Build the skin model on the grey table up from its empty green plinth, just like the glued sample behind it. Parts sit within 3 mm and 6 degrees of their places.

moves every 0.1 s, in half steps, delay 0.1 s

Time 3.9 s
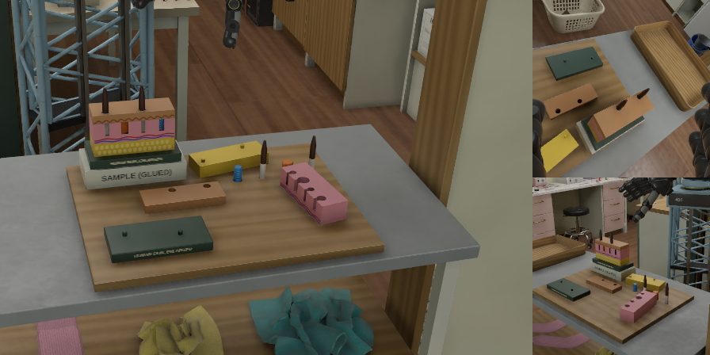C530 R473635620458563434409469528152t500408676i530590678m500590678r470590678e446496697

hold
Ri500503499r500503499
Ri500513494r500513494
Ri500520490r500520490
Ri500528482r500528482
Ri500522485r500522485
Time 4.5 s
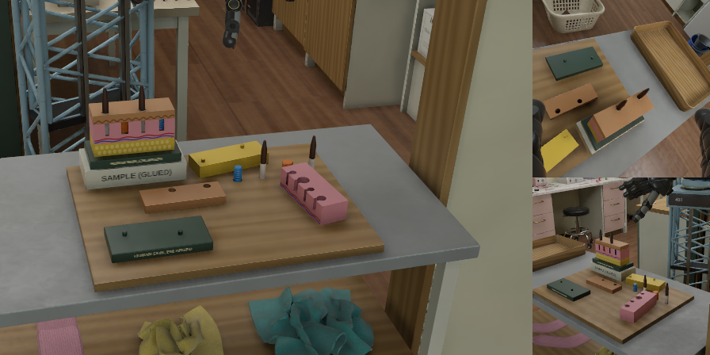C530 R473635620458563434409469528152t500408676i530609669m500590678r470609669e446496697

Ri500515489r500515489
Ri500507494r500507494
hold
Ri500501499r500501499
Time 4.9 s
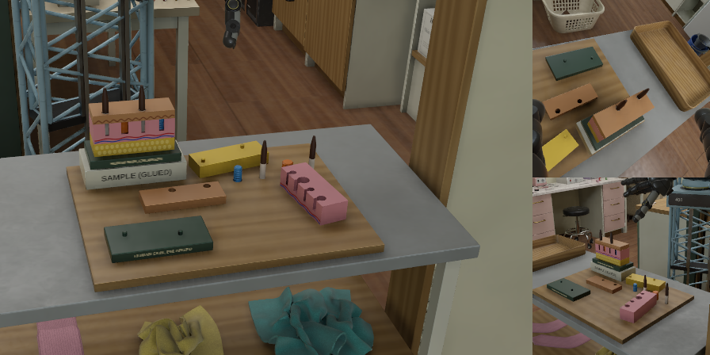C530 R473635620458563434409469528152t500407676i530622660m500590678r470622660e446496697

R504506501502502494500t500504500m500497500
R508516500505506487500t500507500m500493500
R518532501510512476500t500510500m500490500
R527550501515520465500t500511500m500489500
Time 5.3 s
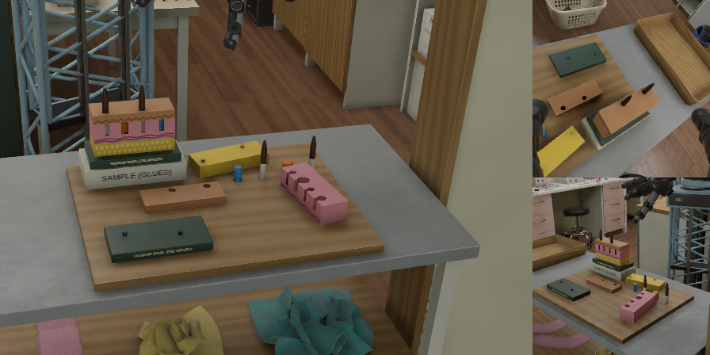C530 R474638620460567437408474530149t500413676i530623659m500585679r470623659e446496697

R533564500520526456500t500510499m500490499
R537572499525530453500t500508499m500490499
R541574501527534451500t500506499m500490499
R541576501531536452500t500506500m500489500
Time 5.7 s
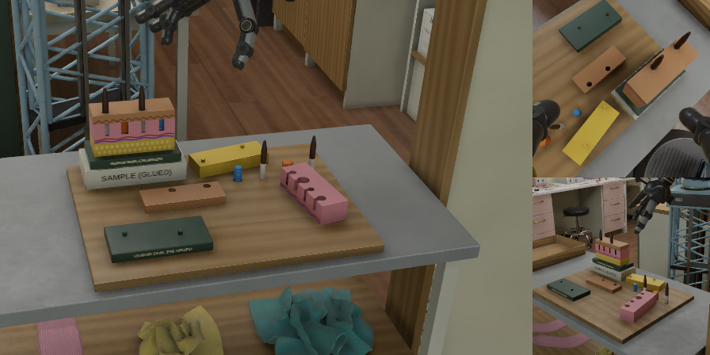C530 R483654621476588459414500551122t500425676i530623659m500570678r470623659e444500687

R541576500533536455500t500507500m500489500
R539578500534538457500t500508500m500488500
R537580501535538462500t500508500m500488500
R533582500536536464500t500509500m500488500
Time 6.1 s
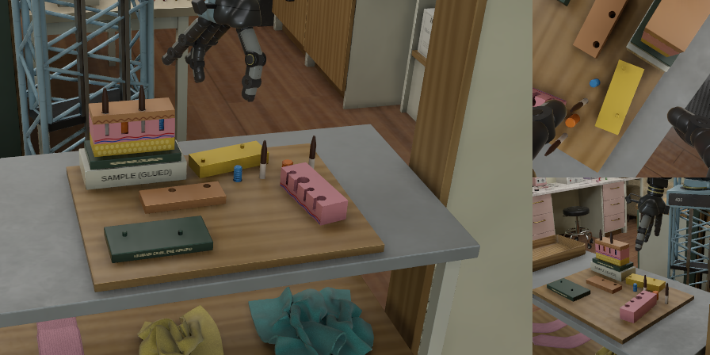C530 R492671622496599485433508574101t500432676i530623659m500556678r470623659e438509668

R525578498532530471500t500509500m500488500
R517568498526524478500t500509500m500495500
R510554503518516486500t500509500m500495500
R503538503511510490500t500509500m500496500
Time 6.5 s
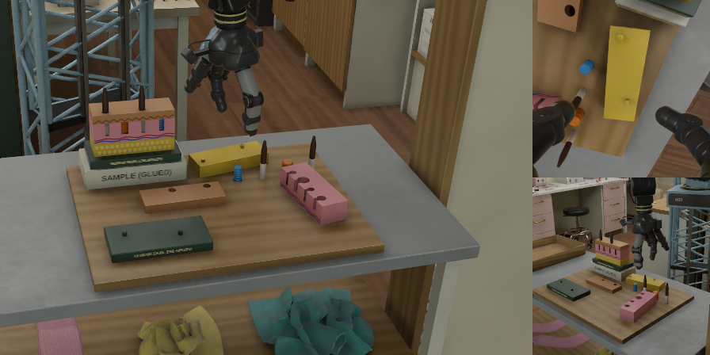C530 R497686622510599504450502586082t500441676i530623659m500547678r470623659e430523650

R499524502508504494500t500509500
R500514500505502497500t500510500
R500508500t500501500m500497500
Rt500508499i500499500m500484498r500499500
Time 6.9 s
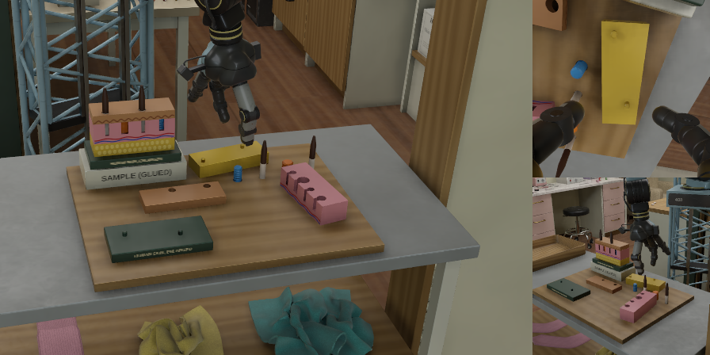C530 R497689622512599507452500588070t500450676i530623659m500543678r470623659e427527646

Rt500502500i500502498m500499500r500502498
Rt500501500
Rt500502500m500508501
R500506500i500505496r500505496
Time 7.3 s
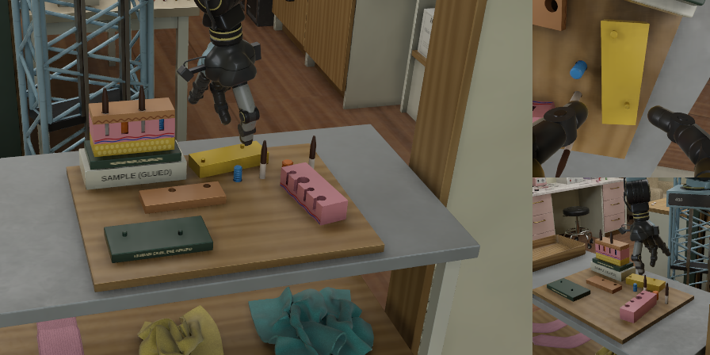C530 R497689622512599507452500588065t500453676i530621660m500541678r470621660e427527646

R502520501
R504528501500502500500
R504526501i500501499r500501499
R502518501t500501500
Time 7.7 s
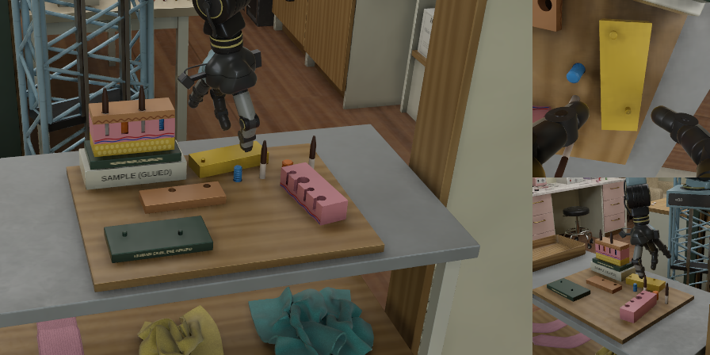C530 R498694622513599507452499588065t500454676i530625657m500542678r470625657e429529644

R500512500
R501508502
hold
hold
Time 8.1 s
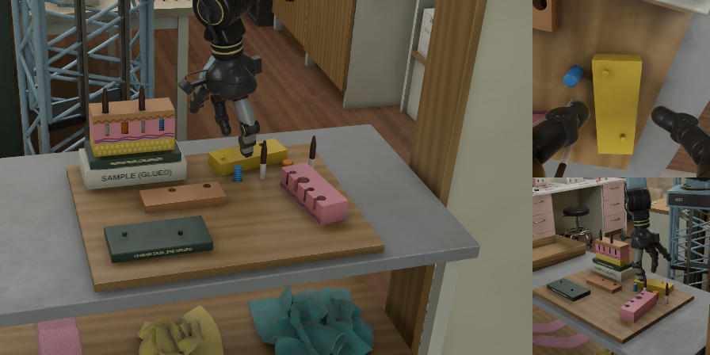C530 R498696622513599507453500588064t500455676i530625657m500542678r470625657e431531643

hold
R496484499t500497500m500504500
R497466497500502500500t500493500m500507500e487476519
R497452497500510500500t500490500m500510500e490464530
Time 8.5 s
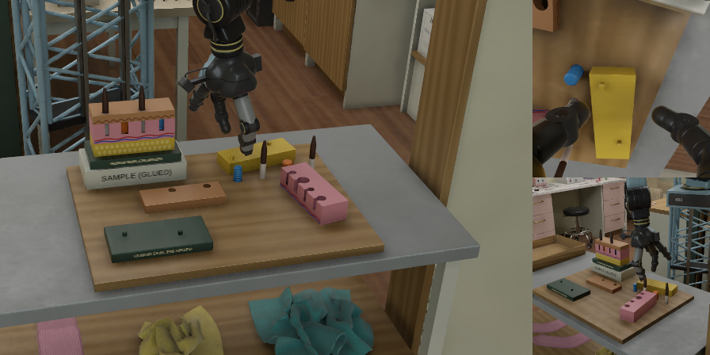C530 R497694622513599507453500588067t500454676i530625657m500544678r470625657e430530644

R501450498499520502500t500488500m500512500e499460537
R506468502499540504500t500488500m500512500
R511490505498556506500t500487500m500512500
R515502506498564506500t500487500m500512500
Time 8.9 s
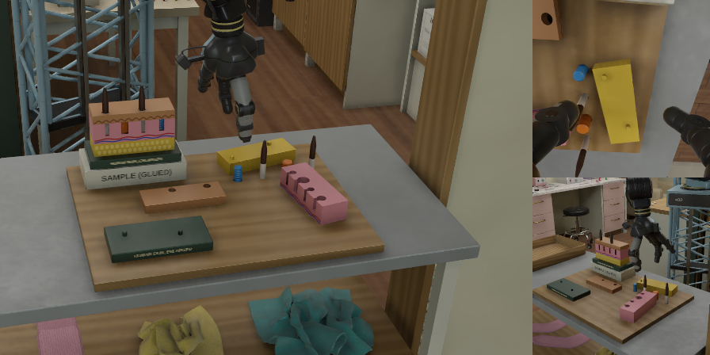C530 R498686622512599503479500598096t500440676i530625657m500559678r470625657e435521653

R515502506498566506500t500487500m500512500
R514500504500568508500t500487500m500512500
R514500504500566508500m500512500
R515502504500566506500t500489500m500511500
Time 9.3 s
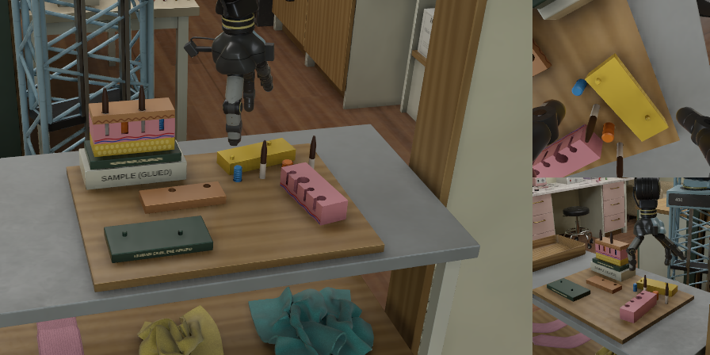C530 R501686623508600499524499597121t500427676i530625657m500572678r470625657e446519658

R513502505502566507500t500490500m500511500
R514502504502566507500t500486500m500511500
R514502504502562507500t500488500m500510500
R512502503503552505500
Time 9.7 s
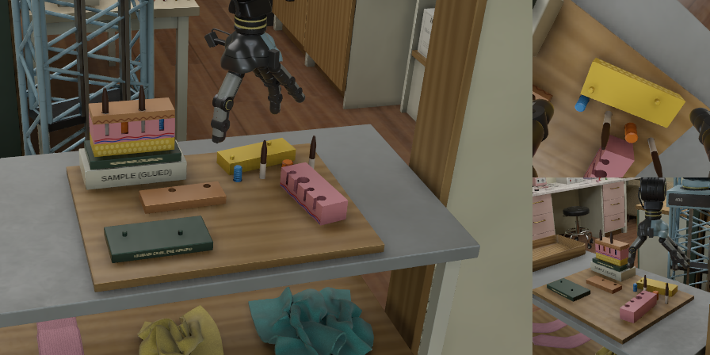C530 R504687624503600498567500574149t500414676i530625657m500587678r470625657e459518664

R508502502503540503500e532504513
R504502501501526502500t500498500
R504500501502516501500
R502500501502510501500
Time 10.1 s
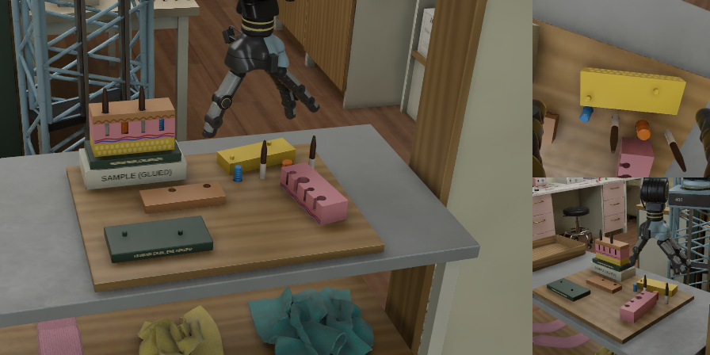C530 R506687624500600500585500552152t500407676i530625657m500591678r470625657e466518668

R500500500500506500500
hold
hold
R498500499500500500500
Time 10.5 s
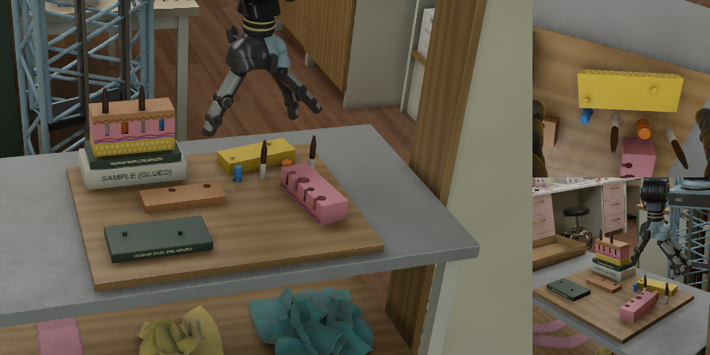C530 R506687625500600500587500550152t500407676i530625657m500591678r470625657e467518668

hold
R500502500
R504512501
R508526502
R514544504
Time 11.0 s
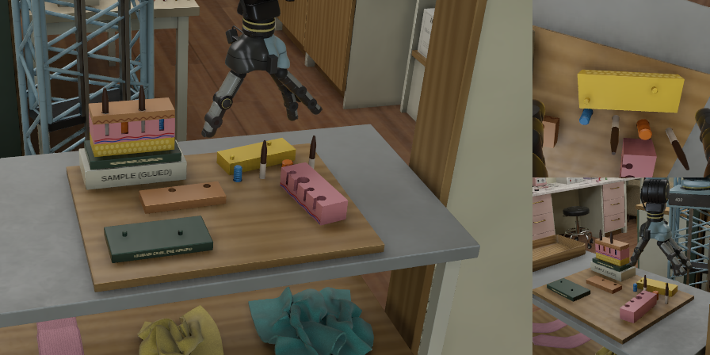C530 R506688625500600500587500550152t500407676i530625657m500591678r470625657e467519667

R515556504
R509556504
R503546503
R499532502
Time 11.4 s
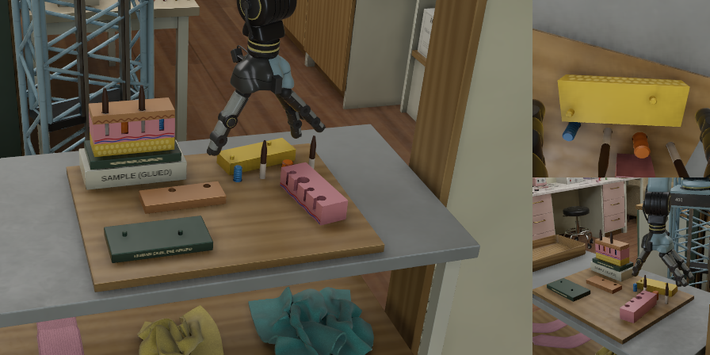C530 R509699625500600500587500550152t500407676i530625657m500591678r470625657e473527662

R500522500
R500514500
R500508500
R500504500
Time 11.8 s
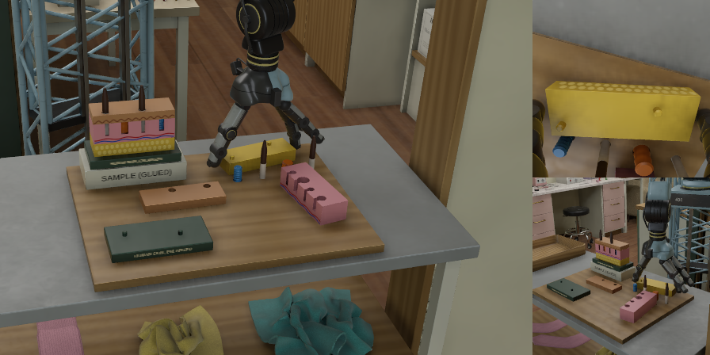C530 R508705625500600500587500550152t500407676i530625657m500591678r470625657e476531660

hold
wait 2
Rt500504500m500496500
Rt500505500m500495500
hold
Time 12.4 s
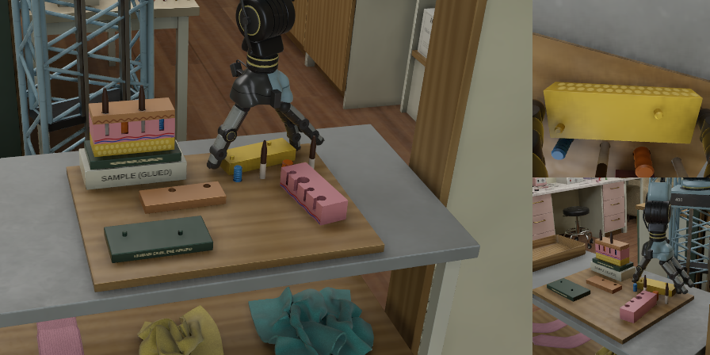C530 R508705625500600500587500550152t500408676i530625657m500590678r470625657e476531660

Rt500503499m500496499
Rt500504500m500501500
Rt500504500
Rt500503501i500499501m500493502r500499501
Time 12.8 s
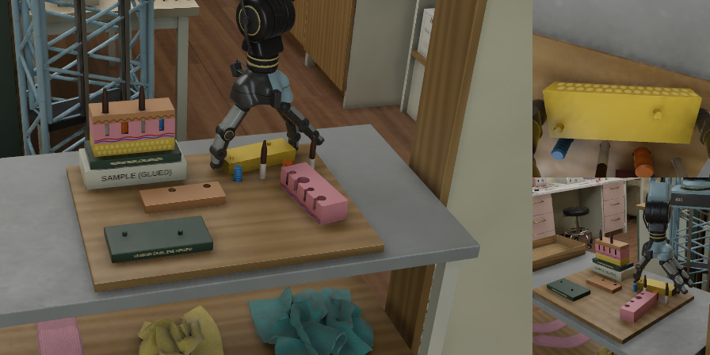C530 R508705625500600500587500550150t500414676i530625657m500587678r470625657e476531660

Rt500510504i500495504m500478505r500495504
Rt500518505i500493506m500465505r500493506
Rt500522505i500493506m500466505r500493506
Ri500492506m500466505r500492506
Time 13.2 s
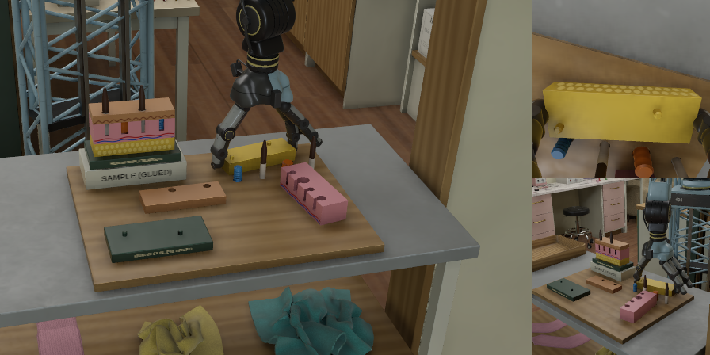C530 R509705625500600500587500550144t500415677i530619662m500583679r470619662e476531660

Ri500492506r500492506
Ri500492506r500492506
Ri500492505r500492505
Ri500492505r500492505
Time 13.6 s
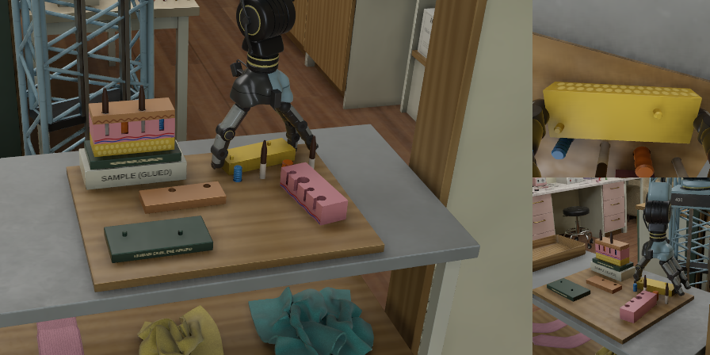C530 R508705625500600500587500550144t500415677i530610669m500583679r470610669e476531660

R500492500i500493504r500493504
R500478500500502500500i500493504r500493504
R498456499
R497434497500504500500i500495503r500495503
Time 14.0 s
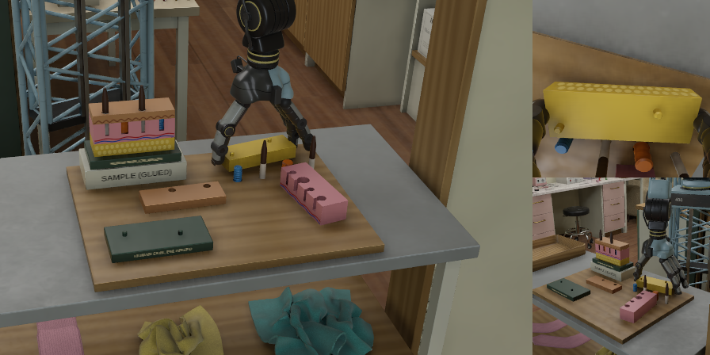C530 R508701625500600500587500549144t500416677i530601674m500583679r470601674e474527662

R495412488500514500500
R487398478502528501500
R480408466502544501500
R475434454502558501500
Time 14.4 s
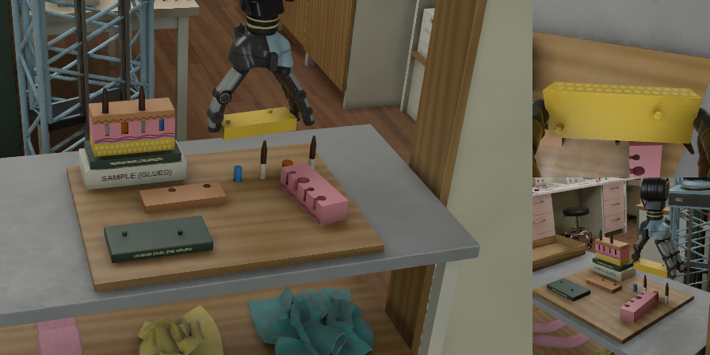C530 R506681621500600500595500531144t500415677i530599675m500583679r470599675e466516671

R474462448502566501500
R472486447500566500500e512504501
R471500447499566502500
R472506449499566502500
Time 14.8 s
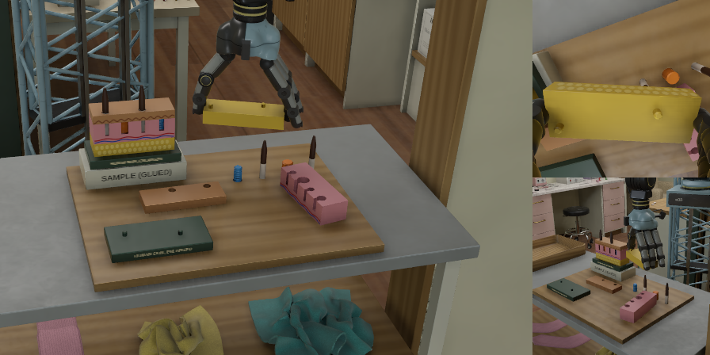C530 R501676611500600500599500488144t500415677i530599675m500583679r470599675e466515672

R472510447500566500500
R471510447500566500500
R470510449500566500500
R472510449498564499500
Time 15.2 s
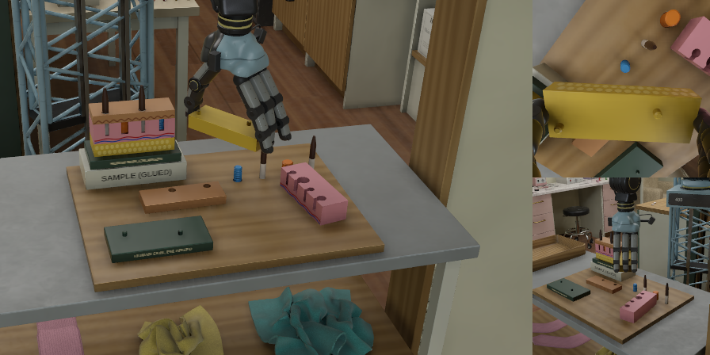C530 R495678600500600501581501441144t500415677i530599675m500583679r470599675e469519668

R470510449498564501500
R471510447498566501500
R473510447500566500500
R472510449500566500500
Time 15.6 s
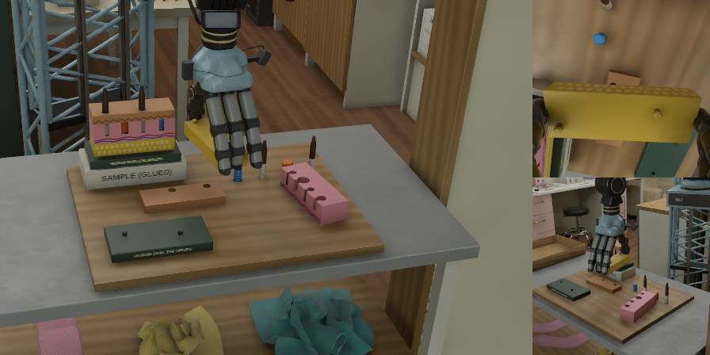C530 R489681588500600501542501409144t500415677i530599675m500583679r470599675e473525664

R470510449498564499500
R473510447498564499500
R470510449498566499500
R472510449498566499500e524538481
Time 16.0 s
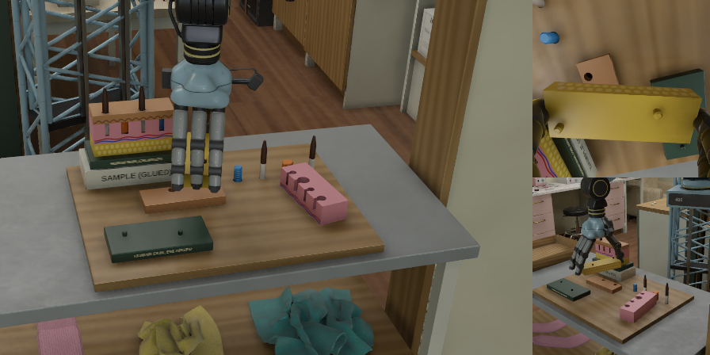C530 R483683577501600501494501400144t500415677i530599675m500583679r470599675e476532659

R472508449498566499500e524540481
R473510447498566499500e518540478
R471510447498564499500e513540474
R470510449498564501500e513542474
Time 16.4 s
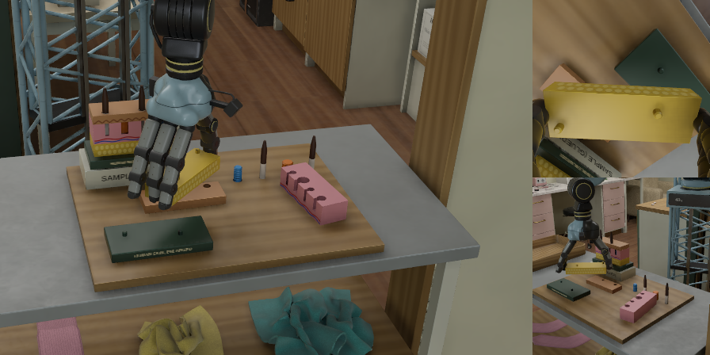C530 R476685566501600500446501416144t500415677i530599675m500583679r470599675e480540654

R472510449498564501500e510542476
R473510452498564499500e509544473
R474512456498558499500
R481516464498546499500
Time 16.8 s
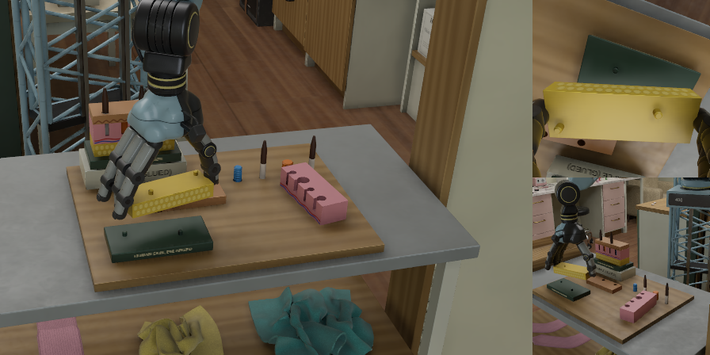C530 R470688555501600499413501450144t500415677i530599675m500583679r470599675e483550649

R488520476498530499500
R491520487500516500500
R497518495
R501512498
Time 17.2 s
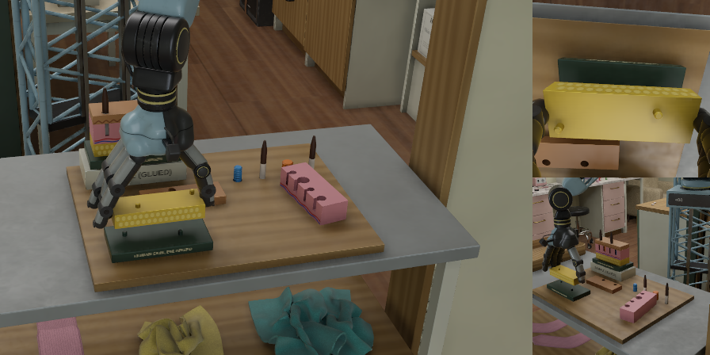C530 R468692550501600499405501469144t500415677i530599675m500583679r470599675e483557644

R500508500498500499500
hold
hold
hold
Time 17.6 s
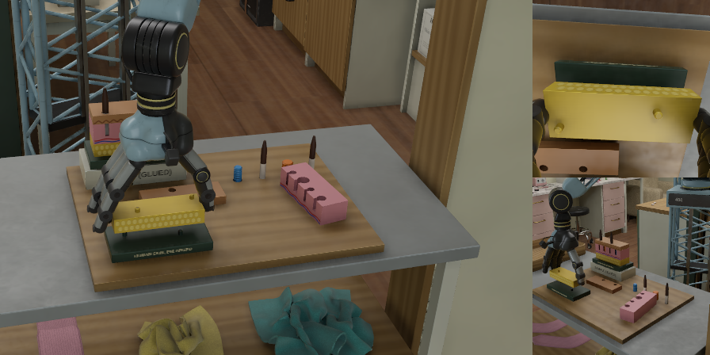C530 R468694550501600499405501469144t500415677i530599675m500583679r470599675e483558644

R503510503
R504520501501502502500
R504524501
R502520501500500500500
R499516502
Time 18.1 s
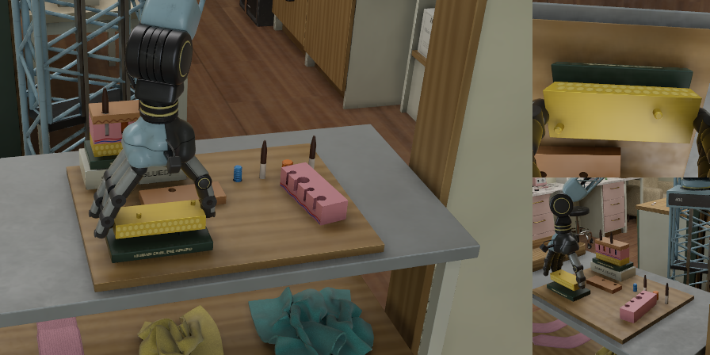C530 R469697550500600499405500470144t500415677i530599675m500583679r470599675e484560643

R498516499
R500514500
R500510500
hold
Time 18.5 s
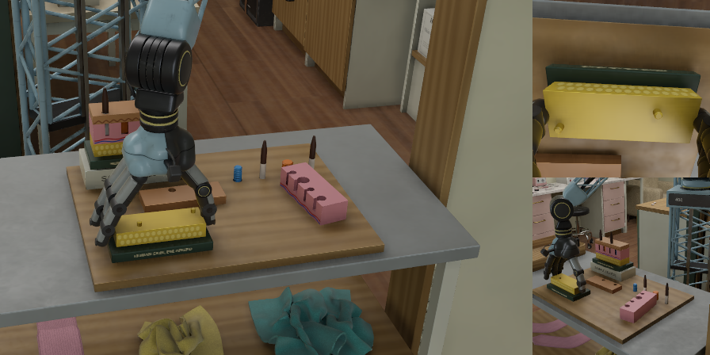C530 R469701550500600499405500470144t500415677i530599675m500583679r470599675e484562642

hold
R500504500t500511503m500483504
Rt500499500m500500501
Rm500501500
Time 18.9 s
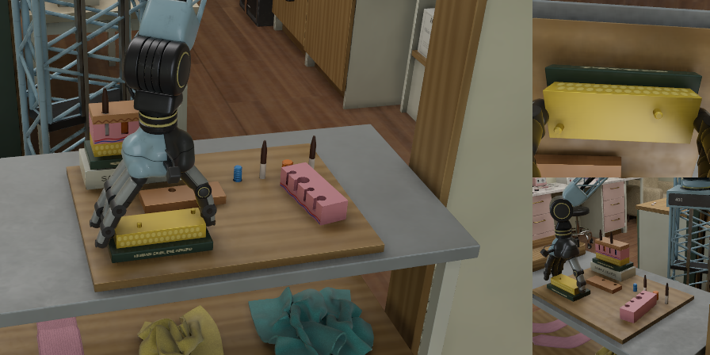C530 R469701550501600499405501470146t500415677i530599675m500584679r470599675e483562641

hold
Rt500500501m500499500
Rt500499501m500500501
Rt500496501i500502499m500503501r500502499
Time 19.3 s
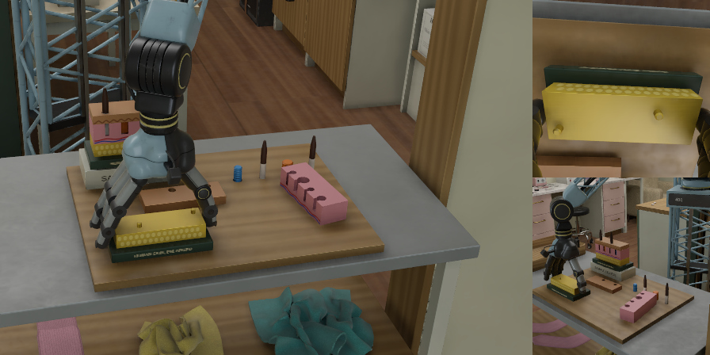C530 R469702550501600499405500469150t500413677i530599675m500586678r470599675e484563642

Rt500494499i500514492m500505500r500514492
Rt500496499i500515491r500515491
Ri500513491r500513491
R500492500i500507495r500507495
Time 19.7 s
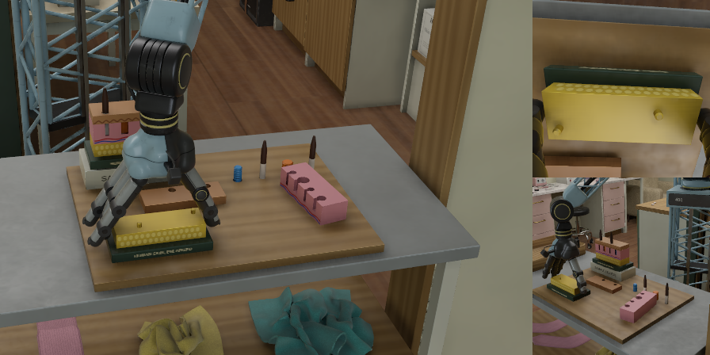C530 R469702550500600499405500469152t500408676i530612668m500591678r470612668e484563642

R500480500i500513489r500513489
R499474502
R499476502i500510492r500510492
R500482500i500505496
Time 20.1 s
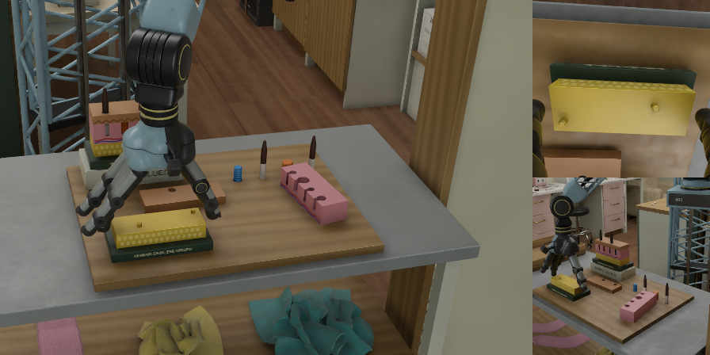C530 R469697551500600499405500469152t500407676i530621660m500591678r470621660e484560643

R501486498i500504496r500504496
R500492500i500502498r500502498
hold
Ri500504497
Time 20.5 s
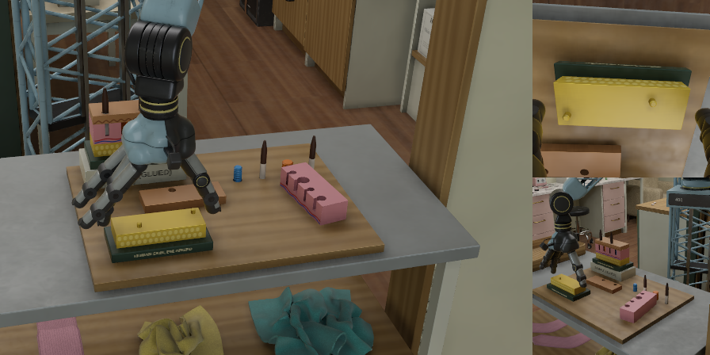C530 R468695550500600499405500470152t500407676i530622659m500591678r470625657e484559643

hold
Ri500502498
R502492501t500503500m500496500
R503478503t500507500m500493500
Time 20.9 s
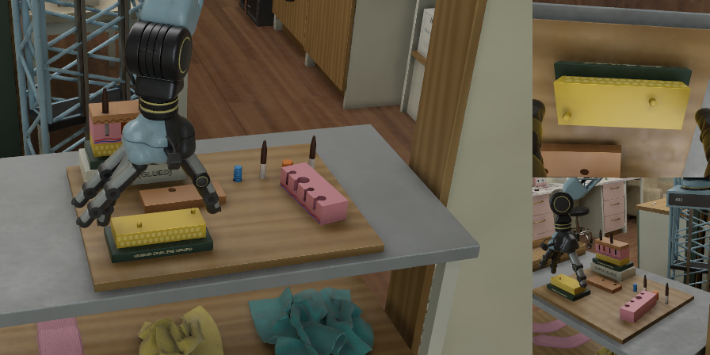C530 R469695550500600499405500470152t500408676i530625657m500590678r470625657e484558644

R519466513498498499500t500510500m500490500
R544462528494496498500t500511499m500490499e526462542
R569470543490496497500t500510499m500490499
R585484553488494497500t500508500m500490500
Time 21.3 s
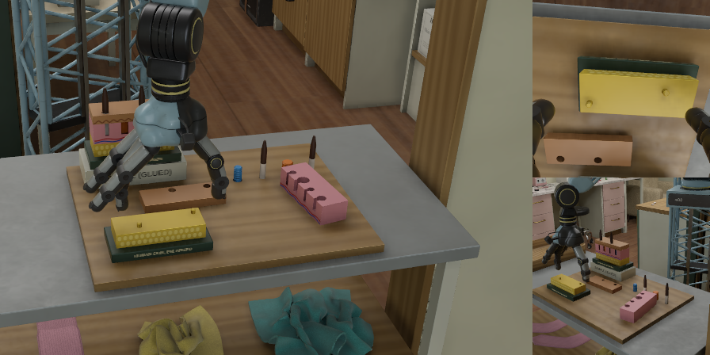C530 R475688554502600496405500468136t500419676i530625657m500578678r470625657e486553648

R590492557487492495500t500507500m500489500
R594496558487492494500t500506500m500489500
R594496560487494495500t500507500m500488500
R596498560487492495500t500507500m500489500
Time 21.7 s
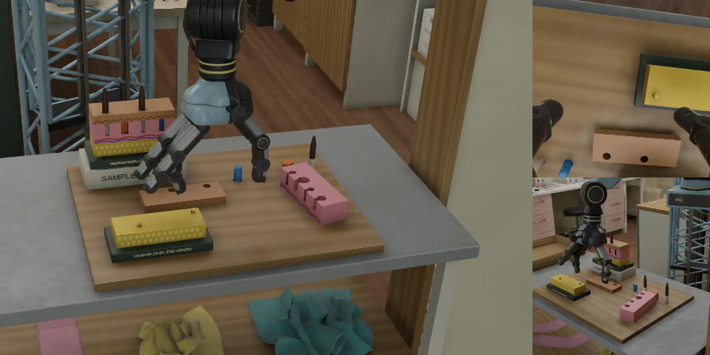C530 R495687567506599487407500463115t500427676i530625657m500565678r470625657e493543661

R592496557487492495500t500508500m500488500e532474558
R592496559487492495500t500508500m500488500e532478558
R592498557487494495500t500509500m500495500e523478554
R589498556489494495500t500509499m500495500
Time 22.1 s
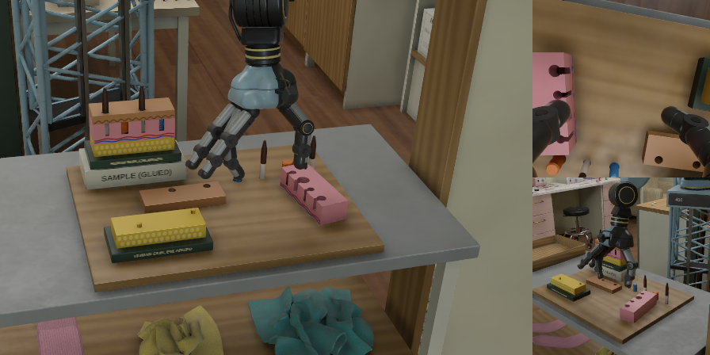C530 R515686579511597477409500458093t500435676i530625657m500551678r470625657e499537674

R578498549491494496500t500509499m500498500
R562498539491496496500t500509500
R543498526495496497500t500499500m500496500
R526498517497498497500t500506500i500495504m500486498r500495504
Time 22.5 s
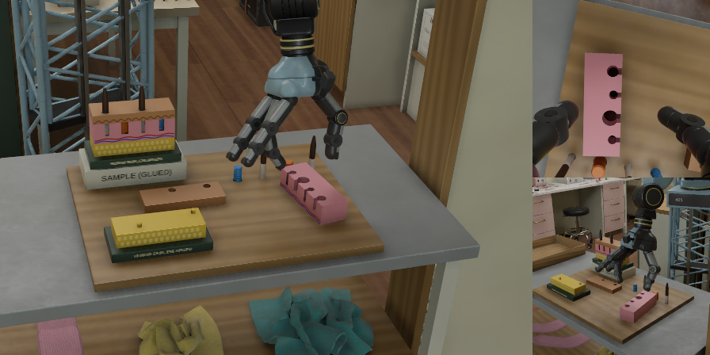C530 R530686589514595471411499455081t500445676i530625657m500549678r470625657e503534683

R516498510499498498500t500502500i500499500m500499500r500499500
R511500507t500505500i500501499m500503500
R506500502i500503498r500503498
R504500501498500499500r500502499
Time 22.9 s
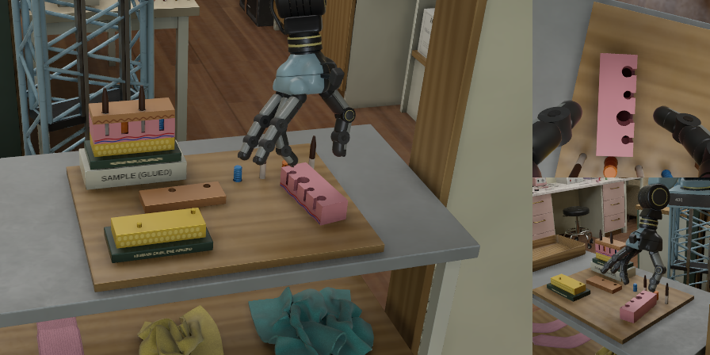C530 R534685591516594470411500454076t500447676i530624657m500546678r470623658e503533685

hold
Rt500501500
hold
R500508500
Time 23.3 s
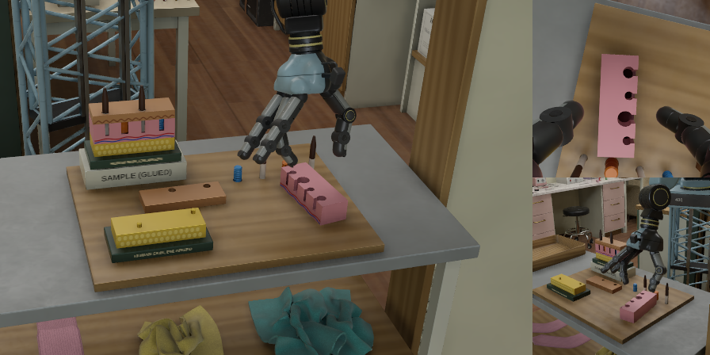C530 R534685591516594469411500454076t500448676i530625657m500548678r470625657e503533685

R502520501
R502538501
R502556501
R502560501
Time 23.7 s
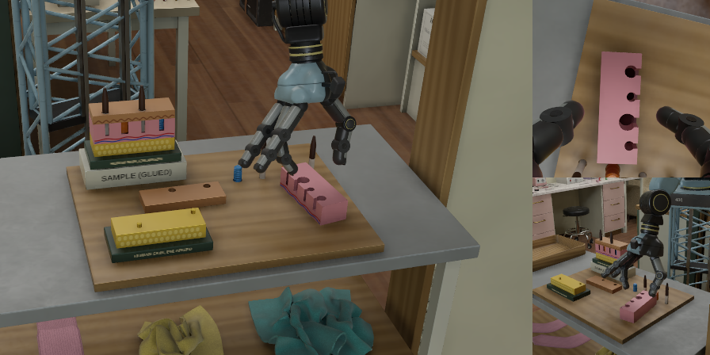C530 R534691591516594469411500454076t500449676i530625657m500548678r470625657e504535683

R502552501
R499538502
R499526502
R498518499
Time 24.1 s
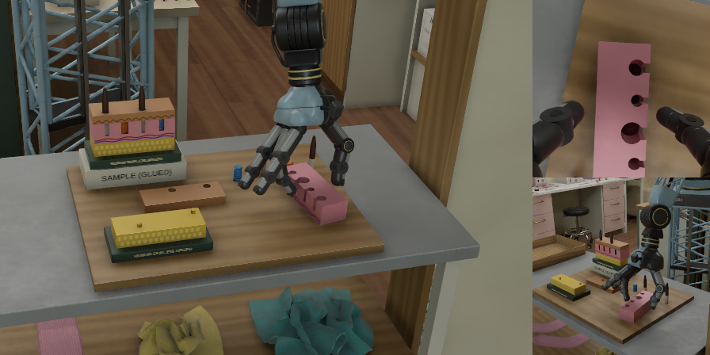C530 R535702591516594469411500454076t500449676i530625657m500548678r470625657e504542675

R500512500
R500506500
R500502500
hold
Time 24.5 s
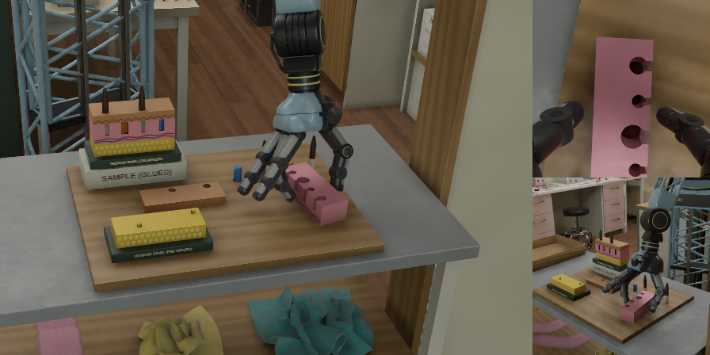C530 R535704591516594469411500454076t500449676i530625657m500548678r470625657e504543673

hold
Rt500504500m500497500
Rt500505500m500495500
Rt500505500
Rt500505500m500495500
Rt500505500m500495500
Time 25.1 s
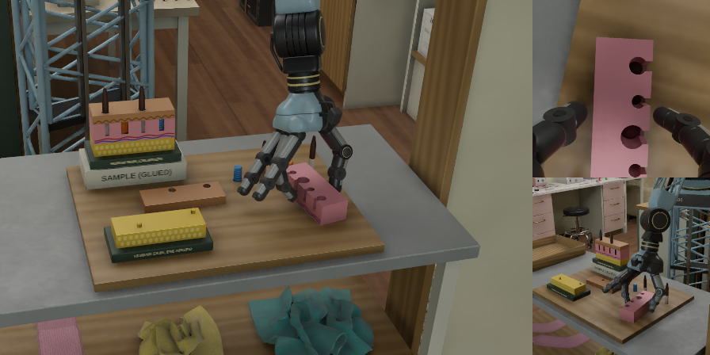C530 R535704591516594469411500454068t500453676i530625657m500544678r470625657e503543673

Rt500505500m500495500
Rt500505500m500495500
Rt500505500m500495500
Rt500505500m500495500
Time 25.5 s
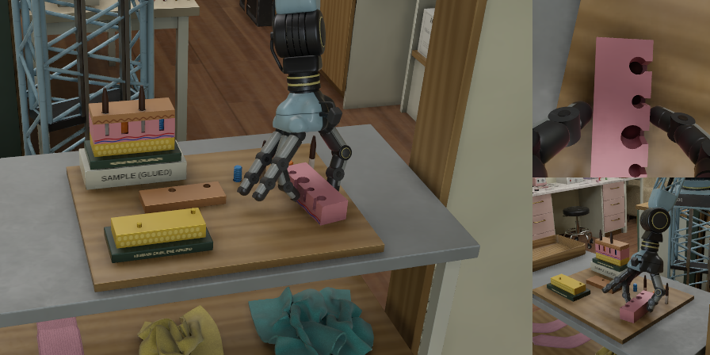C530 R535704591516594469411500454057t500458676i530625657m500538678r470625657e503543673

Rt500505500m500495500
Rt500505500m500501500
Rt500504499m500495499
Rt500513497i500497503m500480495r500496503
Rt500521494i500493506m500466489r500493506
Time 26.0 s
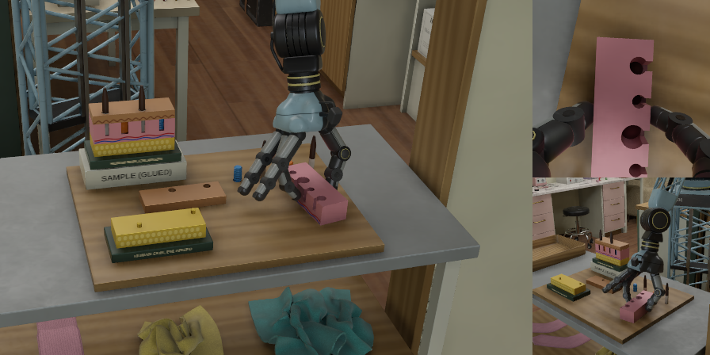C530 R535704591516594469411500454051t500462676i530625657m500536678r470625657e503543673

Rt500524493i500491508m500463487r500493506
Rt500525492i500492506m500463486r500492506
Ri500492506r500492506
Ri500493505r500492506
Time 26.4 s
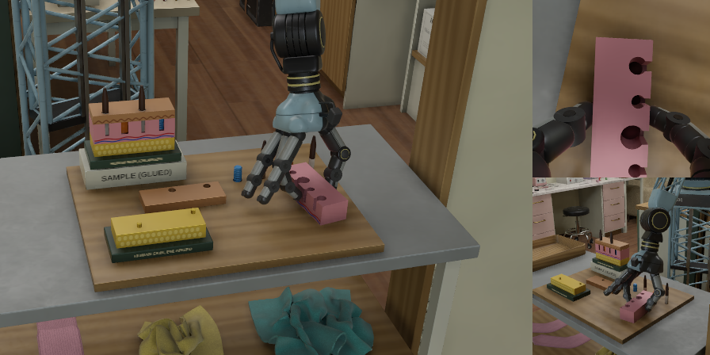C530 R535704591516594469411500454047t500463676i530614666m500534678r470616664e503543673

Ri500497502r500492505
R500492500r500492505
R500478500i500501499r500492505
R493456496500496500500r500492504
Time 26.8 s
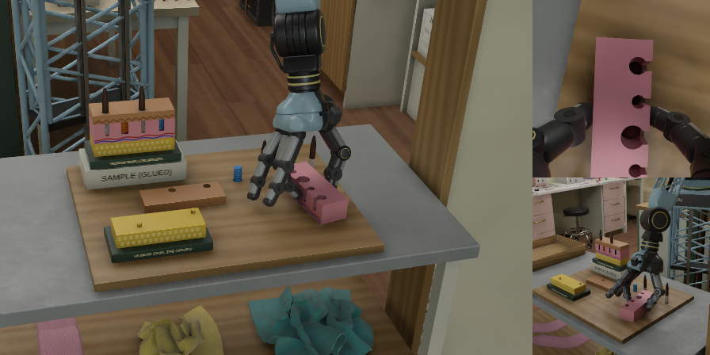C530 R535702591516594469411500454047t500463676i530605672m500534678r470605671e504542674

R480436491500488500500
R459436483502478501500e448452493
R439454474502468501500r500495502e433460470
R430470467502462501500e427472456
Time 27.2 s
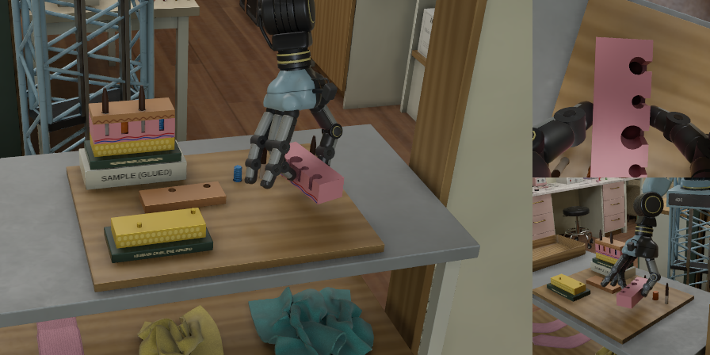C530 R529691589519594472418500443047t500463675i530603674m500534678r470599674e497535675

R425480464500458500500e434484454
R422490465501456498500e446496455
R420498465502456499500e441502447
R414500459502452501500e429506440
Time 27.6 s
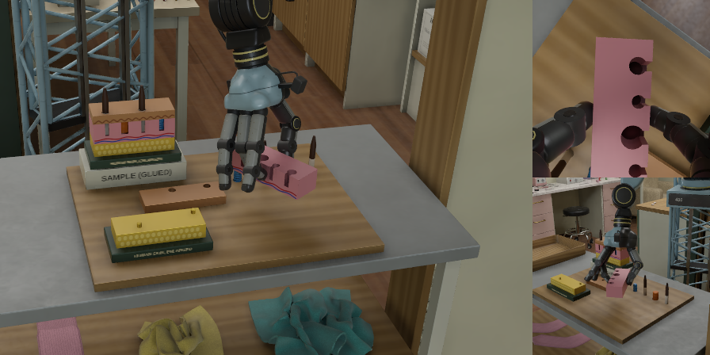C530 R513688581527594479439500421047t500463675i530603674m500534678r470595676e484531666

R405498454500448500500e422512436
R397498452500444500500e420518435
R393498451502440501500e424526436
R391498449502440499500e427534439
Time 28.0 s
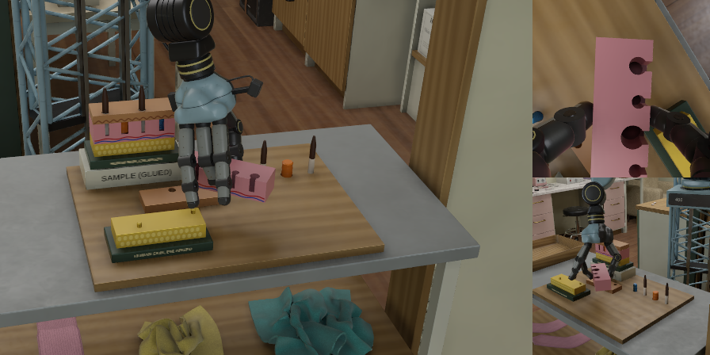C530 R490687570533594493481499402047t500463675i530603674m500534678r470595676e464534650

R393498449502440499500e432538443
R408500457500448500500
R429498465500460500500
R452498477500472500500
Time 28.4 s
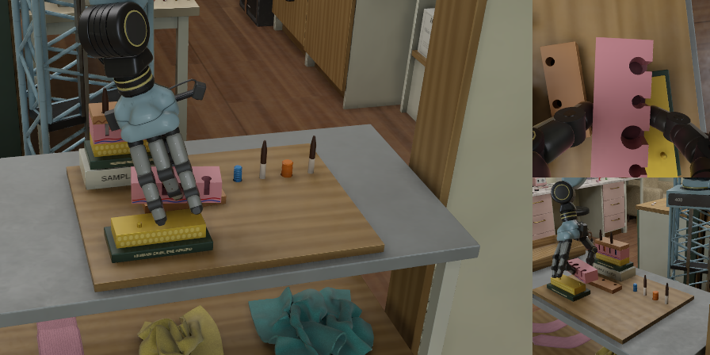C530 R472687562534594505517500401047t500463675i530603674m500534678r470595676e453540641

R467498485500482500500
R480500491500490500500
R487498493500494500500
hold
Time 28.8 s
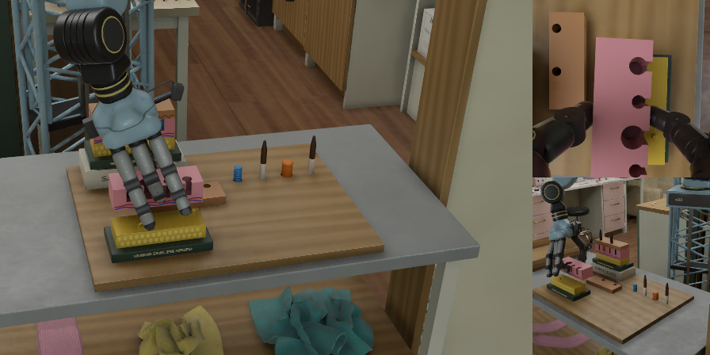C530 R466687559533594510529500404047t500463675i530603674m500534678r470595676e448544637

hold
hold
R504500485499500502500
R509500467
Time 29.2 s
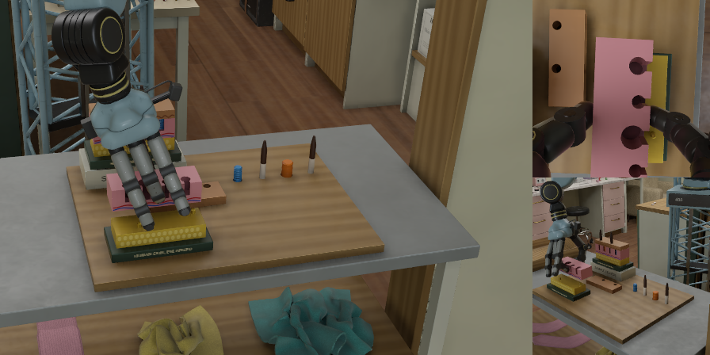C530 R465687558533594510530500405047t500463675i530603674m500534678r470595676e448544636

R513506460
R512510464498500499500
R508514477
R504516493
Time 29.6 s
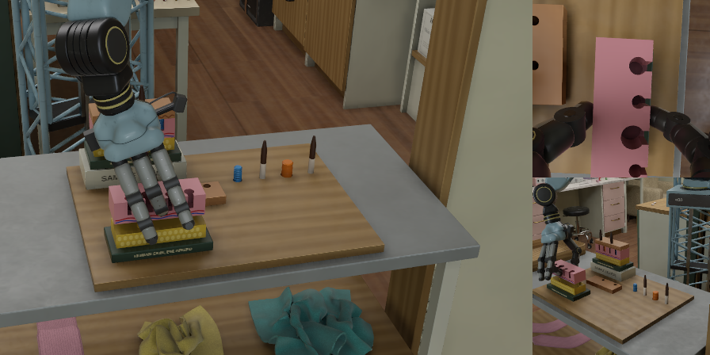C530 R467689550532594510530499405047t500463675i530603674m500534678r470595676e449550633

R500516500
R498516499
R498512499
R500508500
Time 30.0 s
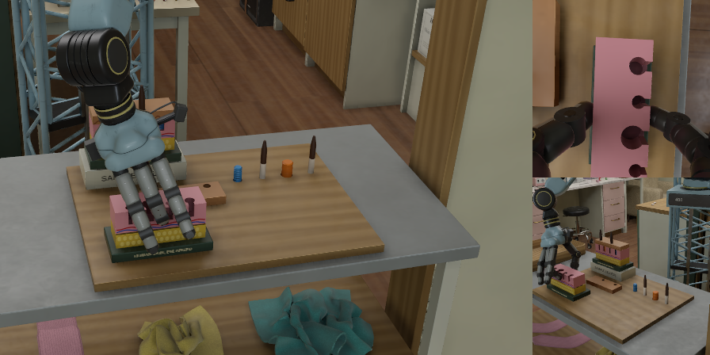C530 R468693550532594509530499405047t500463675i530603674m500534678r470595676e449553632

R499504502
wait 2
Rt500512497i500503498m500480495
Rt500499500i500501500m500499500
Rm500501500
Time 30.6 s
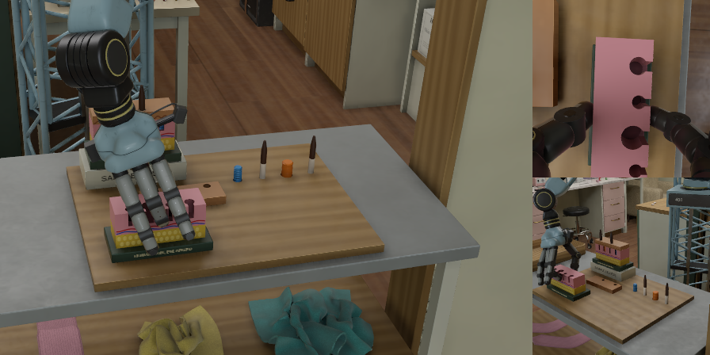C530 R468693550532594509530499405048t500463675i530602674m500534678r470595676e449553631

hold
R502504501t500499500
Rm500501500r500502499
Rt500495500i500504497m500504500r500507497
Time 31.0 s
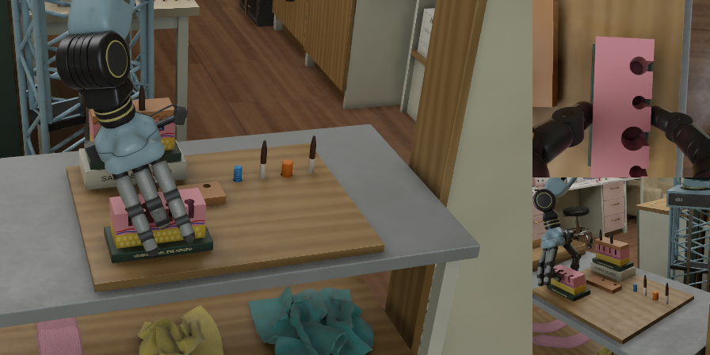C530 R468693550532594509530499405052t500461675i530603673m500537678r470595676e449553631

Rt500490500i500513491m500509500r500518490
Rt500489500i500517488m500510500r500520488
Rt500493500m500507500r500518488
Ri500510492r500513490
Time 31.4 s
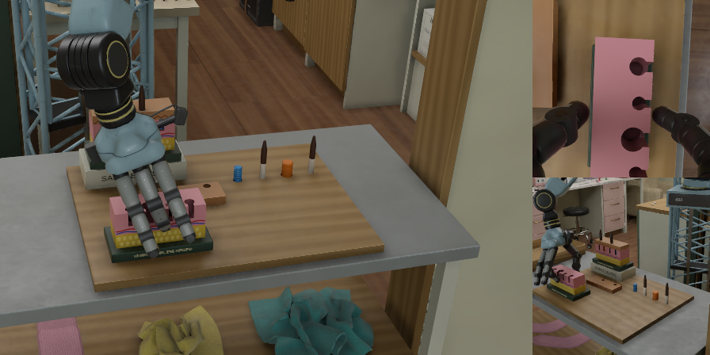C530 R468693550532594509530499405071t500452675i530618663m500546678r470615665e449553631

Ri500506495r500509493
R500492500i500504496
R500482500
R500474500i500502498r500501499e506486510
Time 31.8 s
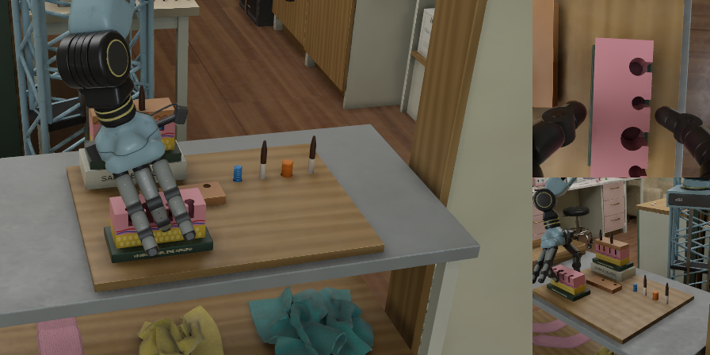C530 R468692550532594509530499405072t500451675i530621660m500546678r470624657e449552632

R499476502e506488508
R500482500i500503497
R500488500i500505496
R500492500
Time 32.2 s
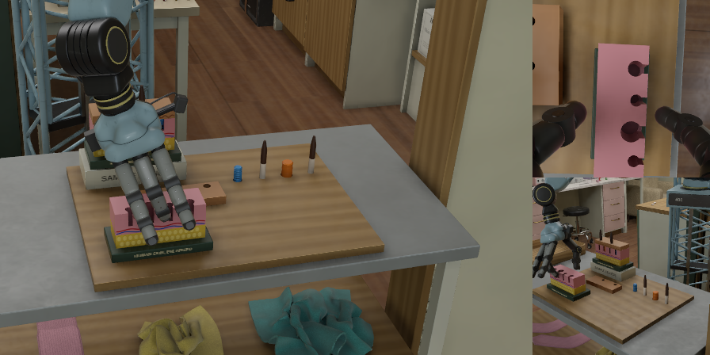C530 R468688550532594509530499405072t500451675i530621660m500546678r470625657e450550633

Ri500504496
Ri500501499
hold
hold
R501482502t500503500m500497500
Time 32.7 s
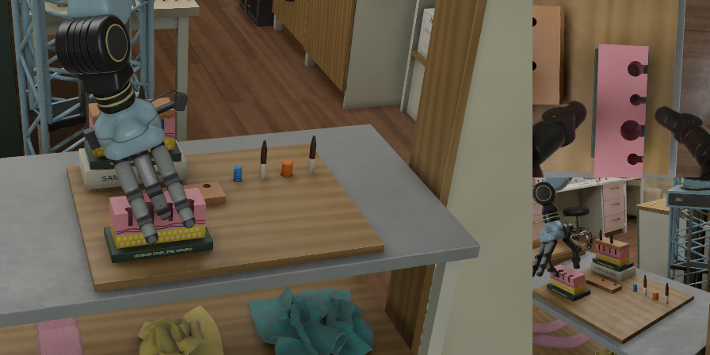C530 R468687550532594509530499405072t500451675i530625657m500546678r470625657e450550633

R506462508499498502500t500507500m500493500
R522444525498494508500t500510500m500490500
R542440546496490514500t500512500m500488500
R561458566493484519500t500505500i500498501m500492499r500498502
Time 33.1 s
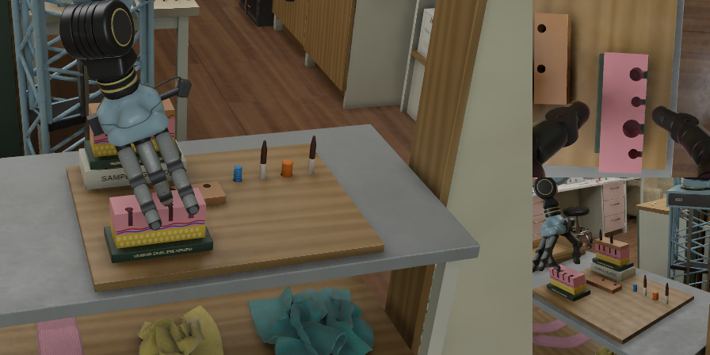C530 R469680552530595509532499405062t500456676i530625657m500541678r470625657e452544637

R572482581492480523500t500500501i500500499m500500501r500499500
R578502587491480525500t500501500i500501499m500499500
R578508587489480526500i500502499m500498500e557460565
R579508591487478526500t500511498i500498502m500484496r500501499e534460559
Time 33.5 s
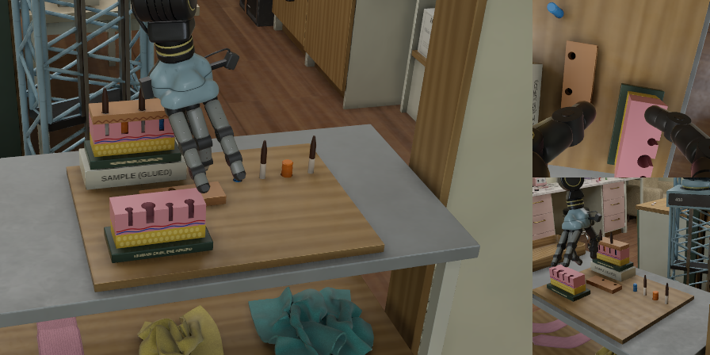C530 R484675568515599506544499410051t500461676i530624657m500536678r470622660e466533652

R581508592487478526500t500502500i500499501m500498500r500505495e531464556
R585510595485478525500t500504500i500499501m500496500r500505495e538472553
R585510593485478525500t500499501i500502499m500506502r500505496e544480555
R583510594483478525500m500504501e550486554
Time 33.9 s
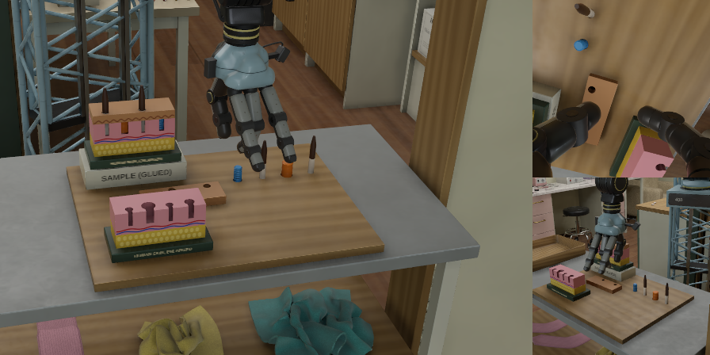C530 R500677587497600497557499418039t500466675i530624658m500529677r470619662e473525664

R583510592484478523500r500505496e554492555
R581516592482478522500r500504496e555500550
R576524588482480520500e557510542
R560536570486484515500i500502498e560522532
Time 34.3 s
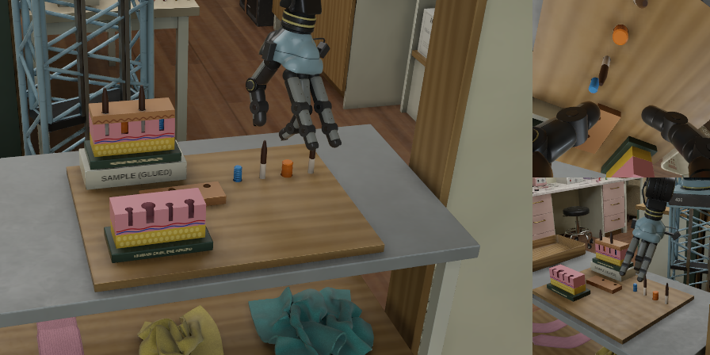C530 R519680609481596480571500430043t500466676i530623658m500532678r470623658e487524677

R542548546489490510500e560532524
R521546524495494505500
R508534510
R499520502
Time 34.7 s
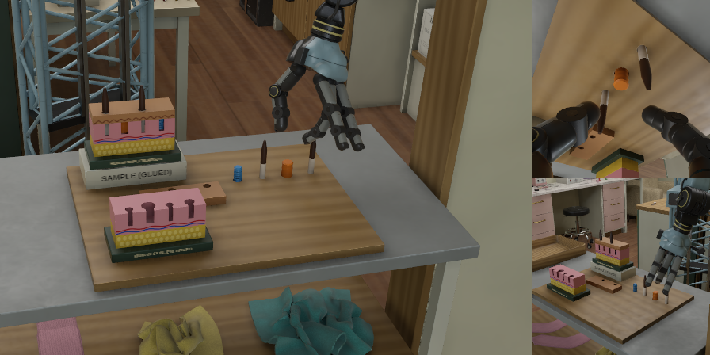C530 R527689618477593473576500434043t500466676i530623659m500532678r470625657e495528680

R500514500500500500500
hold
hold
hold
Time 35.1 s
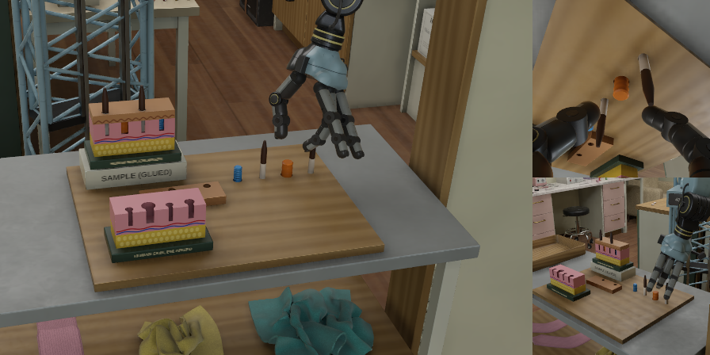C530 R527692618476593473576500435043t500466676i530623659m500532678r470625657e497531680

hold
R497516497
R493532494
R490544489
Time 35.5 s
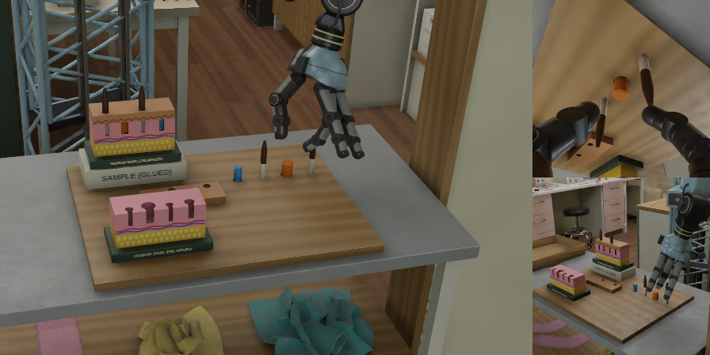C530 R527693618477593473576500435043t500466676i530623659m500532678r470625657e498531680

R488544489
R490536491
R493526494
R495516495
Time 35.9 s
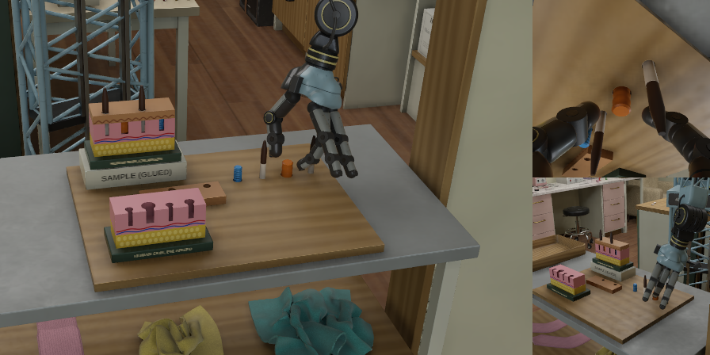C530 R525702616476593473576500435043t500466676i530623659m500532678r470625657e501537677

R497510497
hold
hold
hold
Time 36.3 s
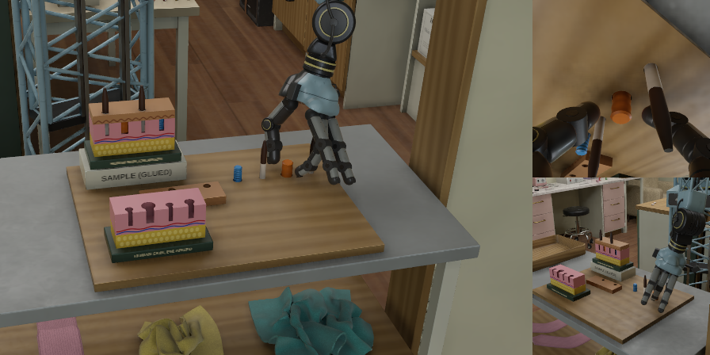C530 R524704615477593473576500435043t500466676i530623659m500532678r470625657e502539676

Rt500504500i500502498m500497500
Rt500505500m500495500
Rt500505500
Rt500505500m500495500
Rt500505500m500495500
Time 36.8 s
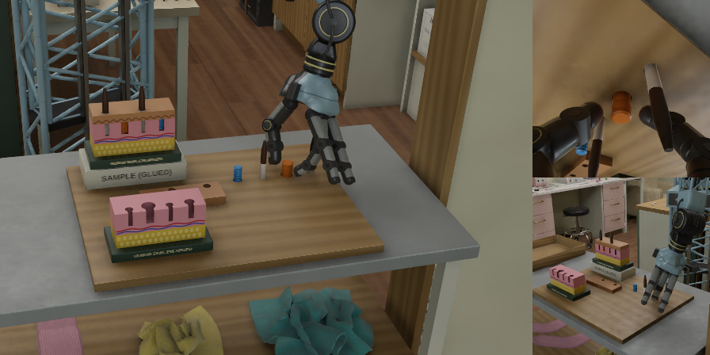C530 R524704615477593473576500435036t500469676i530622660m500528678r470625657e502539676

Rt500505500m500495500
Rt500505500m500495500
Rt500505500m500495500
Rt500505500m500495500
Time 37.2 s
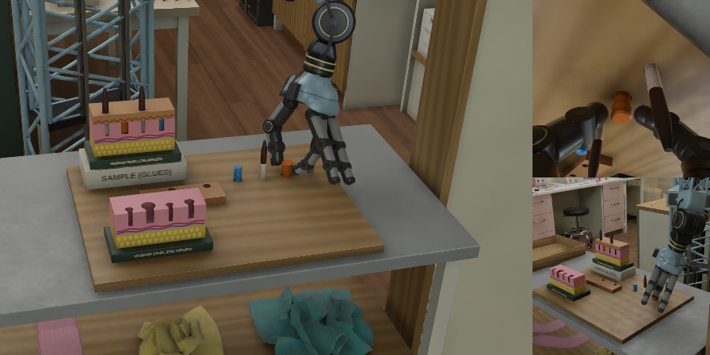C530 R524704615477593473576500435024t500475676i530622660m500522678r470625657e502539676

Rt500505500m500495500
Rt500501500m500499500
Rt500503499i500502498m500494498r500498502
Rt500506498i500498502m500490496r500493506
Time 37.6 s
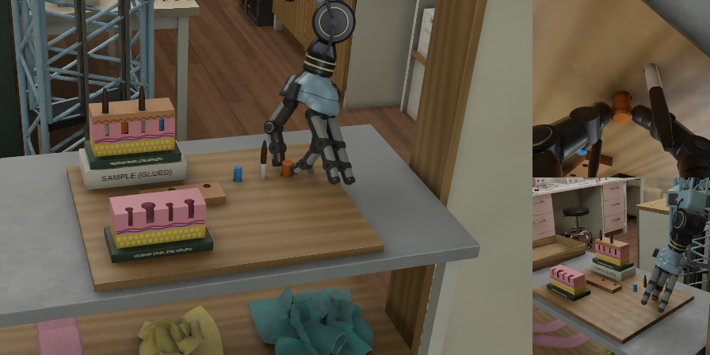C530 R524704615477593473576500435019t500478676i530622660m500520679r470625657e502539676

Rt500507497i500493505m500488495
Rt500507497i500491507r500492506
Rt500508497i500492506m500488496r500492506
Ri500496503r500492506
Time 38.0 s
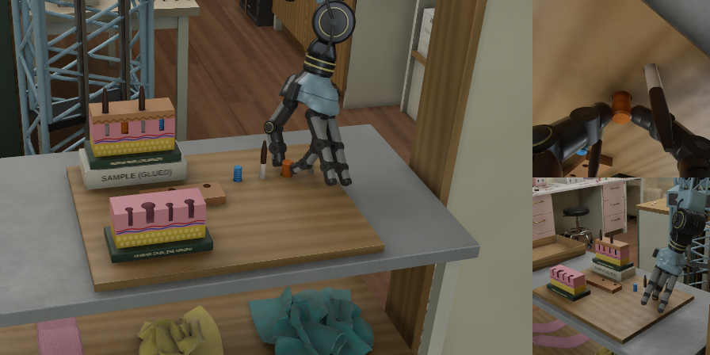C530 R524704615477593473576500435017t500479676i530613667m500519678r470618662e502539676

Rr500492505
Rr500492505
R500494500i500499500r500492505
R500482500i500499500r500492505
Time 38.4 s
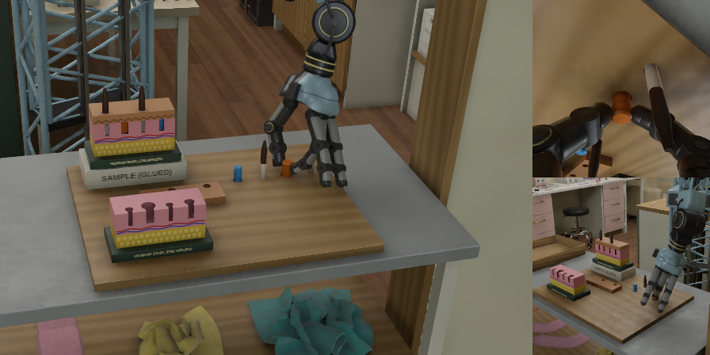C530 R524704615477593473576500435017t500479676i530609670m500519678r470608669e502539676

R499462498r500492505
R495444495i500496502r500493504
R486426484500498500500i500493504
R471414468
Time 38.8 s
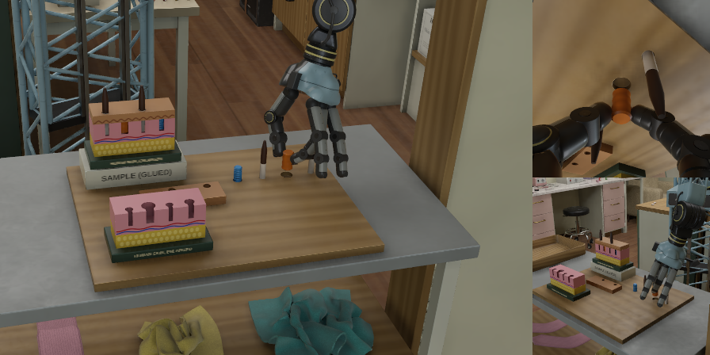C530 R524697614477593473576500435017t500479676i530607670m500519678r470599675e499534677

R456418449500496500500i500494503
R439438432502494501500
R428460419501492502500
R424478412499492502500i500497501r500499500e441492456
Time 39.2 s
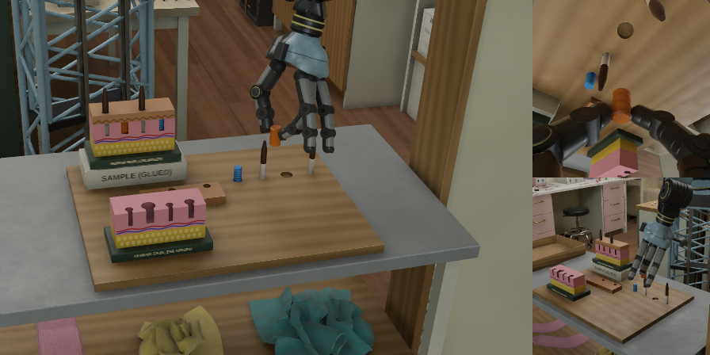C530 R515681604478593472578500438017t500479676i530599675m500519678r470597676e485524676

R424486412500492500500e442498454
R422490411500492500500i500497501r500499500e446502455
R422490411500492500500r500498500
R422490411498490499500
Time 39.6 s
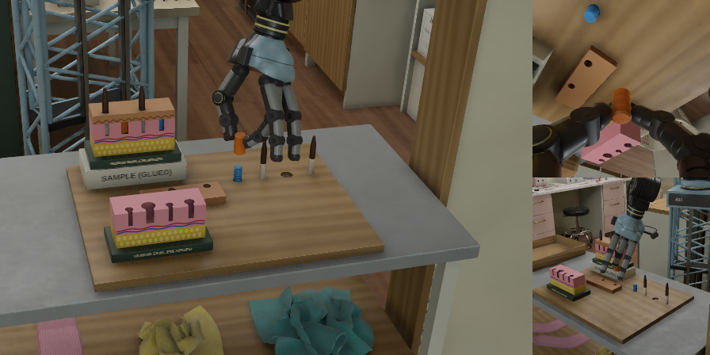C530 R497677583479593471582501443017t500479676i530595676m500519678r470596676e470523664

R422490411498490499500
R422490413500492500500
R423490414500492500500
R425490414498492499500
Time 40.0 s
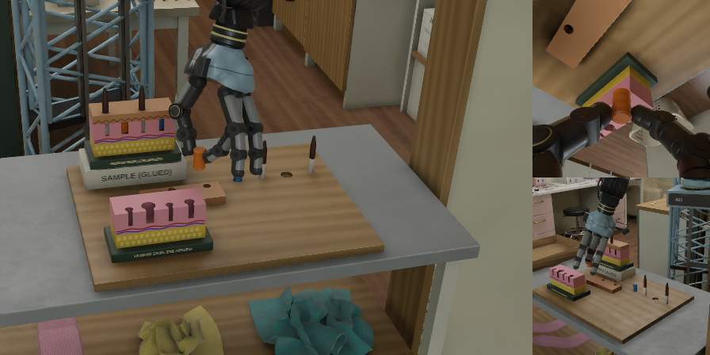C530 R482675566481593470586501448017t500479676i530595676m500519678r470594676e461525657

R433494424498492499500
R447502441498494499500
R465510460498496499500
R481516478
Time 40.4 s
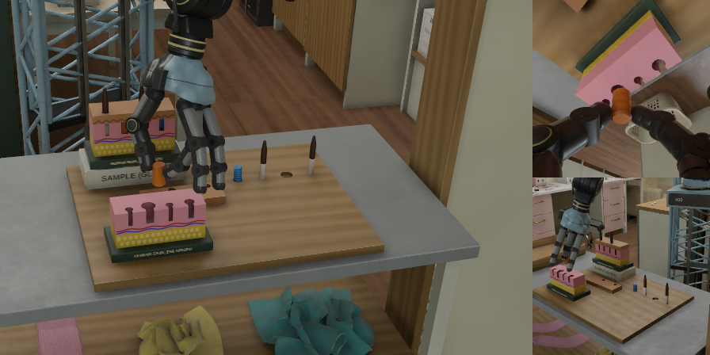C530 R468674550483593468588501453017t500479676i530595676m500519678r470594676e450529649

R492518492500498500500
R497512497
R498506499
hold
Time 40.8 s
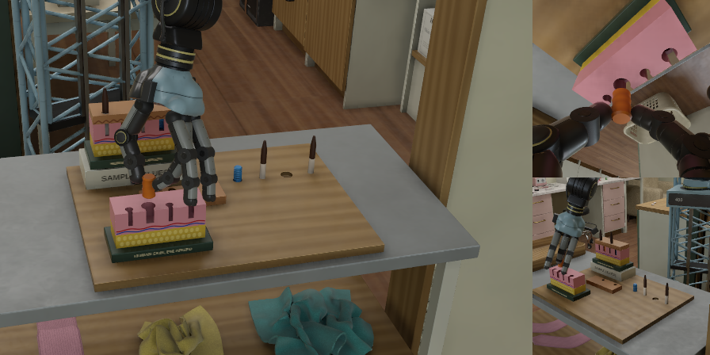C530 R465677547483593468589500454017t500479676i530595676m500519678r470594676e448532646

hold
R500500500
hold
R500504500498500499500
R502512501
R502518501498500501500
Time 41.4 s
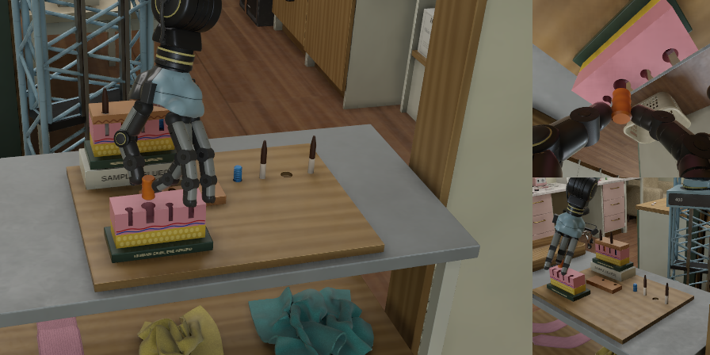C530 R465678547483593468589500454017t500479676i530595676m500519678r470594676e449532646

R502518501498500501500
R502516501
R500512500
R498514499
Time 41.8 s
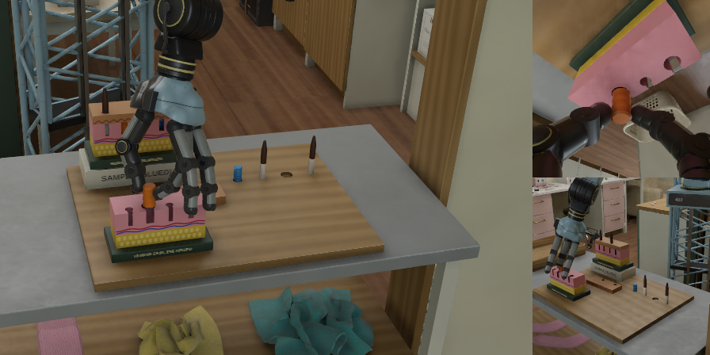C530 R466682547483593466589500454017t500479676i530595676m500519678r470594676e451534645

R500516500
R500514500
R500510500
R499506502
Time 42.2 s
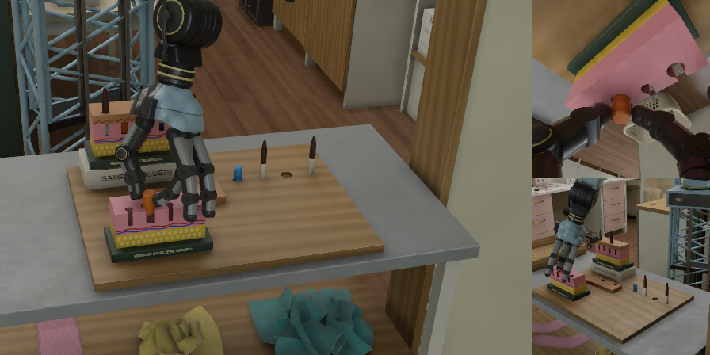C530 R466685547483593466589500454017t500479676i530595676m500519678r470594676e452536644

hold
hold
hold
R502502501t500504499m500494498
Rt500499500m500499500
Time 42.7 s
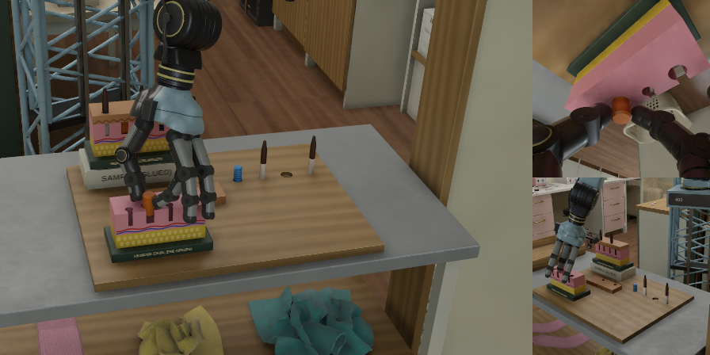C530 R466685547483593466589500454017t500479675i530595676m500519678r470594676e453536644

Rm500501500
R500502500t500499500
Rt500499500m500501500
Rt500498500i500502499m500501500r500502499
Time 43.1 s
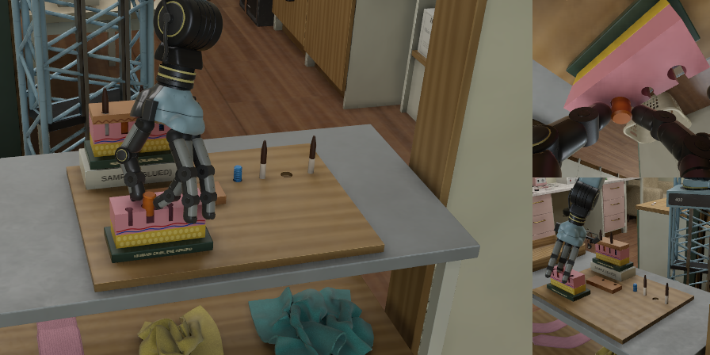C530 R466685547483593466589500454019t500478675i530595676m500521678r470594676e453536644

Rt500494500i500505497m500505500r500506498
Rt500489500i500516491m500510499r500518491
Rt500486500i500520488m500513499r500520489
Rt500487501i500519488m500509500r500518488
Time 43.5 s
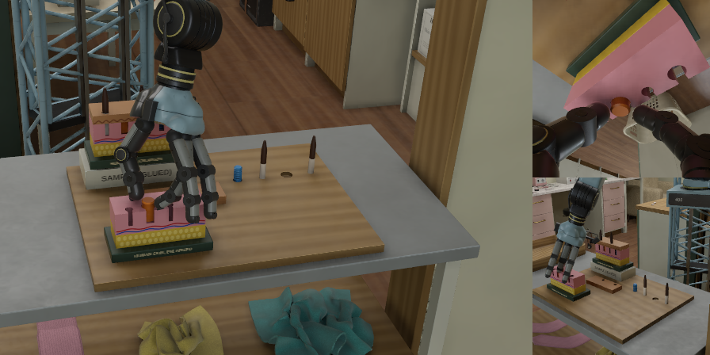C530 R466685547483593466589500454027t500474675i530600673m500524678r470601673e453536644

Rt500490501i500512491m500503501r500514490
Rt500493501i500509493m500499501r500510492
Ri500507495m500498500
Rt500498500i500504497r500503497
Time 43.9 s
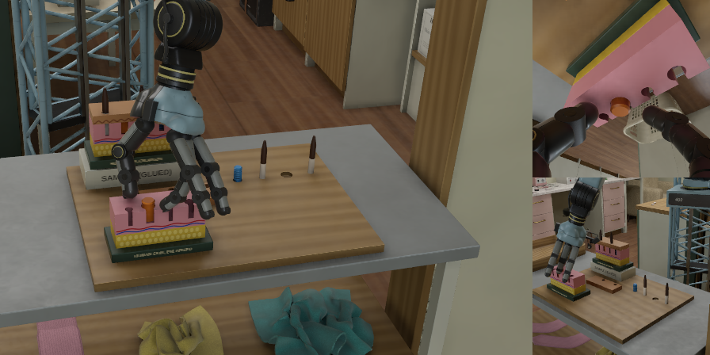C530 R466685547483593466589500454046t500463676i530621660m500532678r470622659e453536644

Ri500502498m500499500
Rt500501500
Rt500502500
Rt500503501
hold
Rt500504501
Rt500504500
Rt500504500
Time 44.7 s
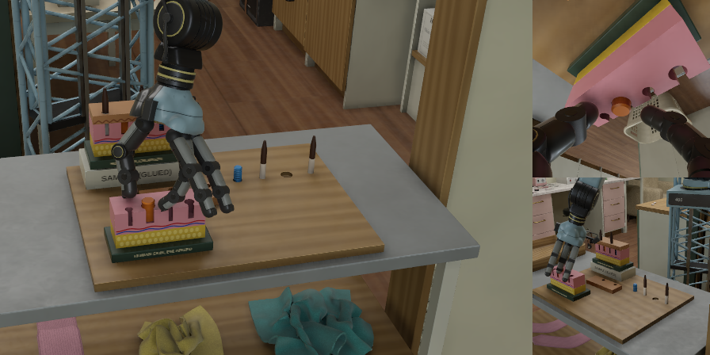C530 R465685547482593467589500454043t500465677i530624657m500531678r470624657e453536644

Rt500504499
hold
Rt500504499
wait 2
R500486500m500499500e487492503
R503470503
R514458524500504500500t500500501
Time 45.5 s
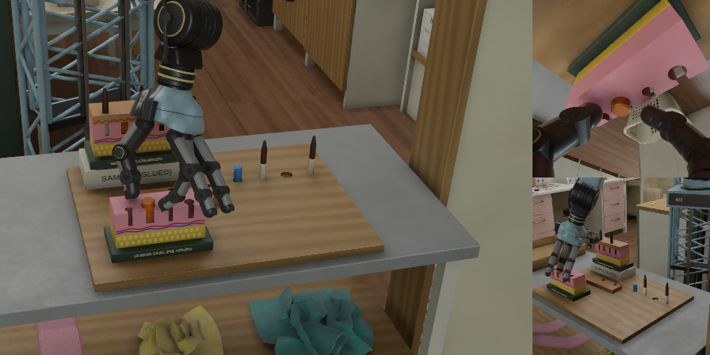C530 R466683547483593466589500454038t500469676i530624657m500530678r470624657e451534645

R530460549500510500500t500499500
R545484572500514500500
R554510587500516500500
R557524591499516502500
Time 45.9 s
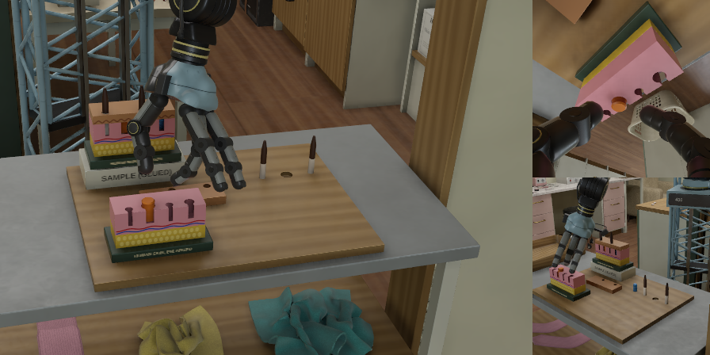C530 R471677556481593467586499449038t500469676i530624657m500530678r470624657e456528651

R560522592499516502500
R558524594499516502500
R556526593499516502500
R558526594501516502500e558502540
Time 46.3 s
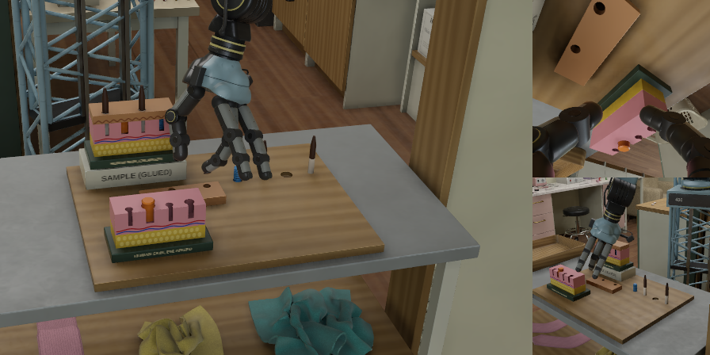C530 R485683579476592469578499438039t500468676i530624657m500530678r470624657e476527664

R558524594502516501500
R555524589500516500500
R552522584500516500500
R544518569501512502500
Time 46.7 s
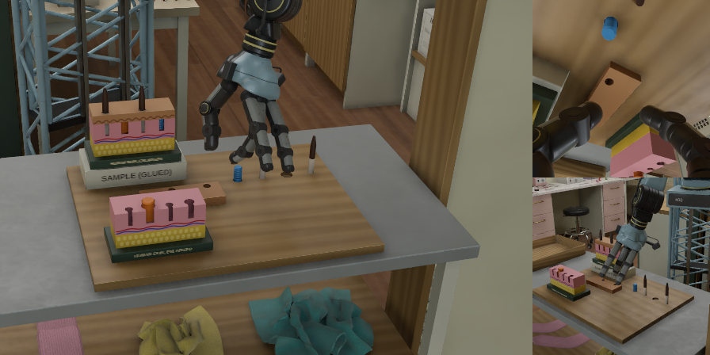C530 R495688596473592472571499430039t500468676i530624657m500530678r470624657e485527671

R532514552502510501500
R522510535
R514506524500504500500
R509504515
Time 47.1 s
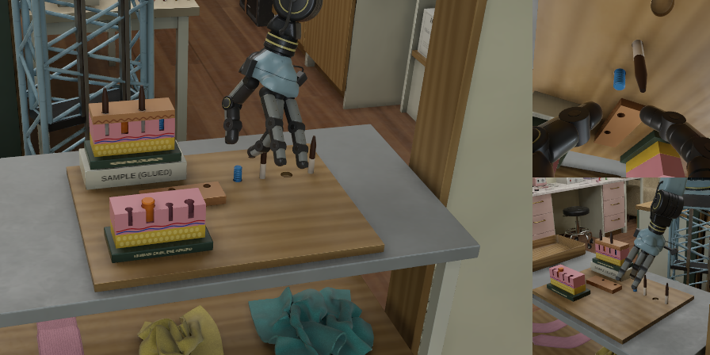C530 R503691609471592474566500425039t500468676i530624657m500530678r470624657e493529677

R504502507
R501500504
R499500502
hold
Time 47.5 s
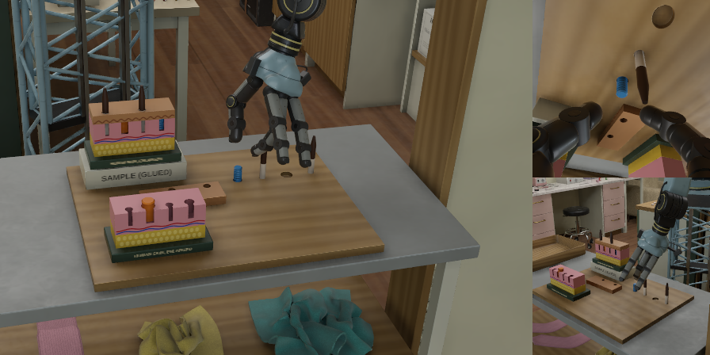C530 R504692611470592474565500424039t500468676i530624657m500530678r470624657e493529678

hold
R497514495
R494530492
R490546489
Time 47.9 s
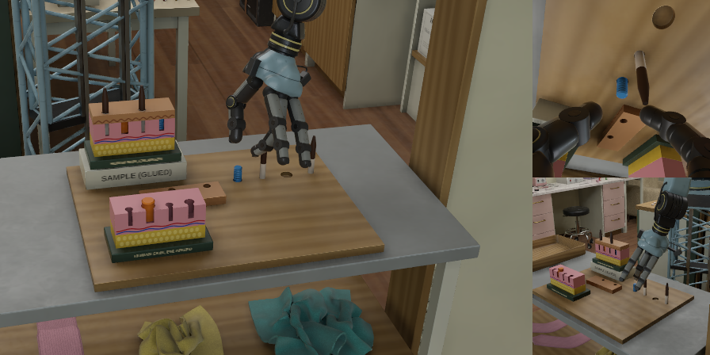C530 R504693610470592474565500424039t500468676i530624657m500530678r470624657e494529677

R488548489
R488538491
R492524492500500500500
R493516494
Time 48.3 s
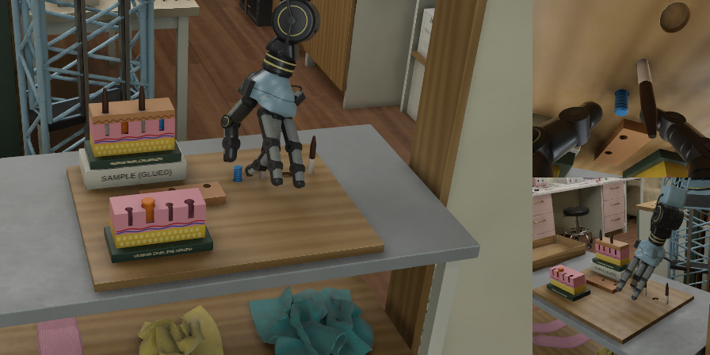C530 R502702608470592475565500424039t500468676i530624657m500530678r470624657e498536673

R495510497
hold
R500500500
hold
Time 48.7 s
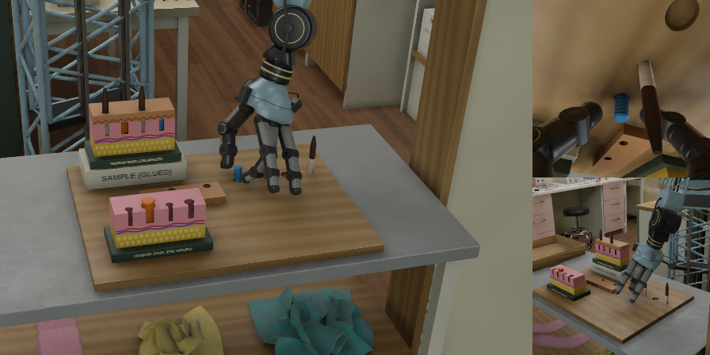C530 R500705607470592475565500424039t500468676i530624657m500530678r470624657e498538672

hold
Rt500501500m500498500
Rt500505500m500495500
hold
Rm500495500
Rt500505500m500495500
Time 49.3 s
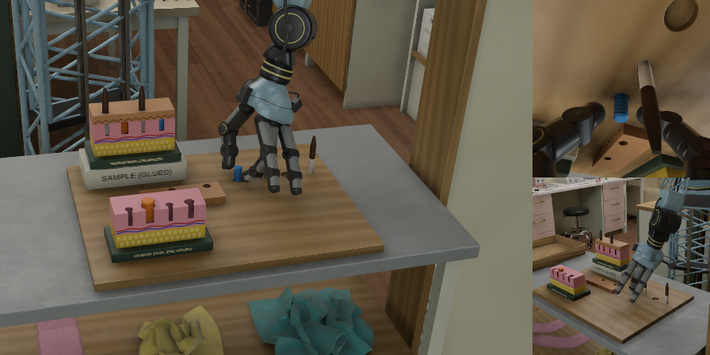C530 R501704607470592475565500424030t500472676i530624657m500525678r470624657e498538672

Rm500495500
Rt500504500m500495500
Rt500504500m500495500
Rt500504500m500495500
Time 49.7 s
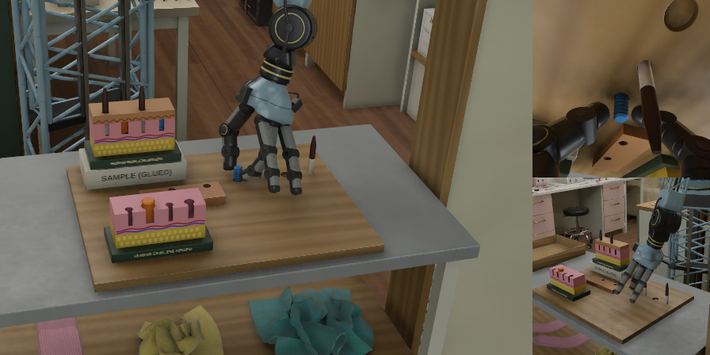C530 R501704607470592475565500424020t500477676i530624657m500520678r470624657e498538672

Rt500504500m500495500
Rt500504500m500495500
Rt500504500m500495500
Rt500501500i500500501m500497499
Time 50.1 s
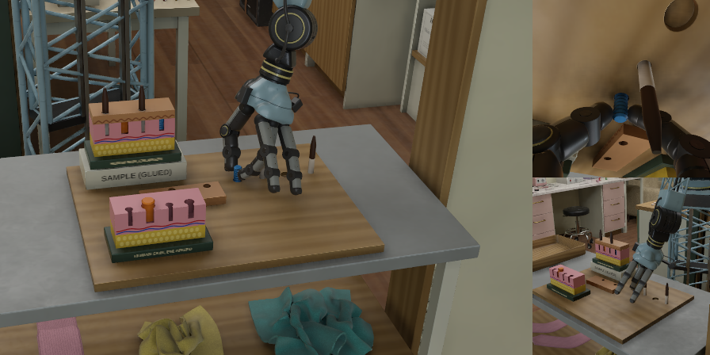C530 R501704607470592475565500424013t500480676i530624657m500516679r470624657e498538672

Rt500504498i500497503m500492496r500496504
Rt500506497i500493506m500488494r500493506
Rt500507497i500493506r500493506
Rt500508497i500492506m500489496r500492506
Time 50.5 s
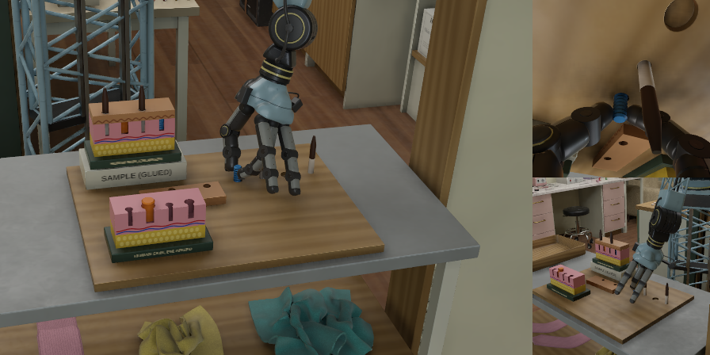C530 R501705607470592475565500424011t500480675i530619661m500514677r470619662e498538672

Ri500492506r500492506
Ri500492506r500492506
Ri500492505r500492505
Ri500492505r500492505
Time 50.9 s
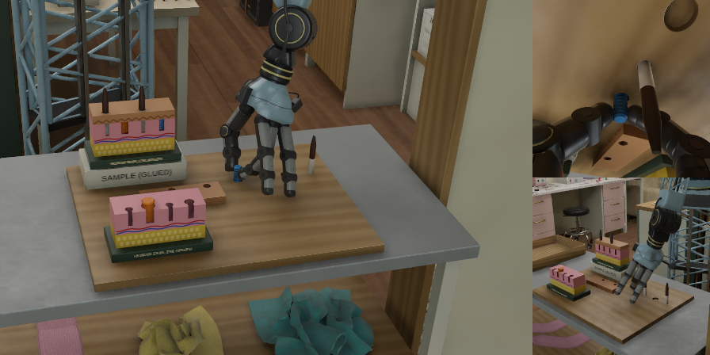C530 R501705607470592475565500424011t500480675i530612667m500515678r470611668e498538672

Ri500492505r500492505
R500488500i500492505r500492505
R498474499i500492505r500493504
R497458495
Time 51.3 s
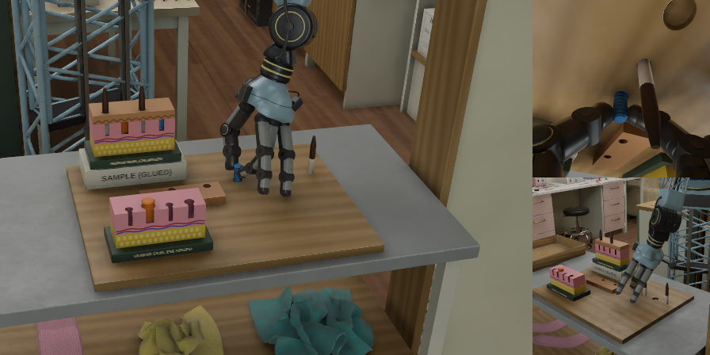C530 R501702607470592475565500424011t500481675i530601674m500515678r470601674e497536673

R497446489500498500500
R490434468500492500500
R479428445500488500500i500500499r500499500
R471440422502484501500e433470470
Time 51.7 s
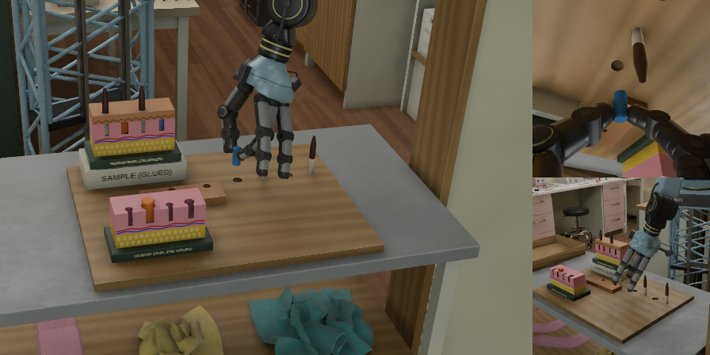C530 R498689601472592473569500427011t500481675i530598676m500515678r470598675e488528673

R469458407502480501500e435486458
R464470402500478500500i500497501r500497501e441496456
R464472400500476500500
R464472400500476500500
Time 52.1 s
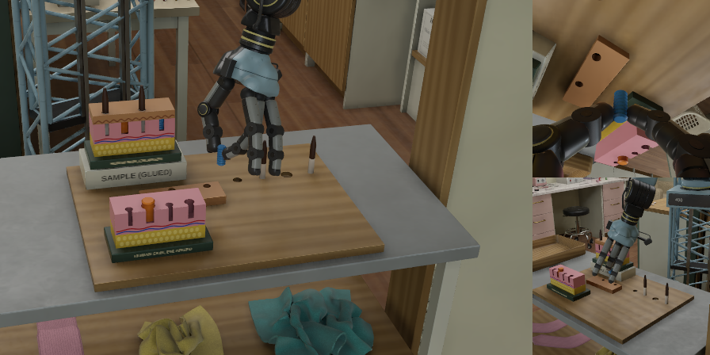C530 R492681583475592470578501438011t500481675i530597675m500515678r470596676e478526666

R464474400498476499500
R465476404499478498500
R468476411499480498500
R474488427498482499500
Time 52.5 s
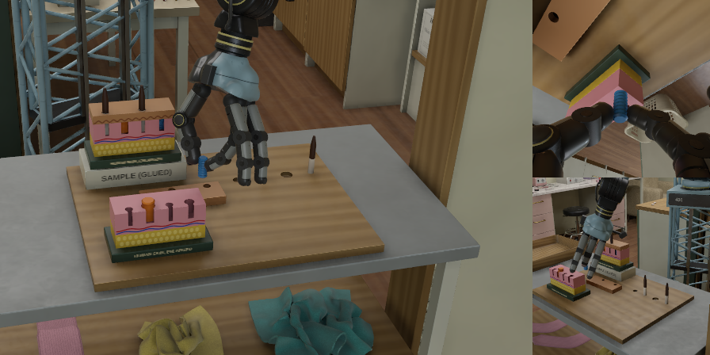C530 R485676561481592466588501452011t500481675i530595676m500515678r470595676e465528657

R483500448498486499500
R491510471
R493514486500498500500
R497514495500498500500
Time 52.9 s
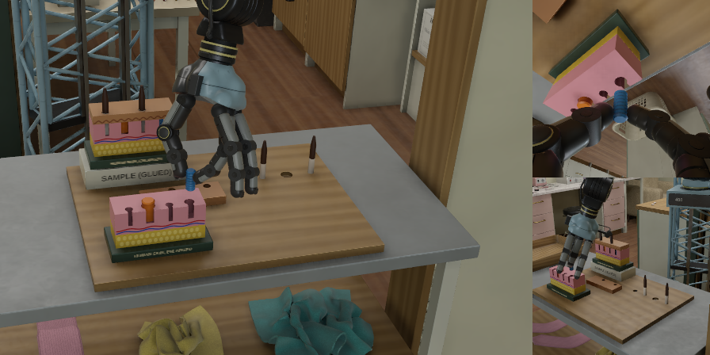C530 R482676551484592465591500459011t500481675i530595676m500515678r470595676e459531650

R501510498
R500504500498500499500
hold
hold
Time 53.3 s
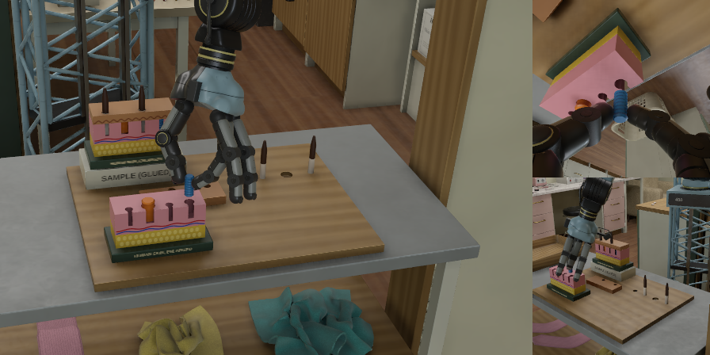C530 R482678551484592464592500460011t500481675i530595676m500515678r470595676e459532649

hold
R501510504
R502518507
R502520507
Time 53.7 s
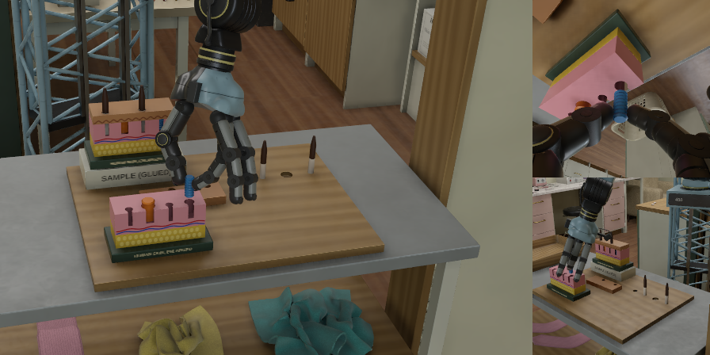C530 R482679551484592464592500460011t500481675i530595676m500515678r470595676e459532649

R501518502
R500518500
R500518500
R500518500
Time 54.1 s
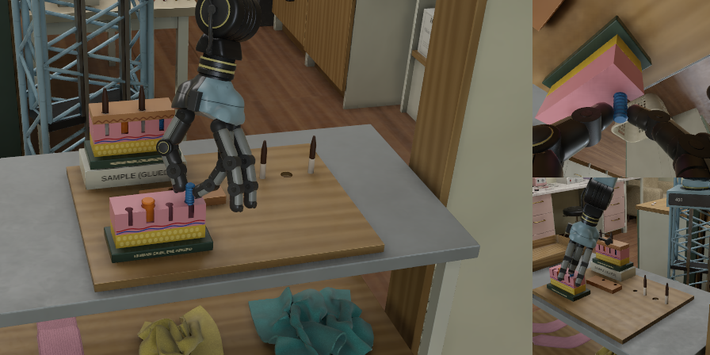C530 R482683552484592464591500460011t500481675i530595676m500515678r470595676e461534648

R500512500
hold
hold
Rt500505499m500491497
Rt500502499m500497499
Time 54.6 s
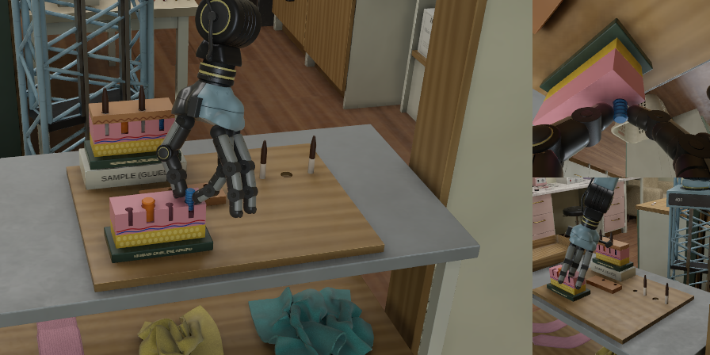C530 R482685552484592464591500460011t500481675i530595676m500515678r470595676e462536647

Rt500499500m500501500
hold
Rt500499500m500501500
Rt500498500m500501500
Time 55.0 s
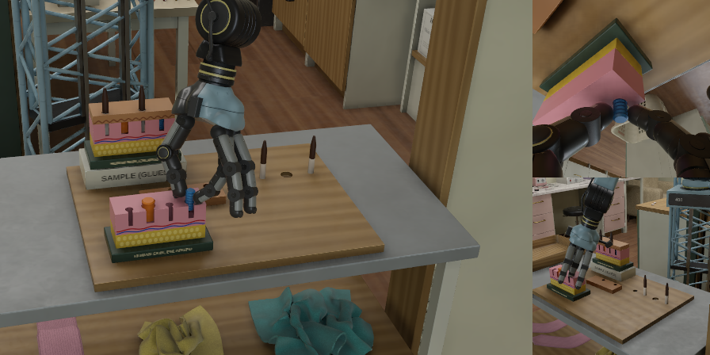C530 R482685552484592464591500460013t500480675i530595676m500516678r470595676e462536647

Rt500496500m500503500
Rt500491500i500510495m500510500r500510495
Rt500487501i500519489m500514500r500517491
Rt500487501i500520488m500514500r500517490
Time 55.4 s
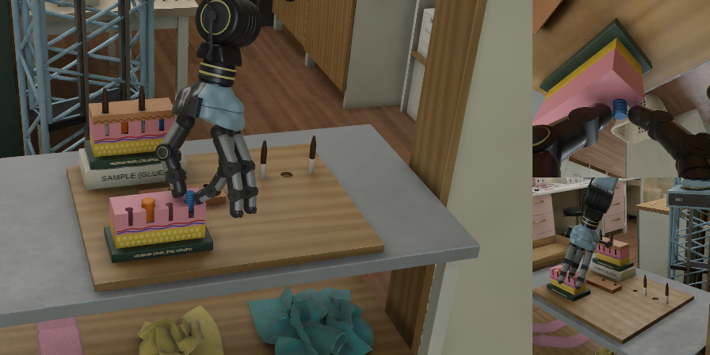C530 R482685552484592464591500460022t500475675i530599674m500521678r470599674e462536647

Rt500489501i500519487m500507500r500516489
Rt500491500i500513490m500501500r500514489
Rt500494500m500497500r500511491
Ri500505496r500507494
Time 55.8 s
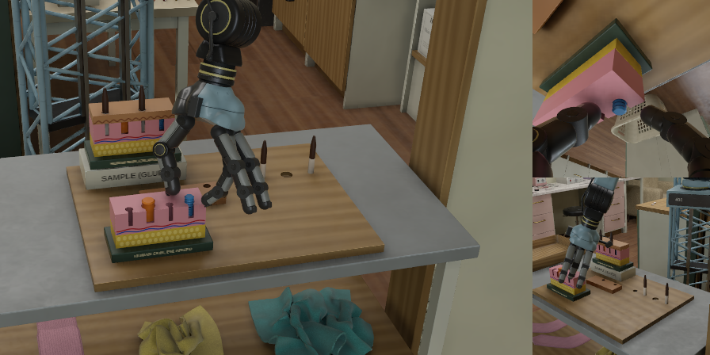C530 R482685552484592464591500460042t500465676i530619661m500531678r470617663e462536647

Rt500499501r500504497
Rt500500501
Rt500502501
Rt500503501
R500502500
Rt500504500
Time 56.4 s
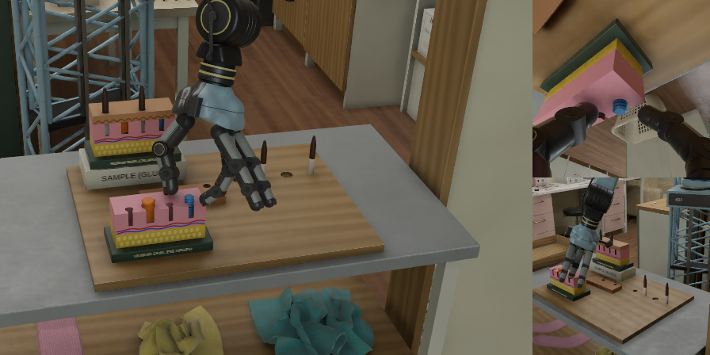C530 R482685552484592464591500460040t500464676i530624657m500528678r470625657e462536647

Rt500504500
Rt500505499
hold
Rt500504499
Rt500504500
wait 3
Rt500501500
R500500500t500498500m500502500
R500488500t500494499m500506500
R501470502501502498500t500489499m500509500
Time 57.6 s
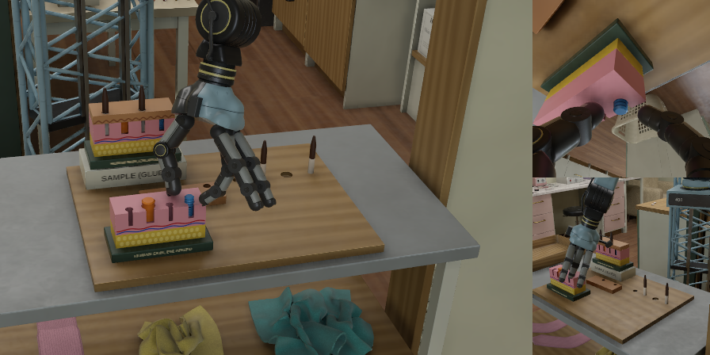C530 R482685552484592464591500460036t500469676i530624657m500528678r470625657e462535648

R499454520503516497500t500487500m500511500
R494452540505534497500t500487500m500511500
R493470556507550496500t500487500m500512500
R492492560508560494500t500487500m500512500e510490515
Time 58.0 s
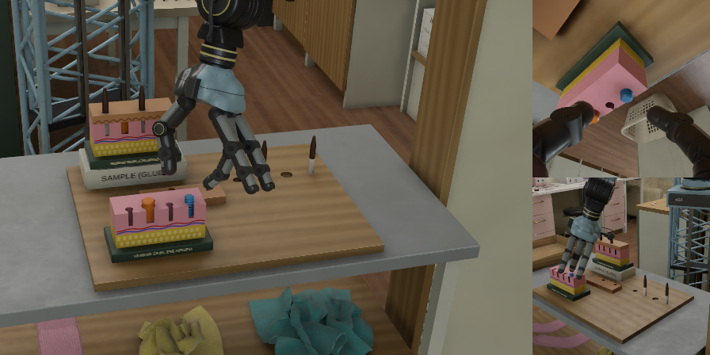C530 R481676558480593469583499445061t500456676i530624657m500541678r470625657e462529653

R490504553508566494500t500487500m500512500e507500504
R493506544508566492500t500487500m500512500e507504498
R497504536506566491500t500488500m500512500e503506495
R496504530506564491500t500488500m500512500e500508492
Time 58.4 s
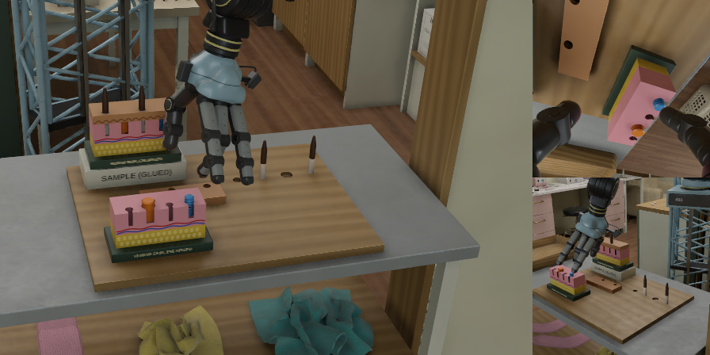C530 R479677569475596485549499413090t500442676i530624657m500555678r470625657e463529654

R494502523505564489500t500488500m500512500
R493502519503564488500t500487500m500512500
R495502519503564488500t500487500m500511500
R495502519501564490500t500489500m500511500
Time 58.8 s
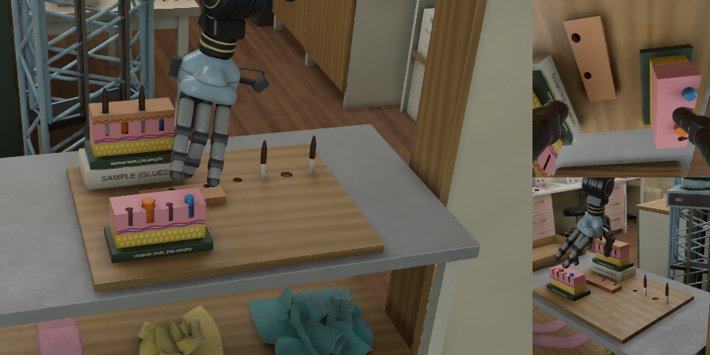C530 R478677574478598497508499400114t500430676i530624657m500567678r470625657e463530653

R495502517499564489500t500489500m500511500
R495500519497564489500t500487500m500512500
R495502519496562491500t500491501m500512500
R494502521494562490500m500509500
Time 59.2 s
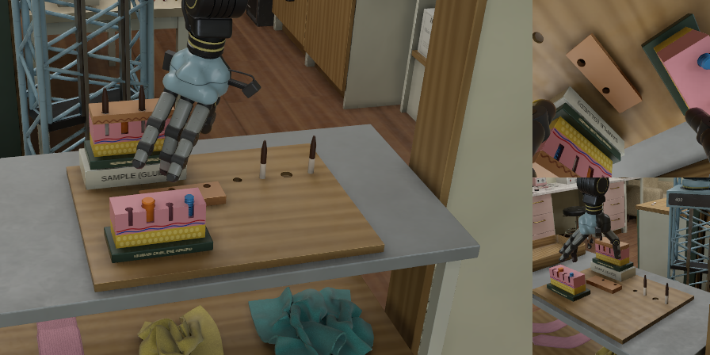C530 R478678578487599505460500408142t500416676i530624657m500582678r470625657e462529653

R497502520492562490500t500497501
R494502521492564492500t500496499m500501500
R494508521491562494500
R495518517491556494500
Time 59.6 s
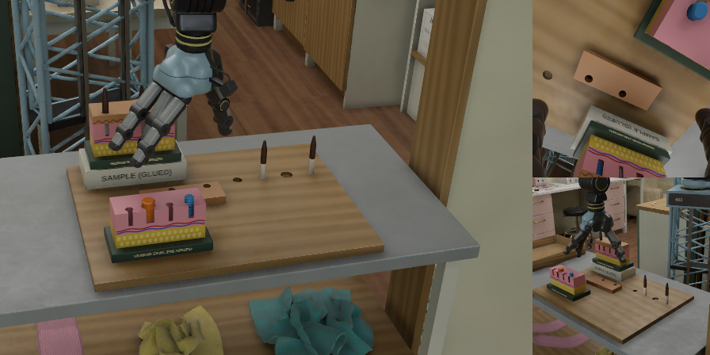C530 R477678582496600504422500437152t500409677i530624657m500591678r470625657e462526657

R496534514493542496500
R497544510496528499500
R501540504
R499528502500504500500
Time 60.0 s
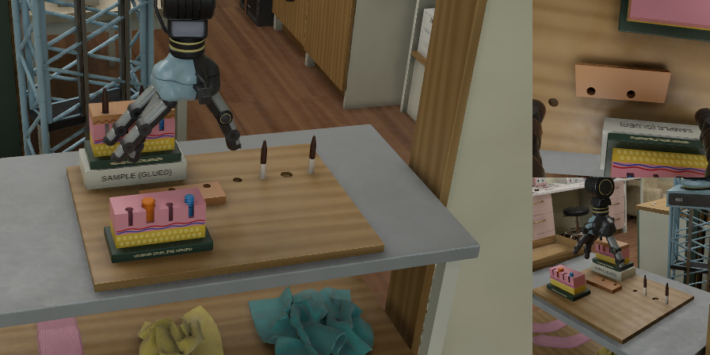C530 R476685585500600500406500466152t500408676i530624657m500590678r470625657e464526657

R498518501
R500512500
hold
hold
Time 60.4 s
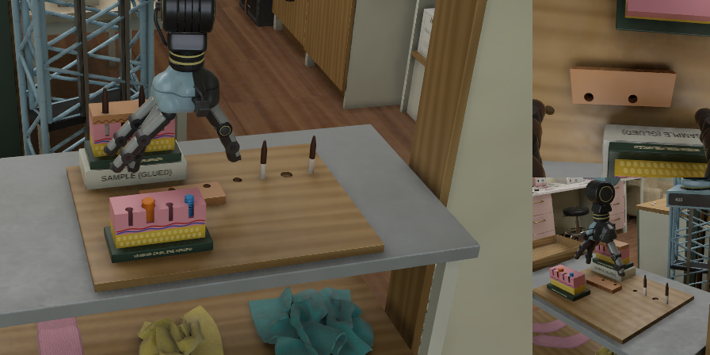C530 R476690585500600501405500468152t500408676i530624657m500590678r470625657e465529655

hold
R500514500
R499530498
R497546497
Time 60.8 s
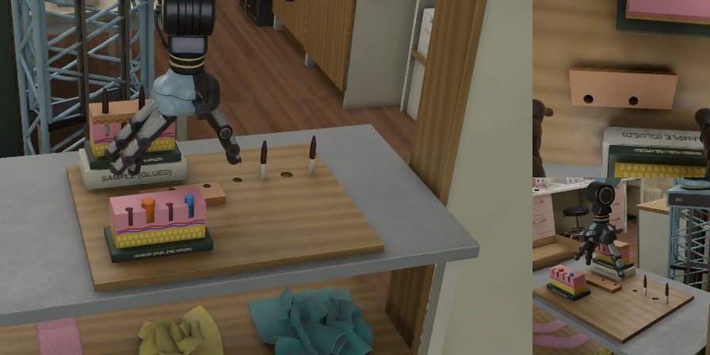C530 R476692585500600500405500468152t500408676i530624657m500590678r470625657e466530654

R497556497
R499554498
R501542498498500499500
R500528500
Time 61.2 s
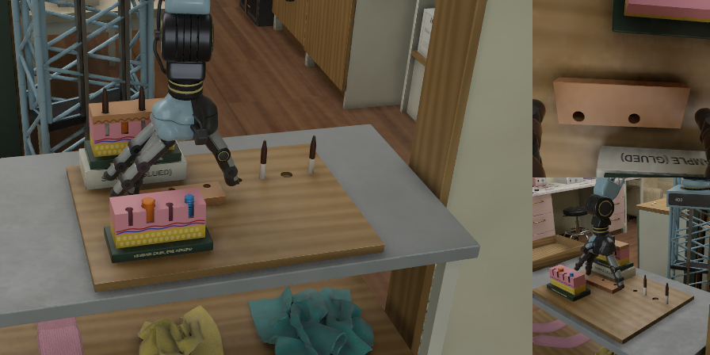C530 R476703585500600501405500468152t500408676i530624657m500590678r470625657e467537649

R499522502
R500514500
R500508500
hold
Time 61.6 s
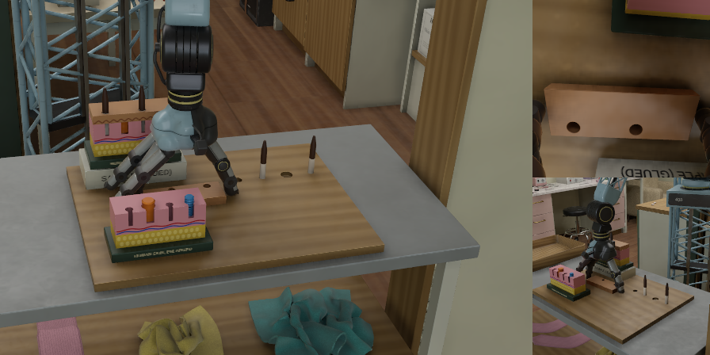C530 R476707585500600500405500468152t500407676i530624657m500590678r470625657e467540646

R500502500
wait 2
Rt500502500m500498500
Rt500505500m500495500
Rt500506500
Rt500506500m500495500
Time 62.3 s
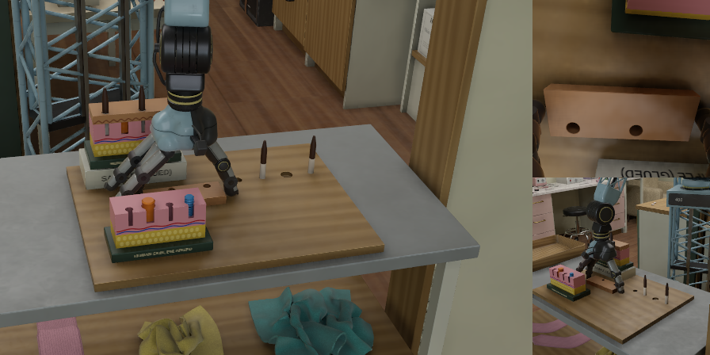C530 R476707585500600500405500468152t500410676i530624657m500588678r470625657e467540646

Rt500506500m500495500
Rm500495500
Rt500502501m500499501
Rt500508504i500497503m500487504r500497503
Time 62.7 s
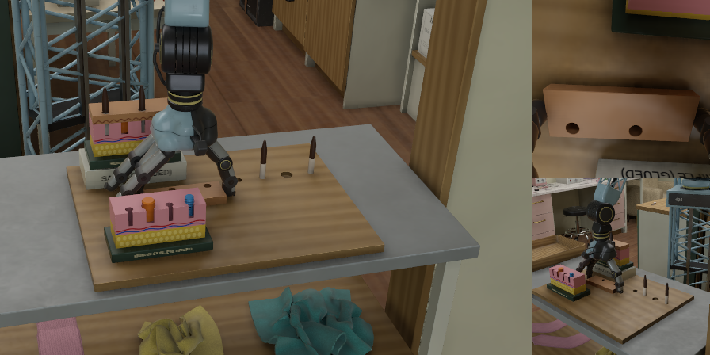C530 R476707585500600500405500468148t500413675i530624657m500584678r470625657e467541646

Rt500516505i500493506m500474505r500493506
Rt500523505i500493506m500464505r500493506
Rt500522505i500492506r500492506
Rt500523504i500492506m500465504r500492506
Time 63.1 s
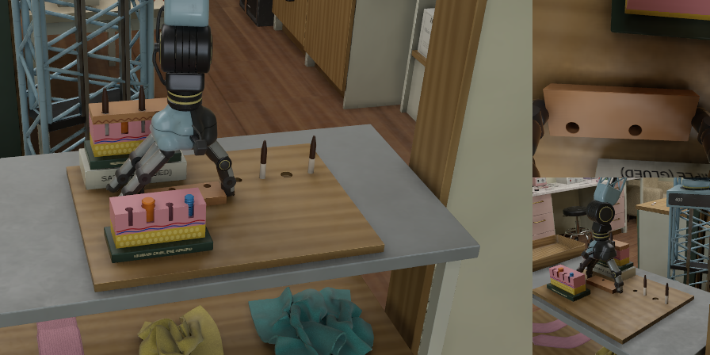C530 R476707585500600500405500468144t500415676i530619662m500582679r470619662e467540646

Ri500492506r500492506
Ri500492505r500492505
Ri500492505r500492505
R500500500t500522505i500492505r500492505
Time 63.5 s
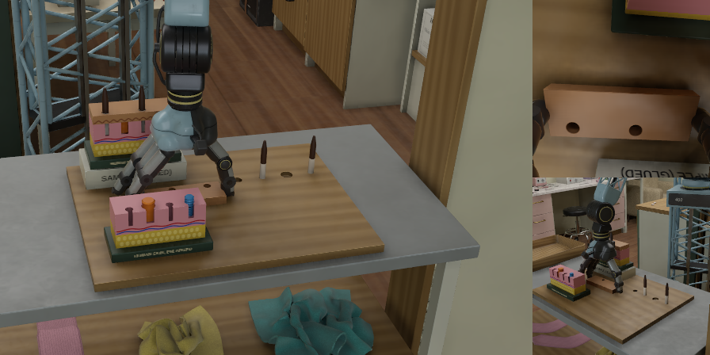C530 R476707585500600500405500468144t500415676i530609669m500582679r470609669e467540646

R500488500i500492505r500492505
R500470500500498500500i500493504r500493504e489480512
R501442498500496500500
R499420498500492500500
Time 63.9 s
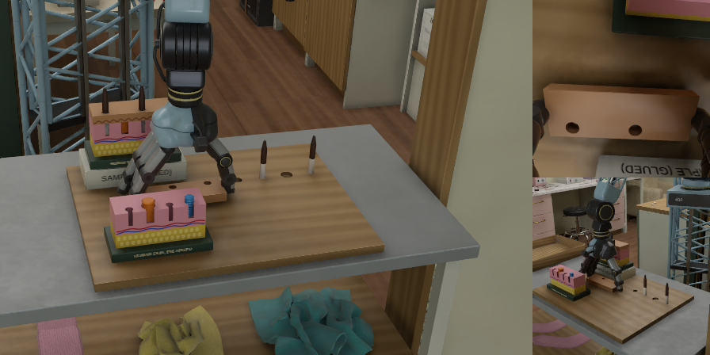C530 R476703585500600500406500467144t500415676i530600674m500582679r470600674e465536649

R498402491500480500500i500498501r500498501
R497394487502464501500
R495410480502450501500
R494438476502438501500
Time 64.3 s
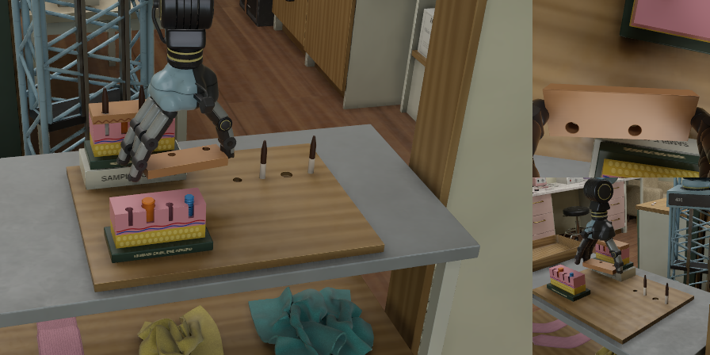C530 R475684583500600499412500453144t500414676i530598675m500582679r470598675e461527656

R493466473502434501500
R493484473502432501500
R495494474500432500500
R494498474500434500500
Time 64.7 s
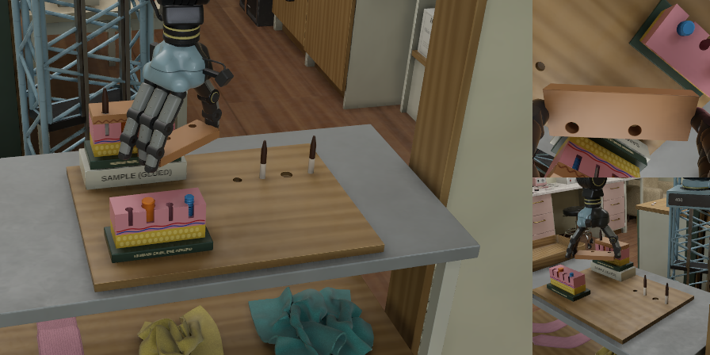C530 R474675577500600500450500414144t500415676i530598675m500582679r470598675e451524654

R495500474500436500500
R495500474502434499500
R495500474501434498500
R492500475500434500500e459514477
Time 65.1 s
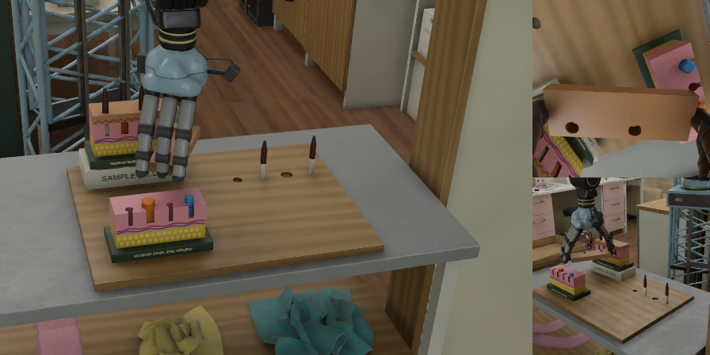C530 R473675572500600500491500400144t500415676i530598675m500582679r470598675e446526651

R494498476500434500500
R494498474500434500500
R493500473501436498500
R495500474501436498500
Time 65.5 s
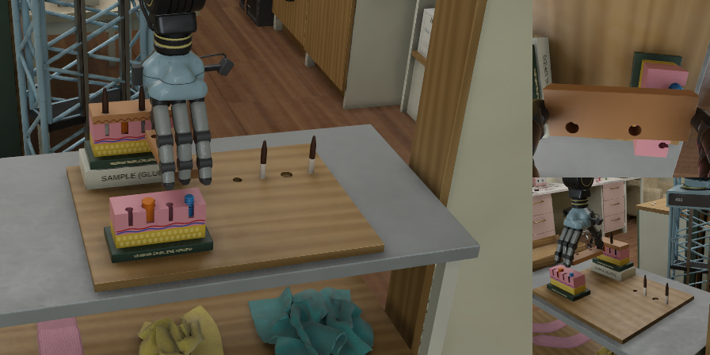C530 R472675566500600500540500409144t500415676i530598675m500582679r470598675e438529646

R494500474498434499500
R494500476500434500500
R494500476500434500500
R494500474500434500500
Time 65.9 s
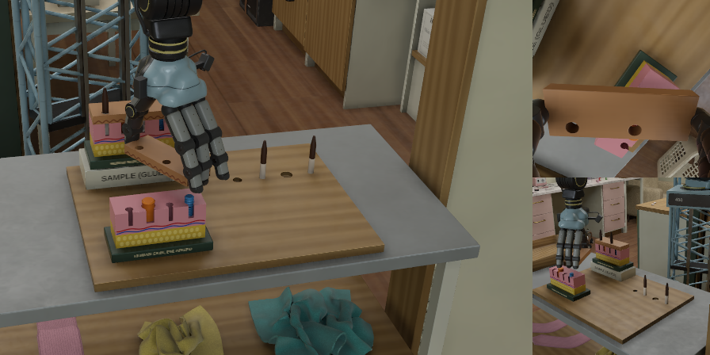C530 R471675561500600500579500439144t500415676i530598675m500582679r470598675e431533641

R495498474500434500500
R494500474501434498500
R494500474501434498500
R494502476500438500500
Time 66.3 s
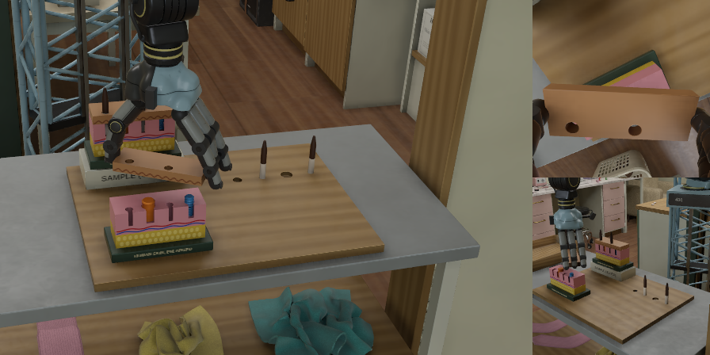C530 R470675555500600500599500485144t500415676i530598675m500582679r470598675e424538637

R497504481498448499500
R498510485498462499500e477522486
R496516491500476500500
R497520495500488500500
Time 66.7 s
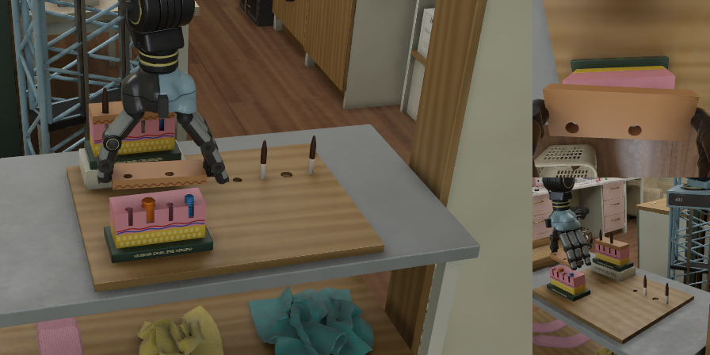C530 R468676550501600500596500527144t500415676i530598675m500582679r470598675e418545633

R500518500
R500510500
R500504500500500500500
hold
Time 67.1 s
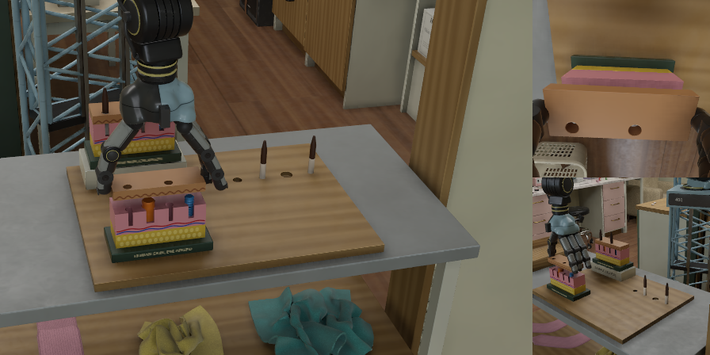C530 R468679550501600500595499530144t500415676i530598675m500582679r470598675e418546632

hold
R499500502
hold
R502508501502498501500
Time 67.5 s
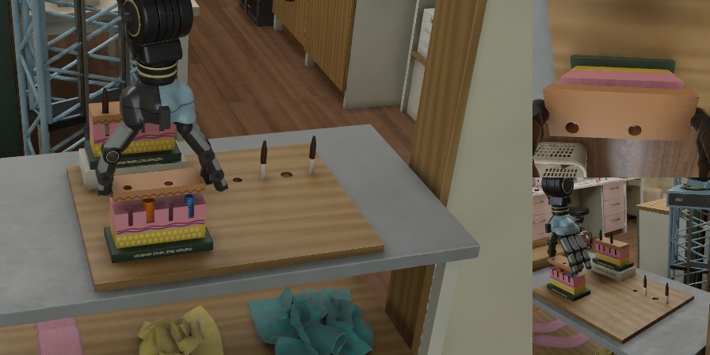C530 R468680550501600500595499530144t500415676i530598675m500582679r470598675e418546632

R504514501504496501500
R504518501
R500516500
R499512502
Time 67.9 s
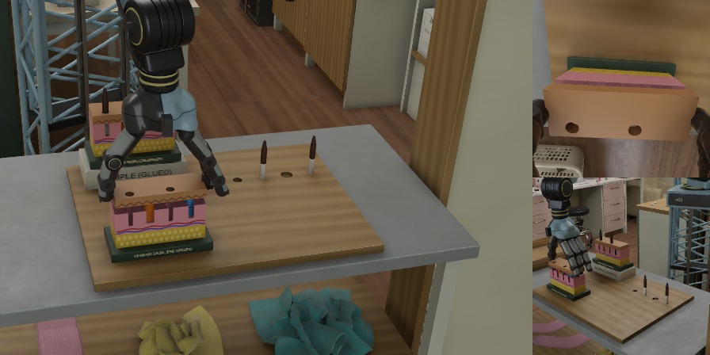C530 R469683550500600502595499532144t500415676i530598675m500582679r470598675e418549630

R499512502
R500512500
R500508500
R500504500
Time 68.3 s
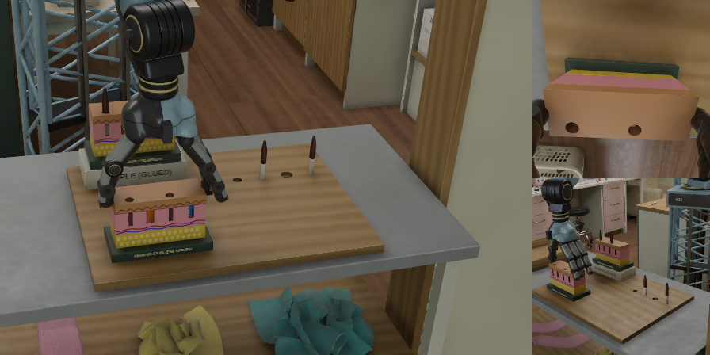C530 R469686550500600502595499532144t500415676i530598675m500582679r470598675e419550629

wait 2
Rt500511503m500483504
Rt500499500m500500501
Rm500501500
Rt500499500
Rm500499500
Rt500499501m500500501
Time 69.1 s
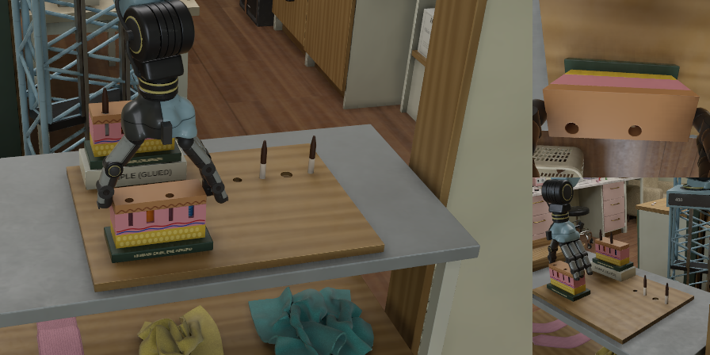C530 R469686550500600502595499532149t500412675i530598675m500584678r470598675e418551629

Rt500496501i500502499m500504501r500502499
Rt500495500i500514492m500507500r500514492
Ri500516490m500505500r500516490
Rt500499500i500515490r500515490
R500494500i500513491r500512491
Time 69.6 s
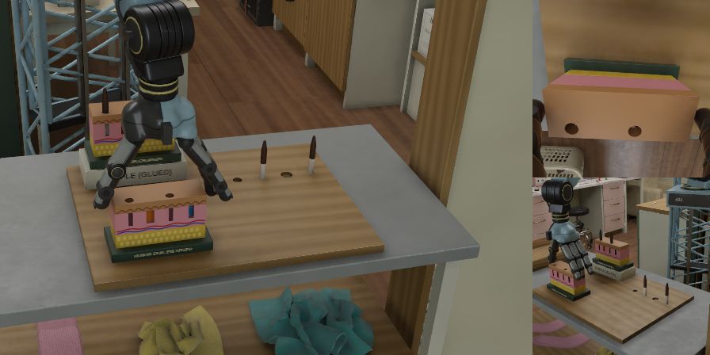C530 R469686550500600502595499532152t500407676i530610668m500591678r470610668e419551629

R500482500i500512491r500511491
R500474500i500509493m500500499r500509493
R500474500
R500480500i500502498
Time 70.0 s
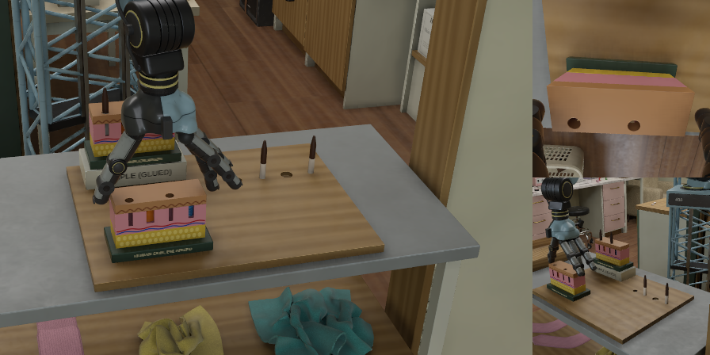C530 R469683550500600502595499532152t500407676i530623659m500590679r470622659e418549630

R500488500
R500494500
R500496500i500502498
Ri500503497
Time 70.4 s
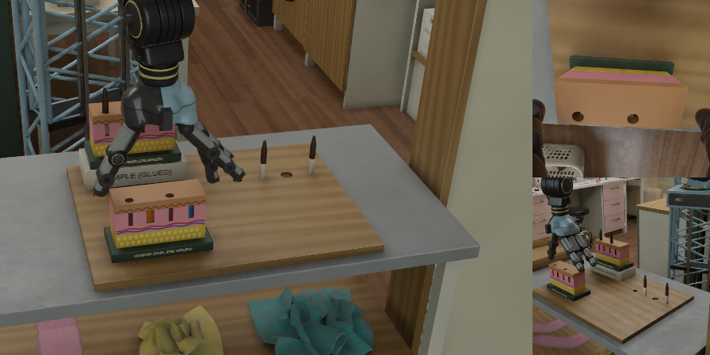C530 R469680550500600502595499532152t500407676i530622659m500591678r470624657e418547631

hold
hold
R501486504t500504500i500502498m500496501
R505472512498498499500t500507500m500492501
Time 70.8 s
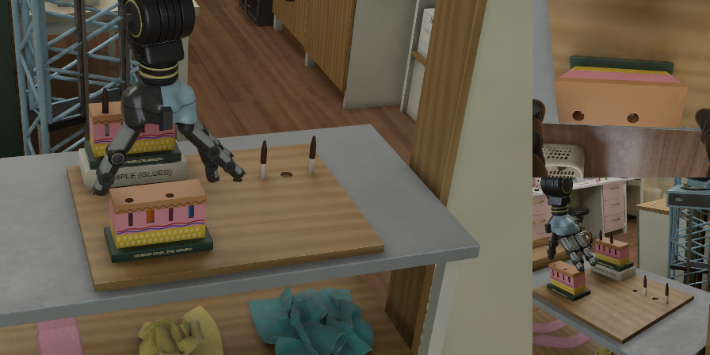C530 R469679550500600502595499532152t500408676i530622659m500590678r470624657e418546632

R520468534492490498500t500510499m500489500r500500499
R536476559489482495500t500510499i500503497m500489499
R549490581486476492500t500509499m500490499
R552504592484474490500t500508500m500491500
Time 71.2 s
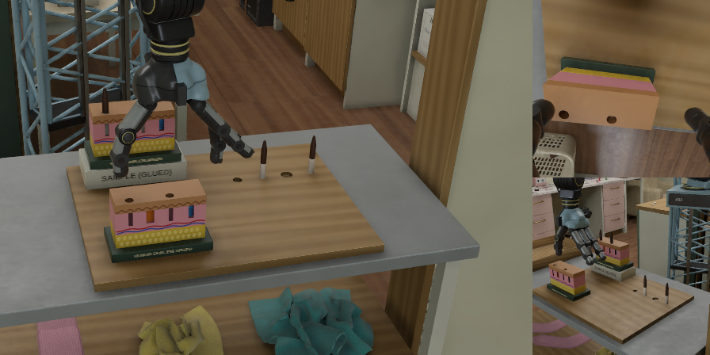C530 R474674559503600496592499540135t500419676i530621660m500577678r470621660e418539637

R555512597485472488500t500507500m500490500
R555514597485472486500t500507500m500489500
R554514595485472486500t500507500m500488500
R554512595485472486500t500507500m500489500
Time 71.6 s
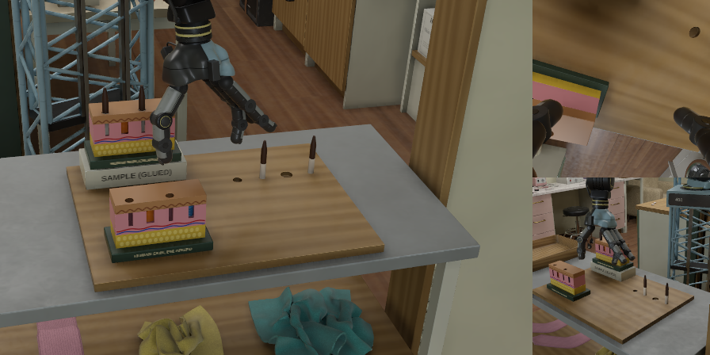C530 R486677580514598485581498558115t500427676i530621661m500565678r470619662e420527646

R556512595488472484500t500508500m500489500
R556514595488472484500t500508500m500488500
R551514590490472485500t500509500m500488500
R548514585490474485500t500509500m500488500
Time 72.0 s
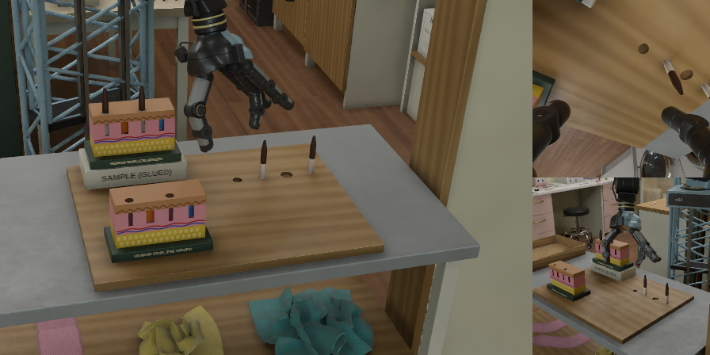C530 R498679600528594479567497574093t500435676i530621661m500552678r470619662e427520654

R537518565493480488500t500509500m500488500
R527522546496486491500t500509500m500488500
R514524524497492495500t500509500m500488500
R505520512499496498500t500509500m500488500
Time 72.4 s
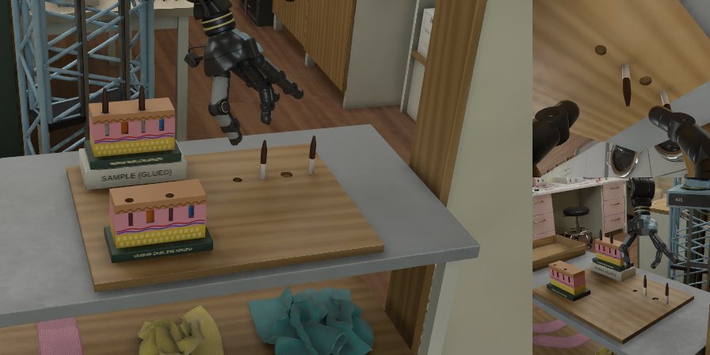C530 R505683612538590479556496583070t500445676i530621661m500538678r470619662e438517658

R503514505t500510500m500495500
R498510499t500511500m500495500
Rt500512500
R502502501t500512500
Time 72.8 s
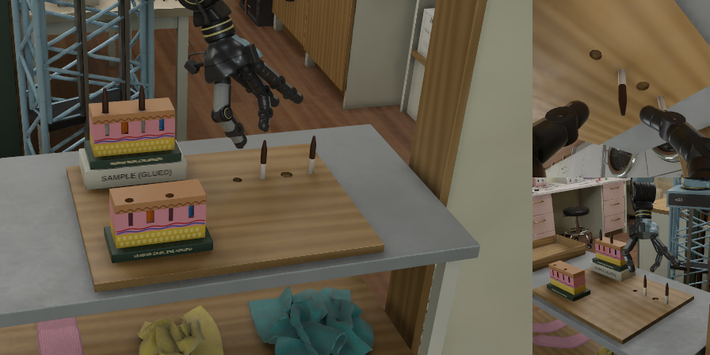C530 R506686613539590479555496583050t500456676i530621661m500529678r470619662e443518658

Rt500512499
Rt500503499m500495499r500505496
Rt500507498i500501499m500487496r500502498
R500502500t500503500i500504496m500501500r500505495
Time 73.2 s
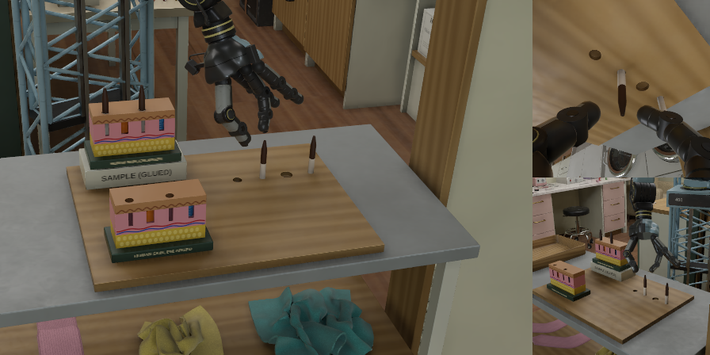C530 R506686613539590479555496583037t500466676i530621661m500526678r470620661e443519657

R507512498t500502500i500504496m500501500r500504496
R514524493t500502501m500508502r500503497
R519536491m500504501
R519540491
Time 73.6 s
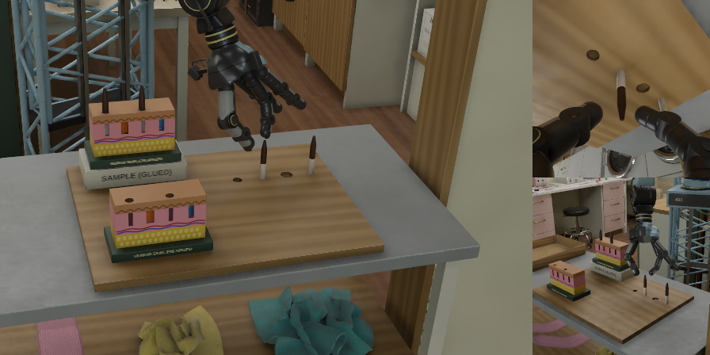C530 R508690612539590479555496583034t500469676i530620661m500526677r470619662e446521656

R517532492r500503497
R512522495r500503497
R505514497r500504497
R504510499r500505496
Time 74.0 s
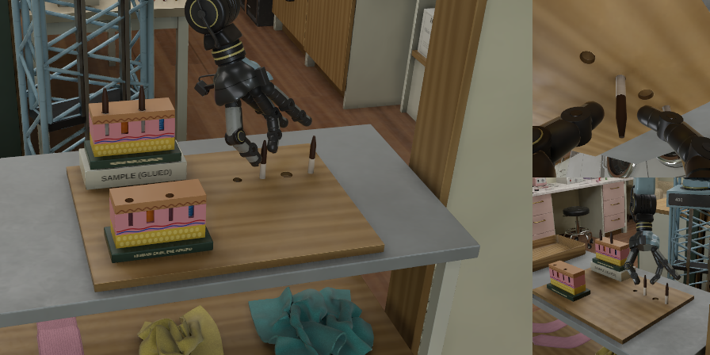C530 R511697611539590479555495583034t500470676i530620661m500527678r470616664e454527652

R502504499
Rr500505496
Rr500505496
Rr500504496
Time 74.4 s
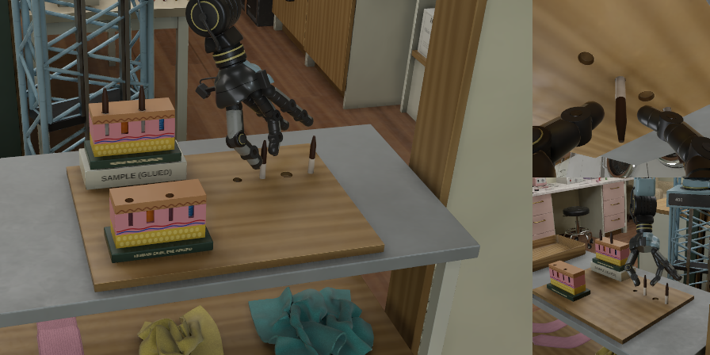C530 R512697611539590479555496583034t500470676i530620661m500527678r470622659e455527652

Rt500502500m500499500
Rt500505500m500496500
Rt500505500
Rt500505500m500496500
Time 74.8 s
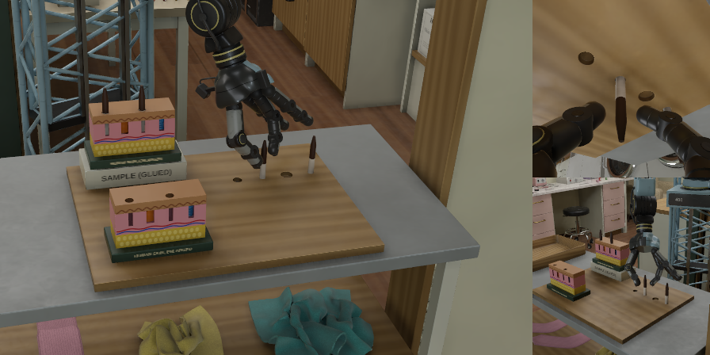C530 R512697611539590479555496583030t500472676i530620661m500525678r470621660e455527652

Rt500505500m500496500
Rt500505500m500496500
Rt500505500m500496500
Rt500505500m500496500
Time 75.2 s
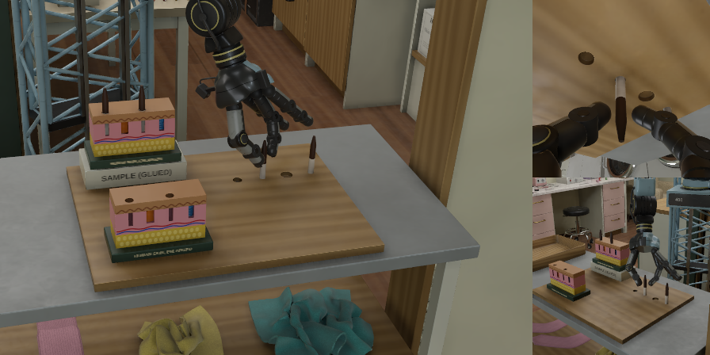C530 R512697611539590479555496583020t500478676i530620661m500521678r470621661e455527652

Rt500505500m500496500
Rt500505500m500496500
Rt500505500m500496500
Rt500505500m500496500
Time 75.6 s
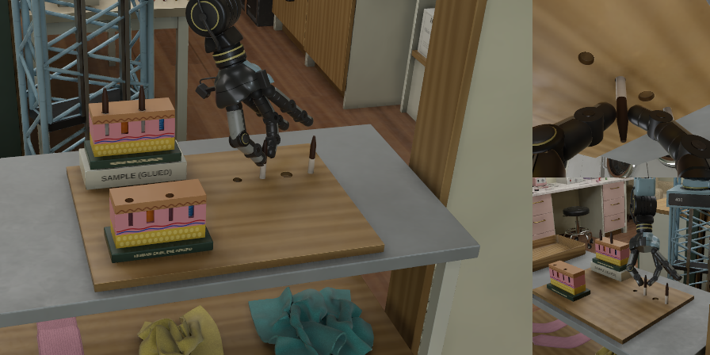C530 R512697611539590479555496583009t500484676i530620661m500516678r470621661e455527652

Rt500501500m500499500
Rt500503498i500504497m500494497r500503497
Rt500505497i500500499m500490496r500499501
Rt500507497i500495504m500488495r500495504
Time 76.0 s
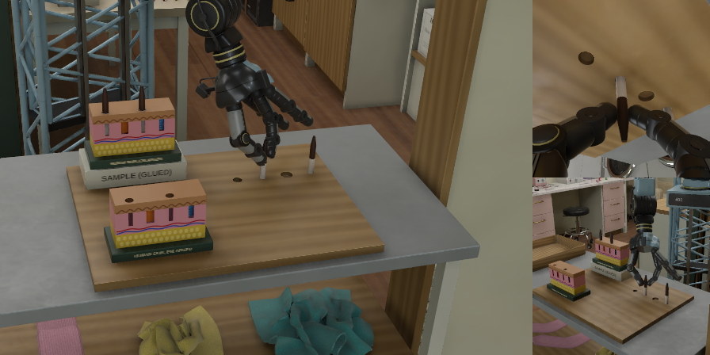C530 R512697611539590479555496583007t500485676i530621661m500515678r470620661e455527652

Rt500507497i500492506r500493506
Ri500492506r500492506
Ri500492506r500493505
Ri500492505r500495503
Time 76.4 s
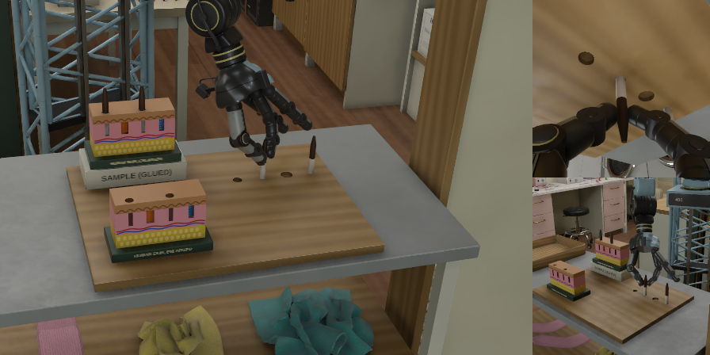C530 R512697611539590479555496583006t500485675i530613666m500515677r470611668e455527652

Ri500492505
R500498500i500493504r500501499
R500488500i500493504
R500474500
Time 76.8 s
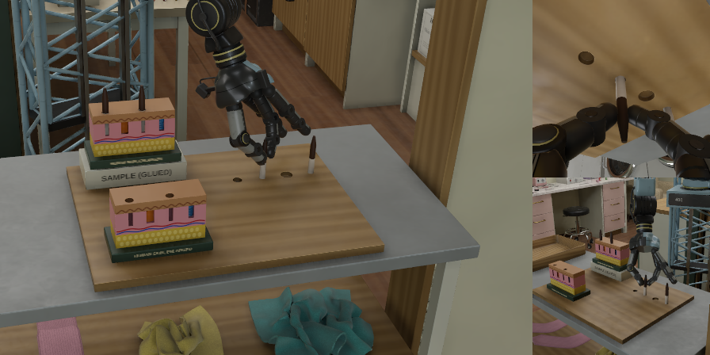C530 R512697611539590479555496583006t500485675i530604672m500515677r470603673e455527652

R498458499i500495502
R497446497
R493442488500502500500i500497501
R489442480i500496502
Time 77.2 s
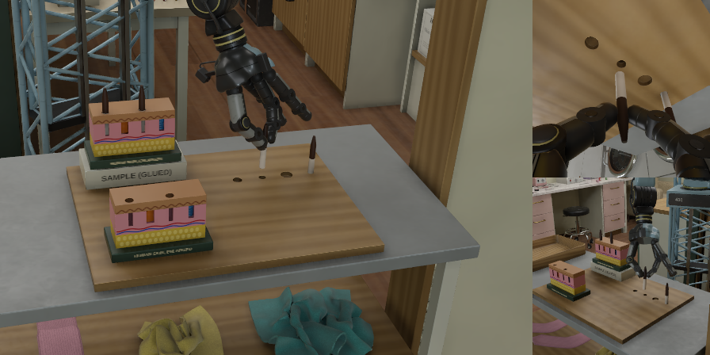C530 R511686610538590478556496583006t500485675i530598675m500515677r470603673e444520656

R487440478502504499500
R478442465501506498500
R470450451500508500500e418494497
R466458441500508500500e429500496
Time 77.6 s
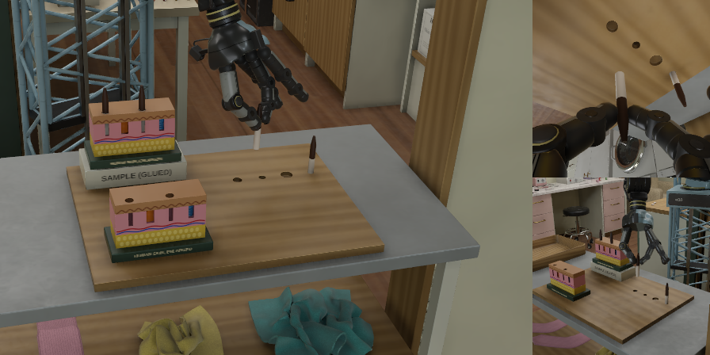C530 R507675604538590477559496581006t500485675i530595676m500515677r470603673e431517657

R453466426502512499500e432508490
R445472411501514498500e434516485
R441478404501516498500e441520482
R437482401500516500500
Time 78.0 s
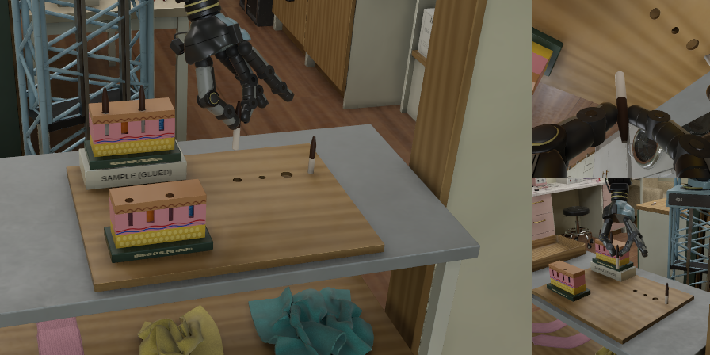C530 R497668587536590474566496575006t500485675i530595677m500515677r470603673e416518655

R439482403500516500500
R439482401498516499500
R439482403498516499500
R442484406498516499500
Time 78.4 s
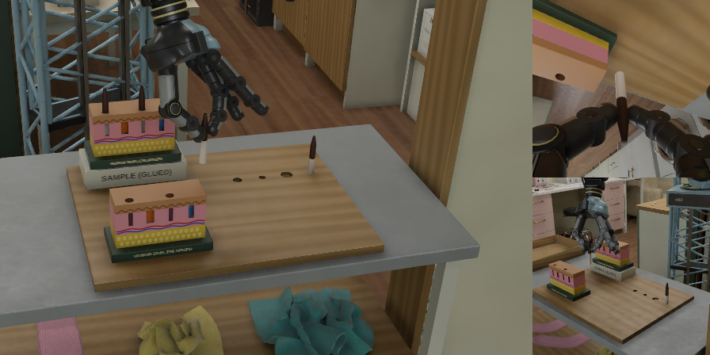C530 R482663563532590470575495566006t500485675i530594677m500515677r470603673e404525650

R451492421500512500500
R462500440499510502500
R476510465
R490516483498504501500
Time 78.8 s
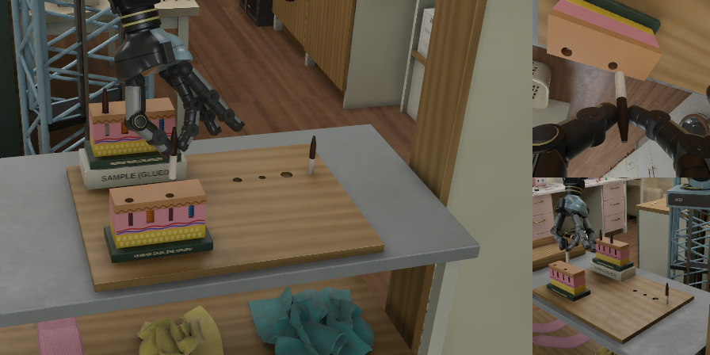C530 R474663550530590468580495560006t500485675i530594677m500515677r470603673e400530647

R496516493498502499500
R501512498
hold
hold
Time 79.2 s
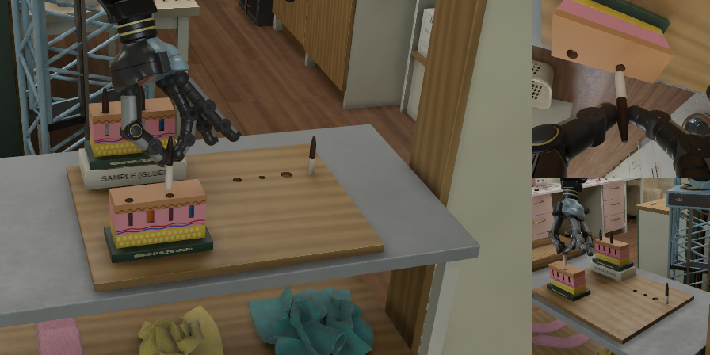C530 R473666548530590467580495560006t500485675i530594677m500515677r470603673e400532645

hold
R498510499501500496500
R498518499502500494500
R497520497502500494500
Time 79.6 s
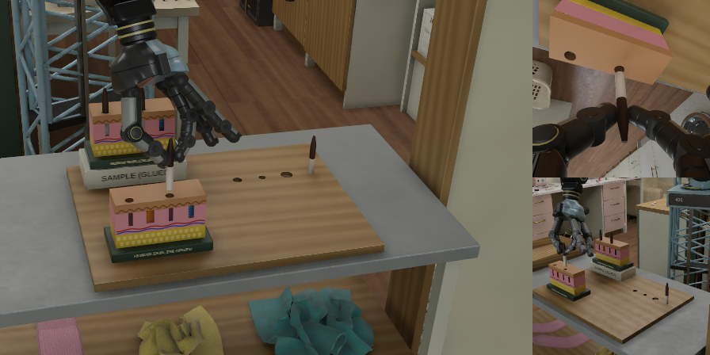C530 R473667548531590468580494559006t500485675i530594677m500515677r470603673e399532644

R502516501
R502516501
R500518500
R498518499
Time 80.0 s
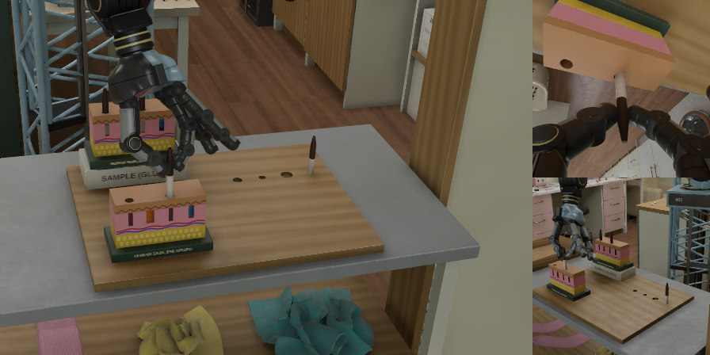C530 R473671548533589468580492560006t500485675i530594677m500515677r470603673e397536642

R499518502
R501520502
R502524501
R500524500
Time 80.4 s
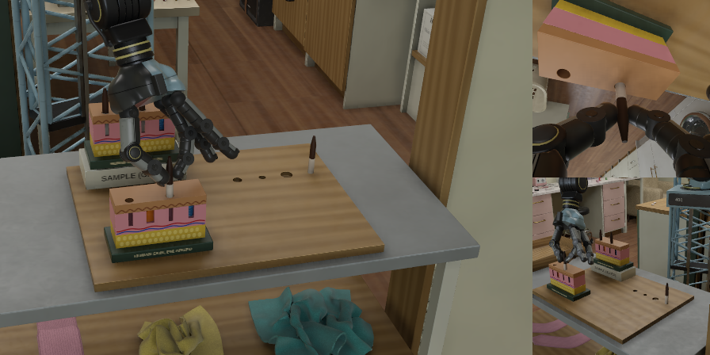C530 R473676548533589468580492560006t500485675i530594677m500515677r470603673e398538640

R498522499
R500518500
R500512500
R500506500
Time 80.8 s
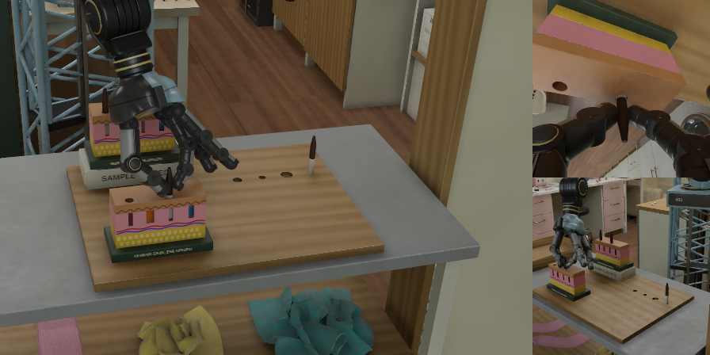C530 R473680548533589468580492560006t500485675i530594677m500515677r470603673e399540638

hold
hold
Rt500503499m500494498r500503499
Rt500499500m500499500r500501500
Rm500501500
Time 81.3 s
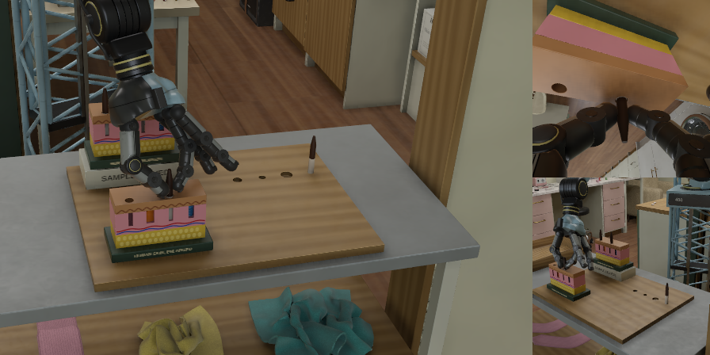C530 R473680548533589468580492560006t500485675i530594677m500515677r470603673e399540638

Rt500499500
Rt500499500m500501500
Rt500498500i500502499m500501500r500502499
Rt500493500i500506497m500505500r500505497
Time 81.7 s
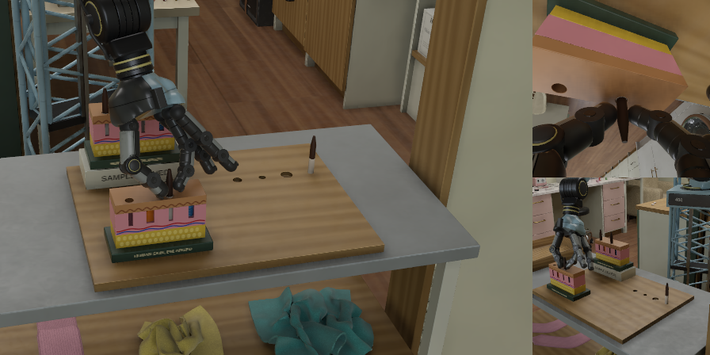C530 R473680548533589468580492560010t500484676i530594677m500516678r470602674e399540638

Rt500488500i500517491m500509500r500513491
Rt500484500i500517490m500511500r500510493
Rt500484500i500519487m500507500r500514489
Rt500487500i500514490
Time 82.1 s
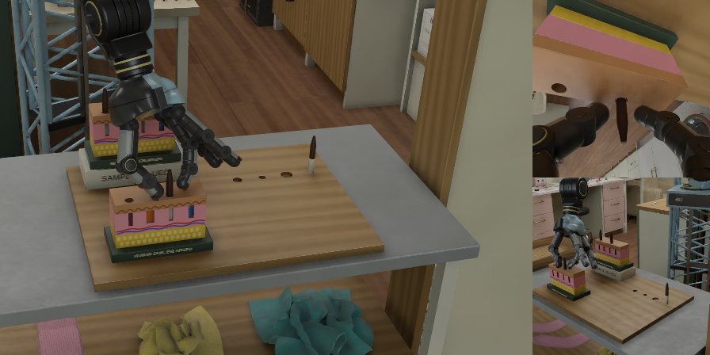C530 R473680548533589468580492560029t500473675i530610668m500525678r470611668e399540638

Rt500491500i500511491m500501500r500509493
R500492500t500500501i500507495
R500474500t500505500r500505496
R501448502t500507500i500504496r500505496
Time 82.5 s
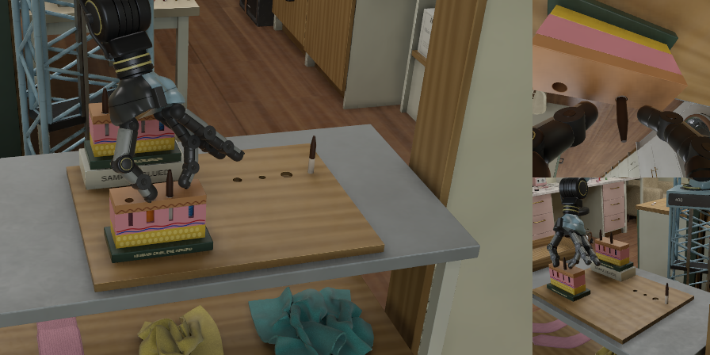C530 R473678548533589468580492560039t500465676i530623659m500527678r470620661e399539639

R506424508t500505500i500502498r500505495
R520416526500498500500r500504496
R542426552500494500500r500504496
R557454573499490502500
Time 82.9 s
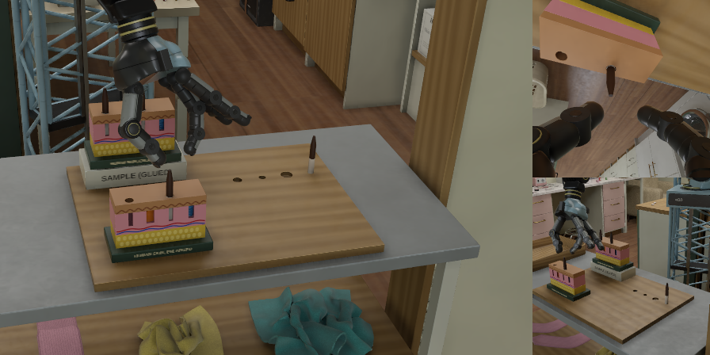C530 R477662554533589468579492561034t500470676i530625657m500527678r470621661e399529648

R569488584499488502500
R572516589501488502500
R572530589502488501500
R572532589500488500500
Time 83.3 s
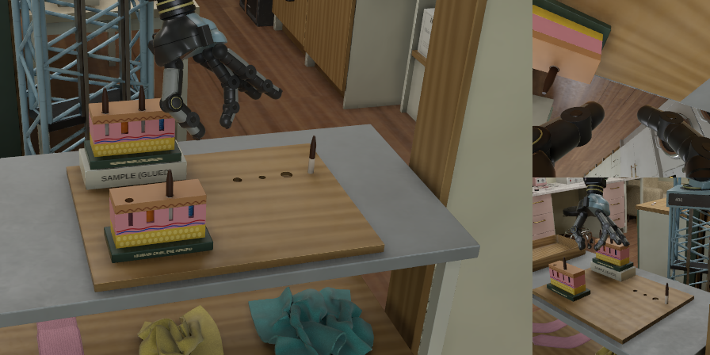C530 R492663573535589471573493568034t500470676i530625657m500527678r470621660e410521653

R571534591500488500500
R568532588499490502500
R563530583499490502500
R562528578499490502500
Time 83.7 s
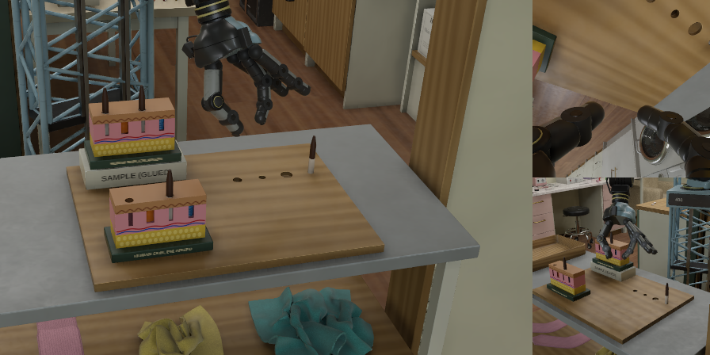C530 R505669589536589473569494573034t500470676i530625657m500527678r470621660e422518655

R557526573500490500500
R556526571500490500500
R553524568499492502500r500505496
R553524568499492502500
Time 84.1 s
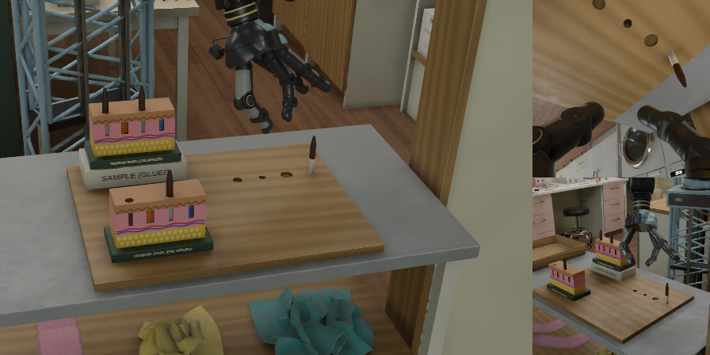C530 R518676607538589476563495578034t500470676i530625657m500527678r470622660e444516661

R553524566499492502500
R544528559500492500500r500501499
R535530547500494500500e560510514
R521528528e546512506
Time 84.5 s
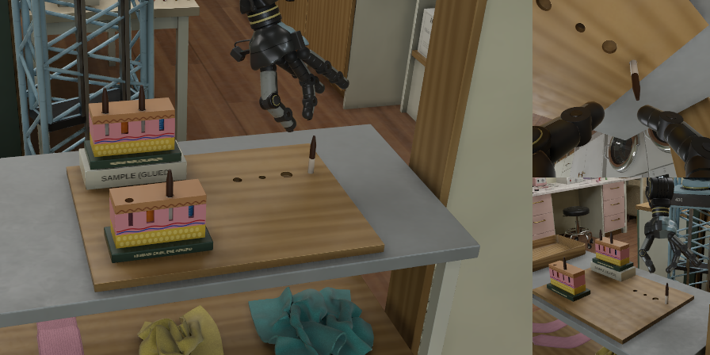C530 R528682620539589477558495581034t500470676i530625657m500527678r470625656e460517666

R511524513e531512500
R502518507e518512496
R499512502
hold
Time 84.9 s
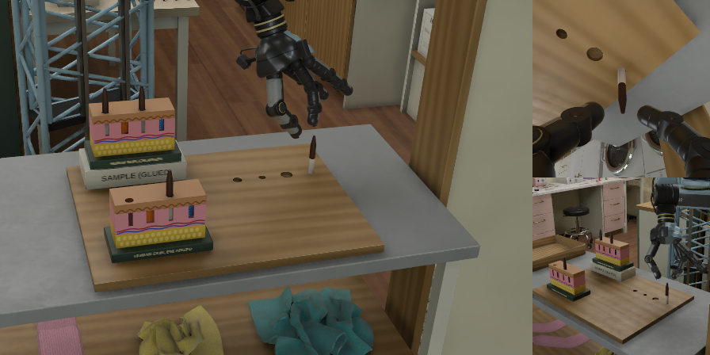C530 R530686621539589478558495581034t500470676i530625657m500527678r470625656e464519666

hold
R500500500
hold
R502502501
R507512496
R514526493
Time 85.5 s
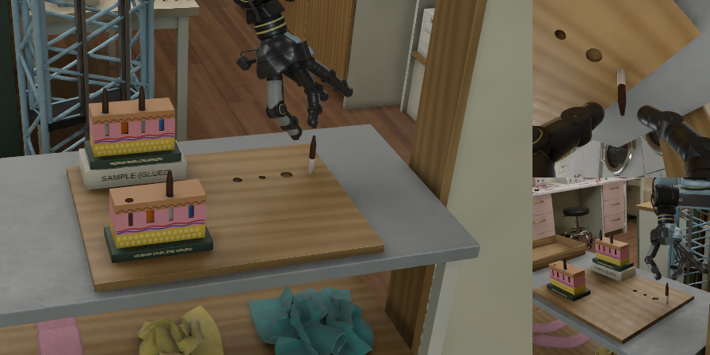C530 R530687621539589478558495581034t500470676i530625657m500527678r470625656e465520665

R519538491
R521540489
R517532492
R510522494
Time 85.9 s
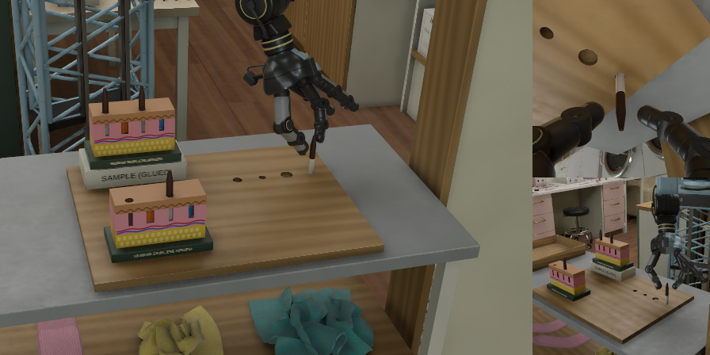C530 R534694619539590478558495581034t500470676i530625657m500527678r470625656e471525662

R505514497
R505510497
hold
hold
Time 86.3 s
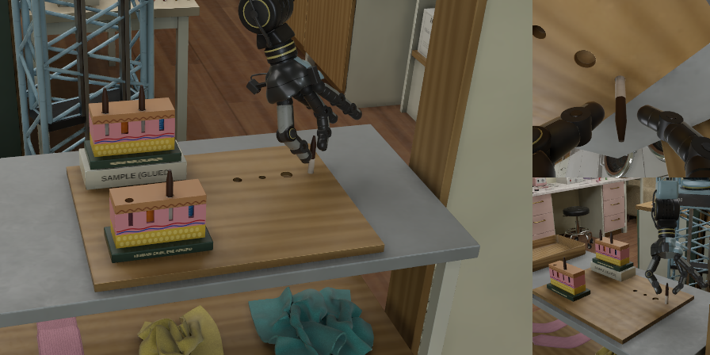C530 R536697618539589478558495581034t500470676i530625657m500527678r470625656e474529660

hold
Rt500503500m500497500
Rt500504500m500495500
Rt500504500
Rt500504500m500495500
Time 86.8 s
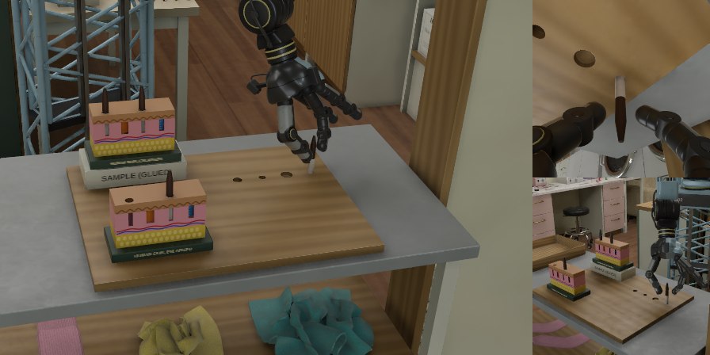C530 R535697619539589478558495581028t500473676i530625657m500524678r470625656e474529661

Rt500504500m500495500
Rt500504500
Rt500504500m500495500
Rt500504500m500495500
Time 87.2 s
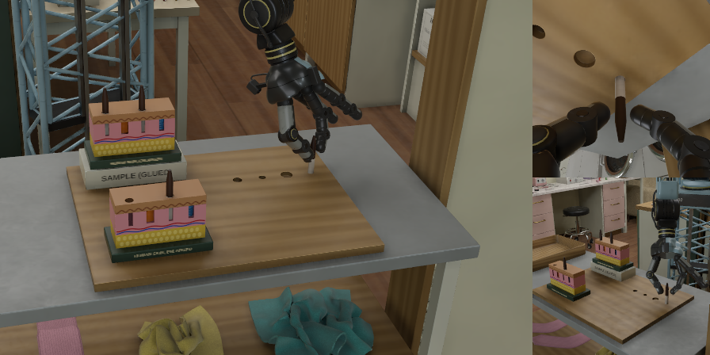C530 R535697619539589478558495581018t500477676i530625657m500519678r470625656e474529661

Rt500504500
Rt500504500m500495500
Rt500504500m500495500
Rt500504500m500495500
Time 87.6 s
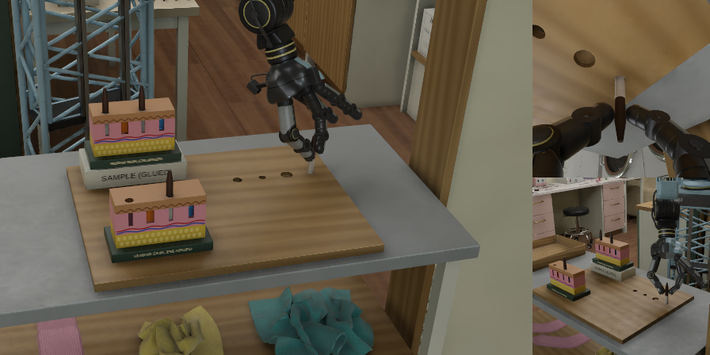C530 R535697619539589478558495581010t500481676i530625657m500514678r470625656e474529661

Rt500501500m500498499
Rt500503499i500497503m500494497r500497503
Rt500505497i500493506m500490495r500493506
Rt500506497r500493506
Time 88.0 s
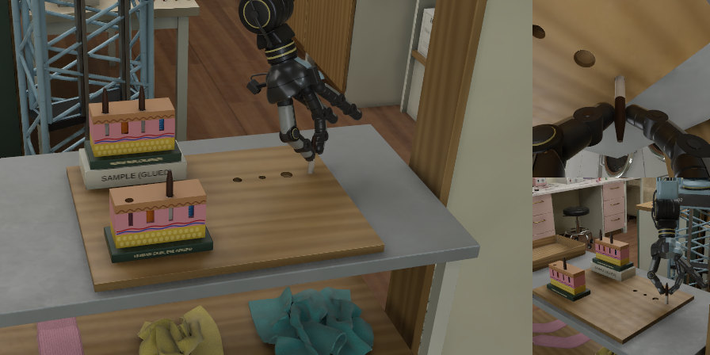C530 R535697619539589478558495581007t500482676i530624658m500513678r470624658e474529661

Rt500507497i500492506m500490496r500492506
Ri500492506m500490496r500492506
Ri500492506r500492506
Ri500492505m500489496r500492505
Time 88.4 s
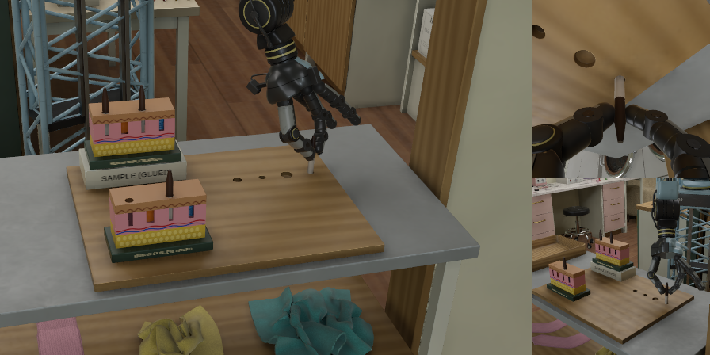C530 R535697619539589478558495581006t500483675i530614666m500512677r470614665e474529661

Ri500492505r500492505
R500494500t500507498i500492505r500492505
R500482500i500492505r500492505
R496468499i500492504r500492504
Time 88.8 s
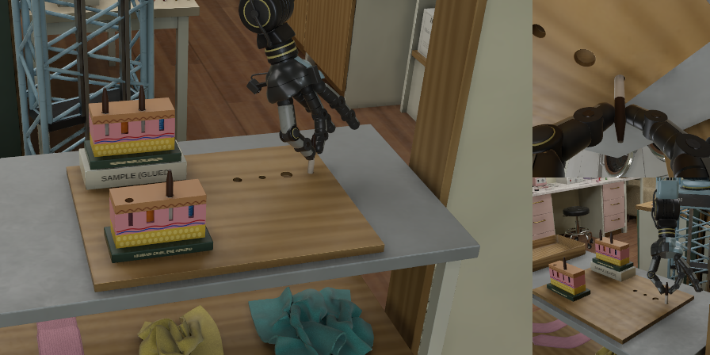C530 R536696619539589478558495581006t500483675i530603672m500512678r470604672e473527661

R493456496
R482450483
R462448463500502500500i500496501r500496502
R446454446500504500500
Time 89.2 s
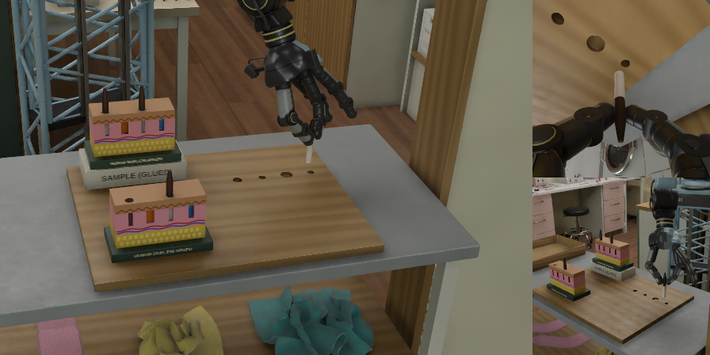C530 R533687616539589477558496581006t500483675i530598675m500512678r470598675e467523663

R437464440500506500500
R436472438502506501500
R434474437502506501500
R432472435500504500500
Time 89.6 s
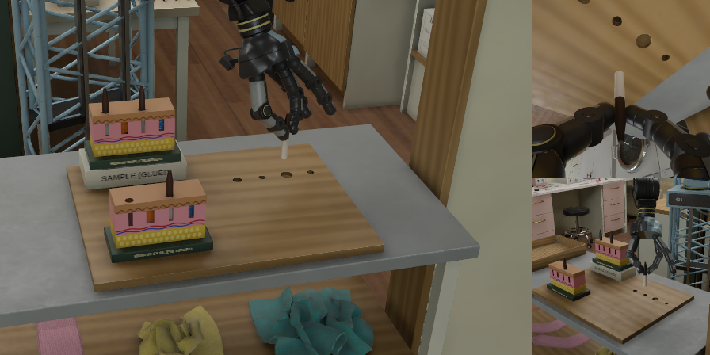C530 R518679601537590476562496578006t500483675i530594676m500512678r470595677e443519657

R430472434501504498500e412502481
R427470431501506498500e413504485
R418466420501508498500e402506487
R414466419500506500500e402510487
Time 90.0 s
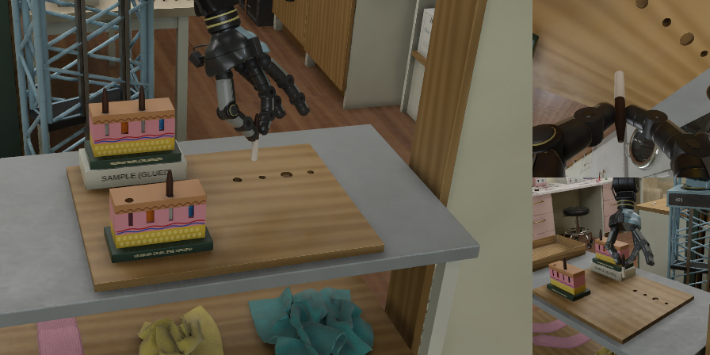C530 R505673589536590474565496576006t500483675i530594676m500512678r470595677e430519654

R421470423500506500500
R425470424500506500500
R421468423500508500500
R419468423500508500500
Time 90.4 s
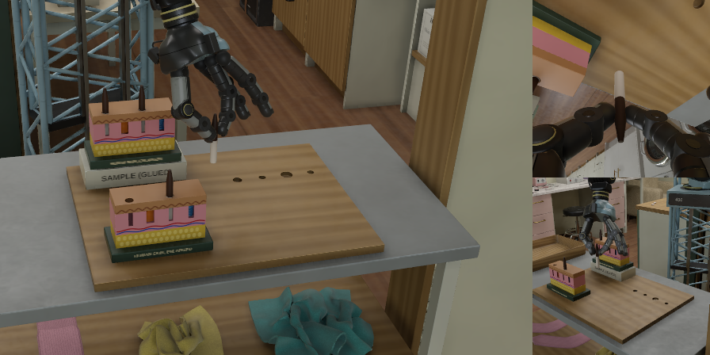C530 R485665570535590473569496572006t500483675i530594676m500512678r470595677e407523651

R422468426498506499500
R422468426498506499500
R420474425500506500500
R423480424500506500500
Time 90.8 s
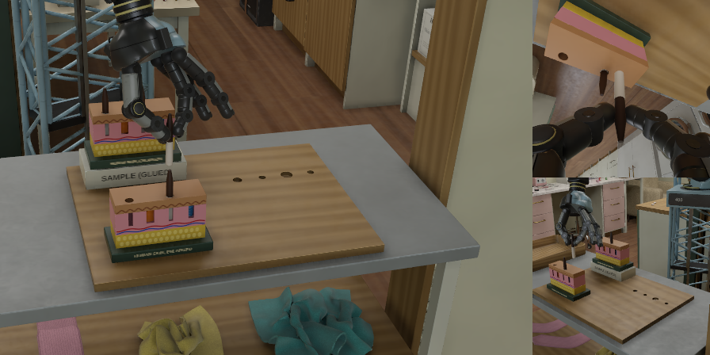C530 R468659554533590471572496569006t500483675i530594676m500512678r470595677e393527650

R436498438500506500500
R455522457
R477536477498504499500
R492532492
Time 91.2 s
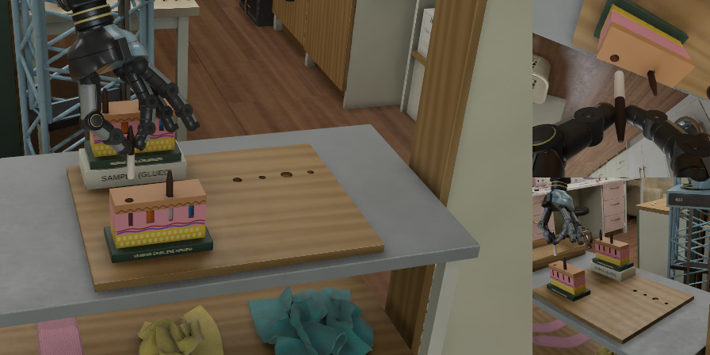C530 R458662543533590470574495567006t500483675i530594676m500512678r470595677e387534646

R498520499
R500512500
R500508500
hold
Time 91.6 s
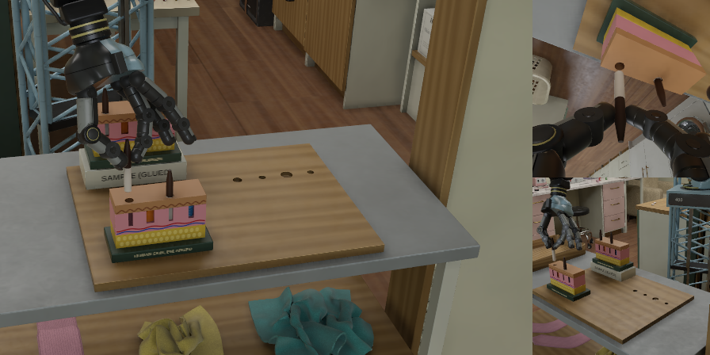C530 R457665543533589469575496567006t500483675i530594676m500512678r470595677e387535645

hold
hold
hold
R499510502
R499518502499500498500
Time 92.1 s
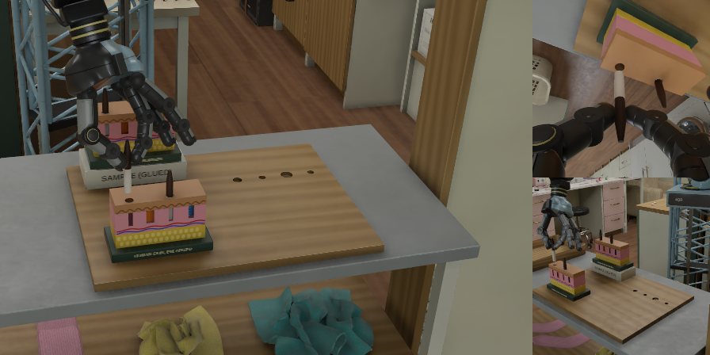C530 R457665543533589469575496566006t500483675i530594676m500512678r470595677e388535645

R499520502
R499518502
R501516502
R500518500
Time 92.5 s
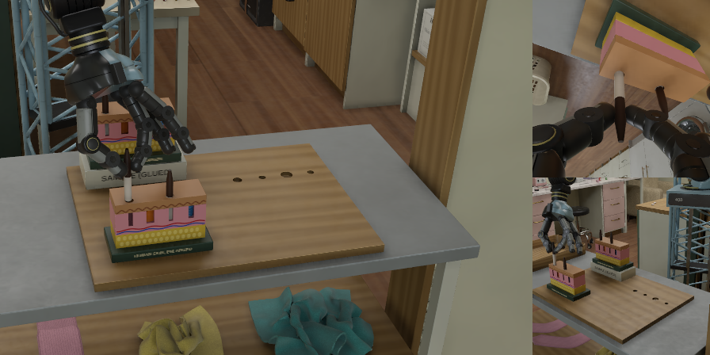C530 R457670543534589469575495566006t500483675i530594676m500512678r470595677e387538643

R498516499
R500516500
R502520501
R500524500
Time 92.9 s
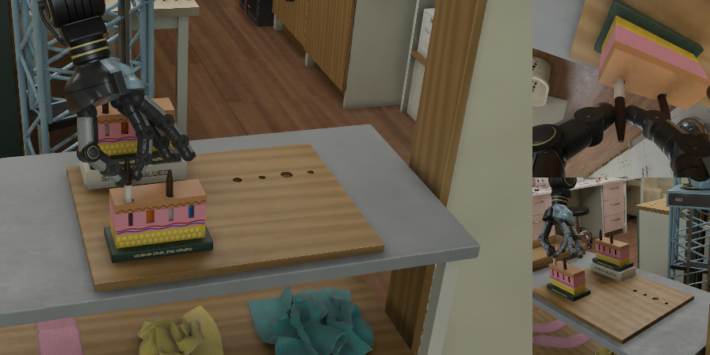C530 R457674543534589469575495566006t500483675i530594676m500512678r470595677e387540642

R500526500
R500524500
R502518501
R501512502
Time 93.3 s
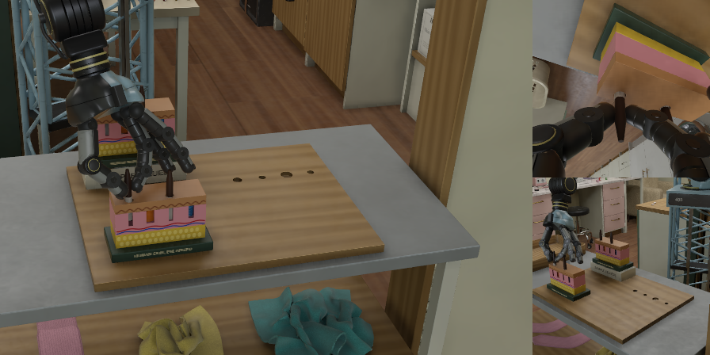C530 R457679543534589469575495567006t500483675i530594676m500512678r470595677e387542640

R499506502
hold
hold
hold
Rt500505498m500492497
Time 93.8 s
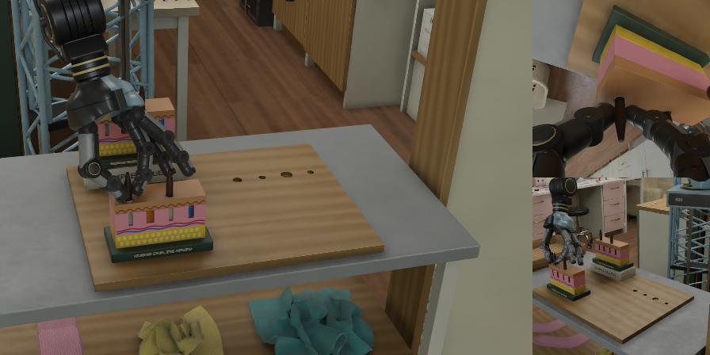C530 R457680543534589469575495566006t500483675i530594676m500512678r470595677e388543639

Rt500502499m500497499
Rt500499500m500501500
hold
Rt500499500m500501500
Rt500499500
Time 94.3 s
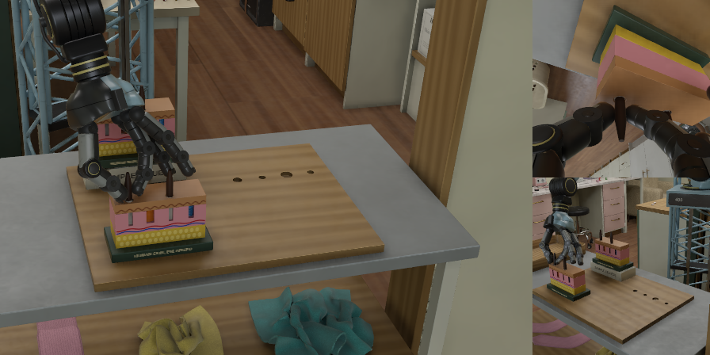C530 R457680543534589469575495566010t500481676i530594676m500514678r470595677e388543639

Rt500497500i500502499m500503500r500502499
Rt500492500i500511495m500509500r500511494
Rt500490500i500520489m500511500r500517491
Rt500493500i500517490r500517490
Ri500516490r500516489
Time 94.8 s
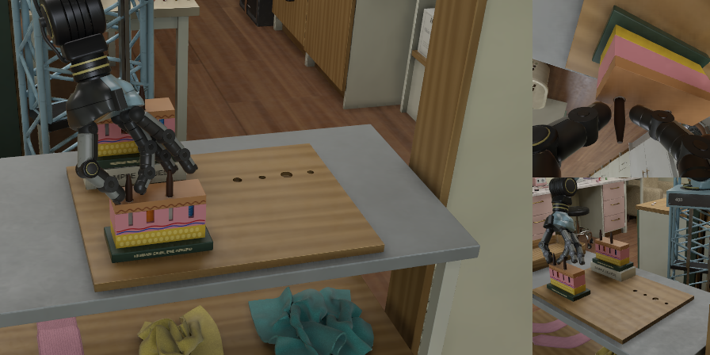C530 R457680543534589469575495566022t500476676i530604672m500521678r470604672e388543639

Ri500512492r500512491
Ri500510493r500511491
hold
Ri500503497
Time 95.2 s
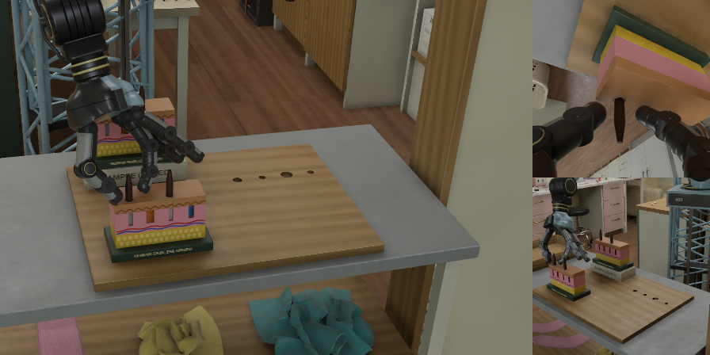C530 R457680543534589469575495566030t500472676i530623659m500525678r470622659e388543639

hold
Ri500502498
R500496500t500498500i500504496m500502500
R500484500t500495500m500505500
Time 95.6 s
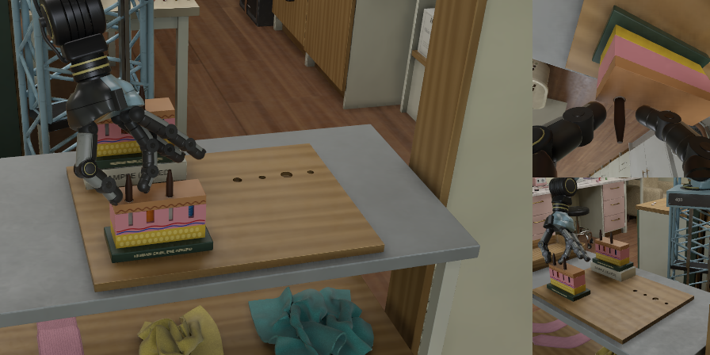C530 R457680543534589469575495566030t500472676i530621660m500525678r470624657e388543639

R498470501t500492500m500509500
R488454513t500489500m500511500
R474446526t500488500i500503497m500512500
R454452542t500487500m500512500
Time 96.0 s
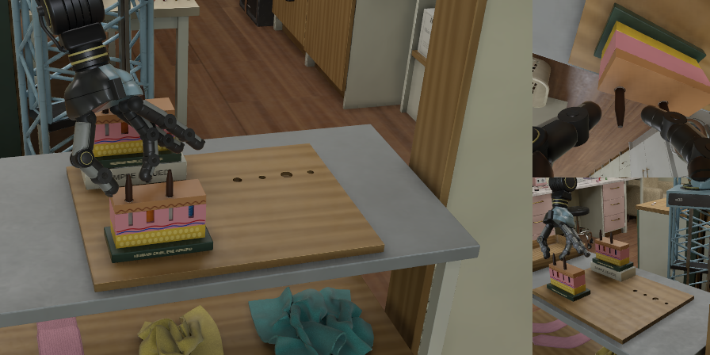C530 R456672545533589469575495566048t500464676i530622660m500535678r470624657e385537645

R443464551t500487500m500512500
R448476546t500487500m500512500
R461482537502498499500t500487500i500503497m500512500
R473488526t500488500m500512500
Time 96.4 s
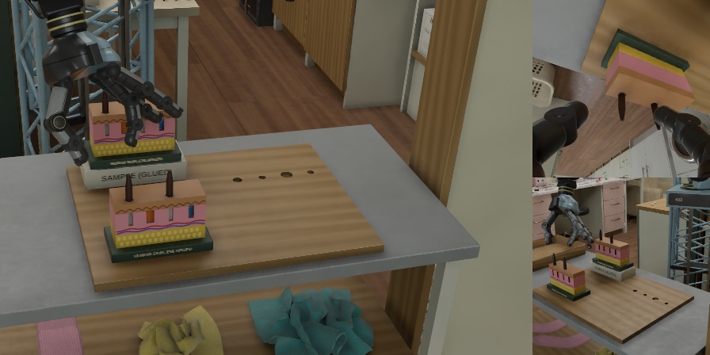C530 R446666554533589468575496566073t500451676i530621660m500547678r470624657e378531653

R481492516t500488500m500512500
R489496511t500488500i500503497m500512500
R494496507t500487500m500512500
R495498503t500489500m500509500
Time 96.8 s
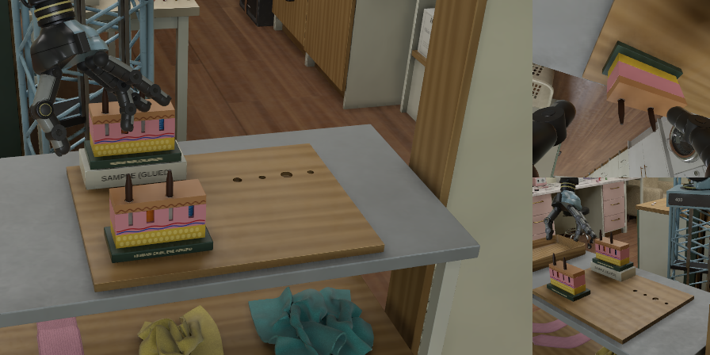C530 R441664558534589469574495567104t500436676i530619662m500563679r470624657e373529658

Ri500503497
hold
Ri500506494
Ri500507494
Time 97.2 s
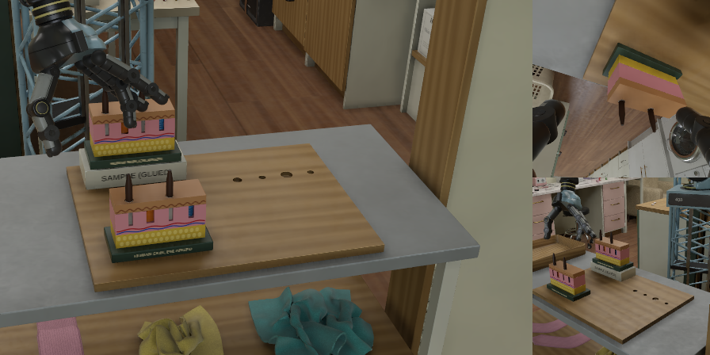C530 R441664558534589469574495567118t500428676i530618663m500570679r470624657e373529658

hold
Ri500503497
Ri500503497
hold
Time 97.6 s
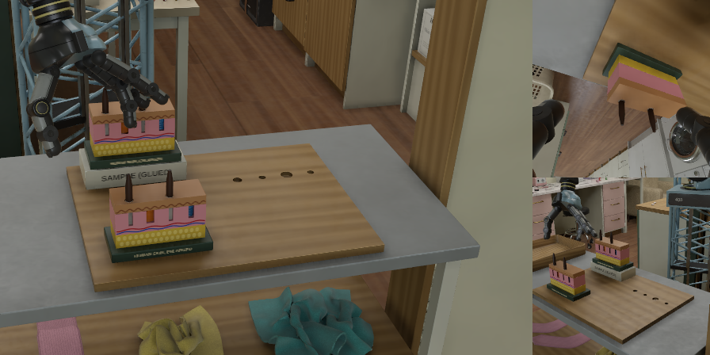C530 R441664558534589469574495567119t500427676i530623659m500570679r470624657e373529658

Ri500503497
Ri500505496
hold
hold
Ri500501499
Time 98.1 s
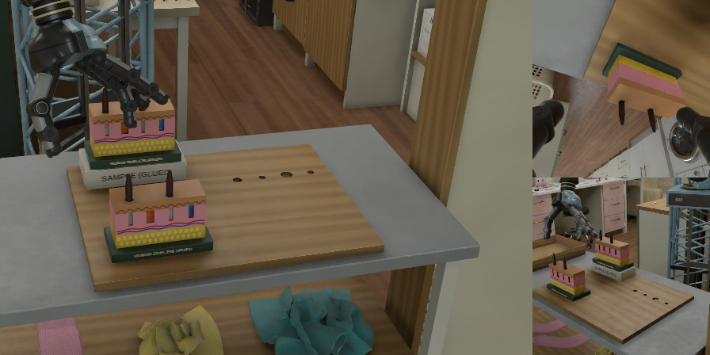C530 R441664558534589469574495567119t500427676i530624658m500570679r470624657e373529658

hold
hold
hold
hold
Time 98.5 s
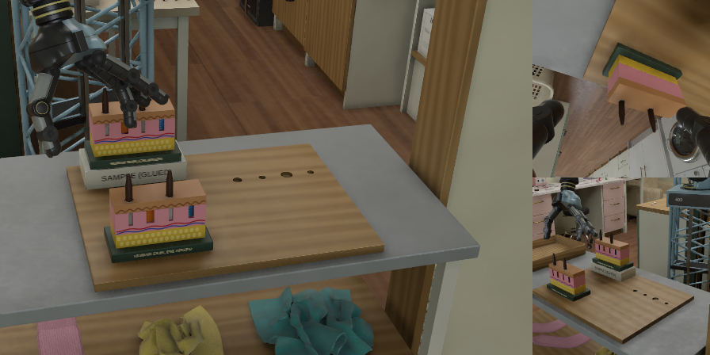C530 R441664558534589469574495567119t500427676i530625657m500570679r470624657e373529658

done
